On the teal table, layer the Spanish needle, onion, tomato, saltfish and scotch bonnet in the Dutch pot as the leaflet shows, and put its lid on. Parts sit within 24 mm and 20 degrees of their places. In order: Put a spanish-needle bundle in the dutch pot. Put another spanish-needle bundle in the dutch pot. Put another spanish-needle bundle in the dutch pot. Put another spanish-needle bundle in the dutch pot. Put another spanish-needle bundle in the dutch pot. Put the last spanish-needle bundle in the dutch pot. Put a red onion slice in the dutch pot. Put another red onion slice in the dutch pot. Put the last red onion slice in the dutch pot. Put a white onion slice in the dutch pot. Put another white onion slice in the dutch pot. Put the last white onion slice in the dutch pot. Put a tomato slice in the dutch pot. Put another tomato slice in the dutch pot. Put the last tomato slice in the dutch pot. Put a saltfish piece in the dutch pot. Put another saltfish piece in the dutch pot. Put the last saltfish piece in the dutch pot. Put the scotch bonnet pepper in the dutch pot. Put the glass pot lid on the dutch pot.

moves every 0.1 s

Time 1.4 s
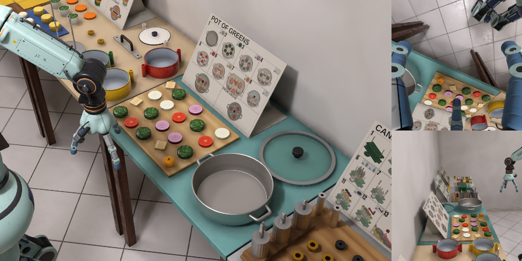C542 R427761521500600501443499582142t500418647i571541647m429541647e352655528

hold
B501499500
B505495499
B509490498
B514486498
B518482497
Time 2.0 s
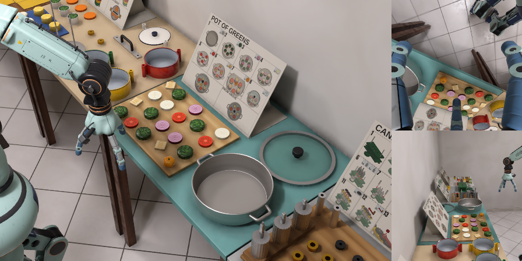C542 R432761520500600501444499583142t500418647i571541647m429541647e358655527

B522477496
B525474496
B529471496
B531468495
B533466494
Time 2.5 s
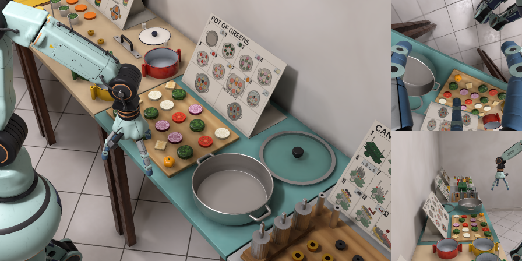C542 R453761514500600501445499584142t500418647i571541647m429541647e378655523

B535464494
B535463494
B535463494
B535464494
B535465494
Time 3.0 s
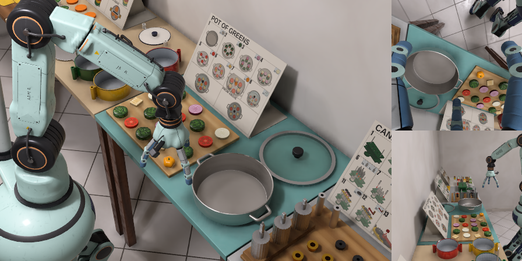C542 R480761505500600501447499585142t500418647i571541647m429541647e405655516

B533466494
B531467495
B529470495
B526474496
B522477496
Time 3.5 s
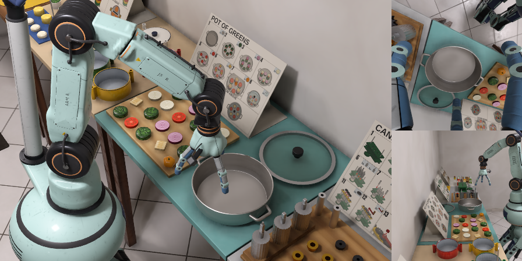C542 R501761498500600501449499586142t500418647i571541647m429541647e429655510

B518481497
B514486498
B510490498
B505494499
hold
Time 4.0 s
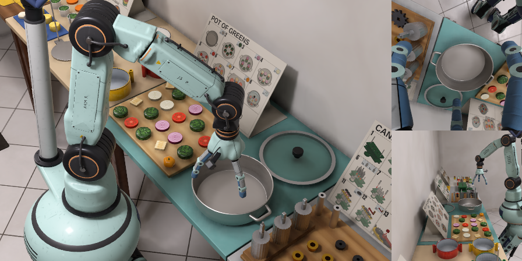C542 R513761495500600501450499586142t500418647i571541647m429541647e439655507

hold
hold
hold
hold
hold
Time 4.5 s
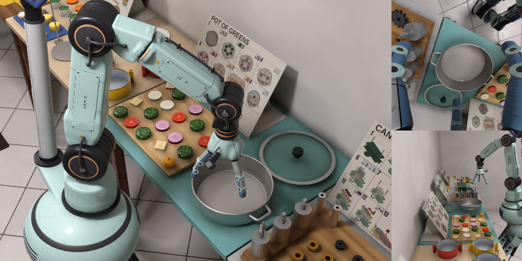C542 R513761495500600501450499586142t500418647i571541647m429541647e438655507

hold
R497504508t500504500i496498500m504498500
R494509518499500500500t500512500i490494500m510494500
R490514528i490494500m510494500
R487518535t500509499i491495499m509495499
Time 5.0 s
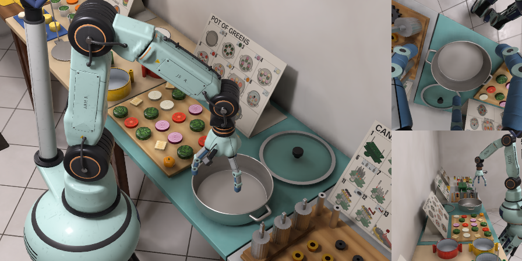C542 R510765502500600500450500586127t500428647i562535647m438535647e437655508

R486520539t500506500i491495500m509495500
R485521541t500506500i490495500m510495500
R485522541t500506500i490494500m510494500
R485522542t500507500i491494500m509494500
R485521542t500507500i496498500m504498500
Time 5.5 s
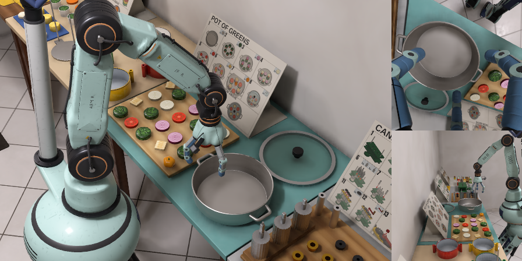C542 R502776524500600499450501586098t500439647i548527647m452527647e440656510

R485522542t500508500i496498500m504498500
R485522542t500505500i499500500m501500500
R484522543i490494499m510494499
R484522543t500501500i499499500m501499500
R485521541502500500500t500503500
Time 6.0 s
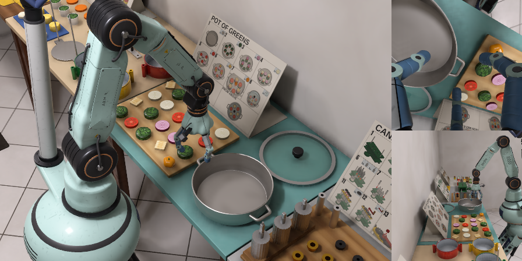C542 R495787545500600499450501586084t500446647i541524646m459524646e448659519

R485521541
R485522542
R487520538
R488517533
R491513525
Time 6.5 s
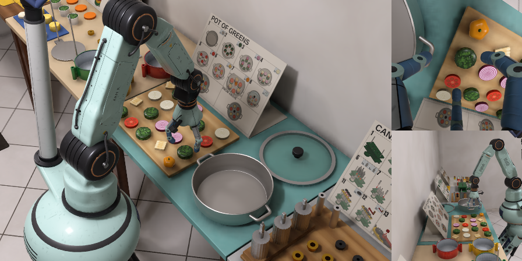C542 R487799569500600499450501587086t500449647i544525647m456525647e455665532

R494509517
R497505509
hold
hold
hold
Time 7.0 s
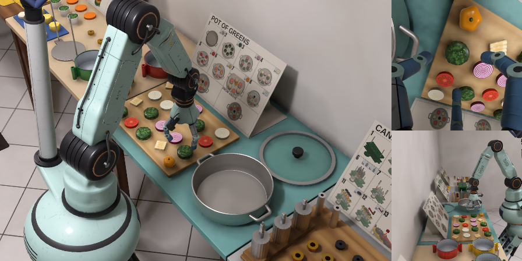C542 R485802574500600500450500587086t500449647i544525647m456525647e456667536

R500510499t500505500i496498500m504498500
R499520498
R498523499t500505500i496498500m504498500
R498522499t500505500i496497500m504498500
R498519499t500505500i496497500m504497500
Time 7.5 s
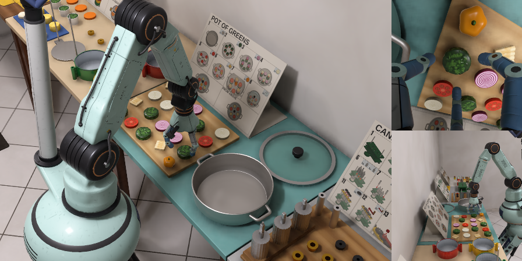C542 R485811573500600500450500587075t500455647i540523647m460523647e461672542

R499517499t500505500i496497500m504497500
R500514499t500505500i495498500m505497500
R500511500t500505500i495498500m505498500
R500506500t500505500i495498500m505498500
Rt500505500i495497500m505497500
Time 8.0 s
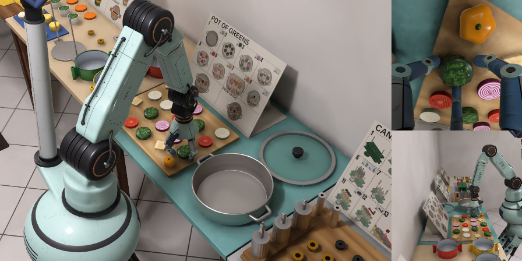C542 R485818573500600500450500587060t500463647i533519647m467519647e465676546

Rt500505500i495497500m505497500
Rt500505500i495497500m505497500
Rt500501500i499499500m501499500
R499500500500499500500t500504499i495497498m505497498
Rt500507497i491494496m510494496
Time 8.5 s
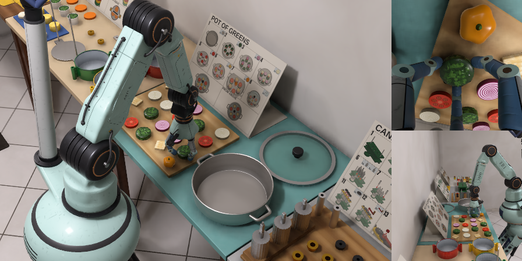C542 R485818573500600500449500586052t500466647i529517647m471517647e465676546

R500500500t500510497i488493496m512493496
R500499500
R500492500
R501484499
R502474496
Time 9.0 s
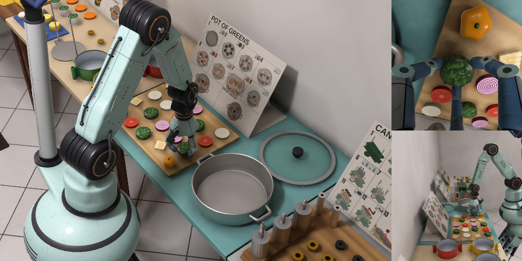C542 R485815573500600500449500586050t500467646i529516646m471516646e463673543

R505467491
R511468479
R518474468500499500500
R521482461
R522489459499499500500
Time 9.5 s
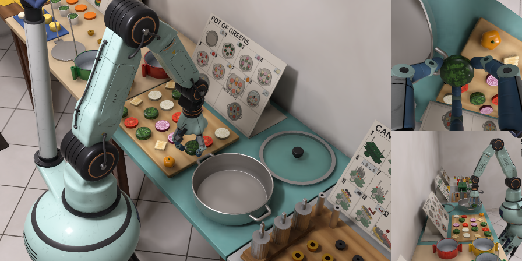C542 R493799557500600501448499586050t500467646i529517646m471516646e456664528

R523494459
R523497457499499500500
R523499457
R523500456499499500500
R523500457
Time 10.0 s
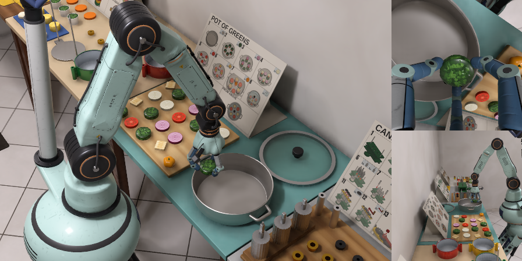C542 R505798533499600501447499585050t500467646i529517646m471516646e459663519

R523500457499499499500
R521500461
R519500465499499500500
R514501474499499500500
R509501483499499500500
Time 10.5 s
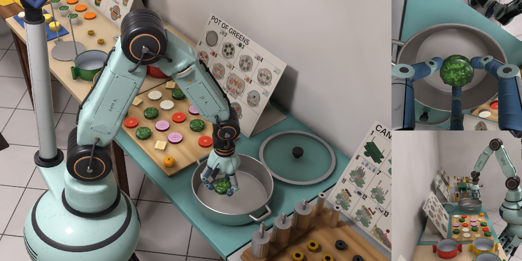C542 R514798515500600501445499584050t500467646i529517646m471516646e464664512

R505500491
hold
R500500500499500499500
hold
hold
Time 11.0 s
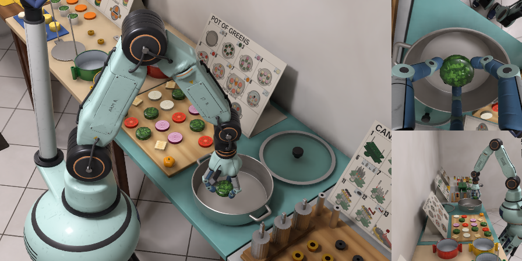C542 R515798513500600500445500583050t500467646i529517646m471516646e464664511

R500511500
R500522500
R500526500
R500525500
R500525500
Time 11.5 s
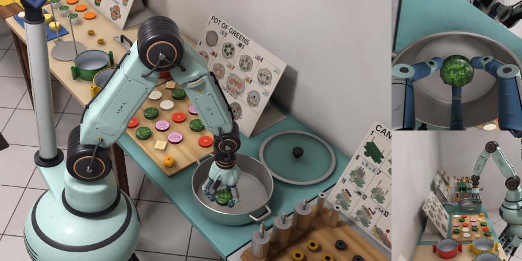C542 R515810513500600500445500583050t500467646i529517646m471516646e473669512

R500524500
R500523500
R500521500
R500515500
R500509500
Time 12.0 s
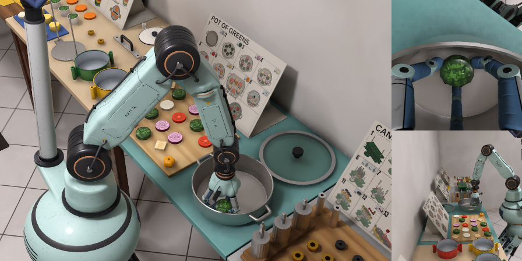C542 R515820513500600500445500583050t500467646i529517646m471516646e483677513

R499504500
hold
R500500500
hold
Rt500507498i492495498m508496498
Rt500502499i497498499m503498499
R500499500t500499500i501500500m499500500
R500498500t500497500i503502500m497501500
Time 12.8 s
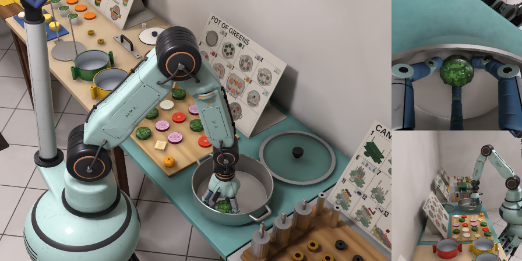C542 R515821513500600500445500583052t500466646i530517647m471517647e483677513

R500496500t500495500i504503500m496502500
R500490501t500489500i509506500m491506500
R499482503t500491500i507504500m493505500
R497473510t500495500m495503500
R496467520
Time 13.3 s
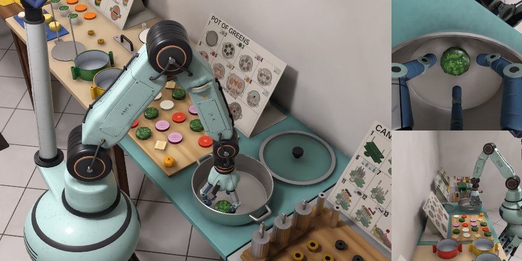C542 R514813515501600500445500583072t500456646i538522647m462522647e476672514

R493469532
R491476543
R490484549
R489490551
R489496552
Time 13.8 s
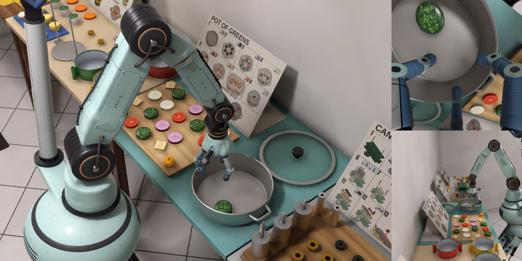C542 R510801539501600499445501583073t500456646i538522647m462522647e464666522

R489499553
R489500553
R488500554
R488500554
R488501553
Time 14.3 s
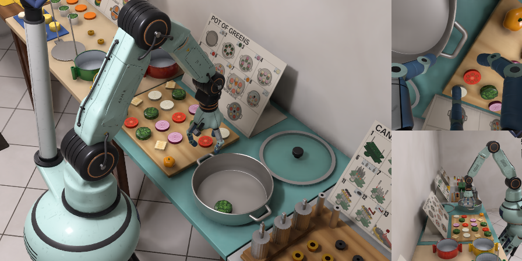C542 R504800568500600499445501583073t500456646i538522647m462522647e463669534

R489502554
R489503553
R488506552
R489510551
R491516542
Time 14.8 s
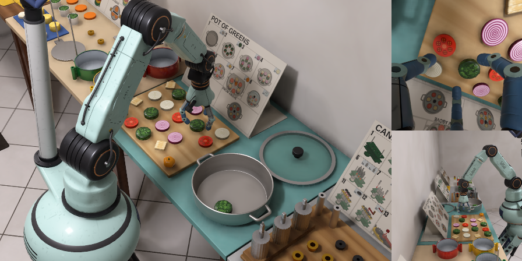C542 R498802597500600499445501583073t500456646i538522647m462522647e463677549

R493520531
R496520518
R499517507
R500509501
R500503500
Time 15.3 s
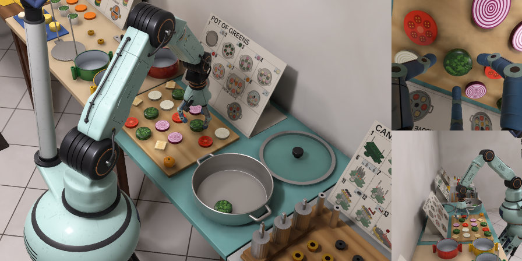C542 R496811607500600499445500583073t500456646i538522647m462522647e465685557

hold
hold
R499508500t500505500i496497500m504497500
R498516500
R499517500t500505500i496497500m504498500
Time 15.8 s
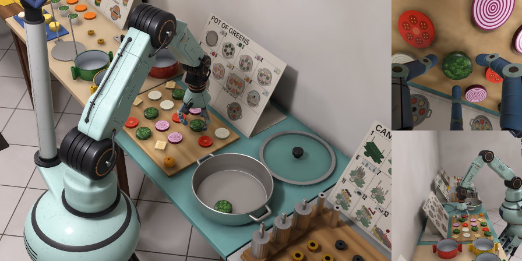C542 R496815607500600500445500583066t500459647i536520647m464520647e466687559

R500513500t500505500i495498500m505498500
R500507499t500505500i495498500m505498500
Rt500505500i495498500m504497500
Rt500505500i496497500m504497500
R500501500t500505500i496497500m504497500
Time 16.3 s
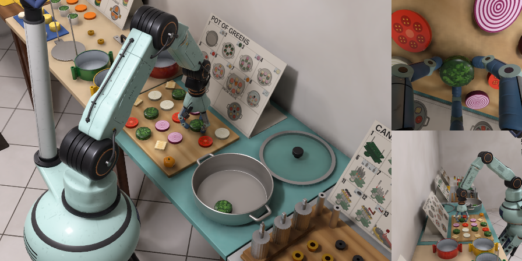C542 R496818606500600500445500583054t500466647i530518647m469518647e467689560

Rt500499500i496497500m500499500
Rt500503499i496498499m504498499
Rt500507498i492495497m508495497
Rt500510497i489494496m512493496
R500499500
R501493499i490494497
R502485497
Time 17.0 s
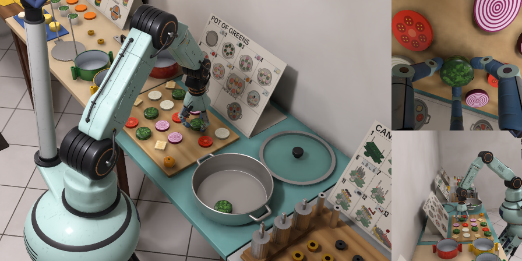C542 R496816606500600500445500583050t500468646i528517646m471517646e467688559

R506477489
R512473479
R518475469
R522480462
R524486458
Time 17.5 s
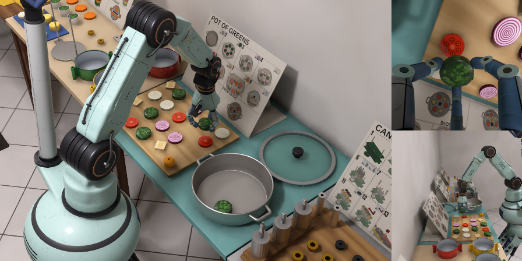C542 R504804591500600500445500583050t500468646i528517646m471517646e466678547

R525491456
R526493455
R526495455
R525496455
R525496456
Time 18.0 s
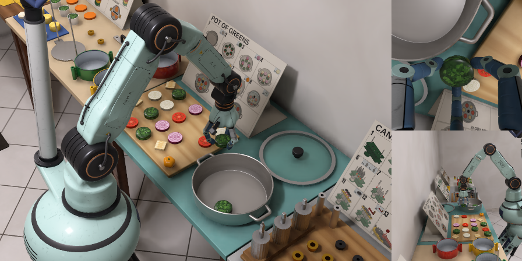C542 R518801565500600501445499583050t500468646i528517646m471517646e470673534

R526496455
R525498456
R525501456
R525506456
R524515458
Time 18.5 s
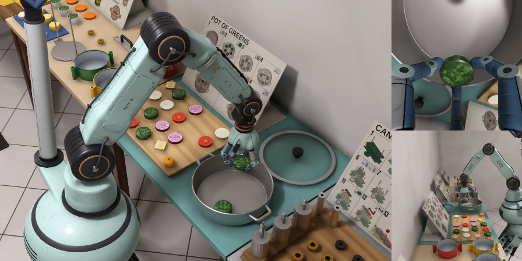C542 R531802540500600501445499583050t500468646i528517646m471517646e476674524

R522523462
R516530472
R510533482
R505529491
R502522497
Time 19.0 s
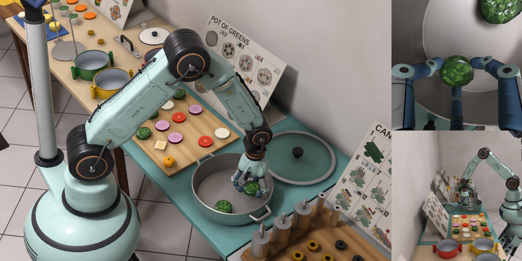C542 R538818529500600500445500583050t500468646i528517646m471517646e488683520

R500515499
R500509500
R500504500
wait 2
Rt500504499i495496499m505497499
Rt500499500i499500500m501500500
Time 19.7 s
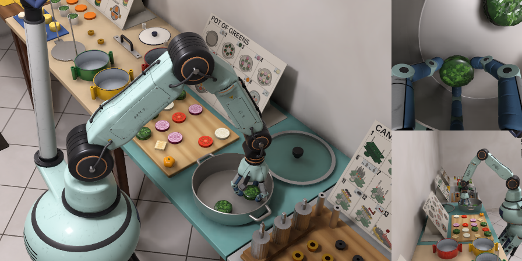C542 R538821529500600500445500583051t500467646i529517646m471517646e491686520

R500499500t500498500i502501500m498501500
R500497500t500496500i503502500m496502500
R499490500t500490500i509505500m491505500
R497481502t500490500
R491472507t500494500m495503500
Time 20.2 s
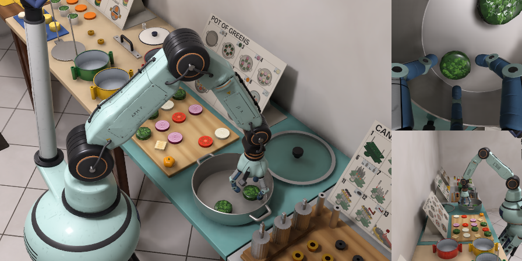C542 R537815529500600500445500583070t500457646i537521647m462522646e488683520

R484467512t500498500
R474469519
R467476525
R462484528
R460490529
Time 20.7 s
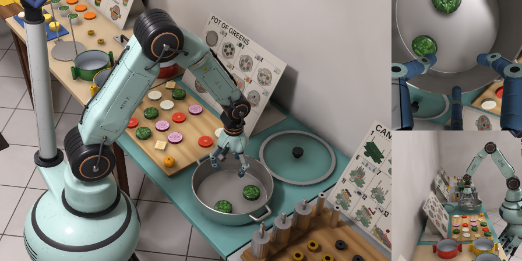C542 R520802542501600500445501583072t500456646i538522647m462522646e472671523

R459494530
R459498530
R460499530
R460499530
R459500530501499501500
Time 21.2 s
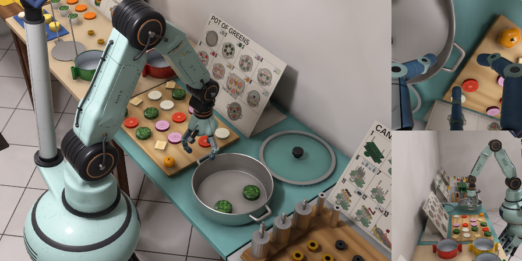C542 R498800559501600499445501583072t500456646i538522647m462522646e460666529

R458500531
R459499531
R459500530
R459500530
R459500531
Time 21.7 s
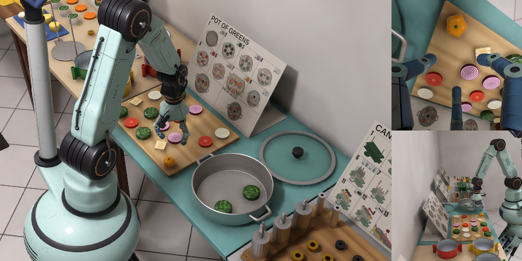C542 R475800577501600499444501583072t500456646i538522647m462522646e452665535

R459502531
R459503530
R459506530
R460510529
R466516526
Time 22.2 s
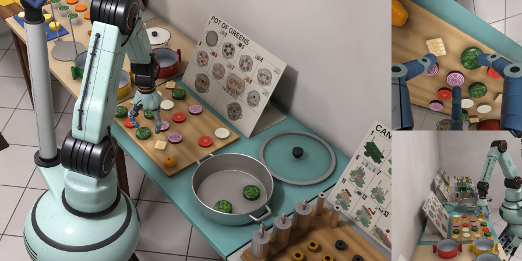C542 R453803593501600499444501583072t500456646i538522647m462522646e444667546

R475520520
R485520511
R493516505
R498509501
hold
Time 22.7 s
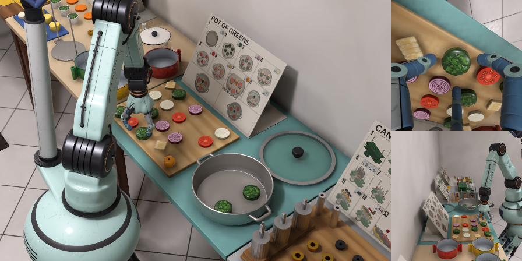C542 R448811598500600500444500583072t500456646i538522647m462522646e443673555

R500501500
hold
R500502500t500505500i496497500m504498500
R500509499
R500516499t500505500i496497500m504498500
R500516500t500505500i496498500m504498500
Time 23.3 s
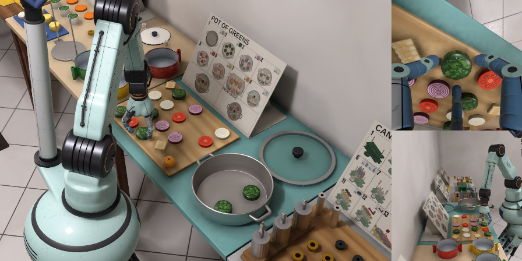C542 R448815597500600500444500583064t500461647i535520647m465520646e444675558

R499512499t500505500i495498500m504497500
R499507499t500505500i495498500m504497500
R500502500t500505500i496498500m504497500
Rt500505500i496497500m504498500
Rt500501500i499499500m501500500
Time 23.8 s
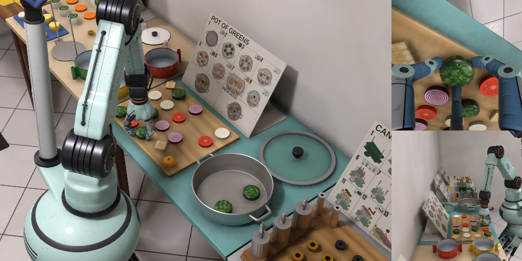C542 R447818597500600500444500583053t500467647i530517647m469518647e444677561

Rt500503499i495497499m505497499
Rt500507498i490494497m509494497
Rt500509497i488493496m512493496
hold
R500499500
R501493499
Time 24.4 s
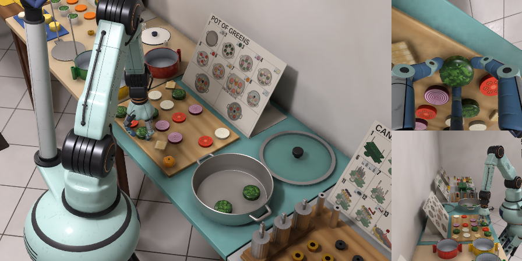C542 R447818597500600500444500583050t500468646i529517646m470517646e444677561

R504485497
R512479490
R520475483
R529476476
R536479471
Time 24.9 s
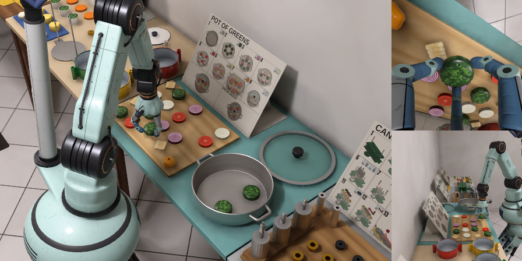C542 R458806588500600500444500583050t500468646i529517646m470517646e446669548

R539482468
R540484467
R541487466
R542488466
R542489466
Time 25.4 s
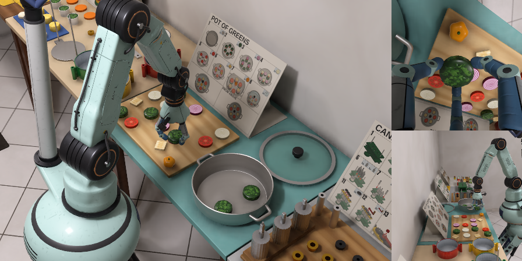C542 R480798569499600501444499583050t500468646i529517646m470517646e451663532

R541490467
R541491467
R542494465
R541502466
R539511468
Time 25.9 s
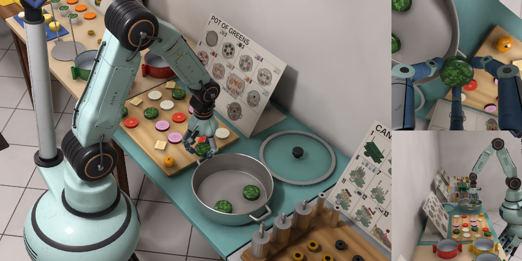C542 R502796550499600501444499583050t500468646i529517646m470517646e457663524

R535524472
R528536477
R519541485
R510539492
R505532497
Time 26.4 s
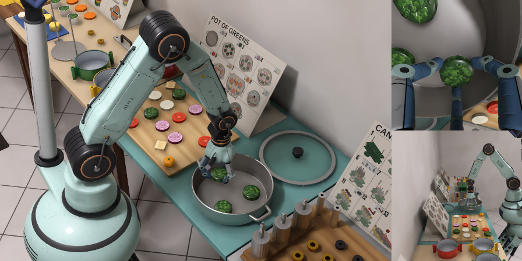C542 R513815541499600500444499583050t500468646i529517646m470517646e475674526

R501524499
R500517500
R500510500
R500504500
hold
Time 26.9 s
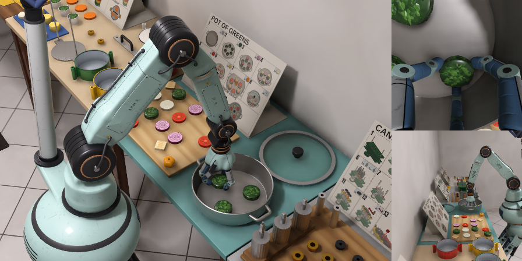C542 R513821541500600500444500583050t500468646i529517646m470517646e481679528

hold
Rt500506498i492495497m508495497
R500499500t500502499i497498499m503498499
Rt500499500i501501500m499501500
R500497500t500497500i503502500m497502500
R500490500t500495500i504503500m496503500
R500482500t500489500i509505500m491505500
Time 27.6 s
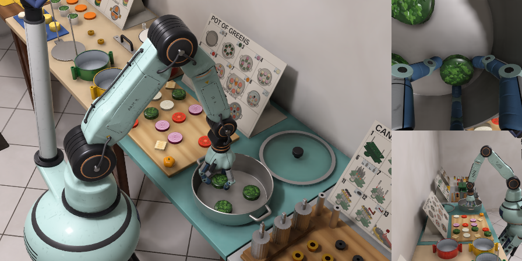C542 R513819541500600500444500583057t500464646i531518647m468519646e479677528

R498470502500501500500i507504500m494504500
R496461506500502500500
R488460516500506500500
R480465527500512500500
R474476536500514501500
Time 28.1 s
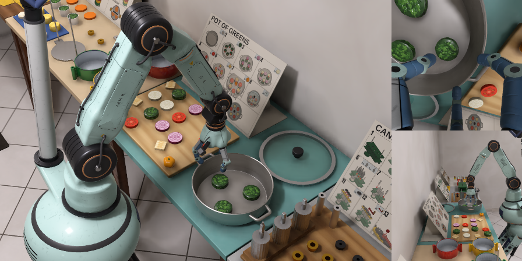C542 R508800548501600500453500588073t500455646i538522646m462522646e463666525

R470487541500514501500
R469496544500514500500
R468501544500515501500
R467504544501515501500
R468505544501514500500
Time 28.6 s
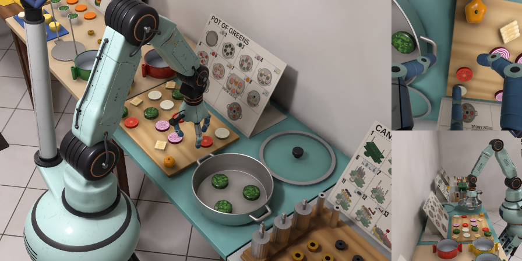C542 R491797572501600499479501598073t500455646i538522646m462522646e456665533

R468506544501514501500
R467506545501515501500
R468506544501514500500
R467506544501514500500
R467506544501515501500
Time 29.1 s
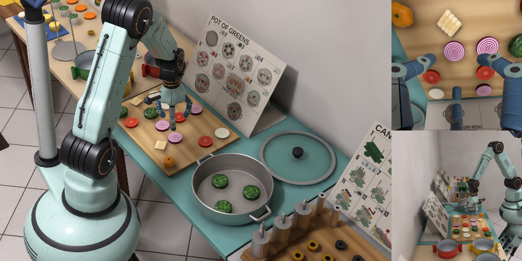C542 R474800596501600499506501600073t500455646i538522646m462522646e451670546

R468507544502515501500
R468510544502514501500
R469513541501514500500
R473516536501514500500
R479517528501514501500
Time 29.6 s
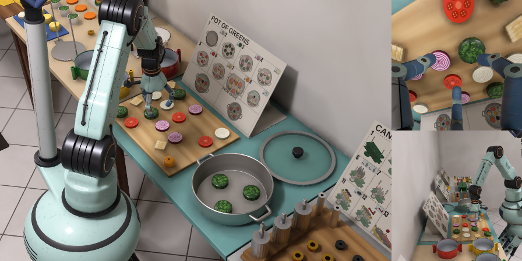C542 R458804617501600499531500595073t500455646i538522646m462522646e446679562

R487517518501511501500
R495515508501506500500
R498510503501503500500
hold
hold
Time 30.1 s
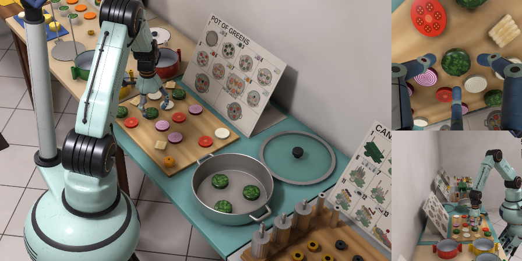C542 R453811624500600500544500590073t500455646i538522646m462522646e445684568

hold
R500508499t500505500i496497500m504497500
R499517499
R499517500t500505500i496497500
R500513500t500505500i496498500m504498500
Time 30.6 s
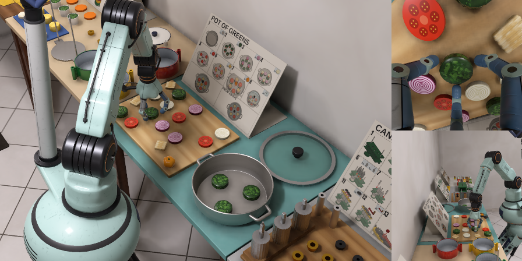C542 R453817624500600500544500590063t500460646i534520647m465520646e445687570

R500507500t500505500i496498500m504498500
Rt500505500i496498500m504498500
Rt500504500i496498500m504498500
Rt500504500i496498500m504498500
Rt500504500i496498500m504498500
Rt500499500i496498500m499500500
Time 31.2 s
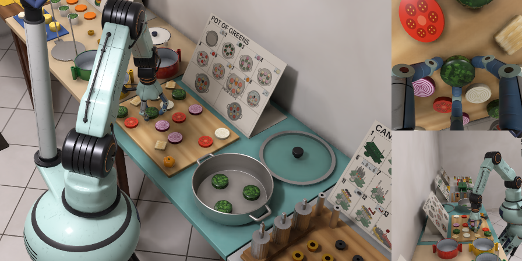C542 R453818624500600500544500590053t500467647i531518647m470518647e446688571

Rt500503499i496498499m503497499
Rt500506498i492495497m508495497
R500500499t500510497i489494496m512493496
R501493498
R503485496
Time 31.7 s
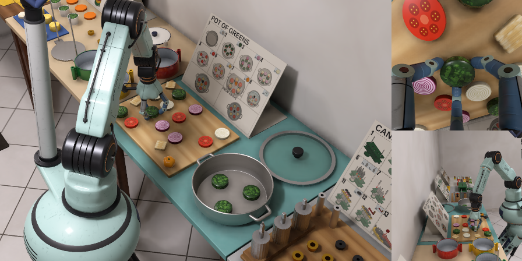C542 R454816624500600500544500590050t500468646i529517646m471517646e445687570

R508479487
R513477476
R519479466
R523483459
R525487456
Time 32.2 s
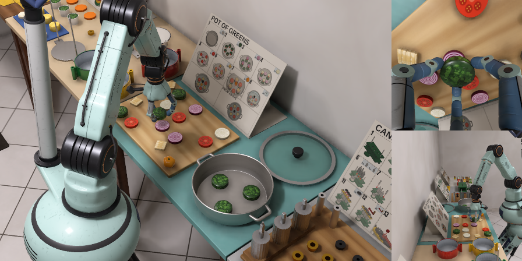C542 R463806607500600501544499590050t500468646i529517646m471517646e448675557

R526490455499500500500
R526492454
R526493454
R526493455
R526493455
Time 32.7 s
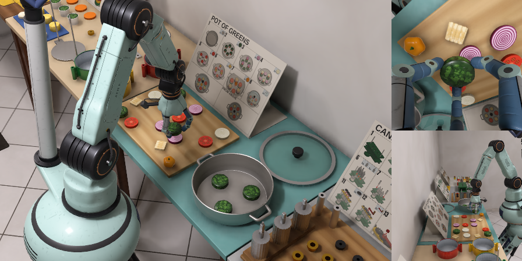C542 R477801581500600501544499590050t500468646i529517646m471517646e452667540

R526494454
R526494455
R526494455
R527494454
R527495454
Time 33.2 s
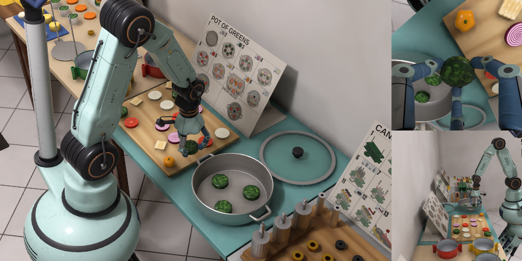C542 R489798558500600501544499590050t500468646i529517646m471517646e454663526

R526496454
R526501454
R526507456
R525518459
R521529465
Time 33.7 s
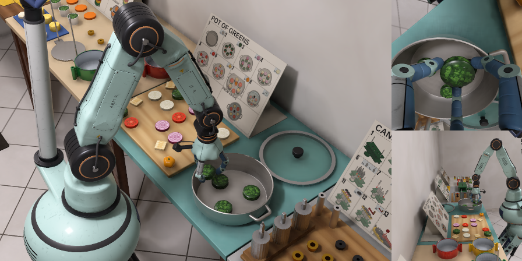C542 R503803531500600501544499590050t500468646i529517646m471517646e461664519

R513536478499500500500
R506538490
R502532497
R501524499
R500516500
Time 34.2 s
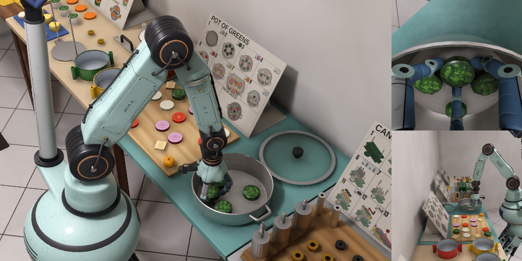C542 R506820526500600500544500590050t500468646i529517646m471517646e478674521

R500510500
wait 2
R500500500
hold
Rt500506499i493496499m508495498
Rt500502499i498499499m503498499
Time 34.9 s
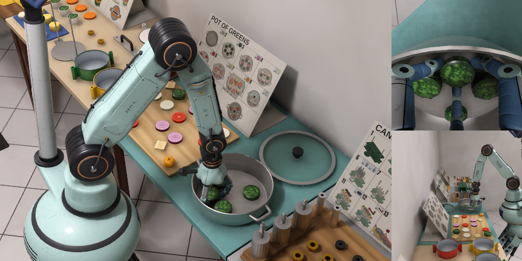C542 R506821526500600500544500590050t500468646i529517646m471517646e480676521

R500499500t500499500i501501500m499501500
R500498500t500497500i503502500m497502500
R500497500t500495500i504502500m496502500
R500490500t500489500i509505500m491505500
R500481500i506504500m493504500
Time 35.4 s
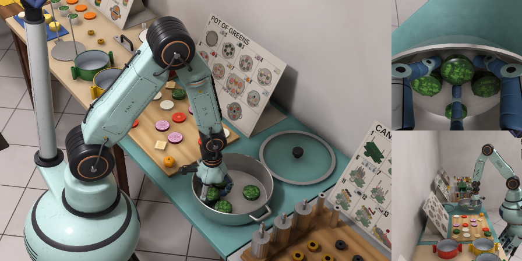C542 R506819527500600500544500590062t500461646i534520646m466520646e478674521

R498470502
R496461505
R487461515
R478465526
R471476535
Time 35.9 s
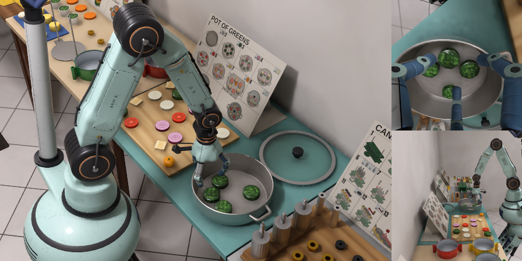C542 R500800533501600500544499590073t500455646i538522646m462522646e458663518

R467488540
R466496542
R465501543
R464504542
R464506542
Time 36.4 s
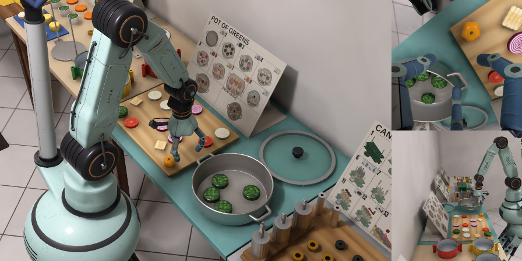C542 R482797556501600499544500590073t500455646i538522646m462522646e449661524

R464506543
R464506543
R464506543
R464507543
R464506544
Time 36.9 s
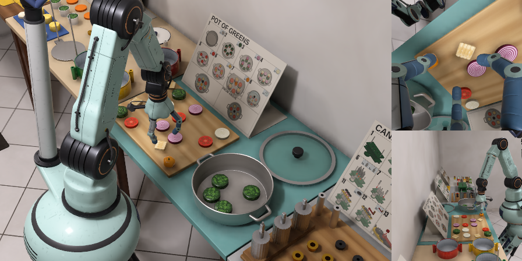C542 R463800580501600499544501590073t500455646i538522646m462522646e446664537

R464506543
R464506543
R464506543
R464507543
R465508542
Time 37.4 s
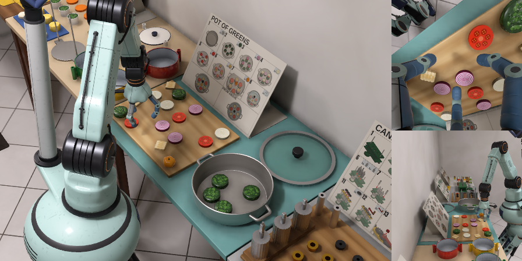C542 R444803604500600499544501590073t500455646i538522646m462522646e440670553

R464509542
R465510542
R469511536501500500500
R475512529
R484513519
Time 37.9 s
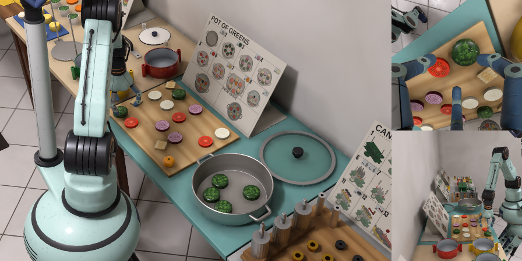C542 R427808624501600499544500590073t500455646i538522646m462522646e432681567

R491513511
R497508504
hold
R500500500
hold
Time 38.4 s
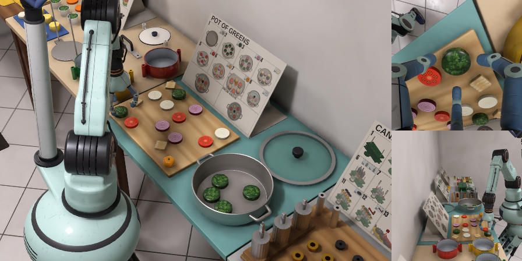C542 R425811627500600500544500590073t500455646i538522646m462522646e431684571

R500502500t500505500i496497500m504498500
R499509499
R499516499m504498500
R499516500t500504500i496498500m504498500
R499513500t500504500i496498500m504498500
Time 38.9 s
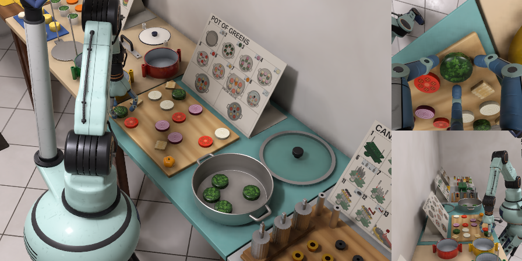C542 R424817627500600500544500590063t500461646i534519646m466520646e430687573

R500507500t500504500m504498500
Rt500504500i496498500m504497500
Rt500504500
Rt500504500i497498500m503498500
Rt500499500i497498500m499500500
Rt500501500i499499500m502499500
Rt500505499i495497499m506496499
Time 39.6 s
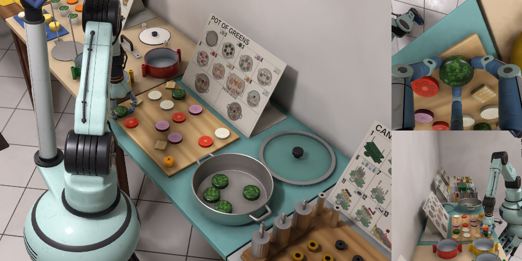C542 R424818627500600500544500590052t500466647i529517646m470518647e430688574

Rt500509498i491495497m511493497
R500499499t500509497i489494496m511493496
R501493499i490494497
R503485498
R509477491
R517473483m510494497
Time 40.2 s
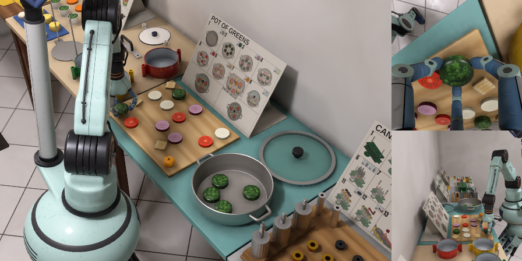C542 R426812625500600500544500590050t500467646i528516646m471517646e431683570

R525477475
R531482468
R534488466
R535492464
R534495464
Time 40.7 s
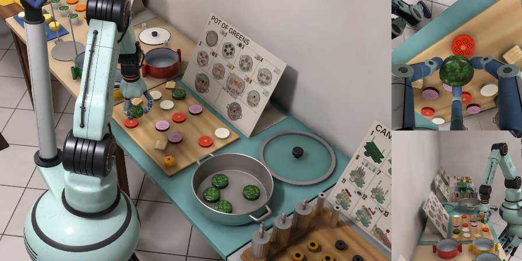C542 R443803608500600501544499590050t500467646i528516646m471517646e439672555

R535497464
R536498464
R536498464
R535497465
R535497464
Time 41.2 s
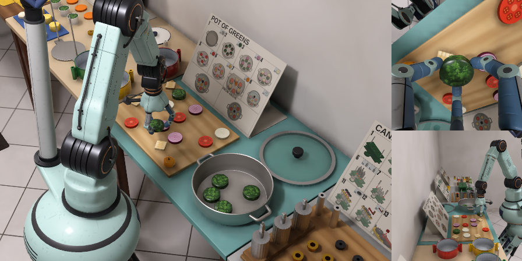C542 R462802587500600501544499590050t500467646i528516646m471517646e447666542

R535498464
R536498464
R536498464
R535498464
R536498464
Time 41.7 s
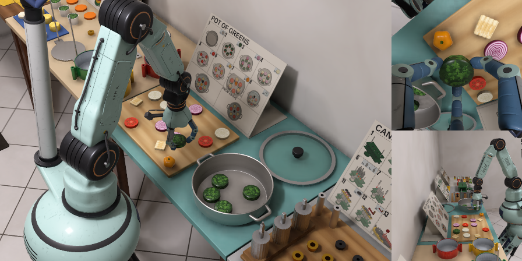C542 R481801567500600501544499590050t500467646i528516646m471517646e453664531

R537498464
R537498464499500500500
R537498464t500508498m509493497
R536498464
R536498464
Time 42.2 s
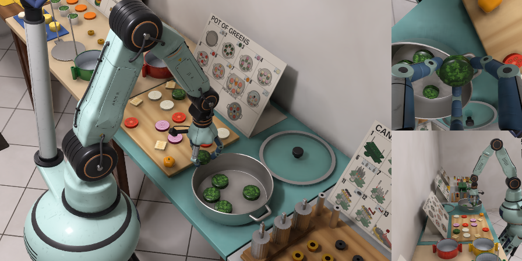C542 R501800546499600501544499590050t500467646i528516646m471517646e460664523

R536498464
R537500463
R537504464
R536509465
R534517467
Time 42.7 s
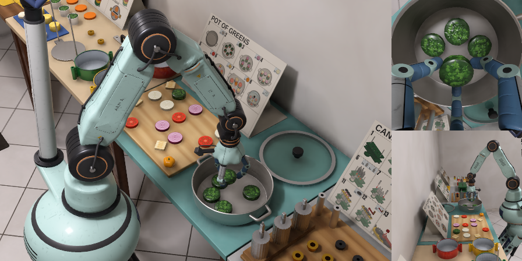C542 R520801526499600501544499590050t500467646i528516646m471516646e470668516

R530524471
R523531478
R516534485
R509530493499500499500
R503523497
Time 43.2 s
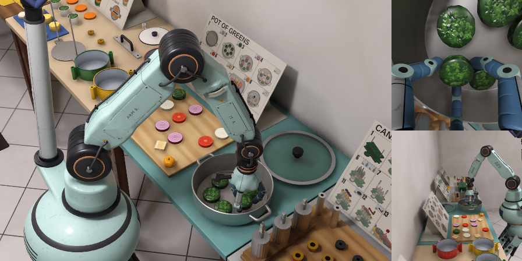C542 R530817514499600501544500590050t500467646i528516646m471516646e486680513

R501515499
R500510500
hold
hold
hold
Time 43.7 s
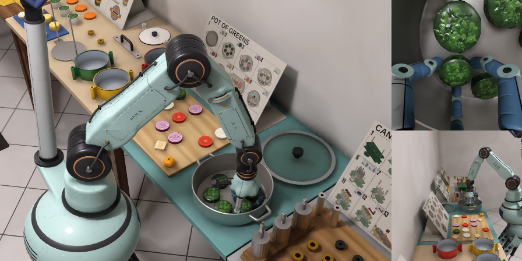C542 R531821514500600500544500590050t500467646i528516646m471516646e489683513

Rt500506499i493496498m507495498
R500499500t500502499i498499499m503498499
Rt500499500i501501500m499501500
R500497500t500497500i503502500m497502500
R500490500t500495500i504502500m496502500
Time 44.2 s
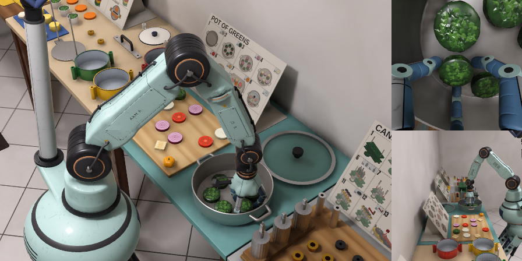C542 R531820514500600500544500590055t500464646i530517646m469518646e489682513

R500482502t500490500i509505500m492505500
R497471508t500492500
R494464515500499500500
R489465527500498500500t500499500m498501500
R484472538500497501500
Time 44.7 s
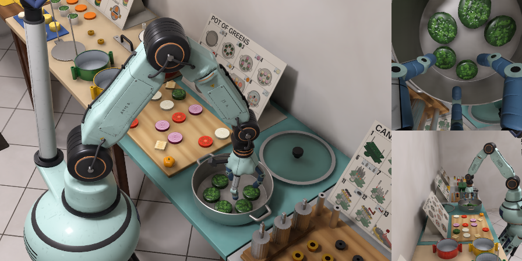C542 R527804524501600500542500591073t500455646i538522646m462522646e477672515

R482481546500496501500
R481490550500497500500
R480496552500497500500
R479501550501497501500
R480503550501497501500
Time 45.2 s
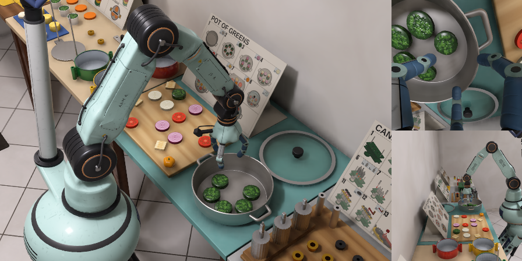C542 R517800551500600499537500593073t500456646i538522646m462522646e468669526

R480503551501497500500
R479503552501497500500
R480503551501497501500
R480504550501497501500
R480504550501497500500
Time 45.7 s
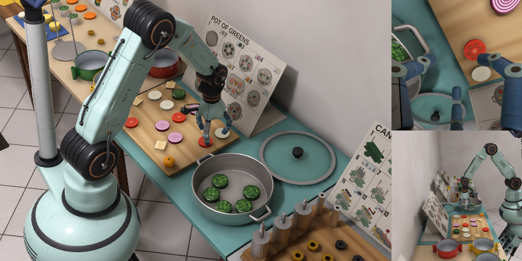C542 R506801580500600499531501595073t500456646i538522646m462522646e466673539

R480504551501497500500
R480503551501497500500
R480503551501497500500
R480503551501497500500
R480504551501496501500
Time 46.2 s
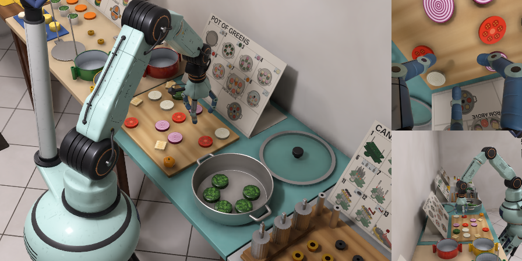C542 R495803608500600499526500597073t500456646i538522646m462522646e463680553

R480504551501496501500
R479504551501497500500
R479504550501497500500
R480505550501497500500
R481507550501497500500
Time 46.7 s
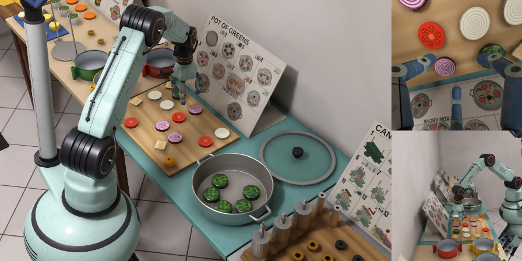C542 R484805637500600500519500598073t500456646i538522646m462522646e458692569

R483509543501497500500
R486510535501497500500
R491511523501497500500
R495512513
R498507505500499500500
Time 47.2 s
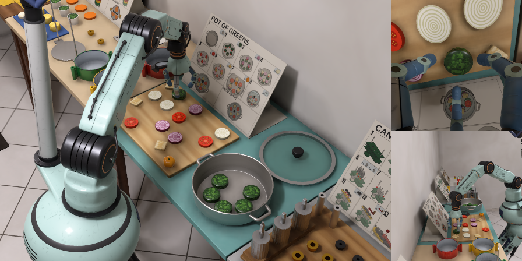C542 R479811651500600500515500599073t500456646i538522646m462522646e455705579

R500502501
hold
hold
R499509500t500505500i496498500m504498500
R498517500
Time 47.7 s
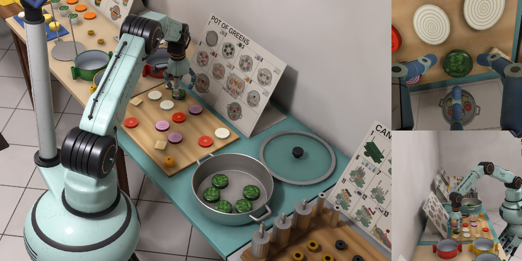C542 R479814651500600500515500599069t500458646i537521646m463521646e456707580

R499517500t500505500m504498500
R500513500t500505500i496498500m504498500
R500507500t500505500m504498500
Rt500505500i496498500m504498500
Rt500505500m504498500
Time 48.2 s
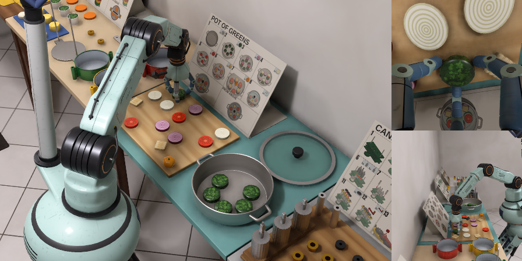C542 R479818651500600500515500599056t500466646i532519646m469518646e456710582

Rt500505500i497498500m504498500
Rt500505500i497498500m504498500
Rt500501500i500500501m500499500
Rt500503499i496497499m505496499
Rt500507498i491495498m509494497
R500500500t500509497i489493497m512493496
R501493499
R503485496
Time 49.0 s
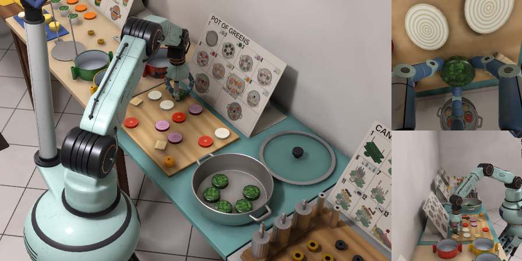C542 R479817651500600500515500599050t500469646i530517646m471517646e456709581

R507479486500502500500i490495497m510494497
R512477475500504500500
R517479465500504500500
R520483458500503500500
R522487455500503500500
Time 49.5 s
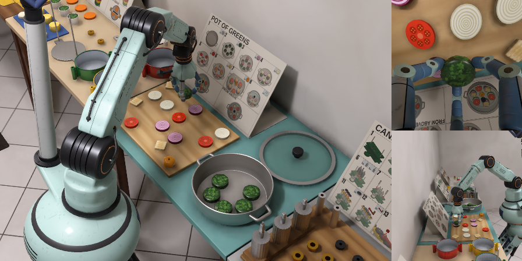C542 R486806636500600501520499598050t500469646i530517646m471517646e459694570

R523490454499504500500
R522493454499504500500
R522494453499503500500
R522494454499504500500
R523494454499504500500
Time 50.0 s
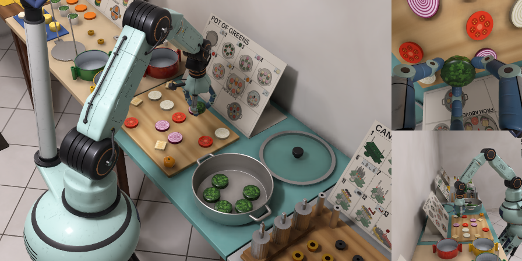C542 R498802610500600501527499596050t500469646i530517646m471517646e463681555

R523494454499503500500
R522494454499503500500
R522494454499504500500
R523494454500504500500
R523494454500504500500
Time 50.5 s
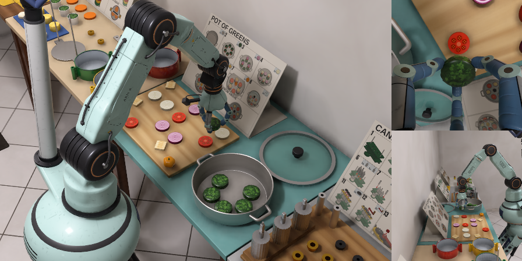C542 R510799584500600501533499594050t500469646i530517646m471517646e466674541

R523494453499504500500
R522495454499503500500
R522498454499503500500
R523502454499504500500
R522509454499504500500
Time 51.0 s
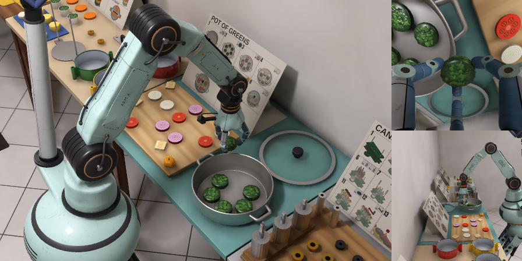C542 R522797558500600501540499592050t500469646i530517646m471517646e470671529

R519519460499504500500
R517529466499503500500
R511536478499502499500
R505537489
R501531497
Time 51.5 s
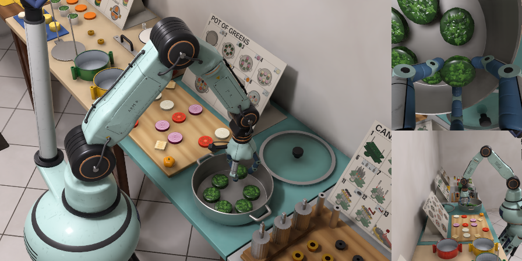C542 R529813542500600500544500590050t500469646i530517646m471517646e482679526

R500523500
R500516500500500500500
R500509500
R500504500
hold
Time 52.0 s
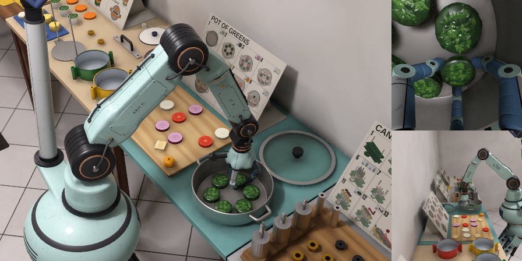C542 R529821542500600500544500590050t500469646i530517646m471517646e487684528

hold
Rt500506499i492496498m508495498
Rt500502499i497498499m503498499
R500499500t500499500i501501500m499501500
R500497500t500497500i503502500m497502500
R500490500t500495500i504503500m496503500
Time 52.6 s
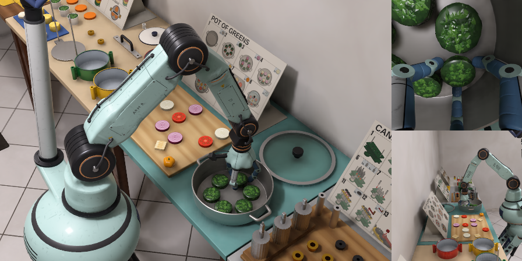C542 R529821542500600500544500590054t500467646i531518646m469518646e486684528

R499481500t500488500i509505500m491505500
R498470502t500490500i506503500m493503500
R495461505t500494500m496502500
R486462512500498500500
R477468521500497500500
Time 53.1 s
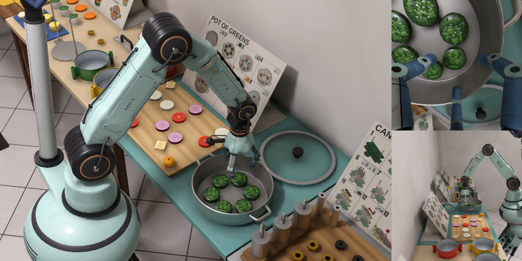C542 R527806544500600500544500590072t500456647i538522646m462522646e475673525

R470481528500497500500
R466491532500496501500
R465498533500496501500
R464503532500497501500
R464506532501497500500
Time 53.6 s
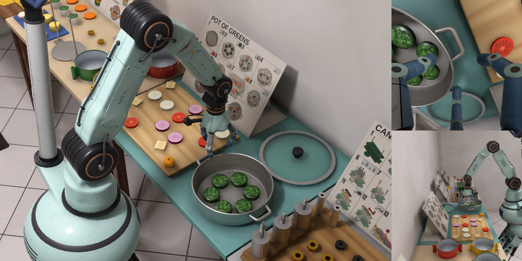C542 R507799562500600499537500593072t500456647i538522646m462522646e464668531

R465508532501496500500
R464509533501496501500
R464510533500496501500
R465511532500496501500
R465512531501497501500
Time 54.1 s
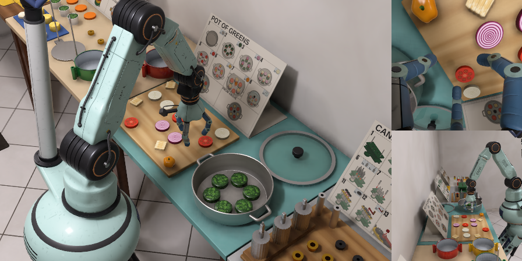C542 R488804580500600499530501595072t500456647i538522646m462522646e459670541

R469513528501497500500
R474514524501497500500
R482514516501497501500
R490513508501497501500
R497508503
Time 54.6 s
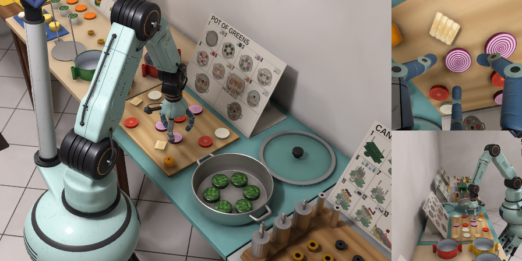C542 R476812592500600500525500597072t500456647i538522646m462522646e457675551

R499502501
hold
hold
R499508500t500505500i496497500m504497500
R498515501
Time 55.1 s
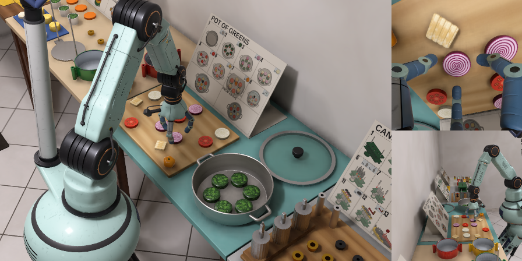C542 R476815592500600500525500597068t500459647i537521646m464521647e457676552

R498515501t500505500i496498500m504497500
R499511500t500505500i496498500m504498500
R500506499t500505500i496498500m504498500
Rt500505500i496498500m504498500
R500500500t500505500i496498500m504498500
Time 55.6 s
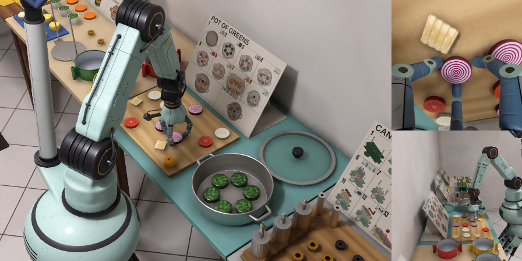C542 R475819592500600500525500597054t500466647i531518646m469518647e459679555

Rt500505500i496498500m504498500
Rt500501500i496498500m501500500
Rt500499500i496498500
Rt500502500i500499500m501499500
Rt500506499i496498499m506496499
R500499500t500510497i492496497m510494497
R501493499t500510497i489494496m512492496
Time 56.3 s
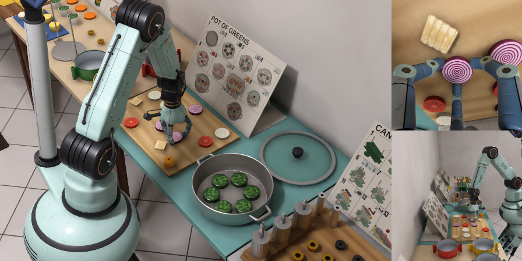C542 R475818592500600500525500597048t500470647i527516646m471517647e459679555

R502485497
R505477489500501500500
R509473479500503500500
R514475470499504500500i491494497
R517480464499503500500
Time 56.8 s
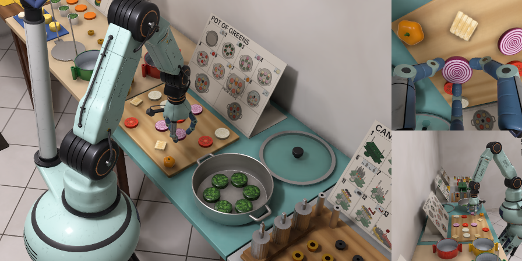C542 R480805581500600500529500596047t500470647i527516646m471517647e456670543

R519485461499503500500
R519489460500504500500
R520492459500504500500
R520494459499503500500
R519495459499503500500
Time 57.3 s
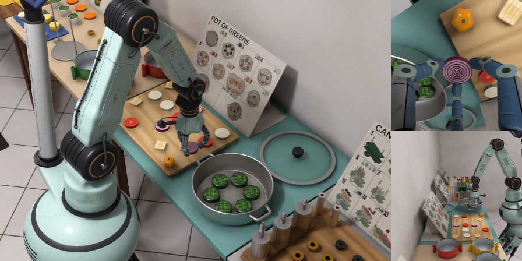C542 R490800559500600501535499594047t500470647i527515646m471517647e456664529

R519496458499504500500
R520498458499504500500
R520502458499503500500
R519508459499503499500
R519514461499504499500
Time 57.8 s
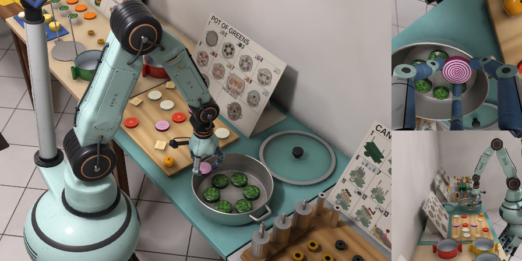C542 R500802535500600501541499591047t500470647i527515646m471517647e459663520

R516522469499503500500
R511528477499503500500
R507527486
R503522494
R501516498
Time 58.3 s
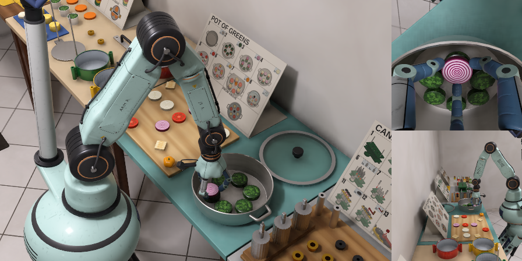C542 R504815526499600501544500590047t500470647i527515646m471517647e473671519

R500510499
R500504500
Rt500509497i491495497m511491496
hold
hold
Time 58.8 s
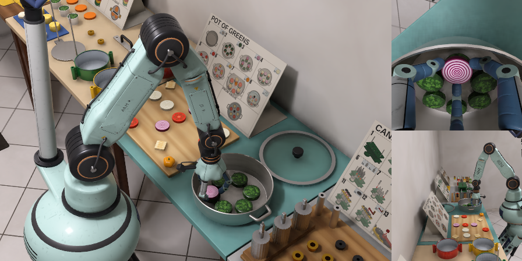C542 R505816526500600500544500590047t500470647i527516646m471517646e475672520

Rt500505499i495498499m506496499
Rt500500501i500499500m501500500
R500499500t500498500i502501500m498501500
R500497500t500496500i504502500m497502500
R500490500t500489499i509505500m491505500
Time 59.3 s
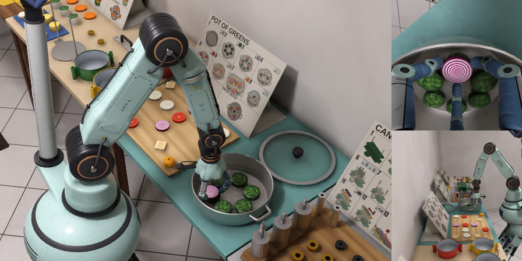C542 R505815526500600500544500590054t500466647i530517646m468519647e475672520

R500481500t500488499i509505500
R498471503t500492499m495503499
R496464508t500497500m498501500
R489471522
R481482537
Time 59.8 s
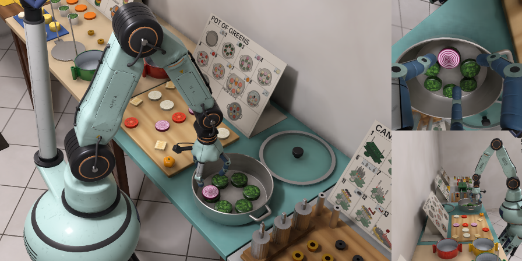C542 R501800533500600500544500590072t500456646i538522646m462522647e460663518

R477493545
R477499546500500500500
R476503547
R476505546
R476506546
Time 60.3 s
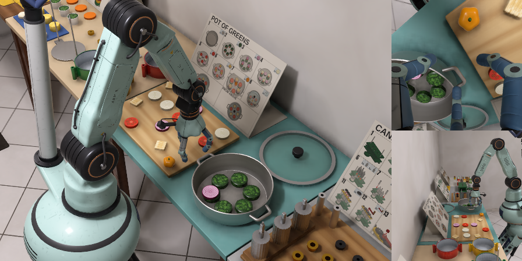C542 R489800559501600499544501590072t500456647i538522646m462522647e455663527

R476507546
R476507547
R476507547
R476507546
R475508546
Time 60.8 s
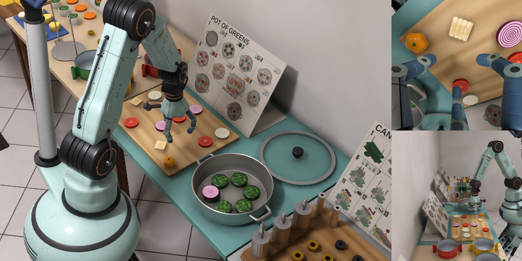C542 R476803584500600499544501590072t500456647i538522646m462522647e454668541

R475510547
R477511545
R479512540
R483513533
R489514522
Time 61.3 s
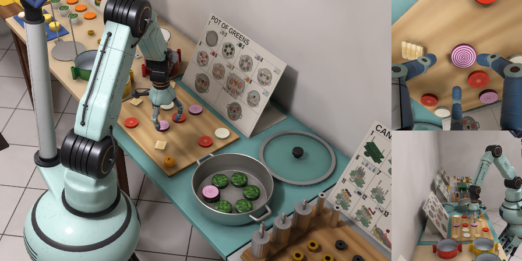C542 R465809606500600499544501590072t500456647i538522646m462522647e451676556

R494513512
R497508505
hold
R500500500501500500500
hold
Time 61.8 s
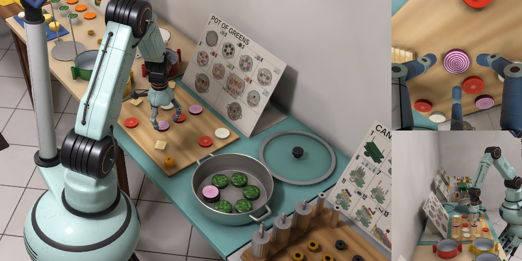C542 R464812608500600500544500590072t500456647i538522646m462522647e451679560

R500501500t500505500i496498500m504497499
R499508500
R498514500t500505500m504497500
R498515500t500505500i496498500m504498500
R499511501t500505500i496498500m504498500
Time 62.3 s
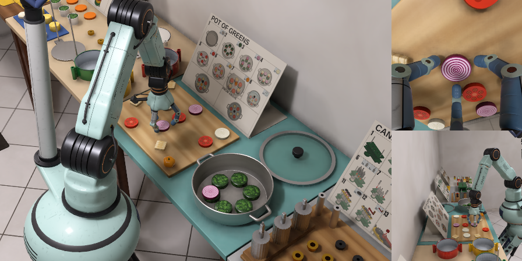C542 R464818608500600500544500590060t500463647i533519646m467519646e452682562

R500506500t500505500i496498500m504498500
Rt500505500i496498500m504498500
Rt500505500i496498500m504498500
Rt500505500i497498500m504498500
Rt500499500i497498500m499500500
Rt500503499m503498499
Rt500506498i494496498m507495498
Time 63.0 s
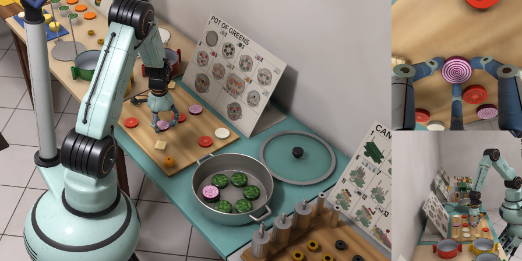C542 R464818608500600500544500590050t500468647i528516647m470517647e452683563

Rt500510497i490494496m512493496
R500499500
R500492500t500509497
R501484498
R506476491
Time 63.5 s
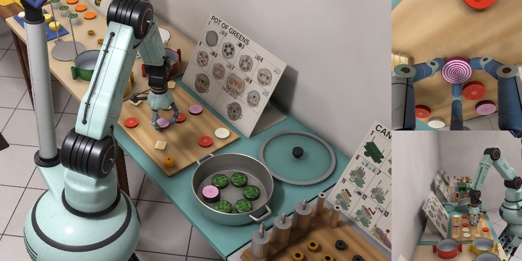C542 R464815608500600500544500590047t500470646i527516646m472517646e451680561

R512471484
R520472474
R526477465
R529485461
R531491459
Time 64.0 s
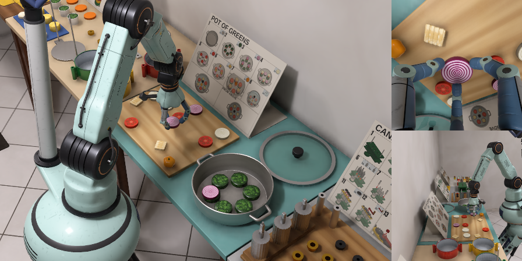C542 R475802592500600501544499590047t500470646i527516646m472517646e453670545

R531496458
R531498458
R532499457
R532499457
R532499458
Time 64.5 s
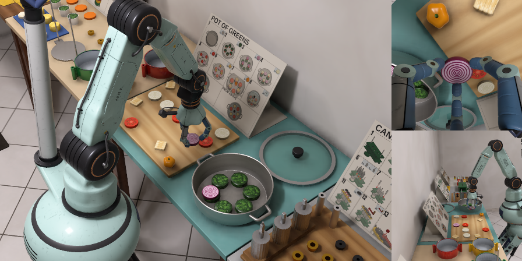C542 R492800568500600501544499590047t500470646i527516646m472517646e458666533

R531500458
R532499457
R532499457
R532499458
R532500458
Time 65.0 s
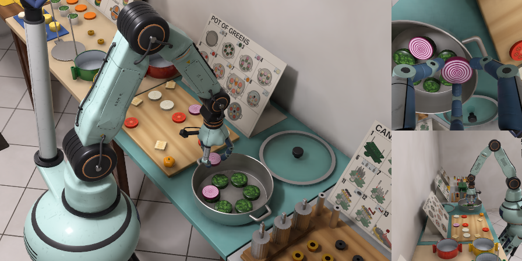C542 R509800544500600501544499590047t500470646i527516646m472517646e464666523

R531502458498500500500
R531504458
R532509458
R530515460
R525521468
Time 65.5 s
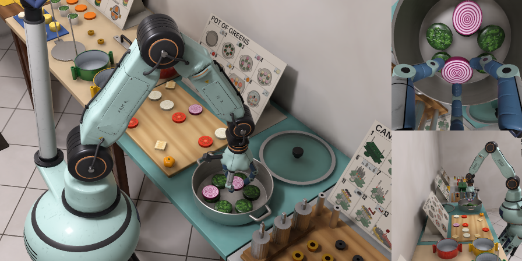C542 R525804521499600501544500590047t500470646i527516646m472517646e475671515

R519525476
R512526485
R505522493
R502515498
R500510500
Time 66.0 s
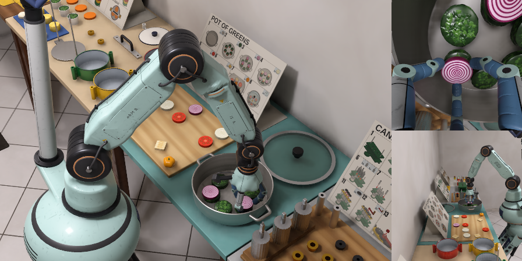C542 R531815513500600500544500590047t500470646i527516646m472517646e485679512

hold
R500501500
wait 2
Rt500504499i495497499m505497499
R500499500t500501500i499500500m501500500
Rt500498500i502501500m498501500
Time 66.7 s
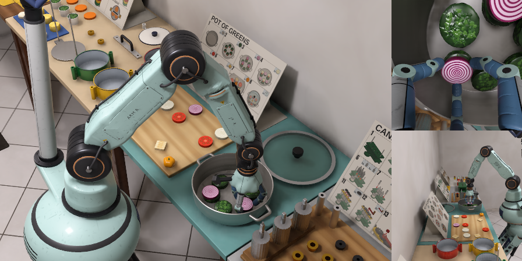C542 R531816513500600500544500590048t500469646i528516646m471517646e486679513

R500497500t500496500i504502500m497502500
R500490501t500488500i509505500m491505500
R499482503t500488500i509505500m491505500
R496473511t500492500m494503500
R493468520
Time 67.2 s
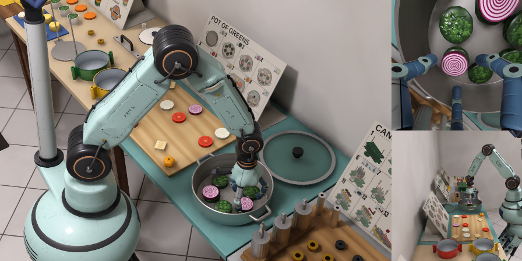C542 R530808516500600500544500590071t500456646i537521646m462522646e480675513

R489472533
R486480543
R484489549
R484496550
R484501551
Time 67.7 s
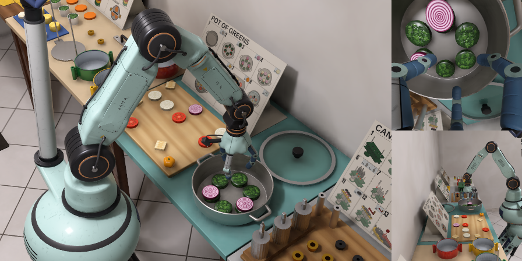C542 R523799539500600499544501590072t500456646i538522646m462522646e470669522

R483503550501500500500
R483504550
R484505551
R484505551
R483505550
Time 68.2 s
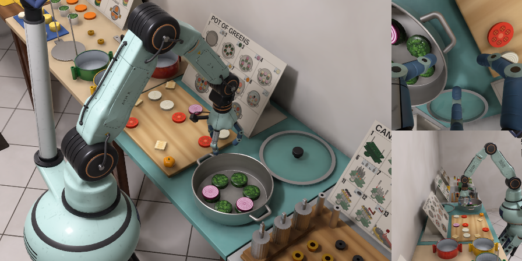C542 R514801567500600499544501590072t500456646i538522646m462522646e468672534

R483505551
R483505550
R483505550
R484505550
R484505550
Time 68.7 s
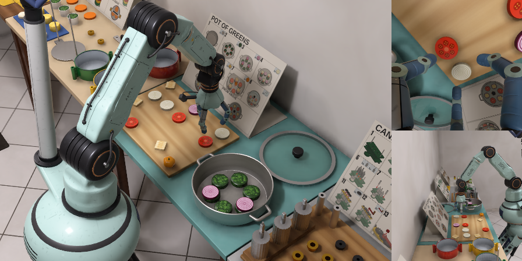C542 R505803595500600499544501590072t500456646i538522646m462522646e467679549

R483505551
R483507550
R484509549
R486510543
R488511535
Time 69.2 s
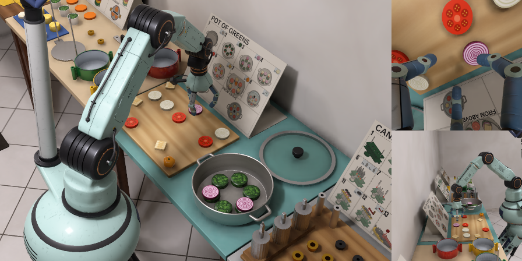C542 R497807622500600499544501590072t500456646i538522646m462522646e464690564

R492512524
R496512513
R499507505
hold
hold
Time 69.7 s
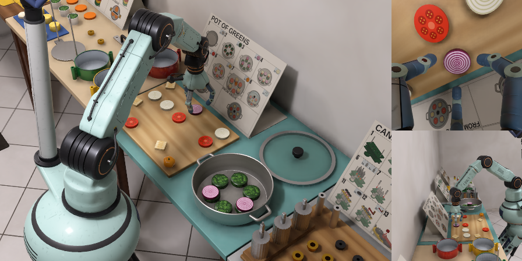C542 R495812630500600499544501590072t500456646i538522646m462522646e464696569

hold
R498508500t500505500i496498500m504497500
R497515501
R497515501t500505500m504498500
R499511500t500505500i496498500m504498500
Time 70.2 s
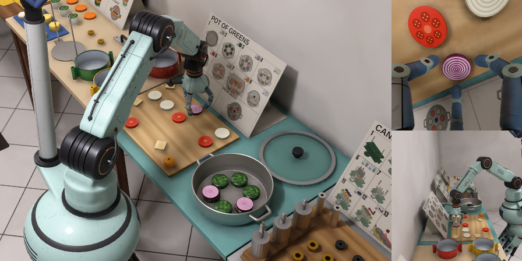C542 R494817630500600500544501590064t500461647i535520646m465520646e464698570

R500506500t500505500i496498500m504498500
R500502500t500505500i496498500m504498500
Rt500505500i497498500m504498500
Rt500505500i497498500m504498500
Rt500505500i497498500m504497500
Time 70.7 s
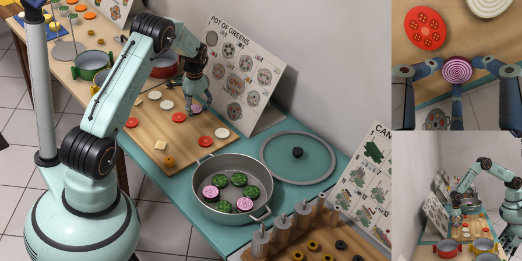C542 R494818630500600500544500590052t500468647i530518646m470518647e465699571

Rt500499500i497498501m499500500
Ri497498501m499500500
Rt500504499i498498499m504497499
R500499499t500509498i494496498m509494498
R501493498t500512497i490494496m513492496
R502485496t500510497i489494496
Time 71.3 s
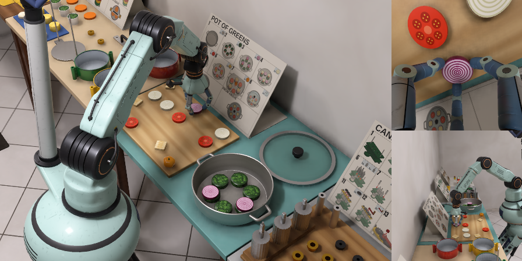C542 R494816629500600500544500590048t500470647i527516646m471517647e464698570

R506480486
R511477474
R516479464
R519483456500500500500
R520487453
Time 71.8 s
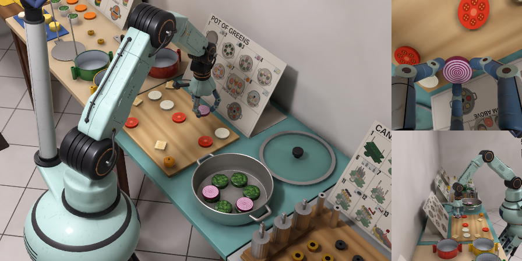C542 R501805611500600501544499590047t500470647i527516646m471517647e466686558

R520490453
R521492452
R521493451
R521494451
R521494452
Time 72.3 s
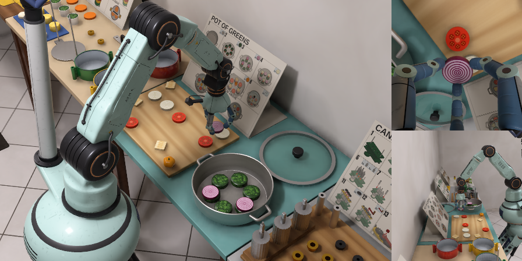C542 R512801584500600501544499590047t500470647i527516646m471517647e469677543

R520494452
R520494452
R520496452
R520500452
R520507453
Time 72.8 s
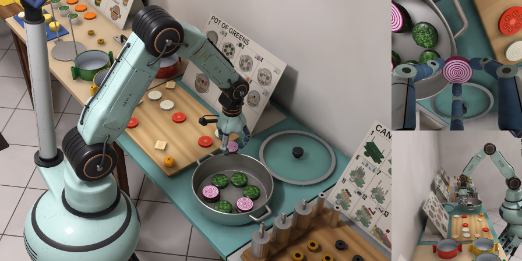C542 R523800557500600501544499590047t500470647i527516646m471517647e471673530

R520514456i491495497m512493496
R515522465
R510528475499500500500
R506527486
R503522494
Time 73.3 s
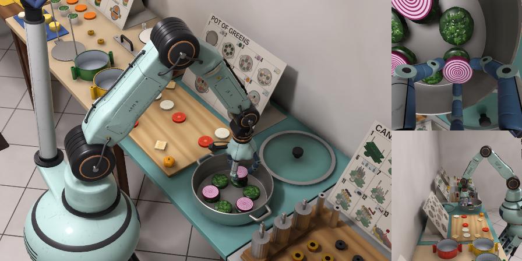C542 R529813542500600500544500590047t500470647i527516646m472518647e481679526

R501515498
R500509499
R500505500
hold
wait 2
R500500500t500507498i493497498m509494497
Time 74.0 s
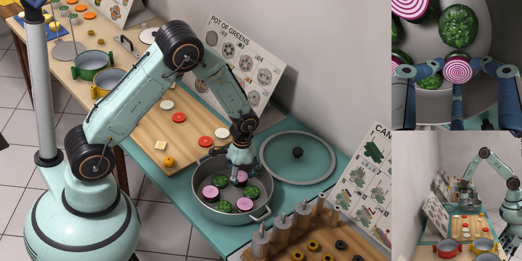C542 R529816542500600500544500590047t500470647i527516646m472517646e484681527

R500499500t500502499i498499499m503498499
R500498500t500499500i501500500m499501500
R500497500t500497500i503501500m497501500
R500490501t500495500i504502500m496502500
R500482502t500486500i511506500m490505500
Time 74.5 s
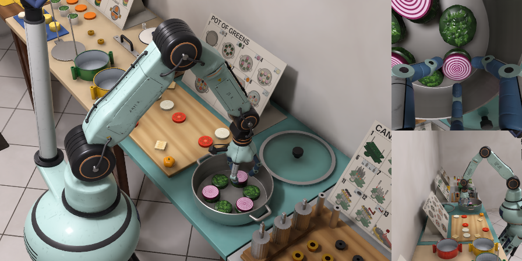C542 R529813542500600500544500590056t500465647i531518646m468519647e483680526

R499475505500498500500t500489500i508505500m493503500
R497471510500494500500
R496473517500489500500
R495478524500485500500
R494485530500483500500
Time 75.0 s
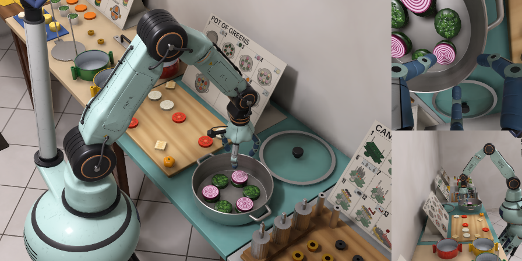C542 R527799551501600500527500596072t500456647i538522646m462522647e474673526

R493492533500483501500
R492499533500483501500
R492503534500483500500
R492506534500483500500
R493508533500483500500
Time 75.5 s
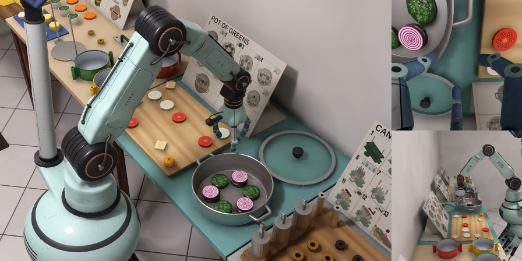C542 R523800570500600499494501600072t500456647i538522646m462522647e473675535

R493509533501483500500
R492509533501483500500
R492510532500483500500
R493512532500483500500
R493514531501484500500
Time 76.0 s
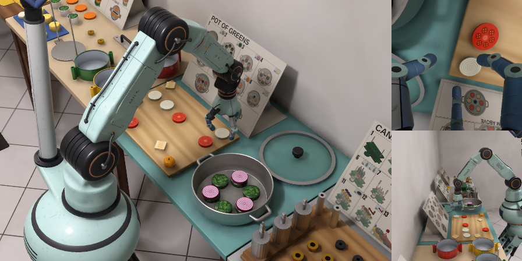C542 R520806588500600499462501592072t500456647i538522646m462522647e474682545

R493515529501484500500
R495515520500486500500
R497514511500489500500
R499508504501494500500
R500502501
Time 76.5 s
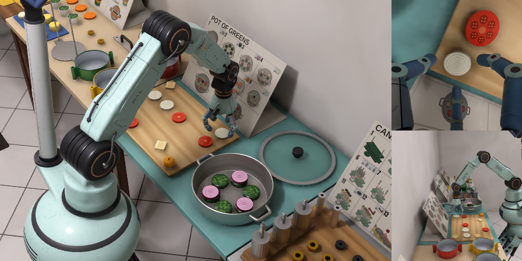C542 R518812596500600500444500583072t500456647i538522646m462522647e475688552

hold
hold
R500508501t500505500i496497501m504497500
R499515502
R499515501t500505500m504498500
R500511500t500505500i496497500m505498500
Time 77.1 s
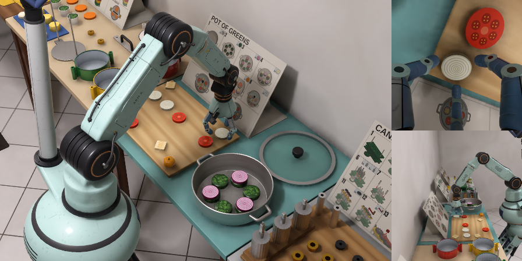C542 R518817596500600500444500583063t500461647i534520647m465520647e477691553

R500506500t500505500i495497500m505498500
Rt500505500i495497500m505497500
Rt500505500i495497500m504497500
Rt500505500i495497500m504497500
Rt500502500i495497500m505497500
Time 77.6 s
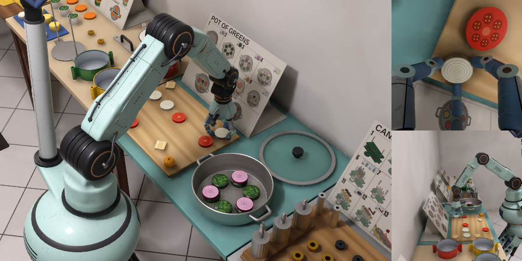C542 R518818596500600500444500583050t500467647i529516647m472516647e477692554

Rt500502499i497498499m503498499
Rt500506498i493496497m507496497
Rt500509497i489494496m511494496
R500499500t500510497i488494496m511493496
R500493499
R500484497
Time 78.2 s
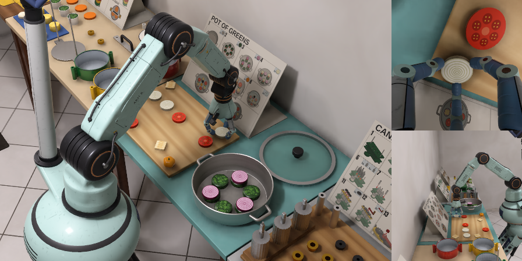C542 R518816596500600500444500583047t500469646i527516646m472516646e477691553

R500475490m511494496
R500470481i490493496
R500472466
R499477454
R499484448
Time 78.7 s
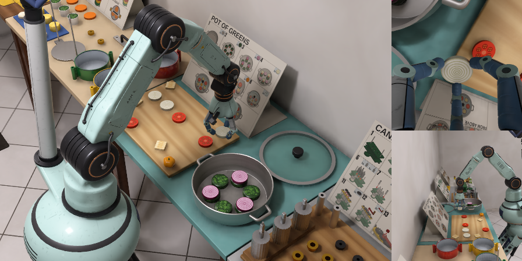C542 R517802579501600501444500583047t500469646i528515646m473516646e471678542

R499491446
R499495445
R499497445
R499498445
R499499445
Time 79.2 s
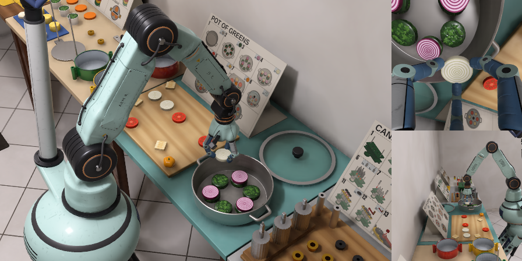C542 R516800549500600501444499583047t500469646i528515646m473516646e468669527

R500501446
R499503445
R499508446
R499513448
R499521457
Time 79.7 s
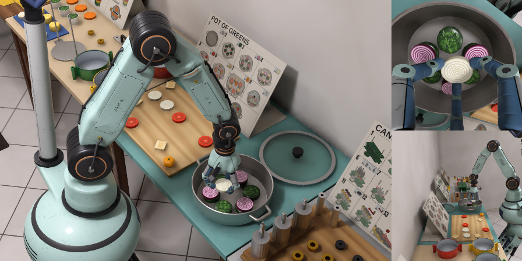C542 R515805520501600501445499583047t500469646i528515646m473516646e469667515

R500526469
R500525482
R500521492
R500515497499500500500
R500510499
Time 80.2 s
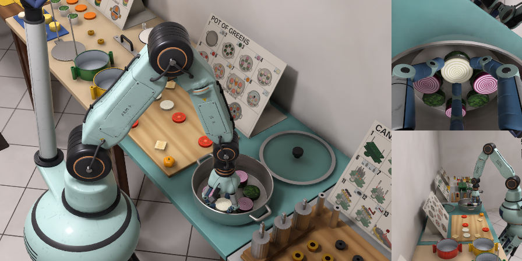C542 R514816512500600500444500583047t500469646i528515646m473516646e479674512

hold
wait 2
Rt500506498i492496497m508495497
Rt500502499i497499499m503498499
R500499500t500499500i501500500m499501500
R500497500t500497500i503501500m497502500
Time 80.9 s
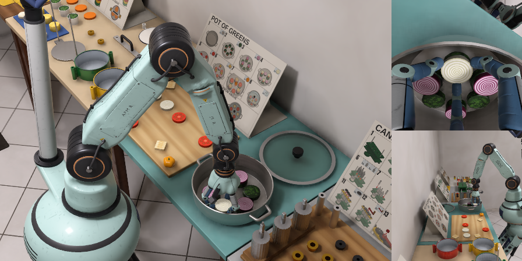C542 R514816513500600500444500583050t500467646i529516646m472517646e480674513

R500490501t500495500i504502500m496502500
R499482504t500488500i510506500m490506500
R495475513t500490500i508505500m492505500
R490471524t500494500
R485475535m498501500
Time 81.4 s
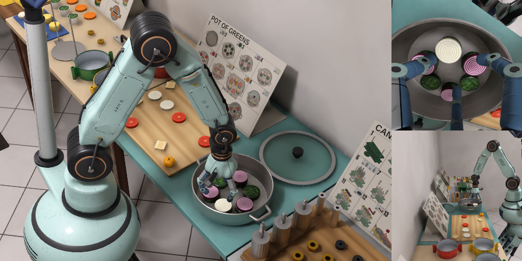C542 R511804520501600500445501583071t500456646i538521646m463522646e469667514

R483483543
R482491547
R481496549
R481499549
R481501550
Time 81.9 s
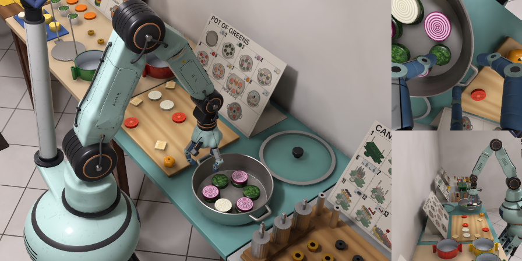C542 R502800547501600499444501583072t500456646i538522646m462522646e461665523

R480502549
R480503550
R480503550
R480502550
R480502550
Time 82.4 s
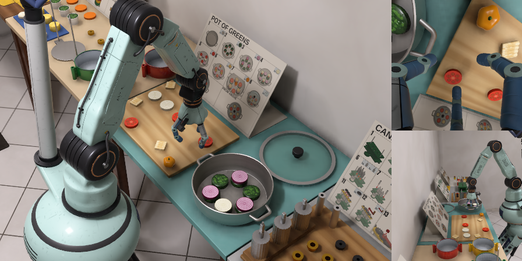C542 R492801572501600499444501583072t500456646i538522646m462522646e458667535

R481503550
R481503549
R480503550
R480502549
R481502549
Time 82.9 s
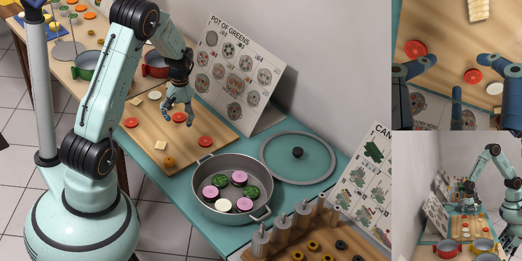C542 R481802602500600499444501583072t500456646i538522646m462522646e456674549

R481503550
R481504549
R480506549501500500500
R480509548
R483513541
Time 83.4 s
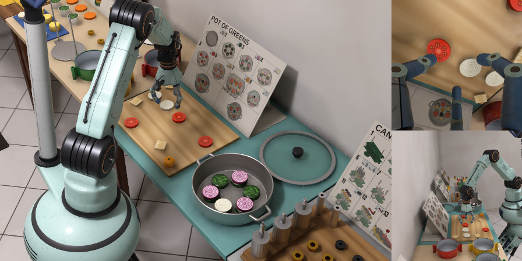C542 R471805629500600499444501583072t500456646i538522646m462522646e452685565

R487515533
R493516520
R497515509
R499508503
hold
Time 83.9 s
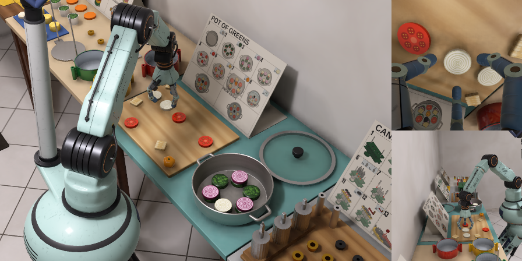C542 R468812637500600499444500583072t500456646i538522646m462522646e451693573

R500500500501500500500
hold
hold
R499507499t500505500i496498500m504498500
R498515499
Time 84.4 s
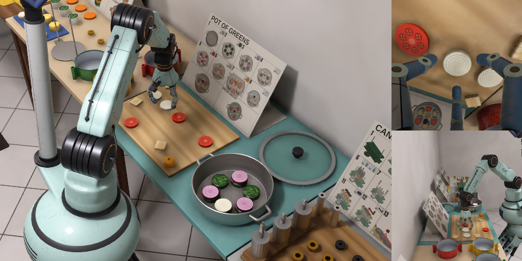C542 R468814636500600500444500583068t500459646i537521646m464521646e451693573

R498516499t500505500i496498500m504497500
R499511499t500505500i496498500m504497500
R500506500t500505500i496498500m504497500
R500502500t500505500i496498500m504498500
Rt500505500i496498500m504498500
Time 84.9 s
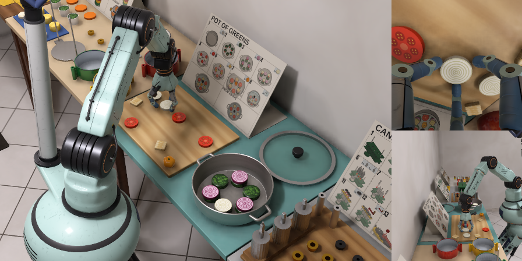C542 R467818636500600500444500583054t500466646i531518646m469517646e452696575

Rt500505500i496498500m504498500
Rt500499500i496498500m500500501
Rt500499500i496498500m499500500
Rt500502500i499500500m501499500
Rt500506499i496497499m506496498
R500499500t500509498i491495497m511494497
R501493499t500510497i489493496m513493496
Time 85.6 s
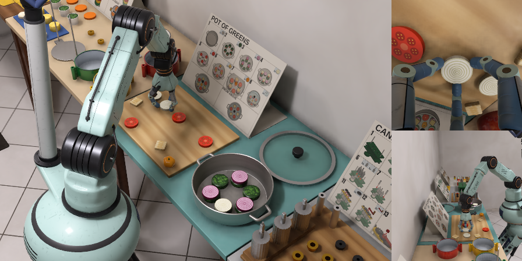C542 R467818636500600500444500583049t500469647i528516646m471517647e452696575

R502485497i489494496
R507477490m511493496
R514474480
R521476470
R526482463
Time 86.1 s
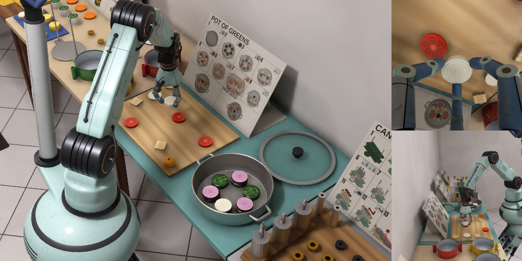C542 R473807628500600501444499583047t500469646i527516646m472517646e453686566

R529488459
R529493458
R529496457
R530497457
R531497457
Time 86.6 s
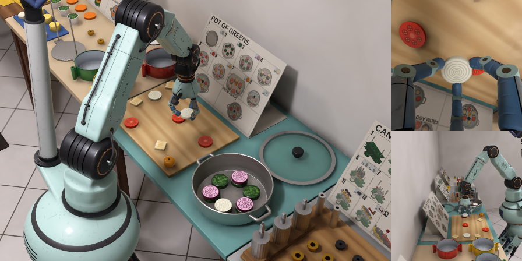C542 R489803604500600501444499583047t500469646i527516646m472517646e459677552

R530498457
R529498456
R530498457
R530498457499500500500
R530498457
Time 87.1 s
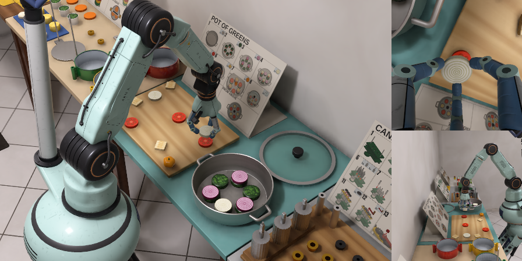C542 R505802579500600501444499583047t500469646i527516646m472517646e465673539

R529498458
R529498458
R530498457
R530498457
R530499458
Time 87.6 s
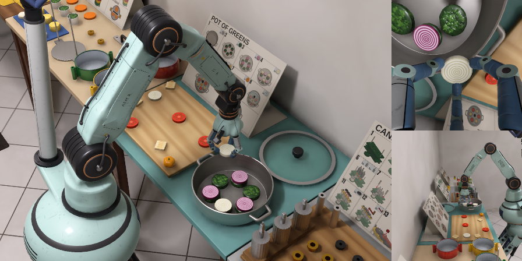C542 R521800555500600501444499583047t500469646i527516646m472516646e471672529

R530502458
R529508457
R527513460
R523520466
R518525475
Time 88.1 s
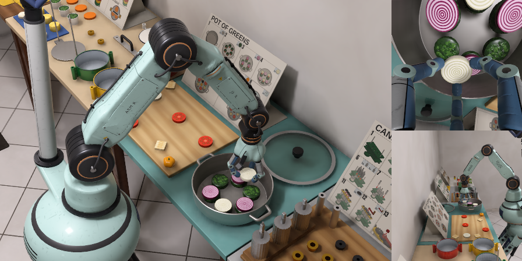C542 R535806533500600501444499583047t500469646i527516646m472516646e481677520

R510524486i489495497m511495497
R505521493
R501515497
R500509500
R500505501
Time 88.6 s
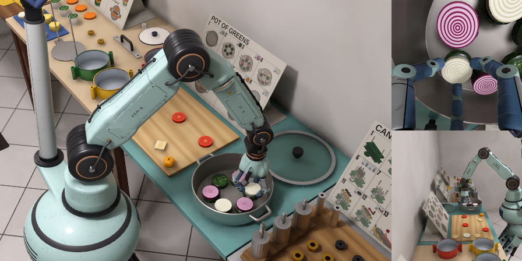C542 R538816528500600501444500583047t500470646i527516646m472517647e488683519

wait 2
R500500500t500506498i492496497m508495497
R500499500t500502499i497499499m503498499
Rt500499500i501501500m499501500
R499497500t500497500i503502500m497502500
R499490501t500495500i504502500m496502500
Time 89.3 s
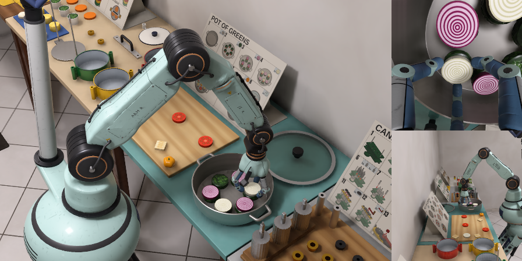C542 R538815528500600500444500583052t500467646i529518646m470519647e488683520

R498482504t500487500i510506500m490505500
R492475512t500490500i508504500m493503500
R485471521
R478475531
R473483539
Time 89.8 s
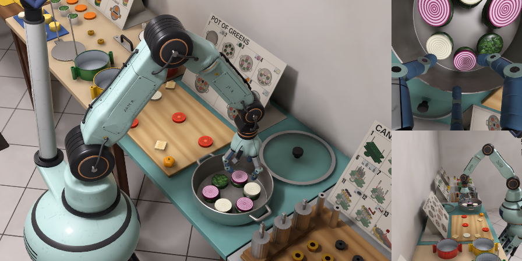C542 R531802540501600500444500583071t500457646i537522646m462522647e478674522

R470490543
R469495544
R469499544
R468501545
R469502545
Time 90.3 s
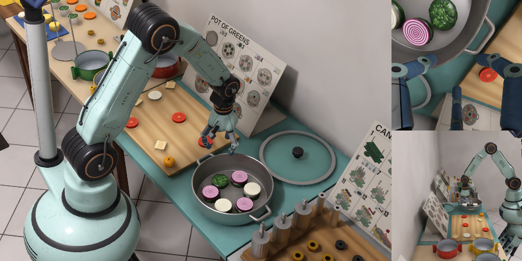C542 R514800565501600500444501583071t500456646i538522646m462522647e468671532

R469502545
R469502545
R469501545
R469501544
R469502544
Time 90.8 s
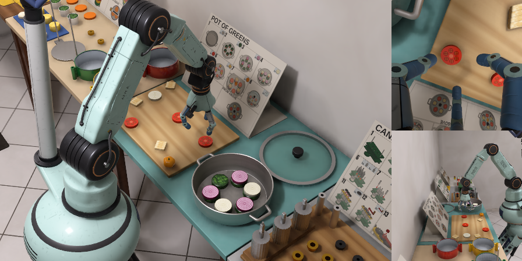C542 R497801590500600499445501583071t500456646i538522646m462522647e462673543

R469502545
R469502545
R469502544
R469502544
R469502544
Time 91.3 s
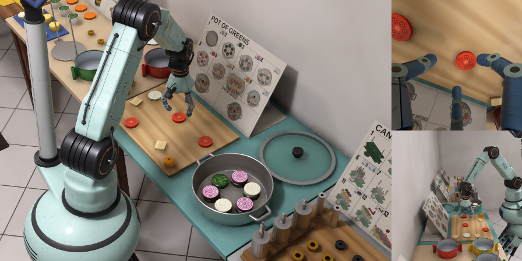C542 R480802615500600499444501583071t500456646i538522646m462522647e456679556

R469502544
R469502544501500500500
R469503544
R470506544
R471509543
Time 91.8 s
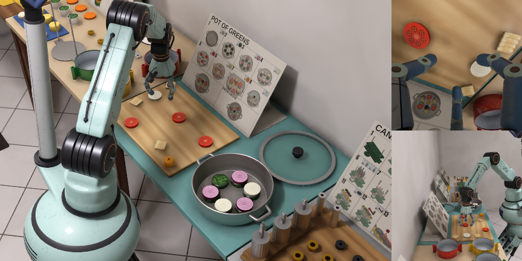C542 R464804640500600499444501583071t500456646i538522646m462522647e449689571

R474512537
R479515529
R487516518
R495514508
R499509502
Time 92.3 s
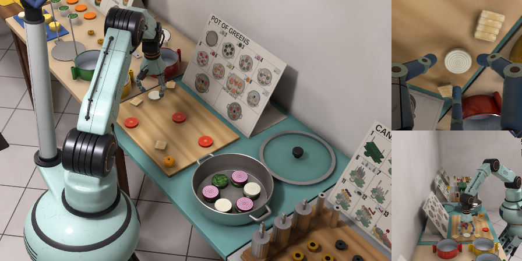C542 R456812651500600500444500583071t500456646i538522646m462522647e444700580

hold
R500500500
hold
R500501500t500505500i496498500m504497500
R498508499
R497514499t500505500i496498500m504497500
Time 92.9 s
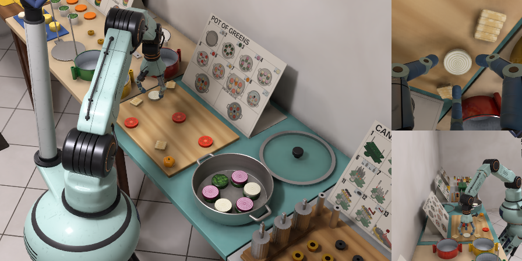C542 R456813651500600500444500583065t500460646i535521646m465520647e444701581

R498514499t500505500i496497500m504498500
R499511500t500505500i496497500m505498500
R500506500t500505500i496498500m505498500
Rt500505500i496498500m504497500
Rt500505500i496498500m504497500
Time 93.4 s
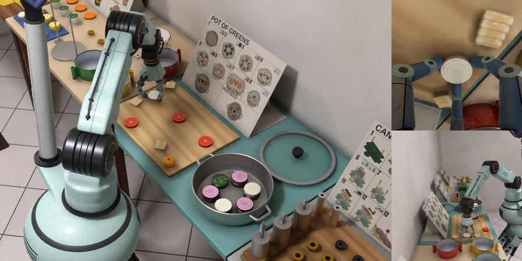C542 R455818651500600500444500583052t500467647i530517646m471517647e445704582

Rt500499500i496498500m500499500
Rt500501500i500499500m501499500
Rt500504499i496498499m505496498
Rt500509498i493496498m510494497
Rt500510497i489494496m513493496
R500499500m512493496
R501493498
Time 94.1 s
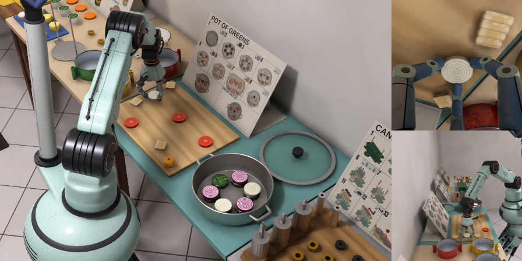C542 R455818651500600500444500583047t500469646i527516646m472517647e445704582

R503485495
R508480486
R513477476
R518480467
R522484460
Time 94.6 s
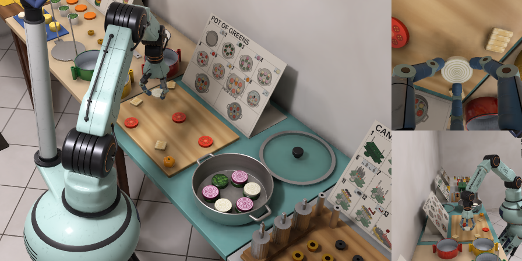C542 R460808641500600501444499583047t500469646i527516646m473516646e447692574

R523489458
R524491457
R524493457
R525495456
R524496457
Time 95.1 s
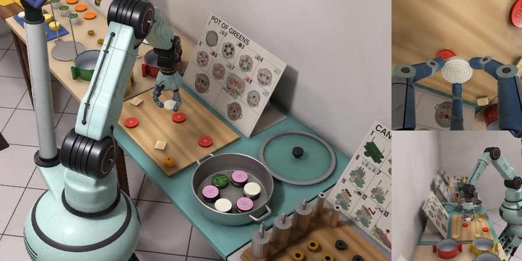C542 R473804617500600501444499583047t500469646i527516646m473516646e453679559

R524495456
R524495456
R524495457
R524495456
R524496457499500500500
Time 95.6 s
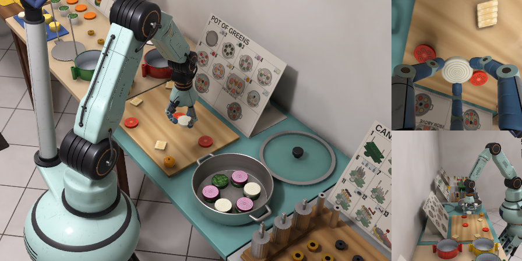C542 R486801592500600501445499583047t500469646i527516646m473516646e457671545

R524496457
R524496456m510492496
R524495456
R524496457
R524499456
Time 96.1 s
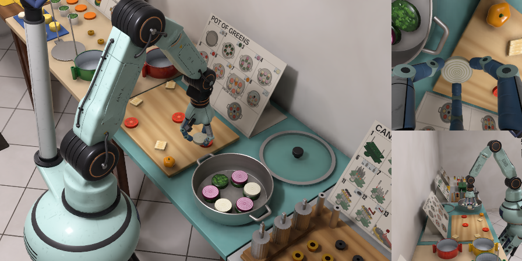C542 R499799567500600501444499583047t500469646i527516646m472516646e460667532

R524502456
R524508458
R522515460
R518523468
R513529477
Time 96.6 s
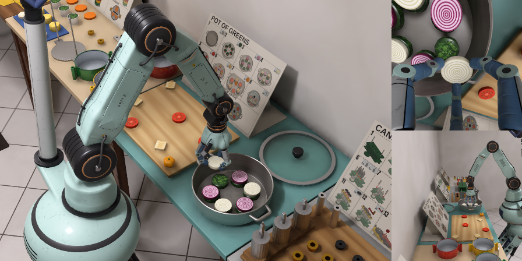C542 R510805545500600501444499583047t500469646i527516646m472516646e468669525

R508527487
R503522495
R501515499
R500510500
hold
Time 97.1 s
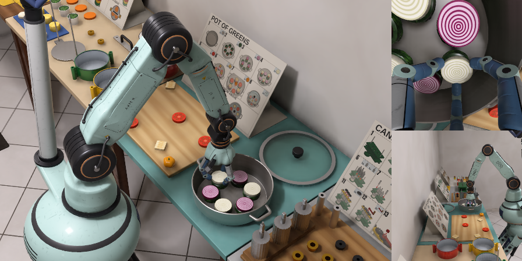C542 R513816541500600500444500583047t500469646i527516646m472516646e477676527

hold
R500500500
hold
Rt500507498i493495498m508495498
Rt500502499i498498499m503498499
R500499500t500499500i501501500m499500500
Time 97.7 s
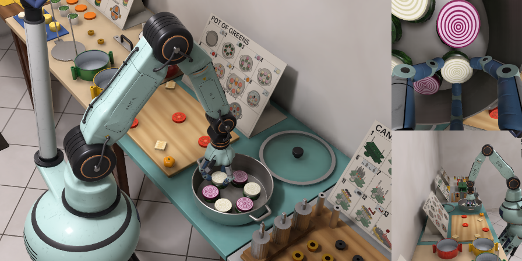C542 R513816541500600500445500583048t500468646i528516646m472516647e477676527

R500498500t500497500i503502500m497501500
R500497500t500495500i504503500m496502500
R500490500t500488500i509505500m491505500
R499482501t500491500i507504500m493504500
R498472506
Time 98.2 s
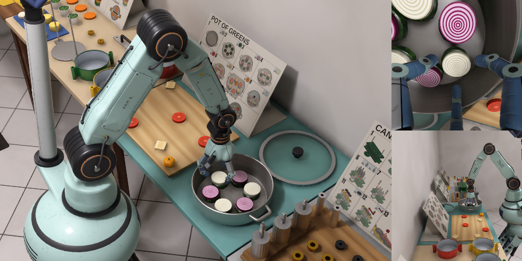C542 R512810542500600500445500583068t500457646i536521646m464521647e474673526

R497466513t500499500
R495470522
R493479531
R492491537
R491500541
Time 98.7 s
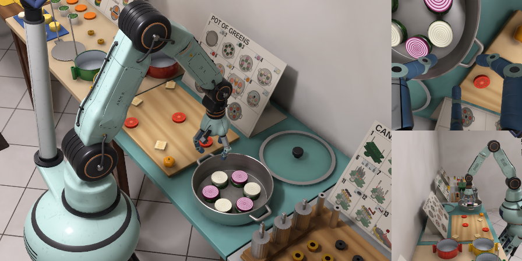C542 R509798557500600500444500583070t500457646i537521646m463521647e464667527

R490507540
R490511540
R491513539
R491514538
R491516536
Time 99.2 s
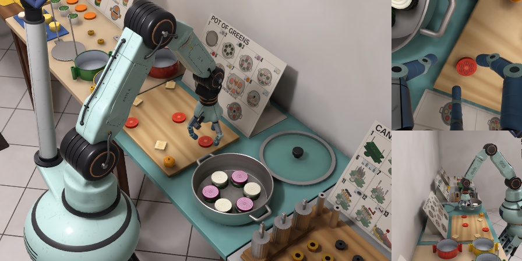C542 R504805579500600499445500583070t500457646i537521646m463521647e466674540

R492517531
R495517519
R498515507
R500509501
hold
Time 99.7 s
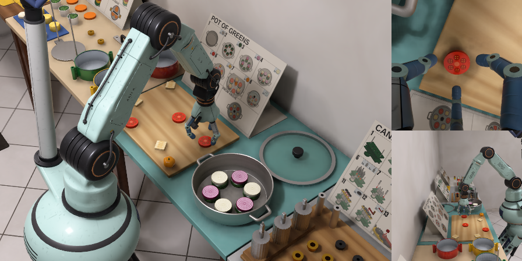C542 R503812586500600500445500583070t500457646i537521646m463521647e469680548

hold
hold
R500508500t500505500i496498501m505498500
R499515500
R499515501t500505500i496498500
R500510500t500505500i496497500m504497500
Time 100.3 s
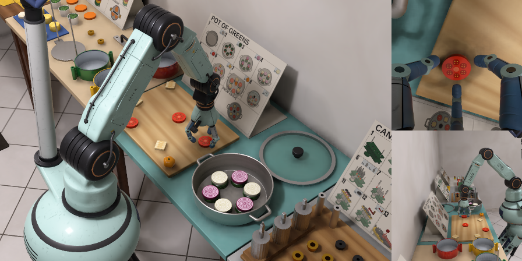C542 R502817587500600500445500583061t500462647i533520647m467519647e471682550

R500506500t500505500i495497500m504497500
Rt500505500m504497500
Rt500505500i496497500m505498500
Rt500505500i495497500m505498500
Rt500502500m501499500
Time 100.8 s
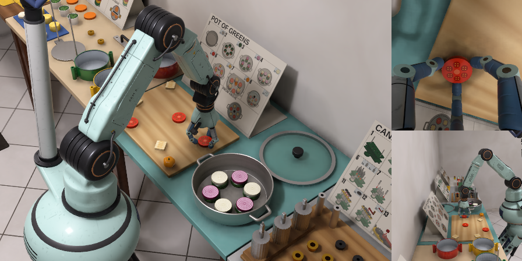C542 R502818587500600500445500583048t500469647i528516647m472517647e471683550

Ri498499499m502498499
Rt500505499i494497498m506496498
Rt500509497i490494496m511494496
R500499500t500510497i489494496m512493496
R500493499
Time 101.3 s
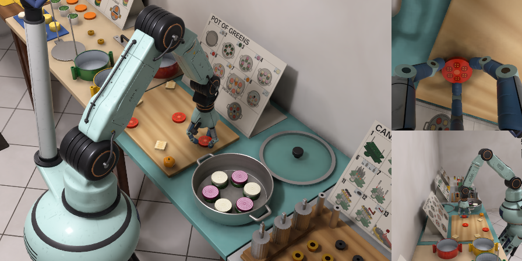C542 R502818587500600500445500583045t500470646i527515646m473516646e471683550

R500484498t500508497
R501474492
R503468484
R505471473
R507476463
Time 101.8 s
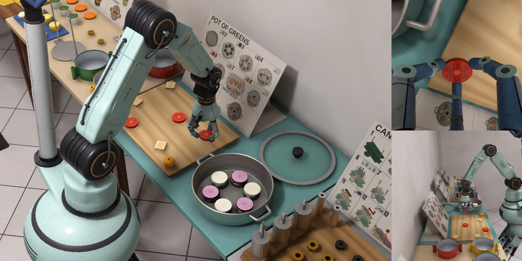C542 R503805579500600501444500583043t500471646i526515646m474515646e466674541

R508484457
R509491455
R509496454
R508500454
R508502454
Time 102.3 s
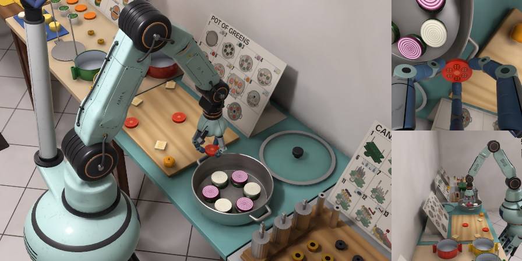C542 R507800554500600501444499583042t500471646i525515646m475515646e464667527

R509503454
R509504453
R508505453
R508507454
R508509455
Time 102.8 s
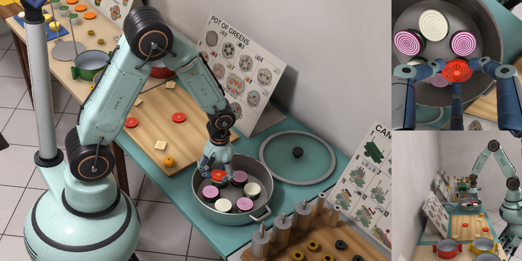C542 R511803529500600501444499583042t500471646i525515646m475514646e467666518

R507513459
R506517465499500500500i492494497
R505519475
R503518486
R501513494
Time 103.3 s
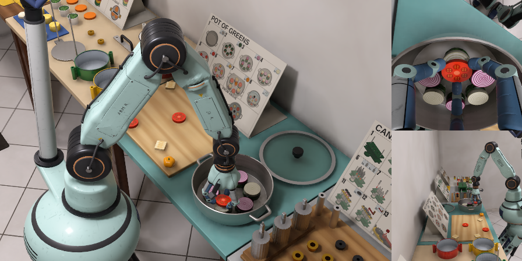C542 R514812512500600501444499583041t500471646i525514646m476514646e476671512

R500509498
hold
hold
R500500500
hold
Rt500505499i493496498m506496498
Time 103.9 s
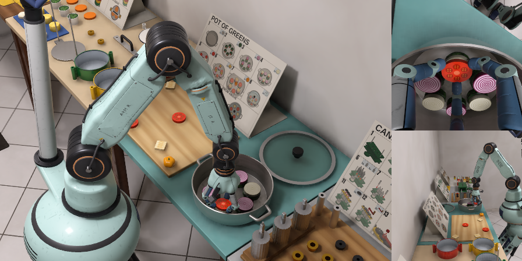C542 R514814511500600500444500583041t500471646i525514646m476514646e478673512

Rt500502499i498499499m502499499
R500499500t500499500i501501500m499501500
Rt500497500i503502500m497502500
R500497501t500495500i504502500m496502500
R499490502t500487500i511506500m489506500
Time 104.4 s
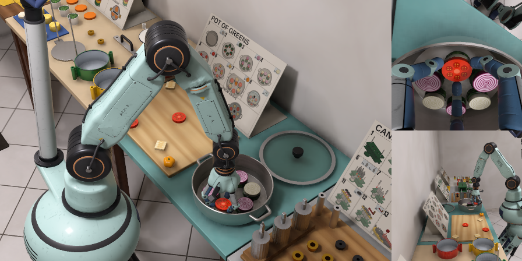C542 R514813512500600500444500583050t500467646i529516646m472517646e477672512

R498483505t500489500i509506500
R494477516
R490475529
R486480541i501501501
R484487548t500500501
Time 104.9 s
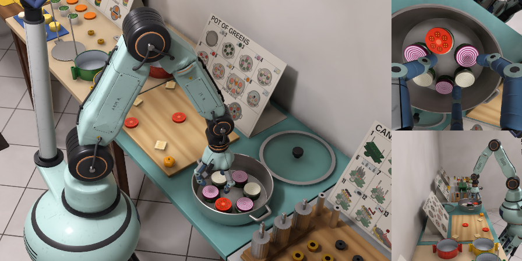C542 R509802526501600500444501583070t500457646i537522646m463521646e465665516

R483493551
R482497552
R482499552
R482500552
R482501552
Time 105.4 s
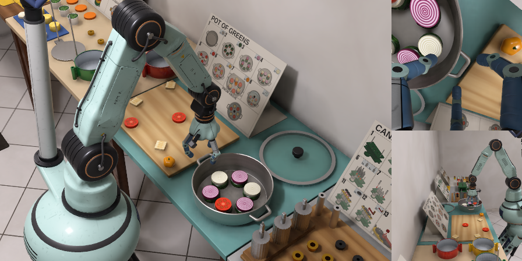C542 R500800555500600499445501583070t500457647i537522647m463521646e460665526

R482501552
R482501552
R482501553
R483501552
R482502552
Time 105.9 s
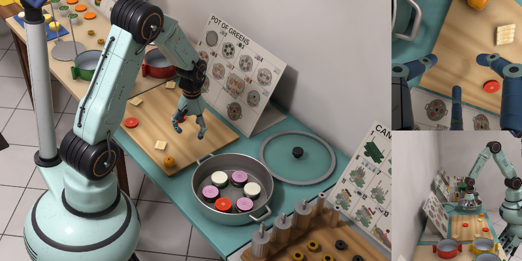C542 R491800584500600499444501583070t500457647i537522647m463521646e458669539

R482502552
R482504553501500500500
R482507552
R483511549
R486517541
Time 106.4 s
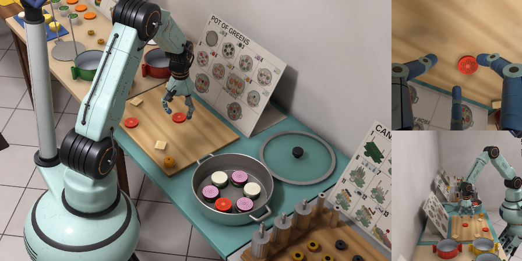C542 R481804612500600499444501583070t500457647i537522647m463521646e456678556

R490521530
R494520517
R498516507
R499509502
hold
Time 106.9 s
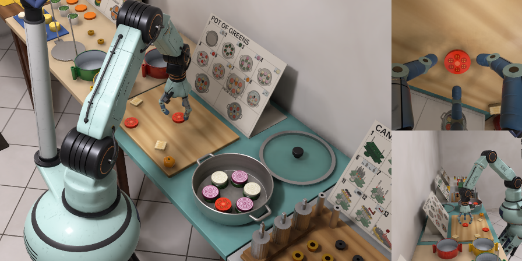C542 R479812619500600500445500583070t500457647i537522647m463521646e457686564

hold
hold
R499508499t500505500i495497500m504498501
R498515499
R499515500t500506500i495497500
R500511500t500506500i495497500m505497500
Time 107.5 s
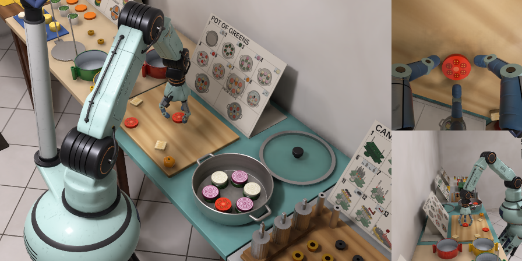C542 R479817619500600500445500583061t500462647i533519647m466520647e458689566

R500506499t500506500i495497500m505497500
Rt500506500i495497500m505497500
R500501500t500506500i495497500m505497500
Rt500506500i495497500m505497500
Rt500500499i495497500m501499500
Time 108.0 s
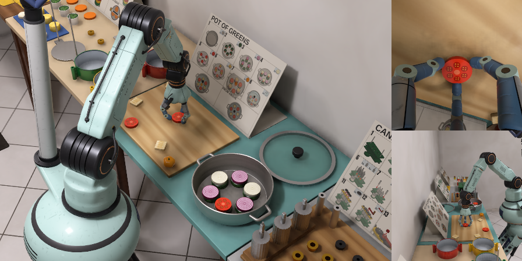C542 R479818619500600500445500583048t500469647i528516647m471517647e458689567

Rt500504498i496498498m505497498
R500501500t500508497i492495496m509494496
Rt500512496i488493495m513492495
R500499500t500511497
R501493499
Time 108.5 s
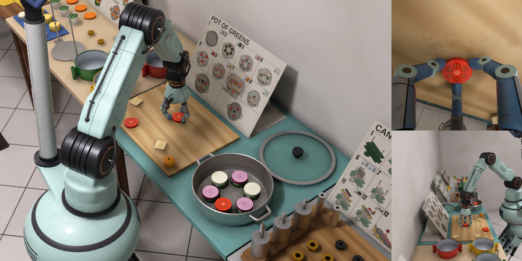C542 R479818619500600500445500583044t500471646i526515646m473516646e458689567

R503485496
R509479487t500509497
R516477477
R523480467
R527484461
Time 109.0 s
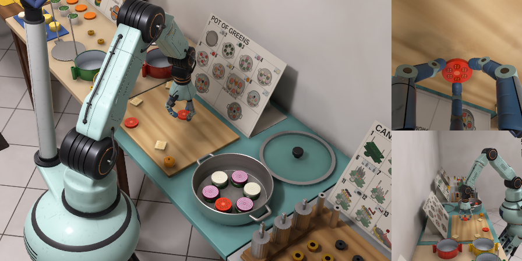C542 R485808609500600500445500583042t500472646i525515646m474515646e459681557

R530488458
R530491457
R530494457
R530495457
R530495457
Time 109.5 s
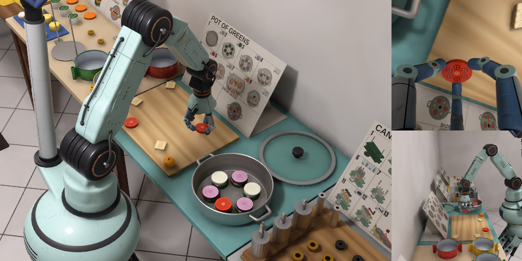C542 R501803585500600501444499583041t500472646i525514646m474515646e464674543

R530495456
R531494457
R531495457
R530495457
R530495456
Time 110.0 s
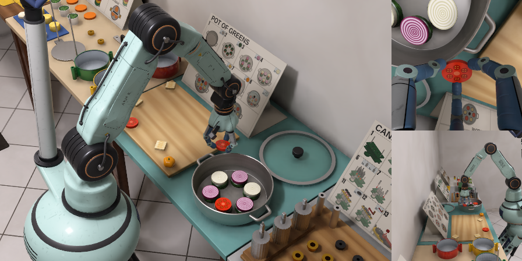C542 R517800560500600501444499583041t500472646i524514646m475515646e470672531

R530496457499500500500
R530499457
R530504458
R529510459
R524518465i492494497m509494497
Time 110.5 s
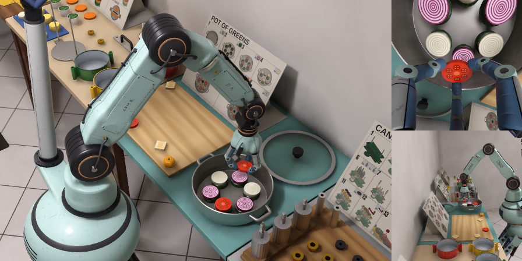C542 R533801536499600501444499583041t500472646i524514646m475515646e478674521

R518523474
R511523485
R505521493
R501515498
R500510500
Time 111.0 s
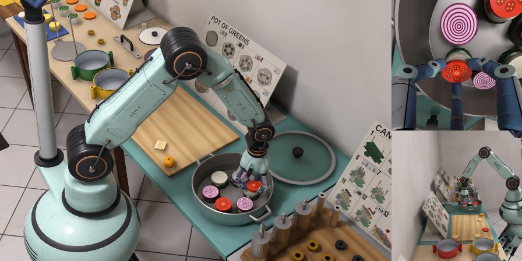C542 R539813528500600500444500583041t500472646i525514646m475515646e487681519

hold
hold
hold
Rt500506498i493495498m506496498
R500499500t500502499i498498499m502499499
Rt500499500i501501500m499501500
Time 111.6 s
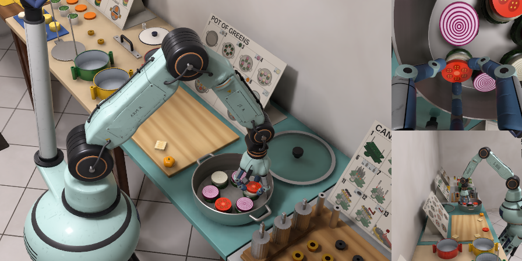C542 R539814528500600500444500583041t500472646i525514646m475515646e487682519

R499497500t500497500i503502500m497502500
R499490501t500495500i504502500m496502500
R497482503t500486500i511507500m488506500
R489475509t500488500m491505500
R479472516i507504500
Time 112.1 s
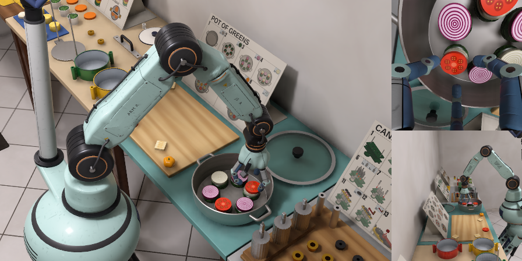C542 R537806530500600500444500583065t500459646i535520646m465520646e482677519

R470477524
R463485529
R460493531
R459498533
R459501533
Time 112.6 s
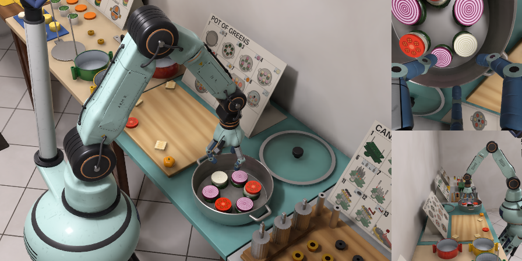C542 R517799546501600500444501583069t500457646i537521646m463521646e467668524

R459503533
R458504533
R459504532
R460504532
R459504533
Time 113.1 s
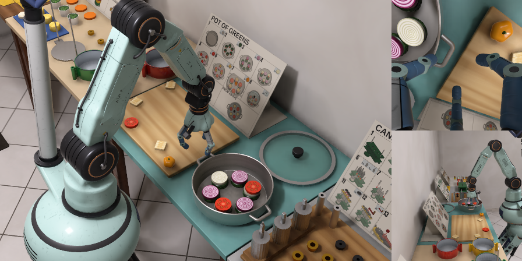C542 R495801565500600499445501583070t500457646i537521646m463521646e459666532

R458504533
R458504533
R459505533
R459505533
R460504533
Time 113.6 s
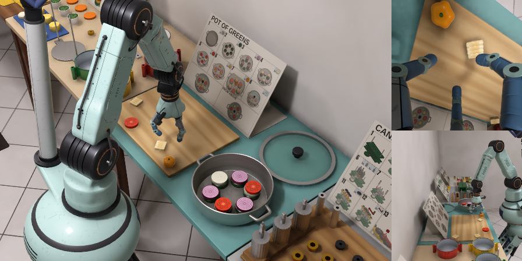C542 R474803582501600499444501583070t500457646i537521646m463521646e451668542

R460504533
R459504532
R459505533
R459507533
R460509533501500501500
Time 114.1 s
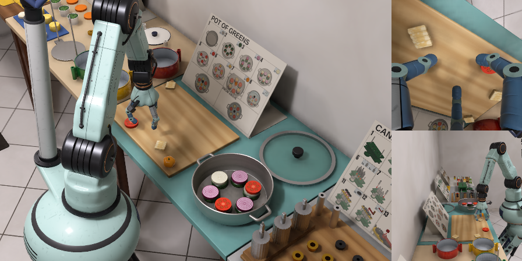C542 R449806602500600499445501583070t500457646i537521646m463521646e443672554

R465510529
R470511524
R480512516
R489512509
R496507504
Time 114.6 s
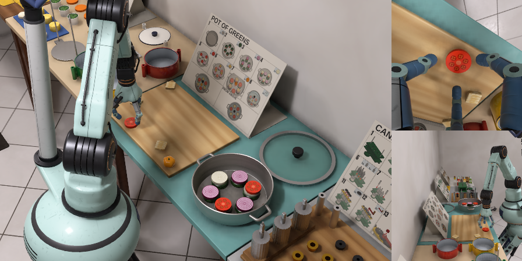C542 R436812613500600499445501583070t500457646i537521646m463521646e437678564

hold
hold
R500508499t500505500i496498500m504498500
R499515498
R499515499t500505500i496498500m504498500
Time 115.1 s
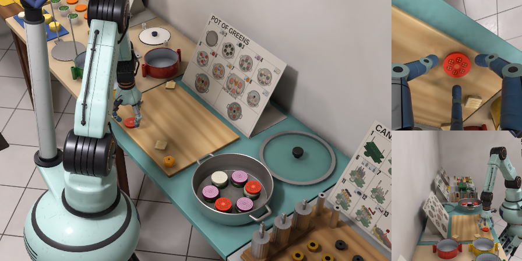C542 R436815613500600500445500583064t500460646i535520646m466520646e437680566

R499511499t500505500i496498500m504498500
R499506500t500505500i496498500m504498500
Rt500504500i496498500m504498500
R500500500t500504500i496498500m504498500
Rt500504500i496498500m503498500
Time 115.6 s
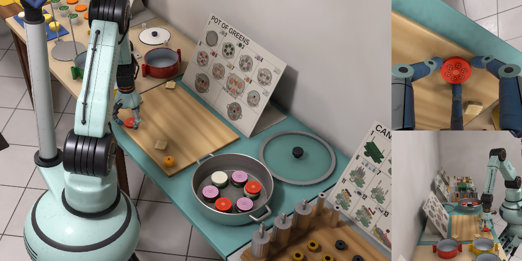C542 R435819613500600500445500583052t500467646i530517646m471517646e437682568

Rt500504500i496498500m503498500
Rt500499500i496498500m499500500
Rt500501500i500500501m500499500
Rt500504499i496498499m504497499
R501499500t500508498i492495497m509494497
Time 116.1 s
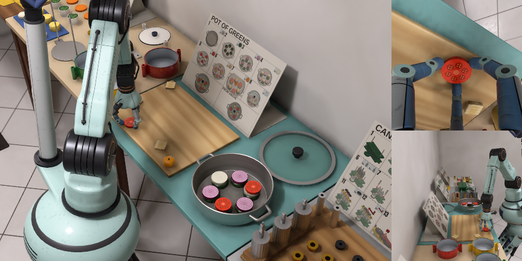C542 R435818613500600500445500583048t500469647i527516647m471517646e437682568

R502493499t500510497i489493496m512493496
R504486496
R511480489
R520477482i490495496
R529479475
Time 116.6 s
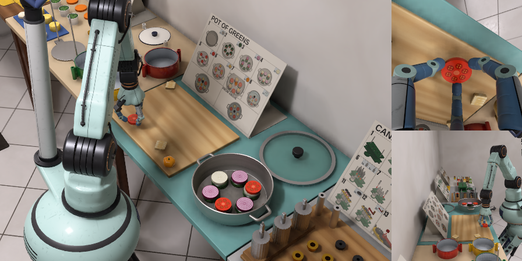C542 R440810608500600500445500583044t500470646i525515646m473516646e439675560

R535484470
R537489467
R537492467
R537493467
R538494467
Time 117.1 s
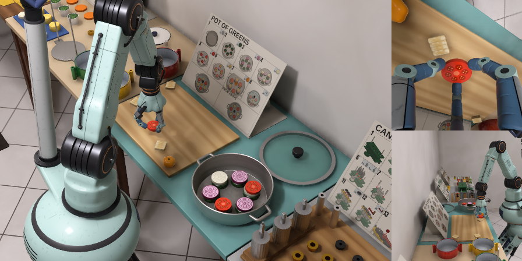C542 R460804590499600501445499583043t500471646i524515645m474516646e447668545

R538495466
R537495466
R538494466
R538495467
R539495467
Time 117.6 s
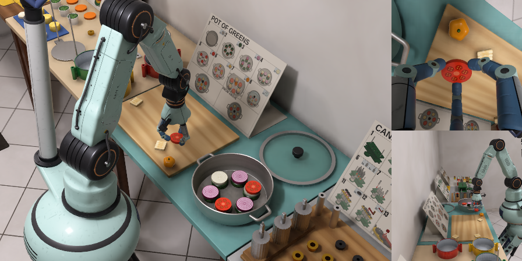C542 R480801571499600501445499583042t500471646i524514645m474515646e453665534

R538496466
R539497466
R539499467i492494497m509496497
R538504467
R537509468
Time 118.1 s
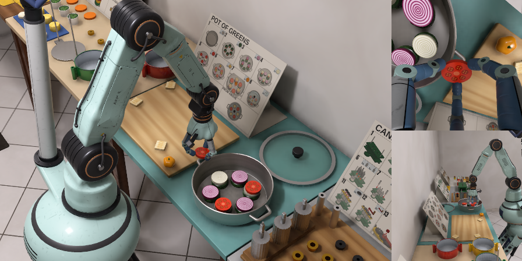C542 R501800552499600501444499583041t500472646i524514645m475516646e461665526

R531517473
R524523479
R515524488
R507521494
R503516498
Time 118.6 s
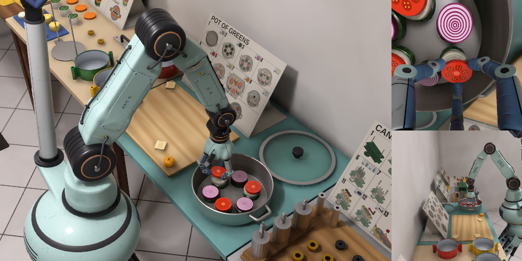C542 R512811542499600501444499583041t500472646i525514645m475516645e473673526

R501510500
hold
R499501500
hold
R500500500i492496498m507495498
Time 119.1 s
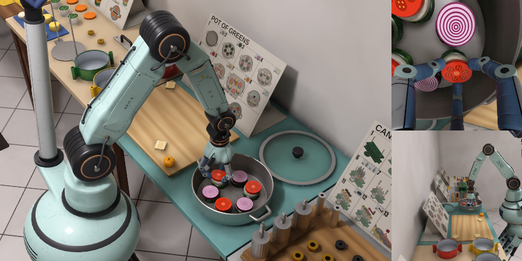C542 R512814541500600500445500583041t500472646i525514645m475516645e475674527

Rt500505498i494497498m505496498
Rt500502499i498499499m502499499
R500499500t500499500i501500500m499501500
R500498500t500497500i503501500m498502500
R500497500t500495500i504502500m496502500
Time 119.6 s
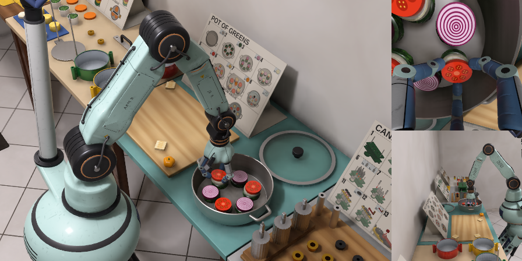C542 R512814541500600500445500583045t500470646i526515646m473517646e475674526

R500490501t500490500i509505500m491504500
R498482503i507504501m493503501
R493473509500497500500i505503501
R487468517500494500500
R478472528500492500500
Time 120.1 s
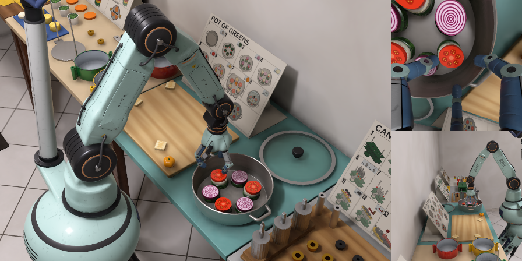C542 R509802546500600500441500581063t500460646i534519647m466520647e465667525

R471481537499490500500t500500501
R468490542500490501500
R467497544500490501500
R467503544500490501500
R466506544501490501500
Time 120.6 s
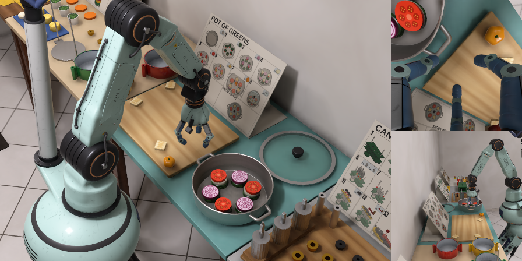C542 R492797568501600499427501568064t500460647i534519647m466520647e456665531

R466506544501490501500
R466506545501490501500
R467507544501490501500
R467507545501490500500
R467506544501490500500
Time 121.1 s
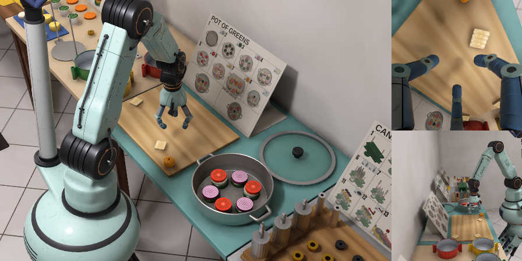C542 R474800593501600499415501553064t500460647i534519647m466520647e452669545

R466506544501490501500
R467506543501490501500
R467507543501490501500
R466507544501490501500
R467507544501490500500
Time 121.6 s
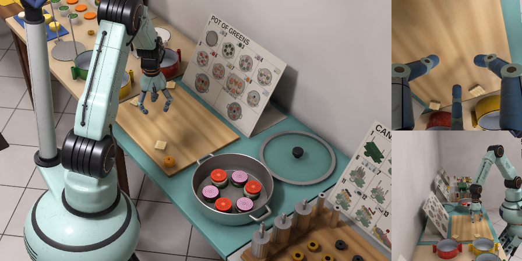C542 R456803618500600500406500535064t500460647i534519647m466520647e445677560

R467508543501490500500
R468510542500490501500
R472511537500490501500
R478513530501490500500
R486513519501492500500
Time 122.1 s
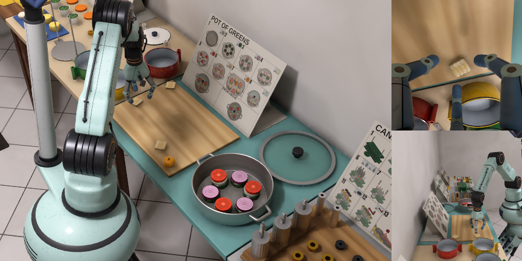C542 R441809639500600499401500517064t500460647i534519647m466520647e437689574

R492512510501493500500
R497507504
R499502501
hold
hold
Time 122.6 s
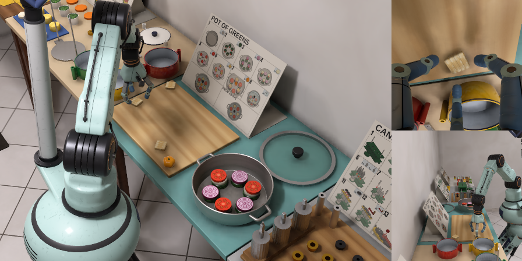C542 R438812642500600500401500510064t500460647i534519647m466520647e436692577

R500507499500501500500t500506500i495498500m504497500
R500514498500503500500
R500515499500504500500t500506500i495498500m504497500
R500511500500504500500t500506500i496497500m504497500
R500506500t500506500i496497500m504498500
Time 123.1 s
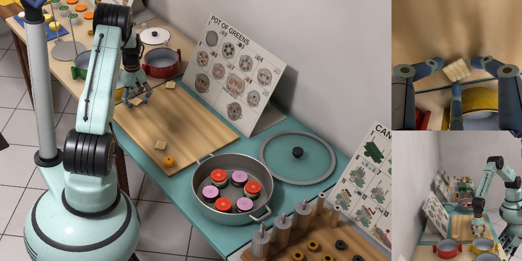C542 R438818642500600500401500516049t500469647i528516647m471516647e437695579

Rt500506500i496497500m504498500
Rt500506500i495498500m505498500
Rt500506500i495498500m504498500
Rt500501500i495498500m500499500
Ri496497500m499499500
Rt500505498i497498498m505496498
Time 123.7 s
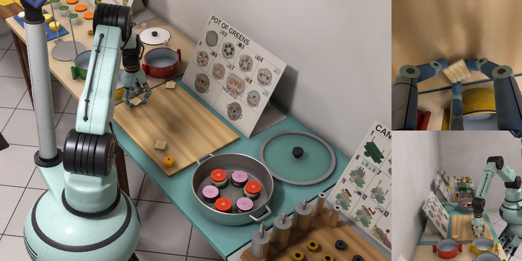C542 R438818642500600500401500516040t500473647i522513647m473516647e437696579

Rt500509497i494496497m510494497
R500499500t500510497i494496497m511494497
R501492499500502500500t500508497
R503485496500504500500
R508480486500510500500m508493496
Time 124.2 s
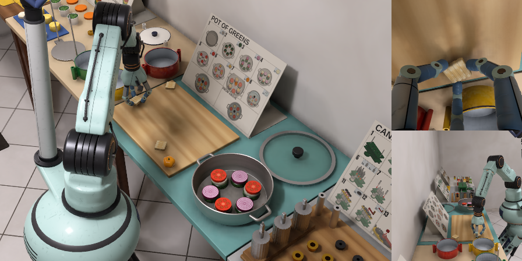C542 R439815641500600500402500519037t500476647i522513646m475516647e437693578

R514478476500516500500i493496497
R520481468500517501500
R523485462500518501500t500508497i492496497m509493496
R524489460500518500500
R525492459499518500500t500509497i492495497m510493496
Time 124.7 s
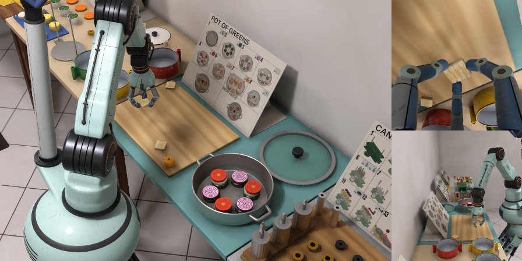C542 R449806623500600501413499549036t500476647i521513646m475515646e442679564

R525494459499518500500m511492496
R525495459499518500500t500510497i491494497
R524496459499518500500t500510496i491494496m512492495
R524496459499518500500
R525496459499518499500
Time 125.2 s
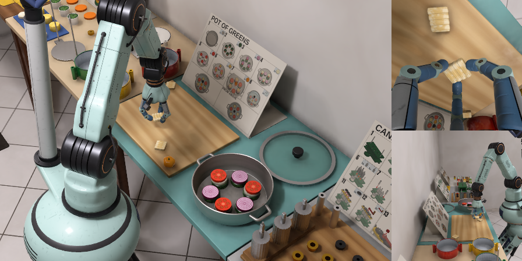C542 R462803600499600501435499576036t500476647i521513646m475515646e448671550

R525496459499518499500
R525496459500518500500
R525496459500518500500
R524496459499518500500
R524496459499518500500
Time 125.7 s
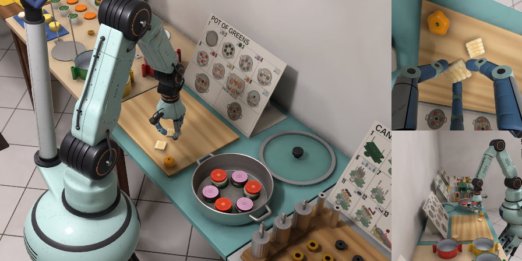C542 R475801577499600501465499594036t500476647i521513646m475515646e452665536

R525496459499518499500
R525497459499518499500
R525497459499518500500
R525497460499518500500
R526498459499518500500
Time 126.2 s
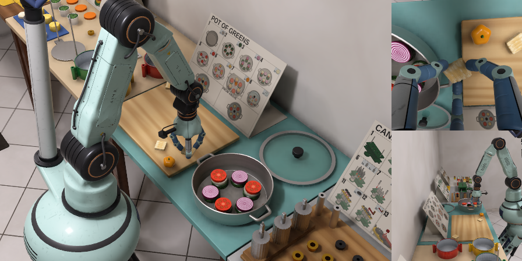C542 R489799553500600501500499600036t500476647i521513646m475515646e454662525

R525500459499518500500i490495496m511491496
R524505459499518499500
R524511461499518499500
R520518467499517500500
R516523474499516500500
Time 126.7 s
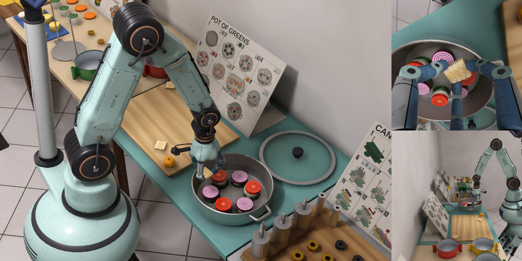C542 R501803532499600501533499594036t500476646i521513646m475515647e462664519

R510524484499511499500
R505521493499506499500
R502516498
R501510499
R500504500
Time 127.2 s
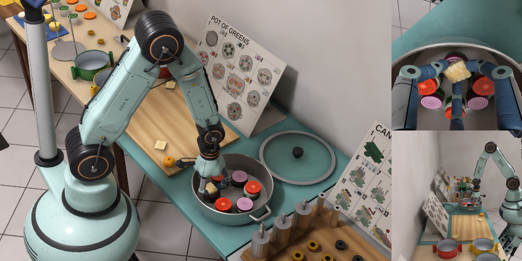C542 R504814527500600500544500590036t500476646i521513646m475515647e473670520

hold
hold
R500500500
Rt500507497i493495497m510493496
Rt500502499i498498499m503498499
R500499500t500499500i501501500m499501500
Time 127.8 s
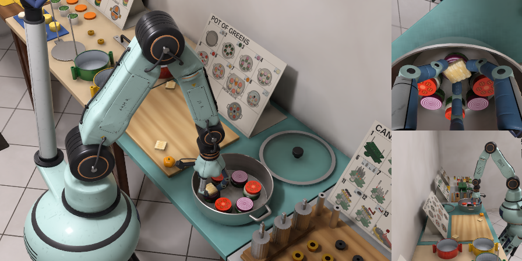C542 R504814527500600500544500590037t500475647i521513646m475515647e473670520

R500498500t500497500i503502500m497502500
R500497500t500496500i504503500m496502500
R500490501t500484499i512506500m488506499
R498482503500501500500t500487500m491504500
R492474509500505500500m496502500
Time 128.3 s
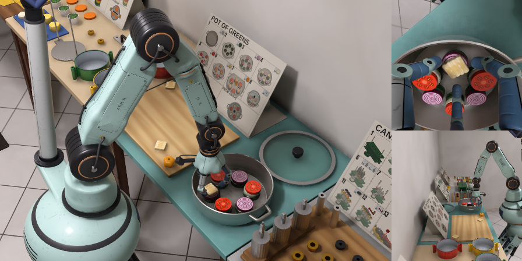C542 R504809528500600500545500589061t500462646i531519646m465521647e468668519

R486470517500509500500t500498500
R479476527500512500500
R474485535500513501500
R472495538500514501500
R471501539501514500500
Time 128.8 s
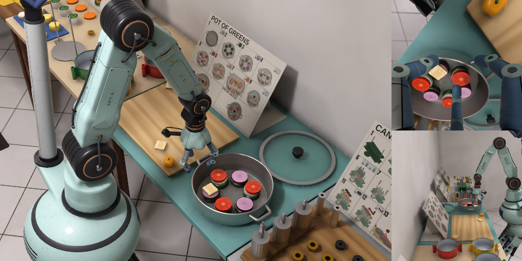C542 R494798541500600499561500579064t500460646i534520646m465520647e454661521

R470506539501514500500
R470508539501515501500
R471510539501515501500
R472511538501514501500
R471512538501514501500
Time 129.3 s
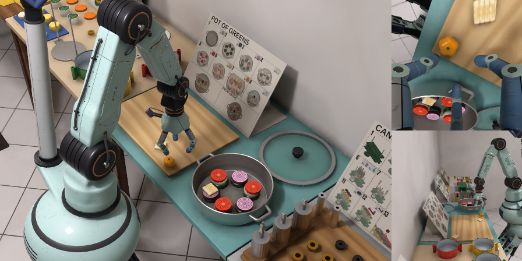C542 R477802565500600499582500557064t500460646i534520646m465520647e452664532

R471513537501514501500
R473515534502514500500
R478516529502514500500
R485516519501513501500
R492514511501510501500
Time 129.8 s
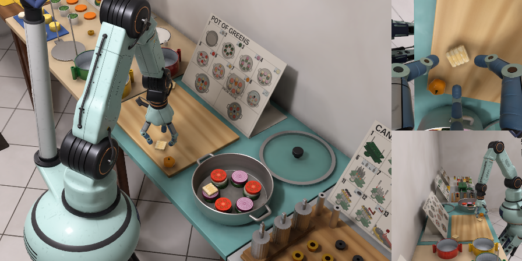C542 R464810581501600500594500533064t500460646i534520646m465520647e451670546

R497508504501506501500
R499503501
hold
hold
R499507501t500505500i496497500m504497500
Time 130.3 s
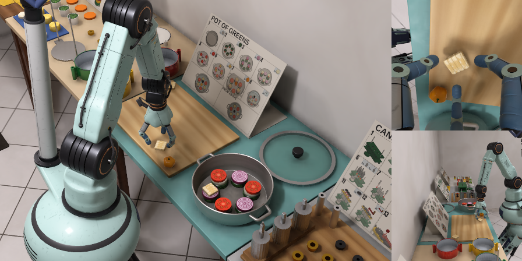C542 R463812583500600500596500528064t500460646i534520646m465520647e452671548

R498514501
R499514501t500505500m504497500
R499511500t500505500i496498500m505498500
R500506499t500504500i496498500m505498500
R500502500t500505500i496498500m505498500
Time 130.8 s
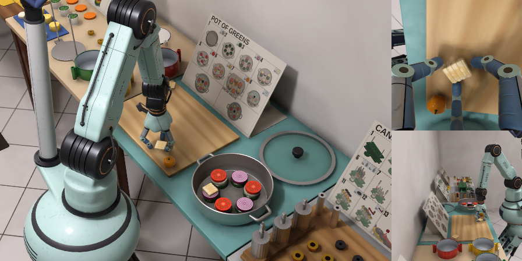C542 R463818583500600500596500528050t500468646i529517646m471517647e454675553

Rt500504500i496498500m504497500
Rt500504500i496498500m504497500
Rt500504500i496498500m504497500
Rt500499500i496498500m500499500
Rt500499500i496498500
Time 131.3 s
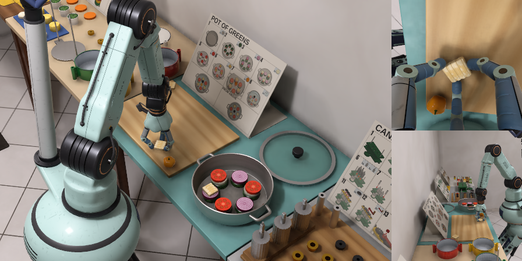C542 R463818583500600500596500528041t500471647i523514647m475514647e454675553

Rt500503499i498499499m504498498
R500499500t500507498i495497498m509495497
R501492500t500510497i491495496m513493495
R502484498500499500500t500510497i490494496
R507476492500496500500t500509497
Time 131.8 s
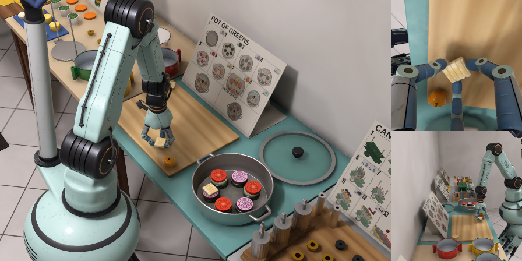C542 R463815583500600500596500529037t500473646i522513646m477514646e453672550

R514470486500493500500m511492496
R525472477499491500500t500505498i494497497m507494497
R533479469499490500500t500506498i492496497m508494497
R537485465499489500500t500508497i491496496m510493496
R538491463499488499500t500509497i490495496
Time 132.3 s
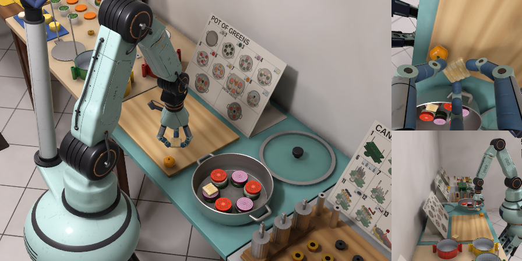C542 R479801567499600501588500547037t500473646i521513646m477514646e452664533

R539496462499488499500
R539498462499488500500
R540499461499488500500
R540500462499488499500
R540500462499488499500
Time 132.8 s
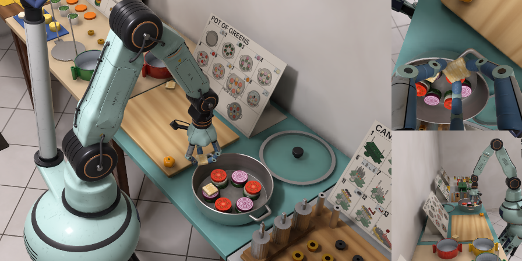C542 R500800545499600501575500566036t500473646i521513645m477514646e459664524

R539500462499489499500
R540501462499489499500
R539503462499488500500
R540506462499488500500
R538511463499488499500
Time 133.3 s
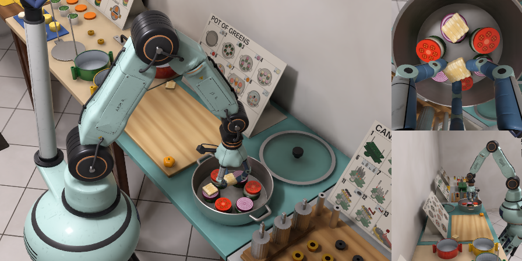C542 R521802524499600501558499581036t500473646i521513645m477514646e470668516

R532517468499488499500
R526521475499489499500
R517522485499492499500
R509520492499494499500
R503515497
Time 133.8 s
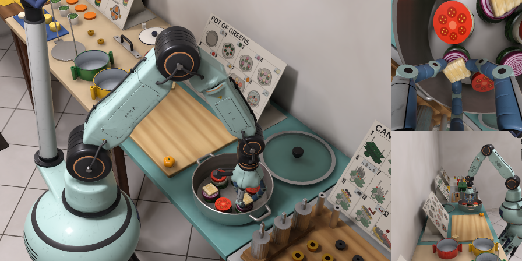C542 R531812514500600500544500590036t500473646i521513645m477514646e483677512

R501510499t500506498i494498498m507494497
hold
hold
hold
Rt500503499i497499499m504497499
R500499500t500499500i500499500m501500500
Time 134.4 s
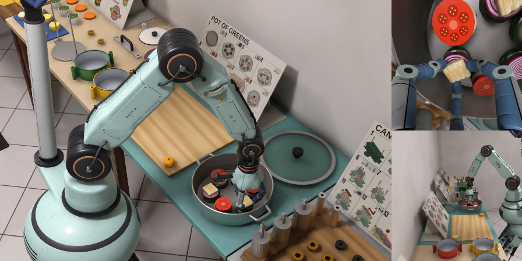C542 R531814514500600500544500590037t500473646i521513646m476514647e484678512

Rt500498500i502501500m498501500
R500497500t500496500i504502500m497502500
R499490502t500490500i510506500m491505499
R497483505500501500500t500489500i511506501m490505500
R493478516500504500500t500493500m493504500
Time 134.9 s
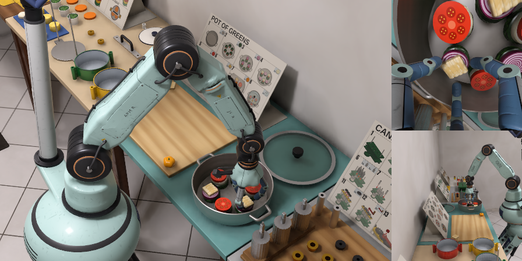C542 R531809515500600500545500589057t500463647i530518646m468518647e481675513

R489476528500506500500
R484481539500506501500
R480487547500507501500
R479494551500507500500
R479498551501506500500
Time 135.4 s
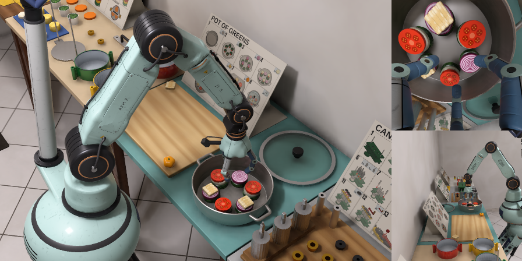C542 R522801537500600499556500583063t500460647i534520647m465520647e471670521

R479500550501506500500
R478501551501507500500
R478502551501507501500
R479502551501506501500
R479501551501506500500
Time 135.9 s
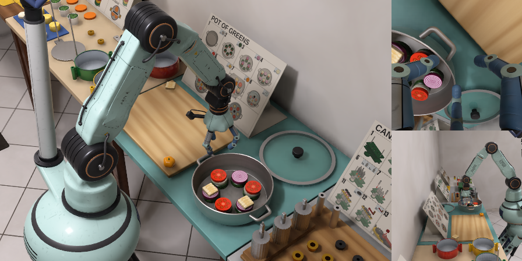C542 R511801565500600499566500575063t500460647i534520647m465520647e467671533

R479501551501507500500
R479502550501507500500
R479502551501507500500
R479502550501506500500
R479502550501506501500
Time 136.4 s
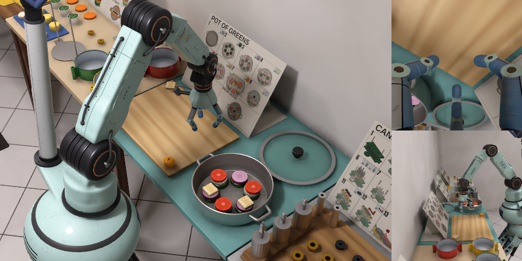C542 R500801594501600499575500566063t500460647i534520647m465520647e463676547

R479501551501507501500
R479501551501507500500
R478502551501506500500
R478502550501506500500
R479502550501507500500
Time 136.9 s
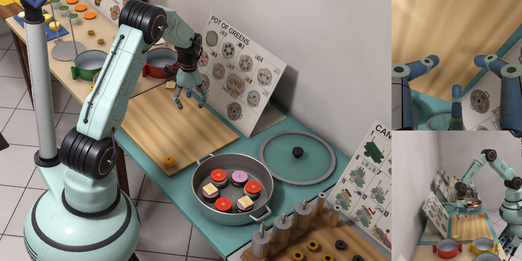C542 R488802622500600499583500556063t500460647i534520647m465520647e459685562

R479502551501507500500
R480502550501506500500
R479503551501506500500
R479506551501507500500
R479508549501507500500
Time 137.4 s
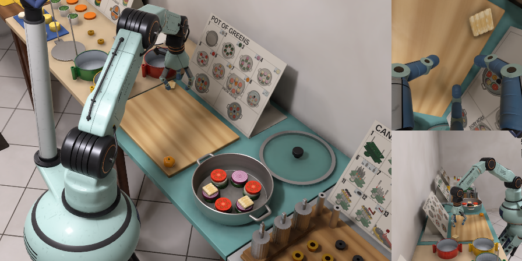C542 R477804651500600499589500545063t500460647i534520647m465520647e454701578

R482512542501507500500
R486515533501506500500
R492516520501504500500
R497515510501503500500
R499508503
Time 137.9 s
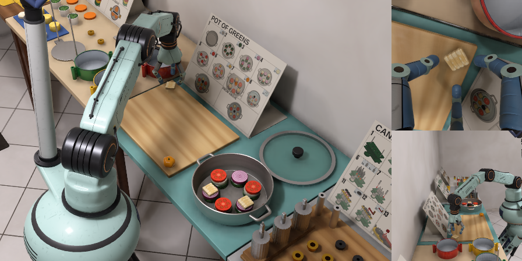C542 R471811666500600500593500536063t500460647i534520647m465520647e450719587

hold
R500500500
hold
R500501500t500505500i496497500m504497500
R498507501
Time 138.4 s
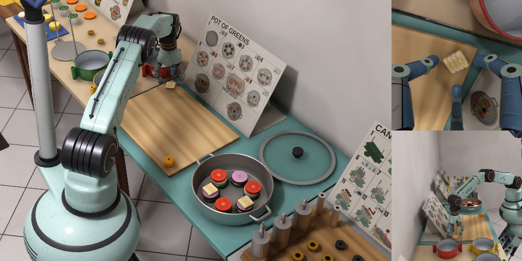C542 R471812666500600500593500536062t500461647i533519647m466519647e450719588

R496514502t500505500i496497500m505498500
R497514501t500505500i495498500m505498500
R499511500t500505500i495498500m505498500
R500506500t500505500i495498500m504497500
Rt500505500i496497500m504497500
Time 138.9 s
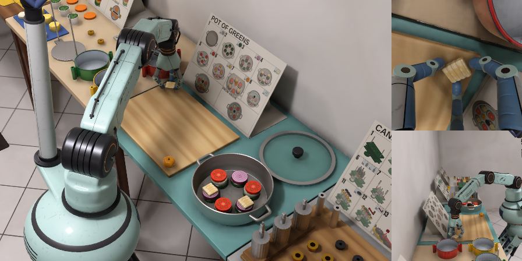C542 R470818667500600500593500536045t500470646i526516647m473516647e450723589

Rt500505500i496497500m504497500
Rt500502500i496497500m502499500
Rt500499500i496497500m500500499
Rt500502499i498499499m503498499
Rt500507498i494497497m508495497
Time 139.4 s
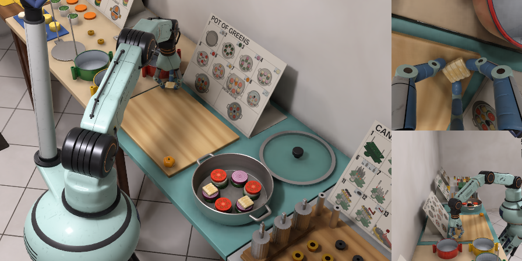C542 R470818667500600500593500536039t500472647i522513647m475515647e450723589

Rt500509498i493497497m510494497
R500499500
R501492499i494496498m508494497
R502485496500498500500t500506498
R507480485500496500500
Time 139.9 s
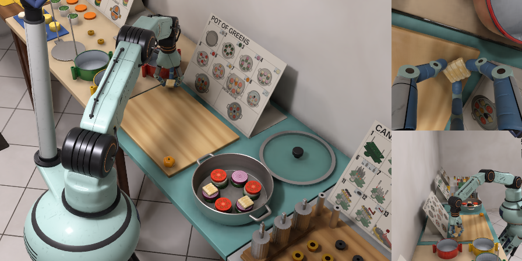C542 R470814665500600500593500538037t500474647i522512646m476515646e450720588

R513478474500494500500
R519479464500492500500
R523484456499492500500t500508497i492496497m509492496
R524489452499492500500i491495496m510492496
R525492451499492500500t500509497i490495496m511491496
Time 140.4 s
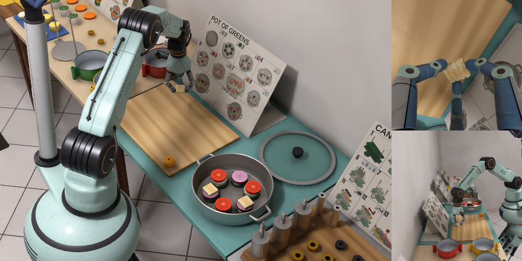C542 R481805643500600501586499551036t500474647i521512646m476514646e455698575

R525494451499492500500t500509496
R525495452499492500500i491495496
R525496451499492500500m511492495
R525496451499492500500
R525495451499492500500
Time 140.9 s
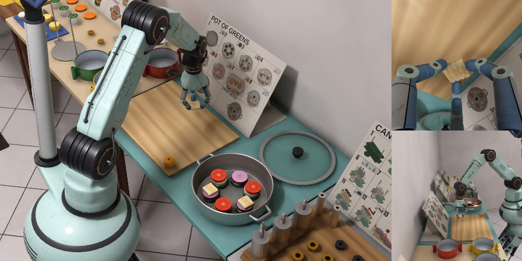C542 R495802615500600501577499563036t500474646i521512646m476514647e462684559

R524495452499493500500
R525496451499493500500
R525496452499492500500
R525495452499492500500
R525495451499492500500
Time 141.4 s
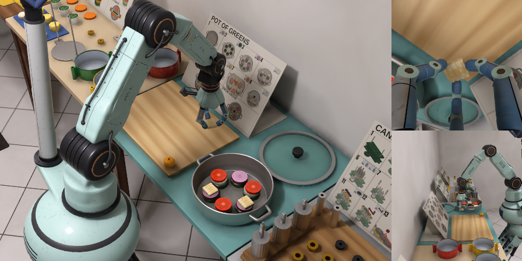C542 R507800591500600501568499573036t500474646i521512646m476514647e466676544

R525496452499492500500
R525496452499492500500
R525498451499493500500
R525500451499493500500
R525505452499492500500
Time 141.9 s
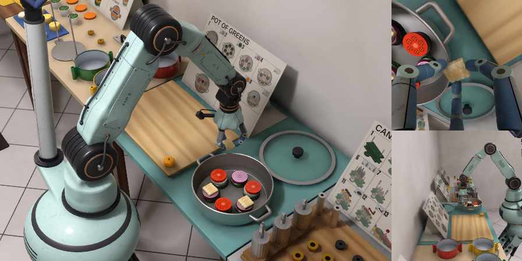C542 R521799560500600501555499583036t500474646i521512646m476514647e470672532

R524510454499492500500i492494497m511491495
R519518462499492500500
R514524472499493499500
R508524484499496499500
R503521493499498500500
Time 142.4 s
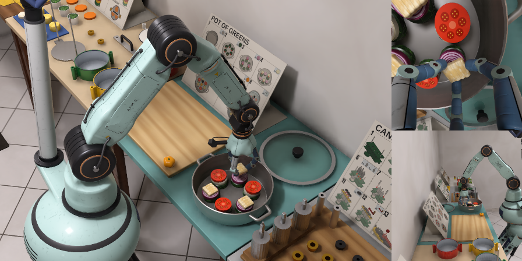C542 R529810544500600500545500589036t500474646i521512646m476514646e479677526

R501516498
R501510500
R500504500
hold
hold
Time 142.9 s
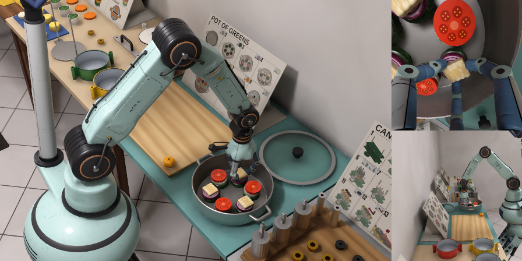C542 R529814544500600500545500589036t500474646i521512646m476513646e482680527

hold
Rt500507498i494497498m508493497
R500499500t500502499i498499499m503498499
Rt500499500i501500500m499501500
R500497500t500497500i503501500m497502500
R499490500500499500500t500495500i504502500m496502500
R496482501t500488500i512507500m490505500
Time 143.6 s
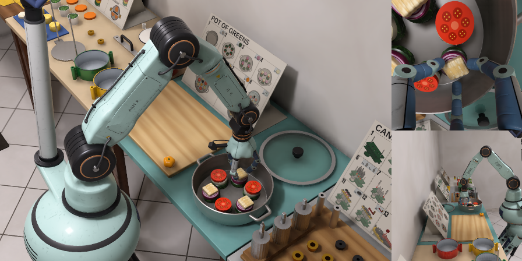C542 R529810544500600500544500590045t500469647i525513646m473516647e481679527

R486476504500496500500t500491500i510507500m492504500
R475472507500492500500i507505500m495503500
R464479510500490500500
R456488512500490500500
R454496513500490501500
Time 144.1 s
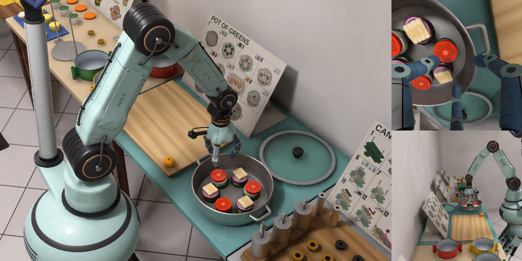C542 R511800549501600500529500596062t500461647i533519646m466520647e466668525

R453501513500490501500
R453504513500490501500
R453506513501490501500
R454508513501490501500
R454510513500490501500
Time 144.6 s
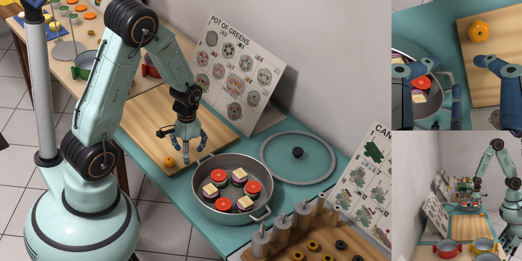C542 R485803557501600500510500599062t500461647i533519646m466520647e456664528

R458512512500489501500
R465513510501490501500
R476513507501491501500
R487513504500493501500
R495508501500496500500
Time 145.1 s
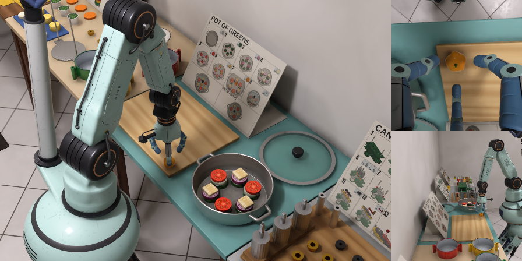C542 R471810561500600500494500600062t500461647i533519646m466520647e454666535

hold
R499500500
hold
R500502500t500505500i496498500m505497500
R500509499
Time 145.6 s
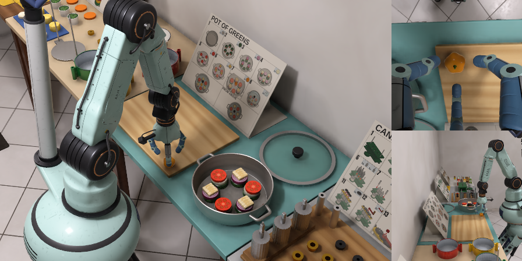C542 R471811561500600500494500600057t500464647i532518646m468518647e455666536

R500516498t500505500i496498500m505497500
R500517498t500505500i496498500m505497500
R500514499t500505500i496498500m505497500
R499507500t500505500i496498500m505497500
Rt500505500i496498500m505497500
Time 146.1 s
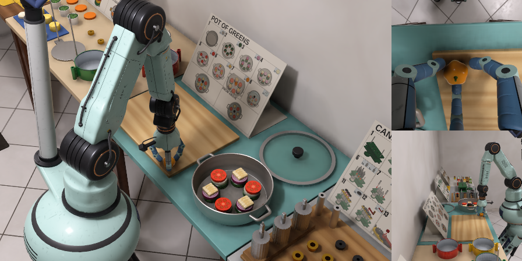C542 R471818561500600500494500600042t500471647i526515646m476514647e459671542

R500500500t500505500i496498500m505497500
Rt500501500i496497500m501499500
Rt500499500i496497500
Ri496497500
Rt500501500i499500500m502499499
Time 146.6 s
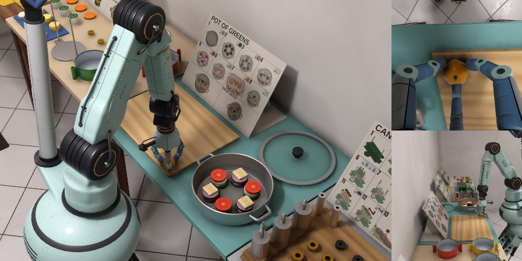C542 R471818561501600500494500600038t500472647i522512647m476514647e459671542

R500500500500500501500t500506498i497498498m507496497
Rt500509497i493496497m511494496
Rm509495497
R500499500t500506498
R501492499t500506498m507494497
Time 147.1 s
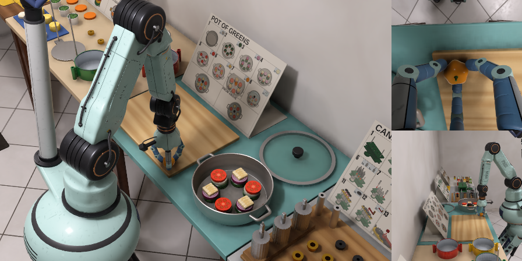C542 R471817561500600500494500600035t500474646i521512646m479513647e460671542

R503484498
R510477494
R519473488
R529474482
R536478478t500507497i491496496m509494496
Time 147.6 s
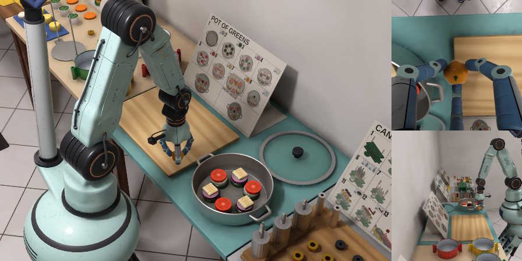C542 R481804554499600501493499600034t500474646i521512646m478513646e454664529

R540483476499500499500t500508497i490495496m510493496
R541488475t500509497m511493495
R542492474
R543494474
R543494474i490494496
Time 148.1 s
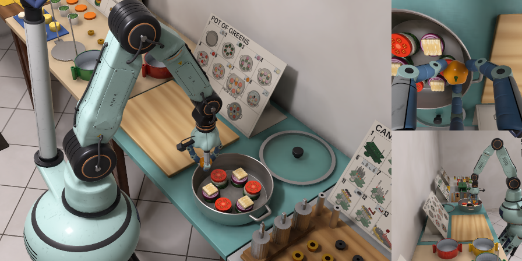C542 R503798540500600501493499600034t500474646i521512646m479513646e458663521

R542495474
R539497475
R534499479
R525502485
R516505491
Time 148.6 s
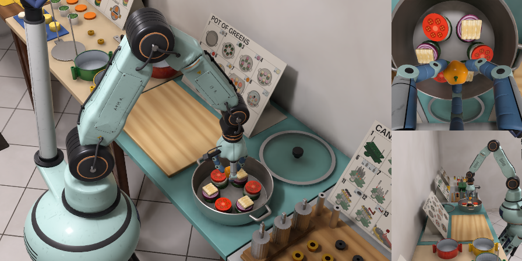C542 R521797528500600501493499600034t500474646i521512646m479513646e467667517

R507504495
hold
hold
hold
R500510501
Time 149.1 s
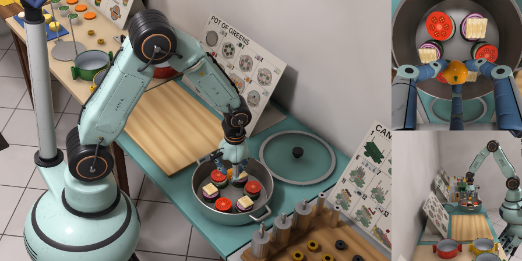C542 R522798527500600500493500600034t500474646i521512646m479513646e469667517

R499521501
R499525501
R499524501
R499524501
R499524501
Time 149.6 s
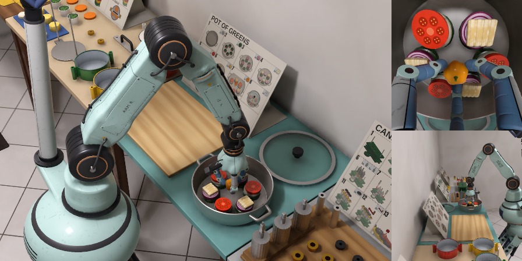C542 R521812528500600500493500600034t500474646i521512646m479513646e477674519

R500523501
R500520500
R500515500
R500510500
hold
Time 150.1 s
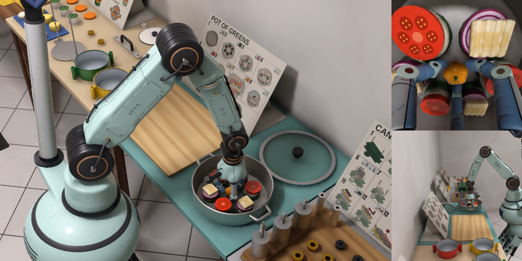C542 R521821528500600500494500600034t500474646i521512646m479513646e484680521

hold
R499500500
hold
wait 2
Rt500504499i495497498m505496498
R501499500t500499500i499500500m501500500
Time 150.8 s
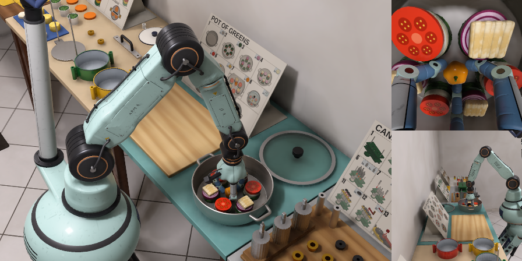C542 R521821528500600500493500600034t500474646i521512646m478513646e484680521

R501498500t500498500i502501500m498501500
R500497500t500496500i504502500m497502500
R500490500t500494500i507504500m493504500
R502482501t500494500m493504500
R507472505t500497500m496502500
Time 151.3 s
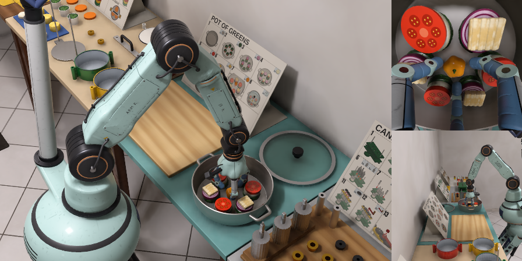C542 R522814529500600500493500600050t500466647i528516646m471517647e481677520

R514464510
R524467517i501501500
R534474523
R540484528
R543493531
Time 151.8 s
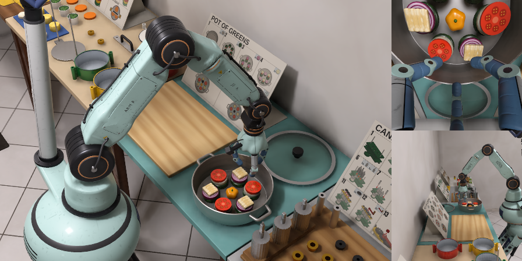C542 R539800540500600500493500600052t500466647i529517646m471517647e479675522

R544500531
R544504531
R543506531
R544507531
R544508531
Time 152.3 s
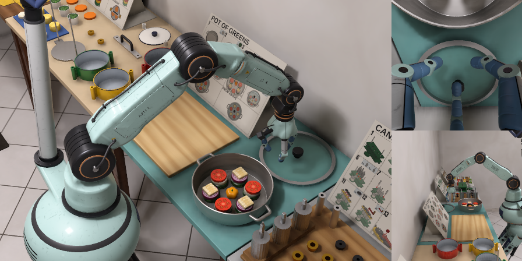C542 R563802557499600500493500600052t500466647i529517646m471517647e493692530

R542509530
R537511526
R531513522500501499500
R521514514
R512513508
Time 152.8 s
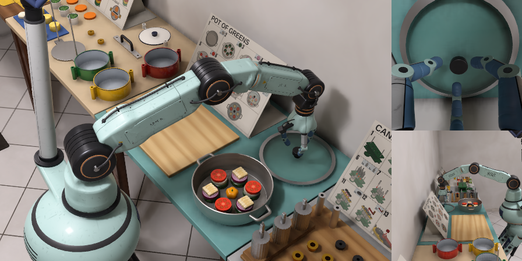C542 R580808568499600499494501600052t500466647i529517646m471517647e504717537

R505507503
hold
R500500500
hold
R500501500t500505500i496498500m504497500
R498507502
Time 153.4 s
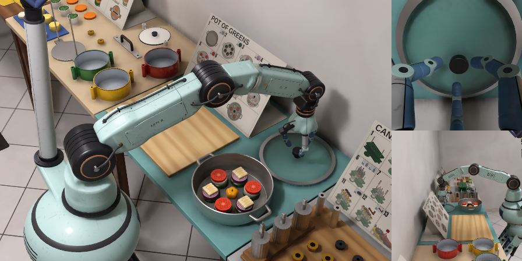C542 R581810568500600500494500600050t500467647i528516646m472516647e505719537

R497513504t500505500i496498500m504498500
R498514504t500505500i496498500m505498500
R499511502t500505500i496498500m505498500
R499506500t500505500i496498500m504497500
Rt500505500i496498500m500499500
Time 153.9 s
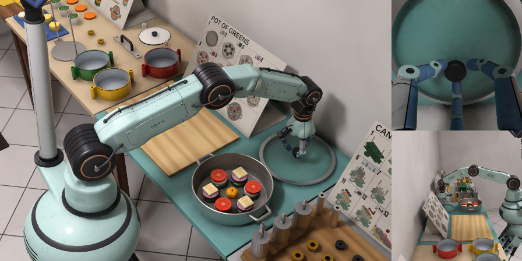C542 R580815570500600500494500600036t500475647i522513646m477514647e505722538

R500501500t500499500i496498501
Ri496498500m500499499
Ri496497500
Ri495497500
Rt500504499i497498499m504498499
Rt500510497i490494495m512494496
R500499500t500515494i483490490m518490492
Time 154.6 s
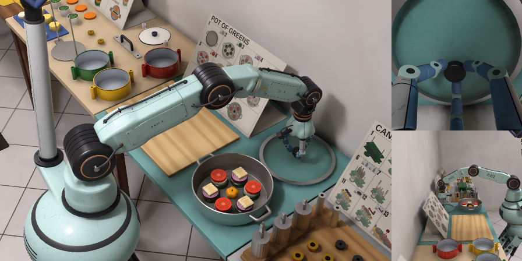C542 R580816570500600500494500600032t500476647i517510647m477514646e505722538

R500495500t500515493i481489488m520488490
R500489500t500510496i487492493m514492494
R499479499t500511495i486492492m515491493
R498471498t500513495i484491491m517490492
R494461496t500514494i482490490m519488491
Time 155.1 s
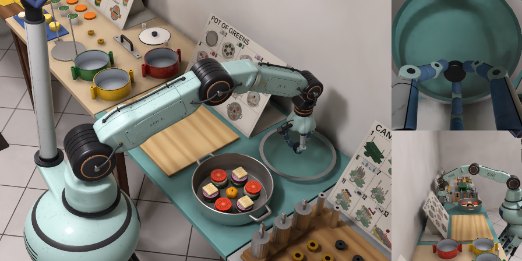C542 R579808569500600500494500600030t500476646i516510646m477513646e504717538

R489457492
R481460485
R473465480
R467474475
R463485472
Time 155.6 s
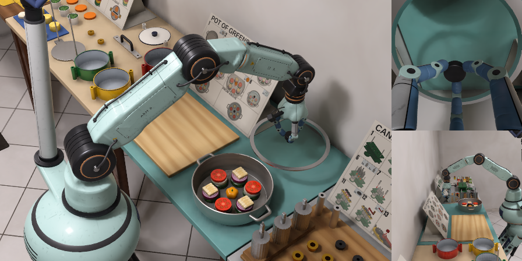C542 R567789561501600500494500600030t500476646i516510646m477513646e493693531

R460495471
R459501470500499501500
R460504470
R461505471
R460506471
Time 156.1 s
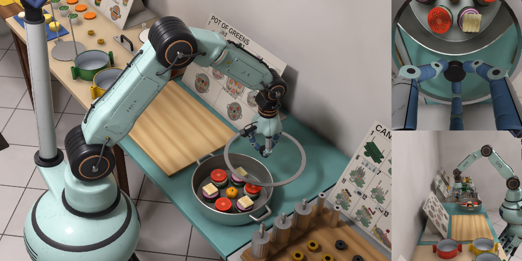C542 R545791545500600501493499600030t500476646i516510646m477513647e479676523

R461506471i483490490m520489490
R464505473
R467505476
R473504480
R479502485
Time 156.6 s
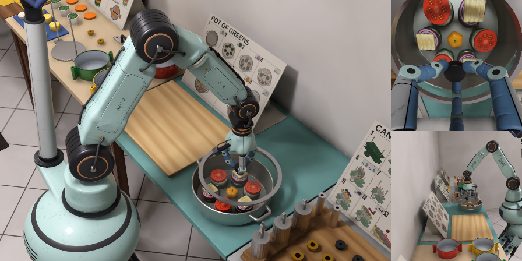C542 R526794531500600500493500600030t500476646i516509646m478513646e469668518

R485501489
R491500493
R496499497
hold
hold
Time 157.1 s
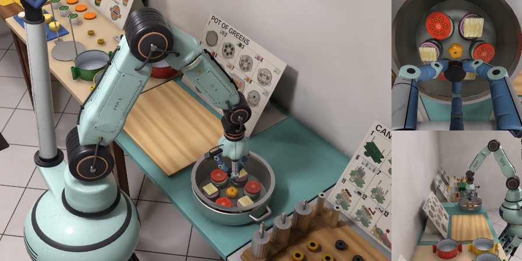C542 R521795528500600500493500600030t500476646i516509646m478513646e467666516

R501502502
R502505503i483491491
R502506502
R501506500
R500506500
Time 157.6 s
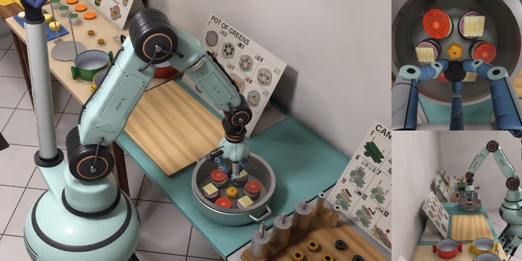C542 R522798529500600500493500600030t500476646i517509647m478513646e469668517

R501505500
R501504501
hold
Rt500515493i482493490m518490491
hold
R501503501
R500500500
R499496500
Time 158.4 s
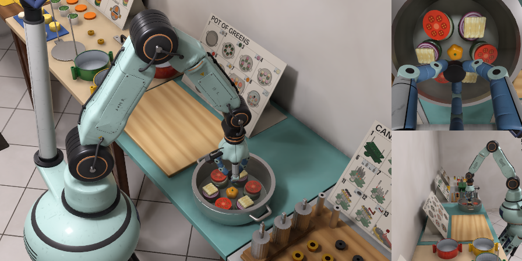C542 R522799529500600500494500600030t500476646i517509646m478513646e469668517

R499496499
R498498499
R498500499
R499502500
R500503500
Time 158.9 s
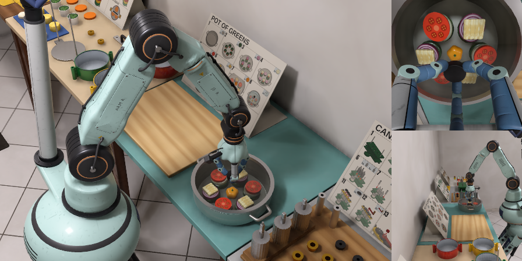C542 R521799528500600500493500600030t500476646i516510646m478513646e469668517

R500502500
R500500500
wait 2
R500501500t500508497i491496496m510494496
Rt500501500i499500500m501500500
R500500500t500498500i502501500m498501500
R500499500t500496500i503502500m497502500
R500495500t500489500i513508500m491505500
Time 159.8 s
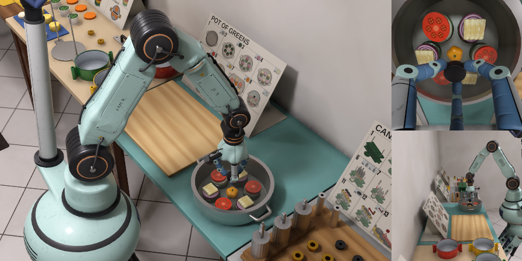C542 R521799528500600500493500600037t500473646i519511646m475515646e470668517

R500489500t500477500i524514500m480511500
R499478499t500482500i520512500m485508500
R497467499t500489500
R494459498i505502500
R491456497
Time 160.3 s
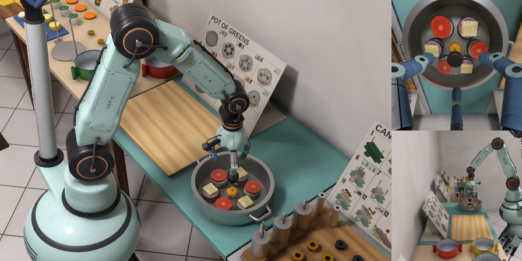C542 R519785528500600500493500600079t500452646i541524647m459524646e459662515

R489461497
R488472497
R493485498
hold
hold
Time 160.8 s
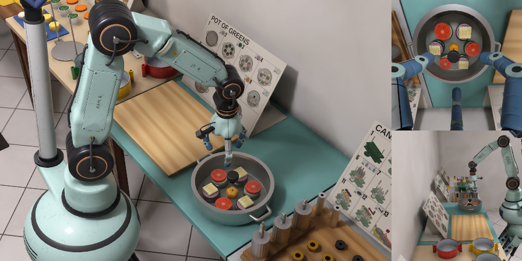C542 R515772527500600500493500600080t500452646i542524647m459524646e447658512

hold
hold
hold
hold
hold
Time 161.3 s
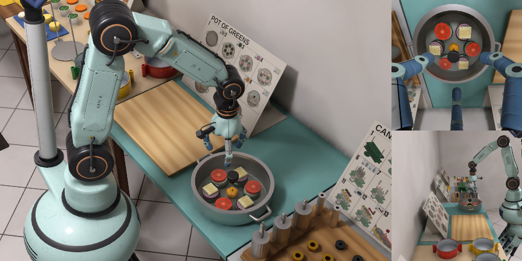C542 R515772527500600500493500600080t500452646i542524647m459524646e447658512

hold
hold
hold
hold
hold
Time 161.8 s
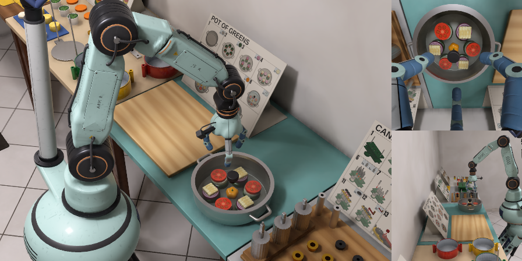C542 R515772527500600500493500600080t500452646i542524647m459524646e447658512

done
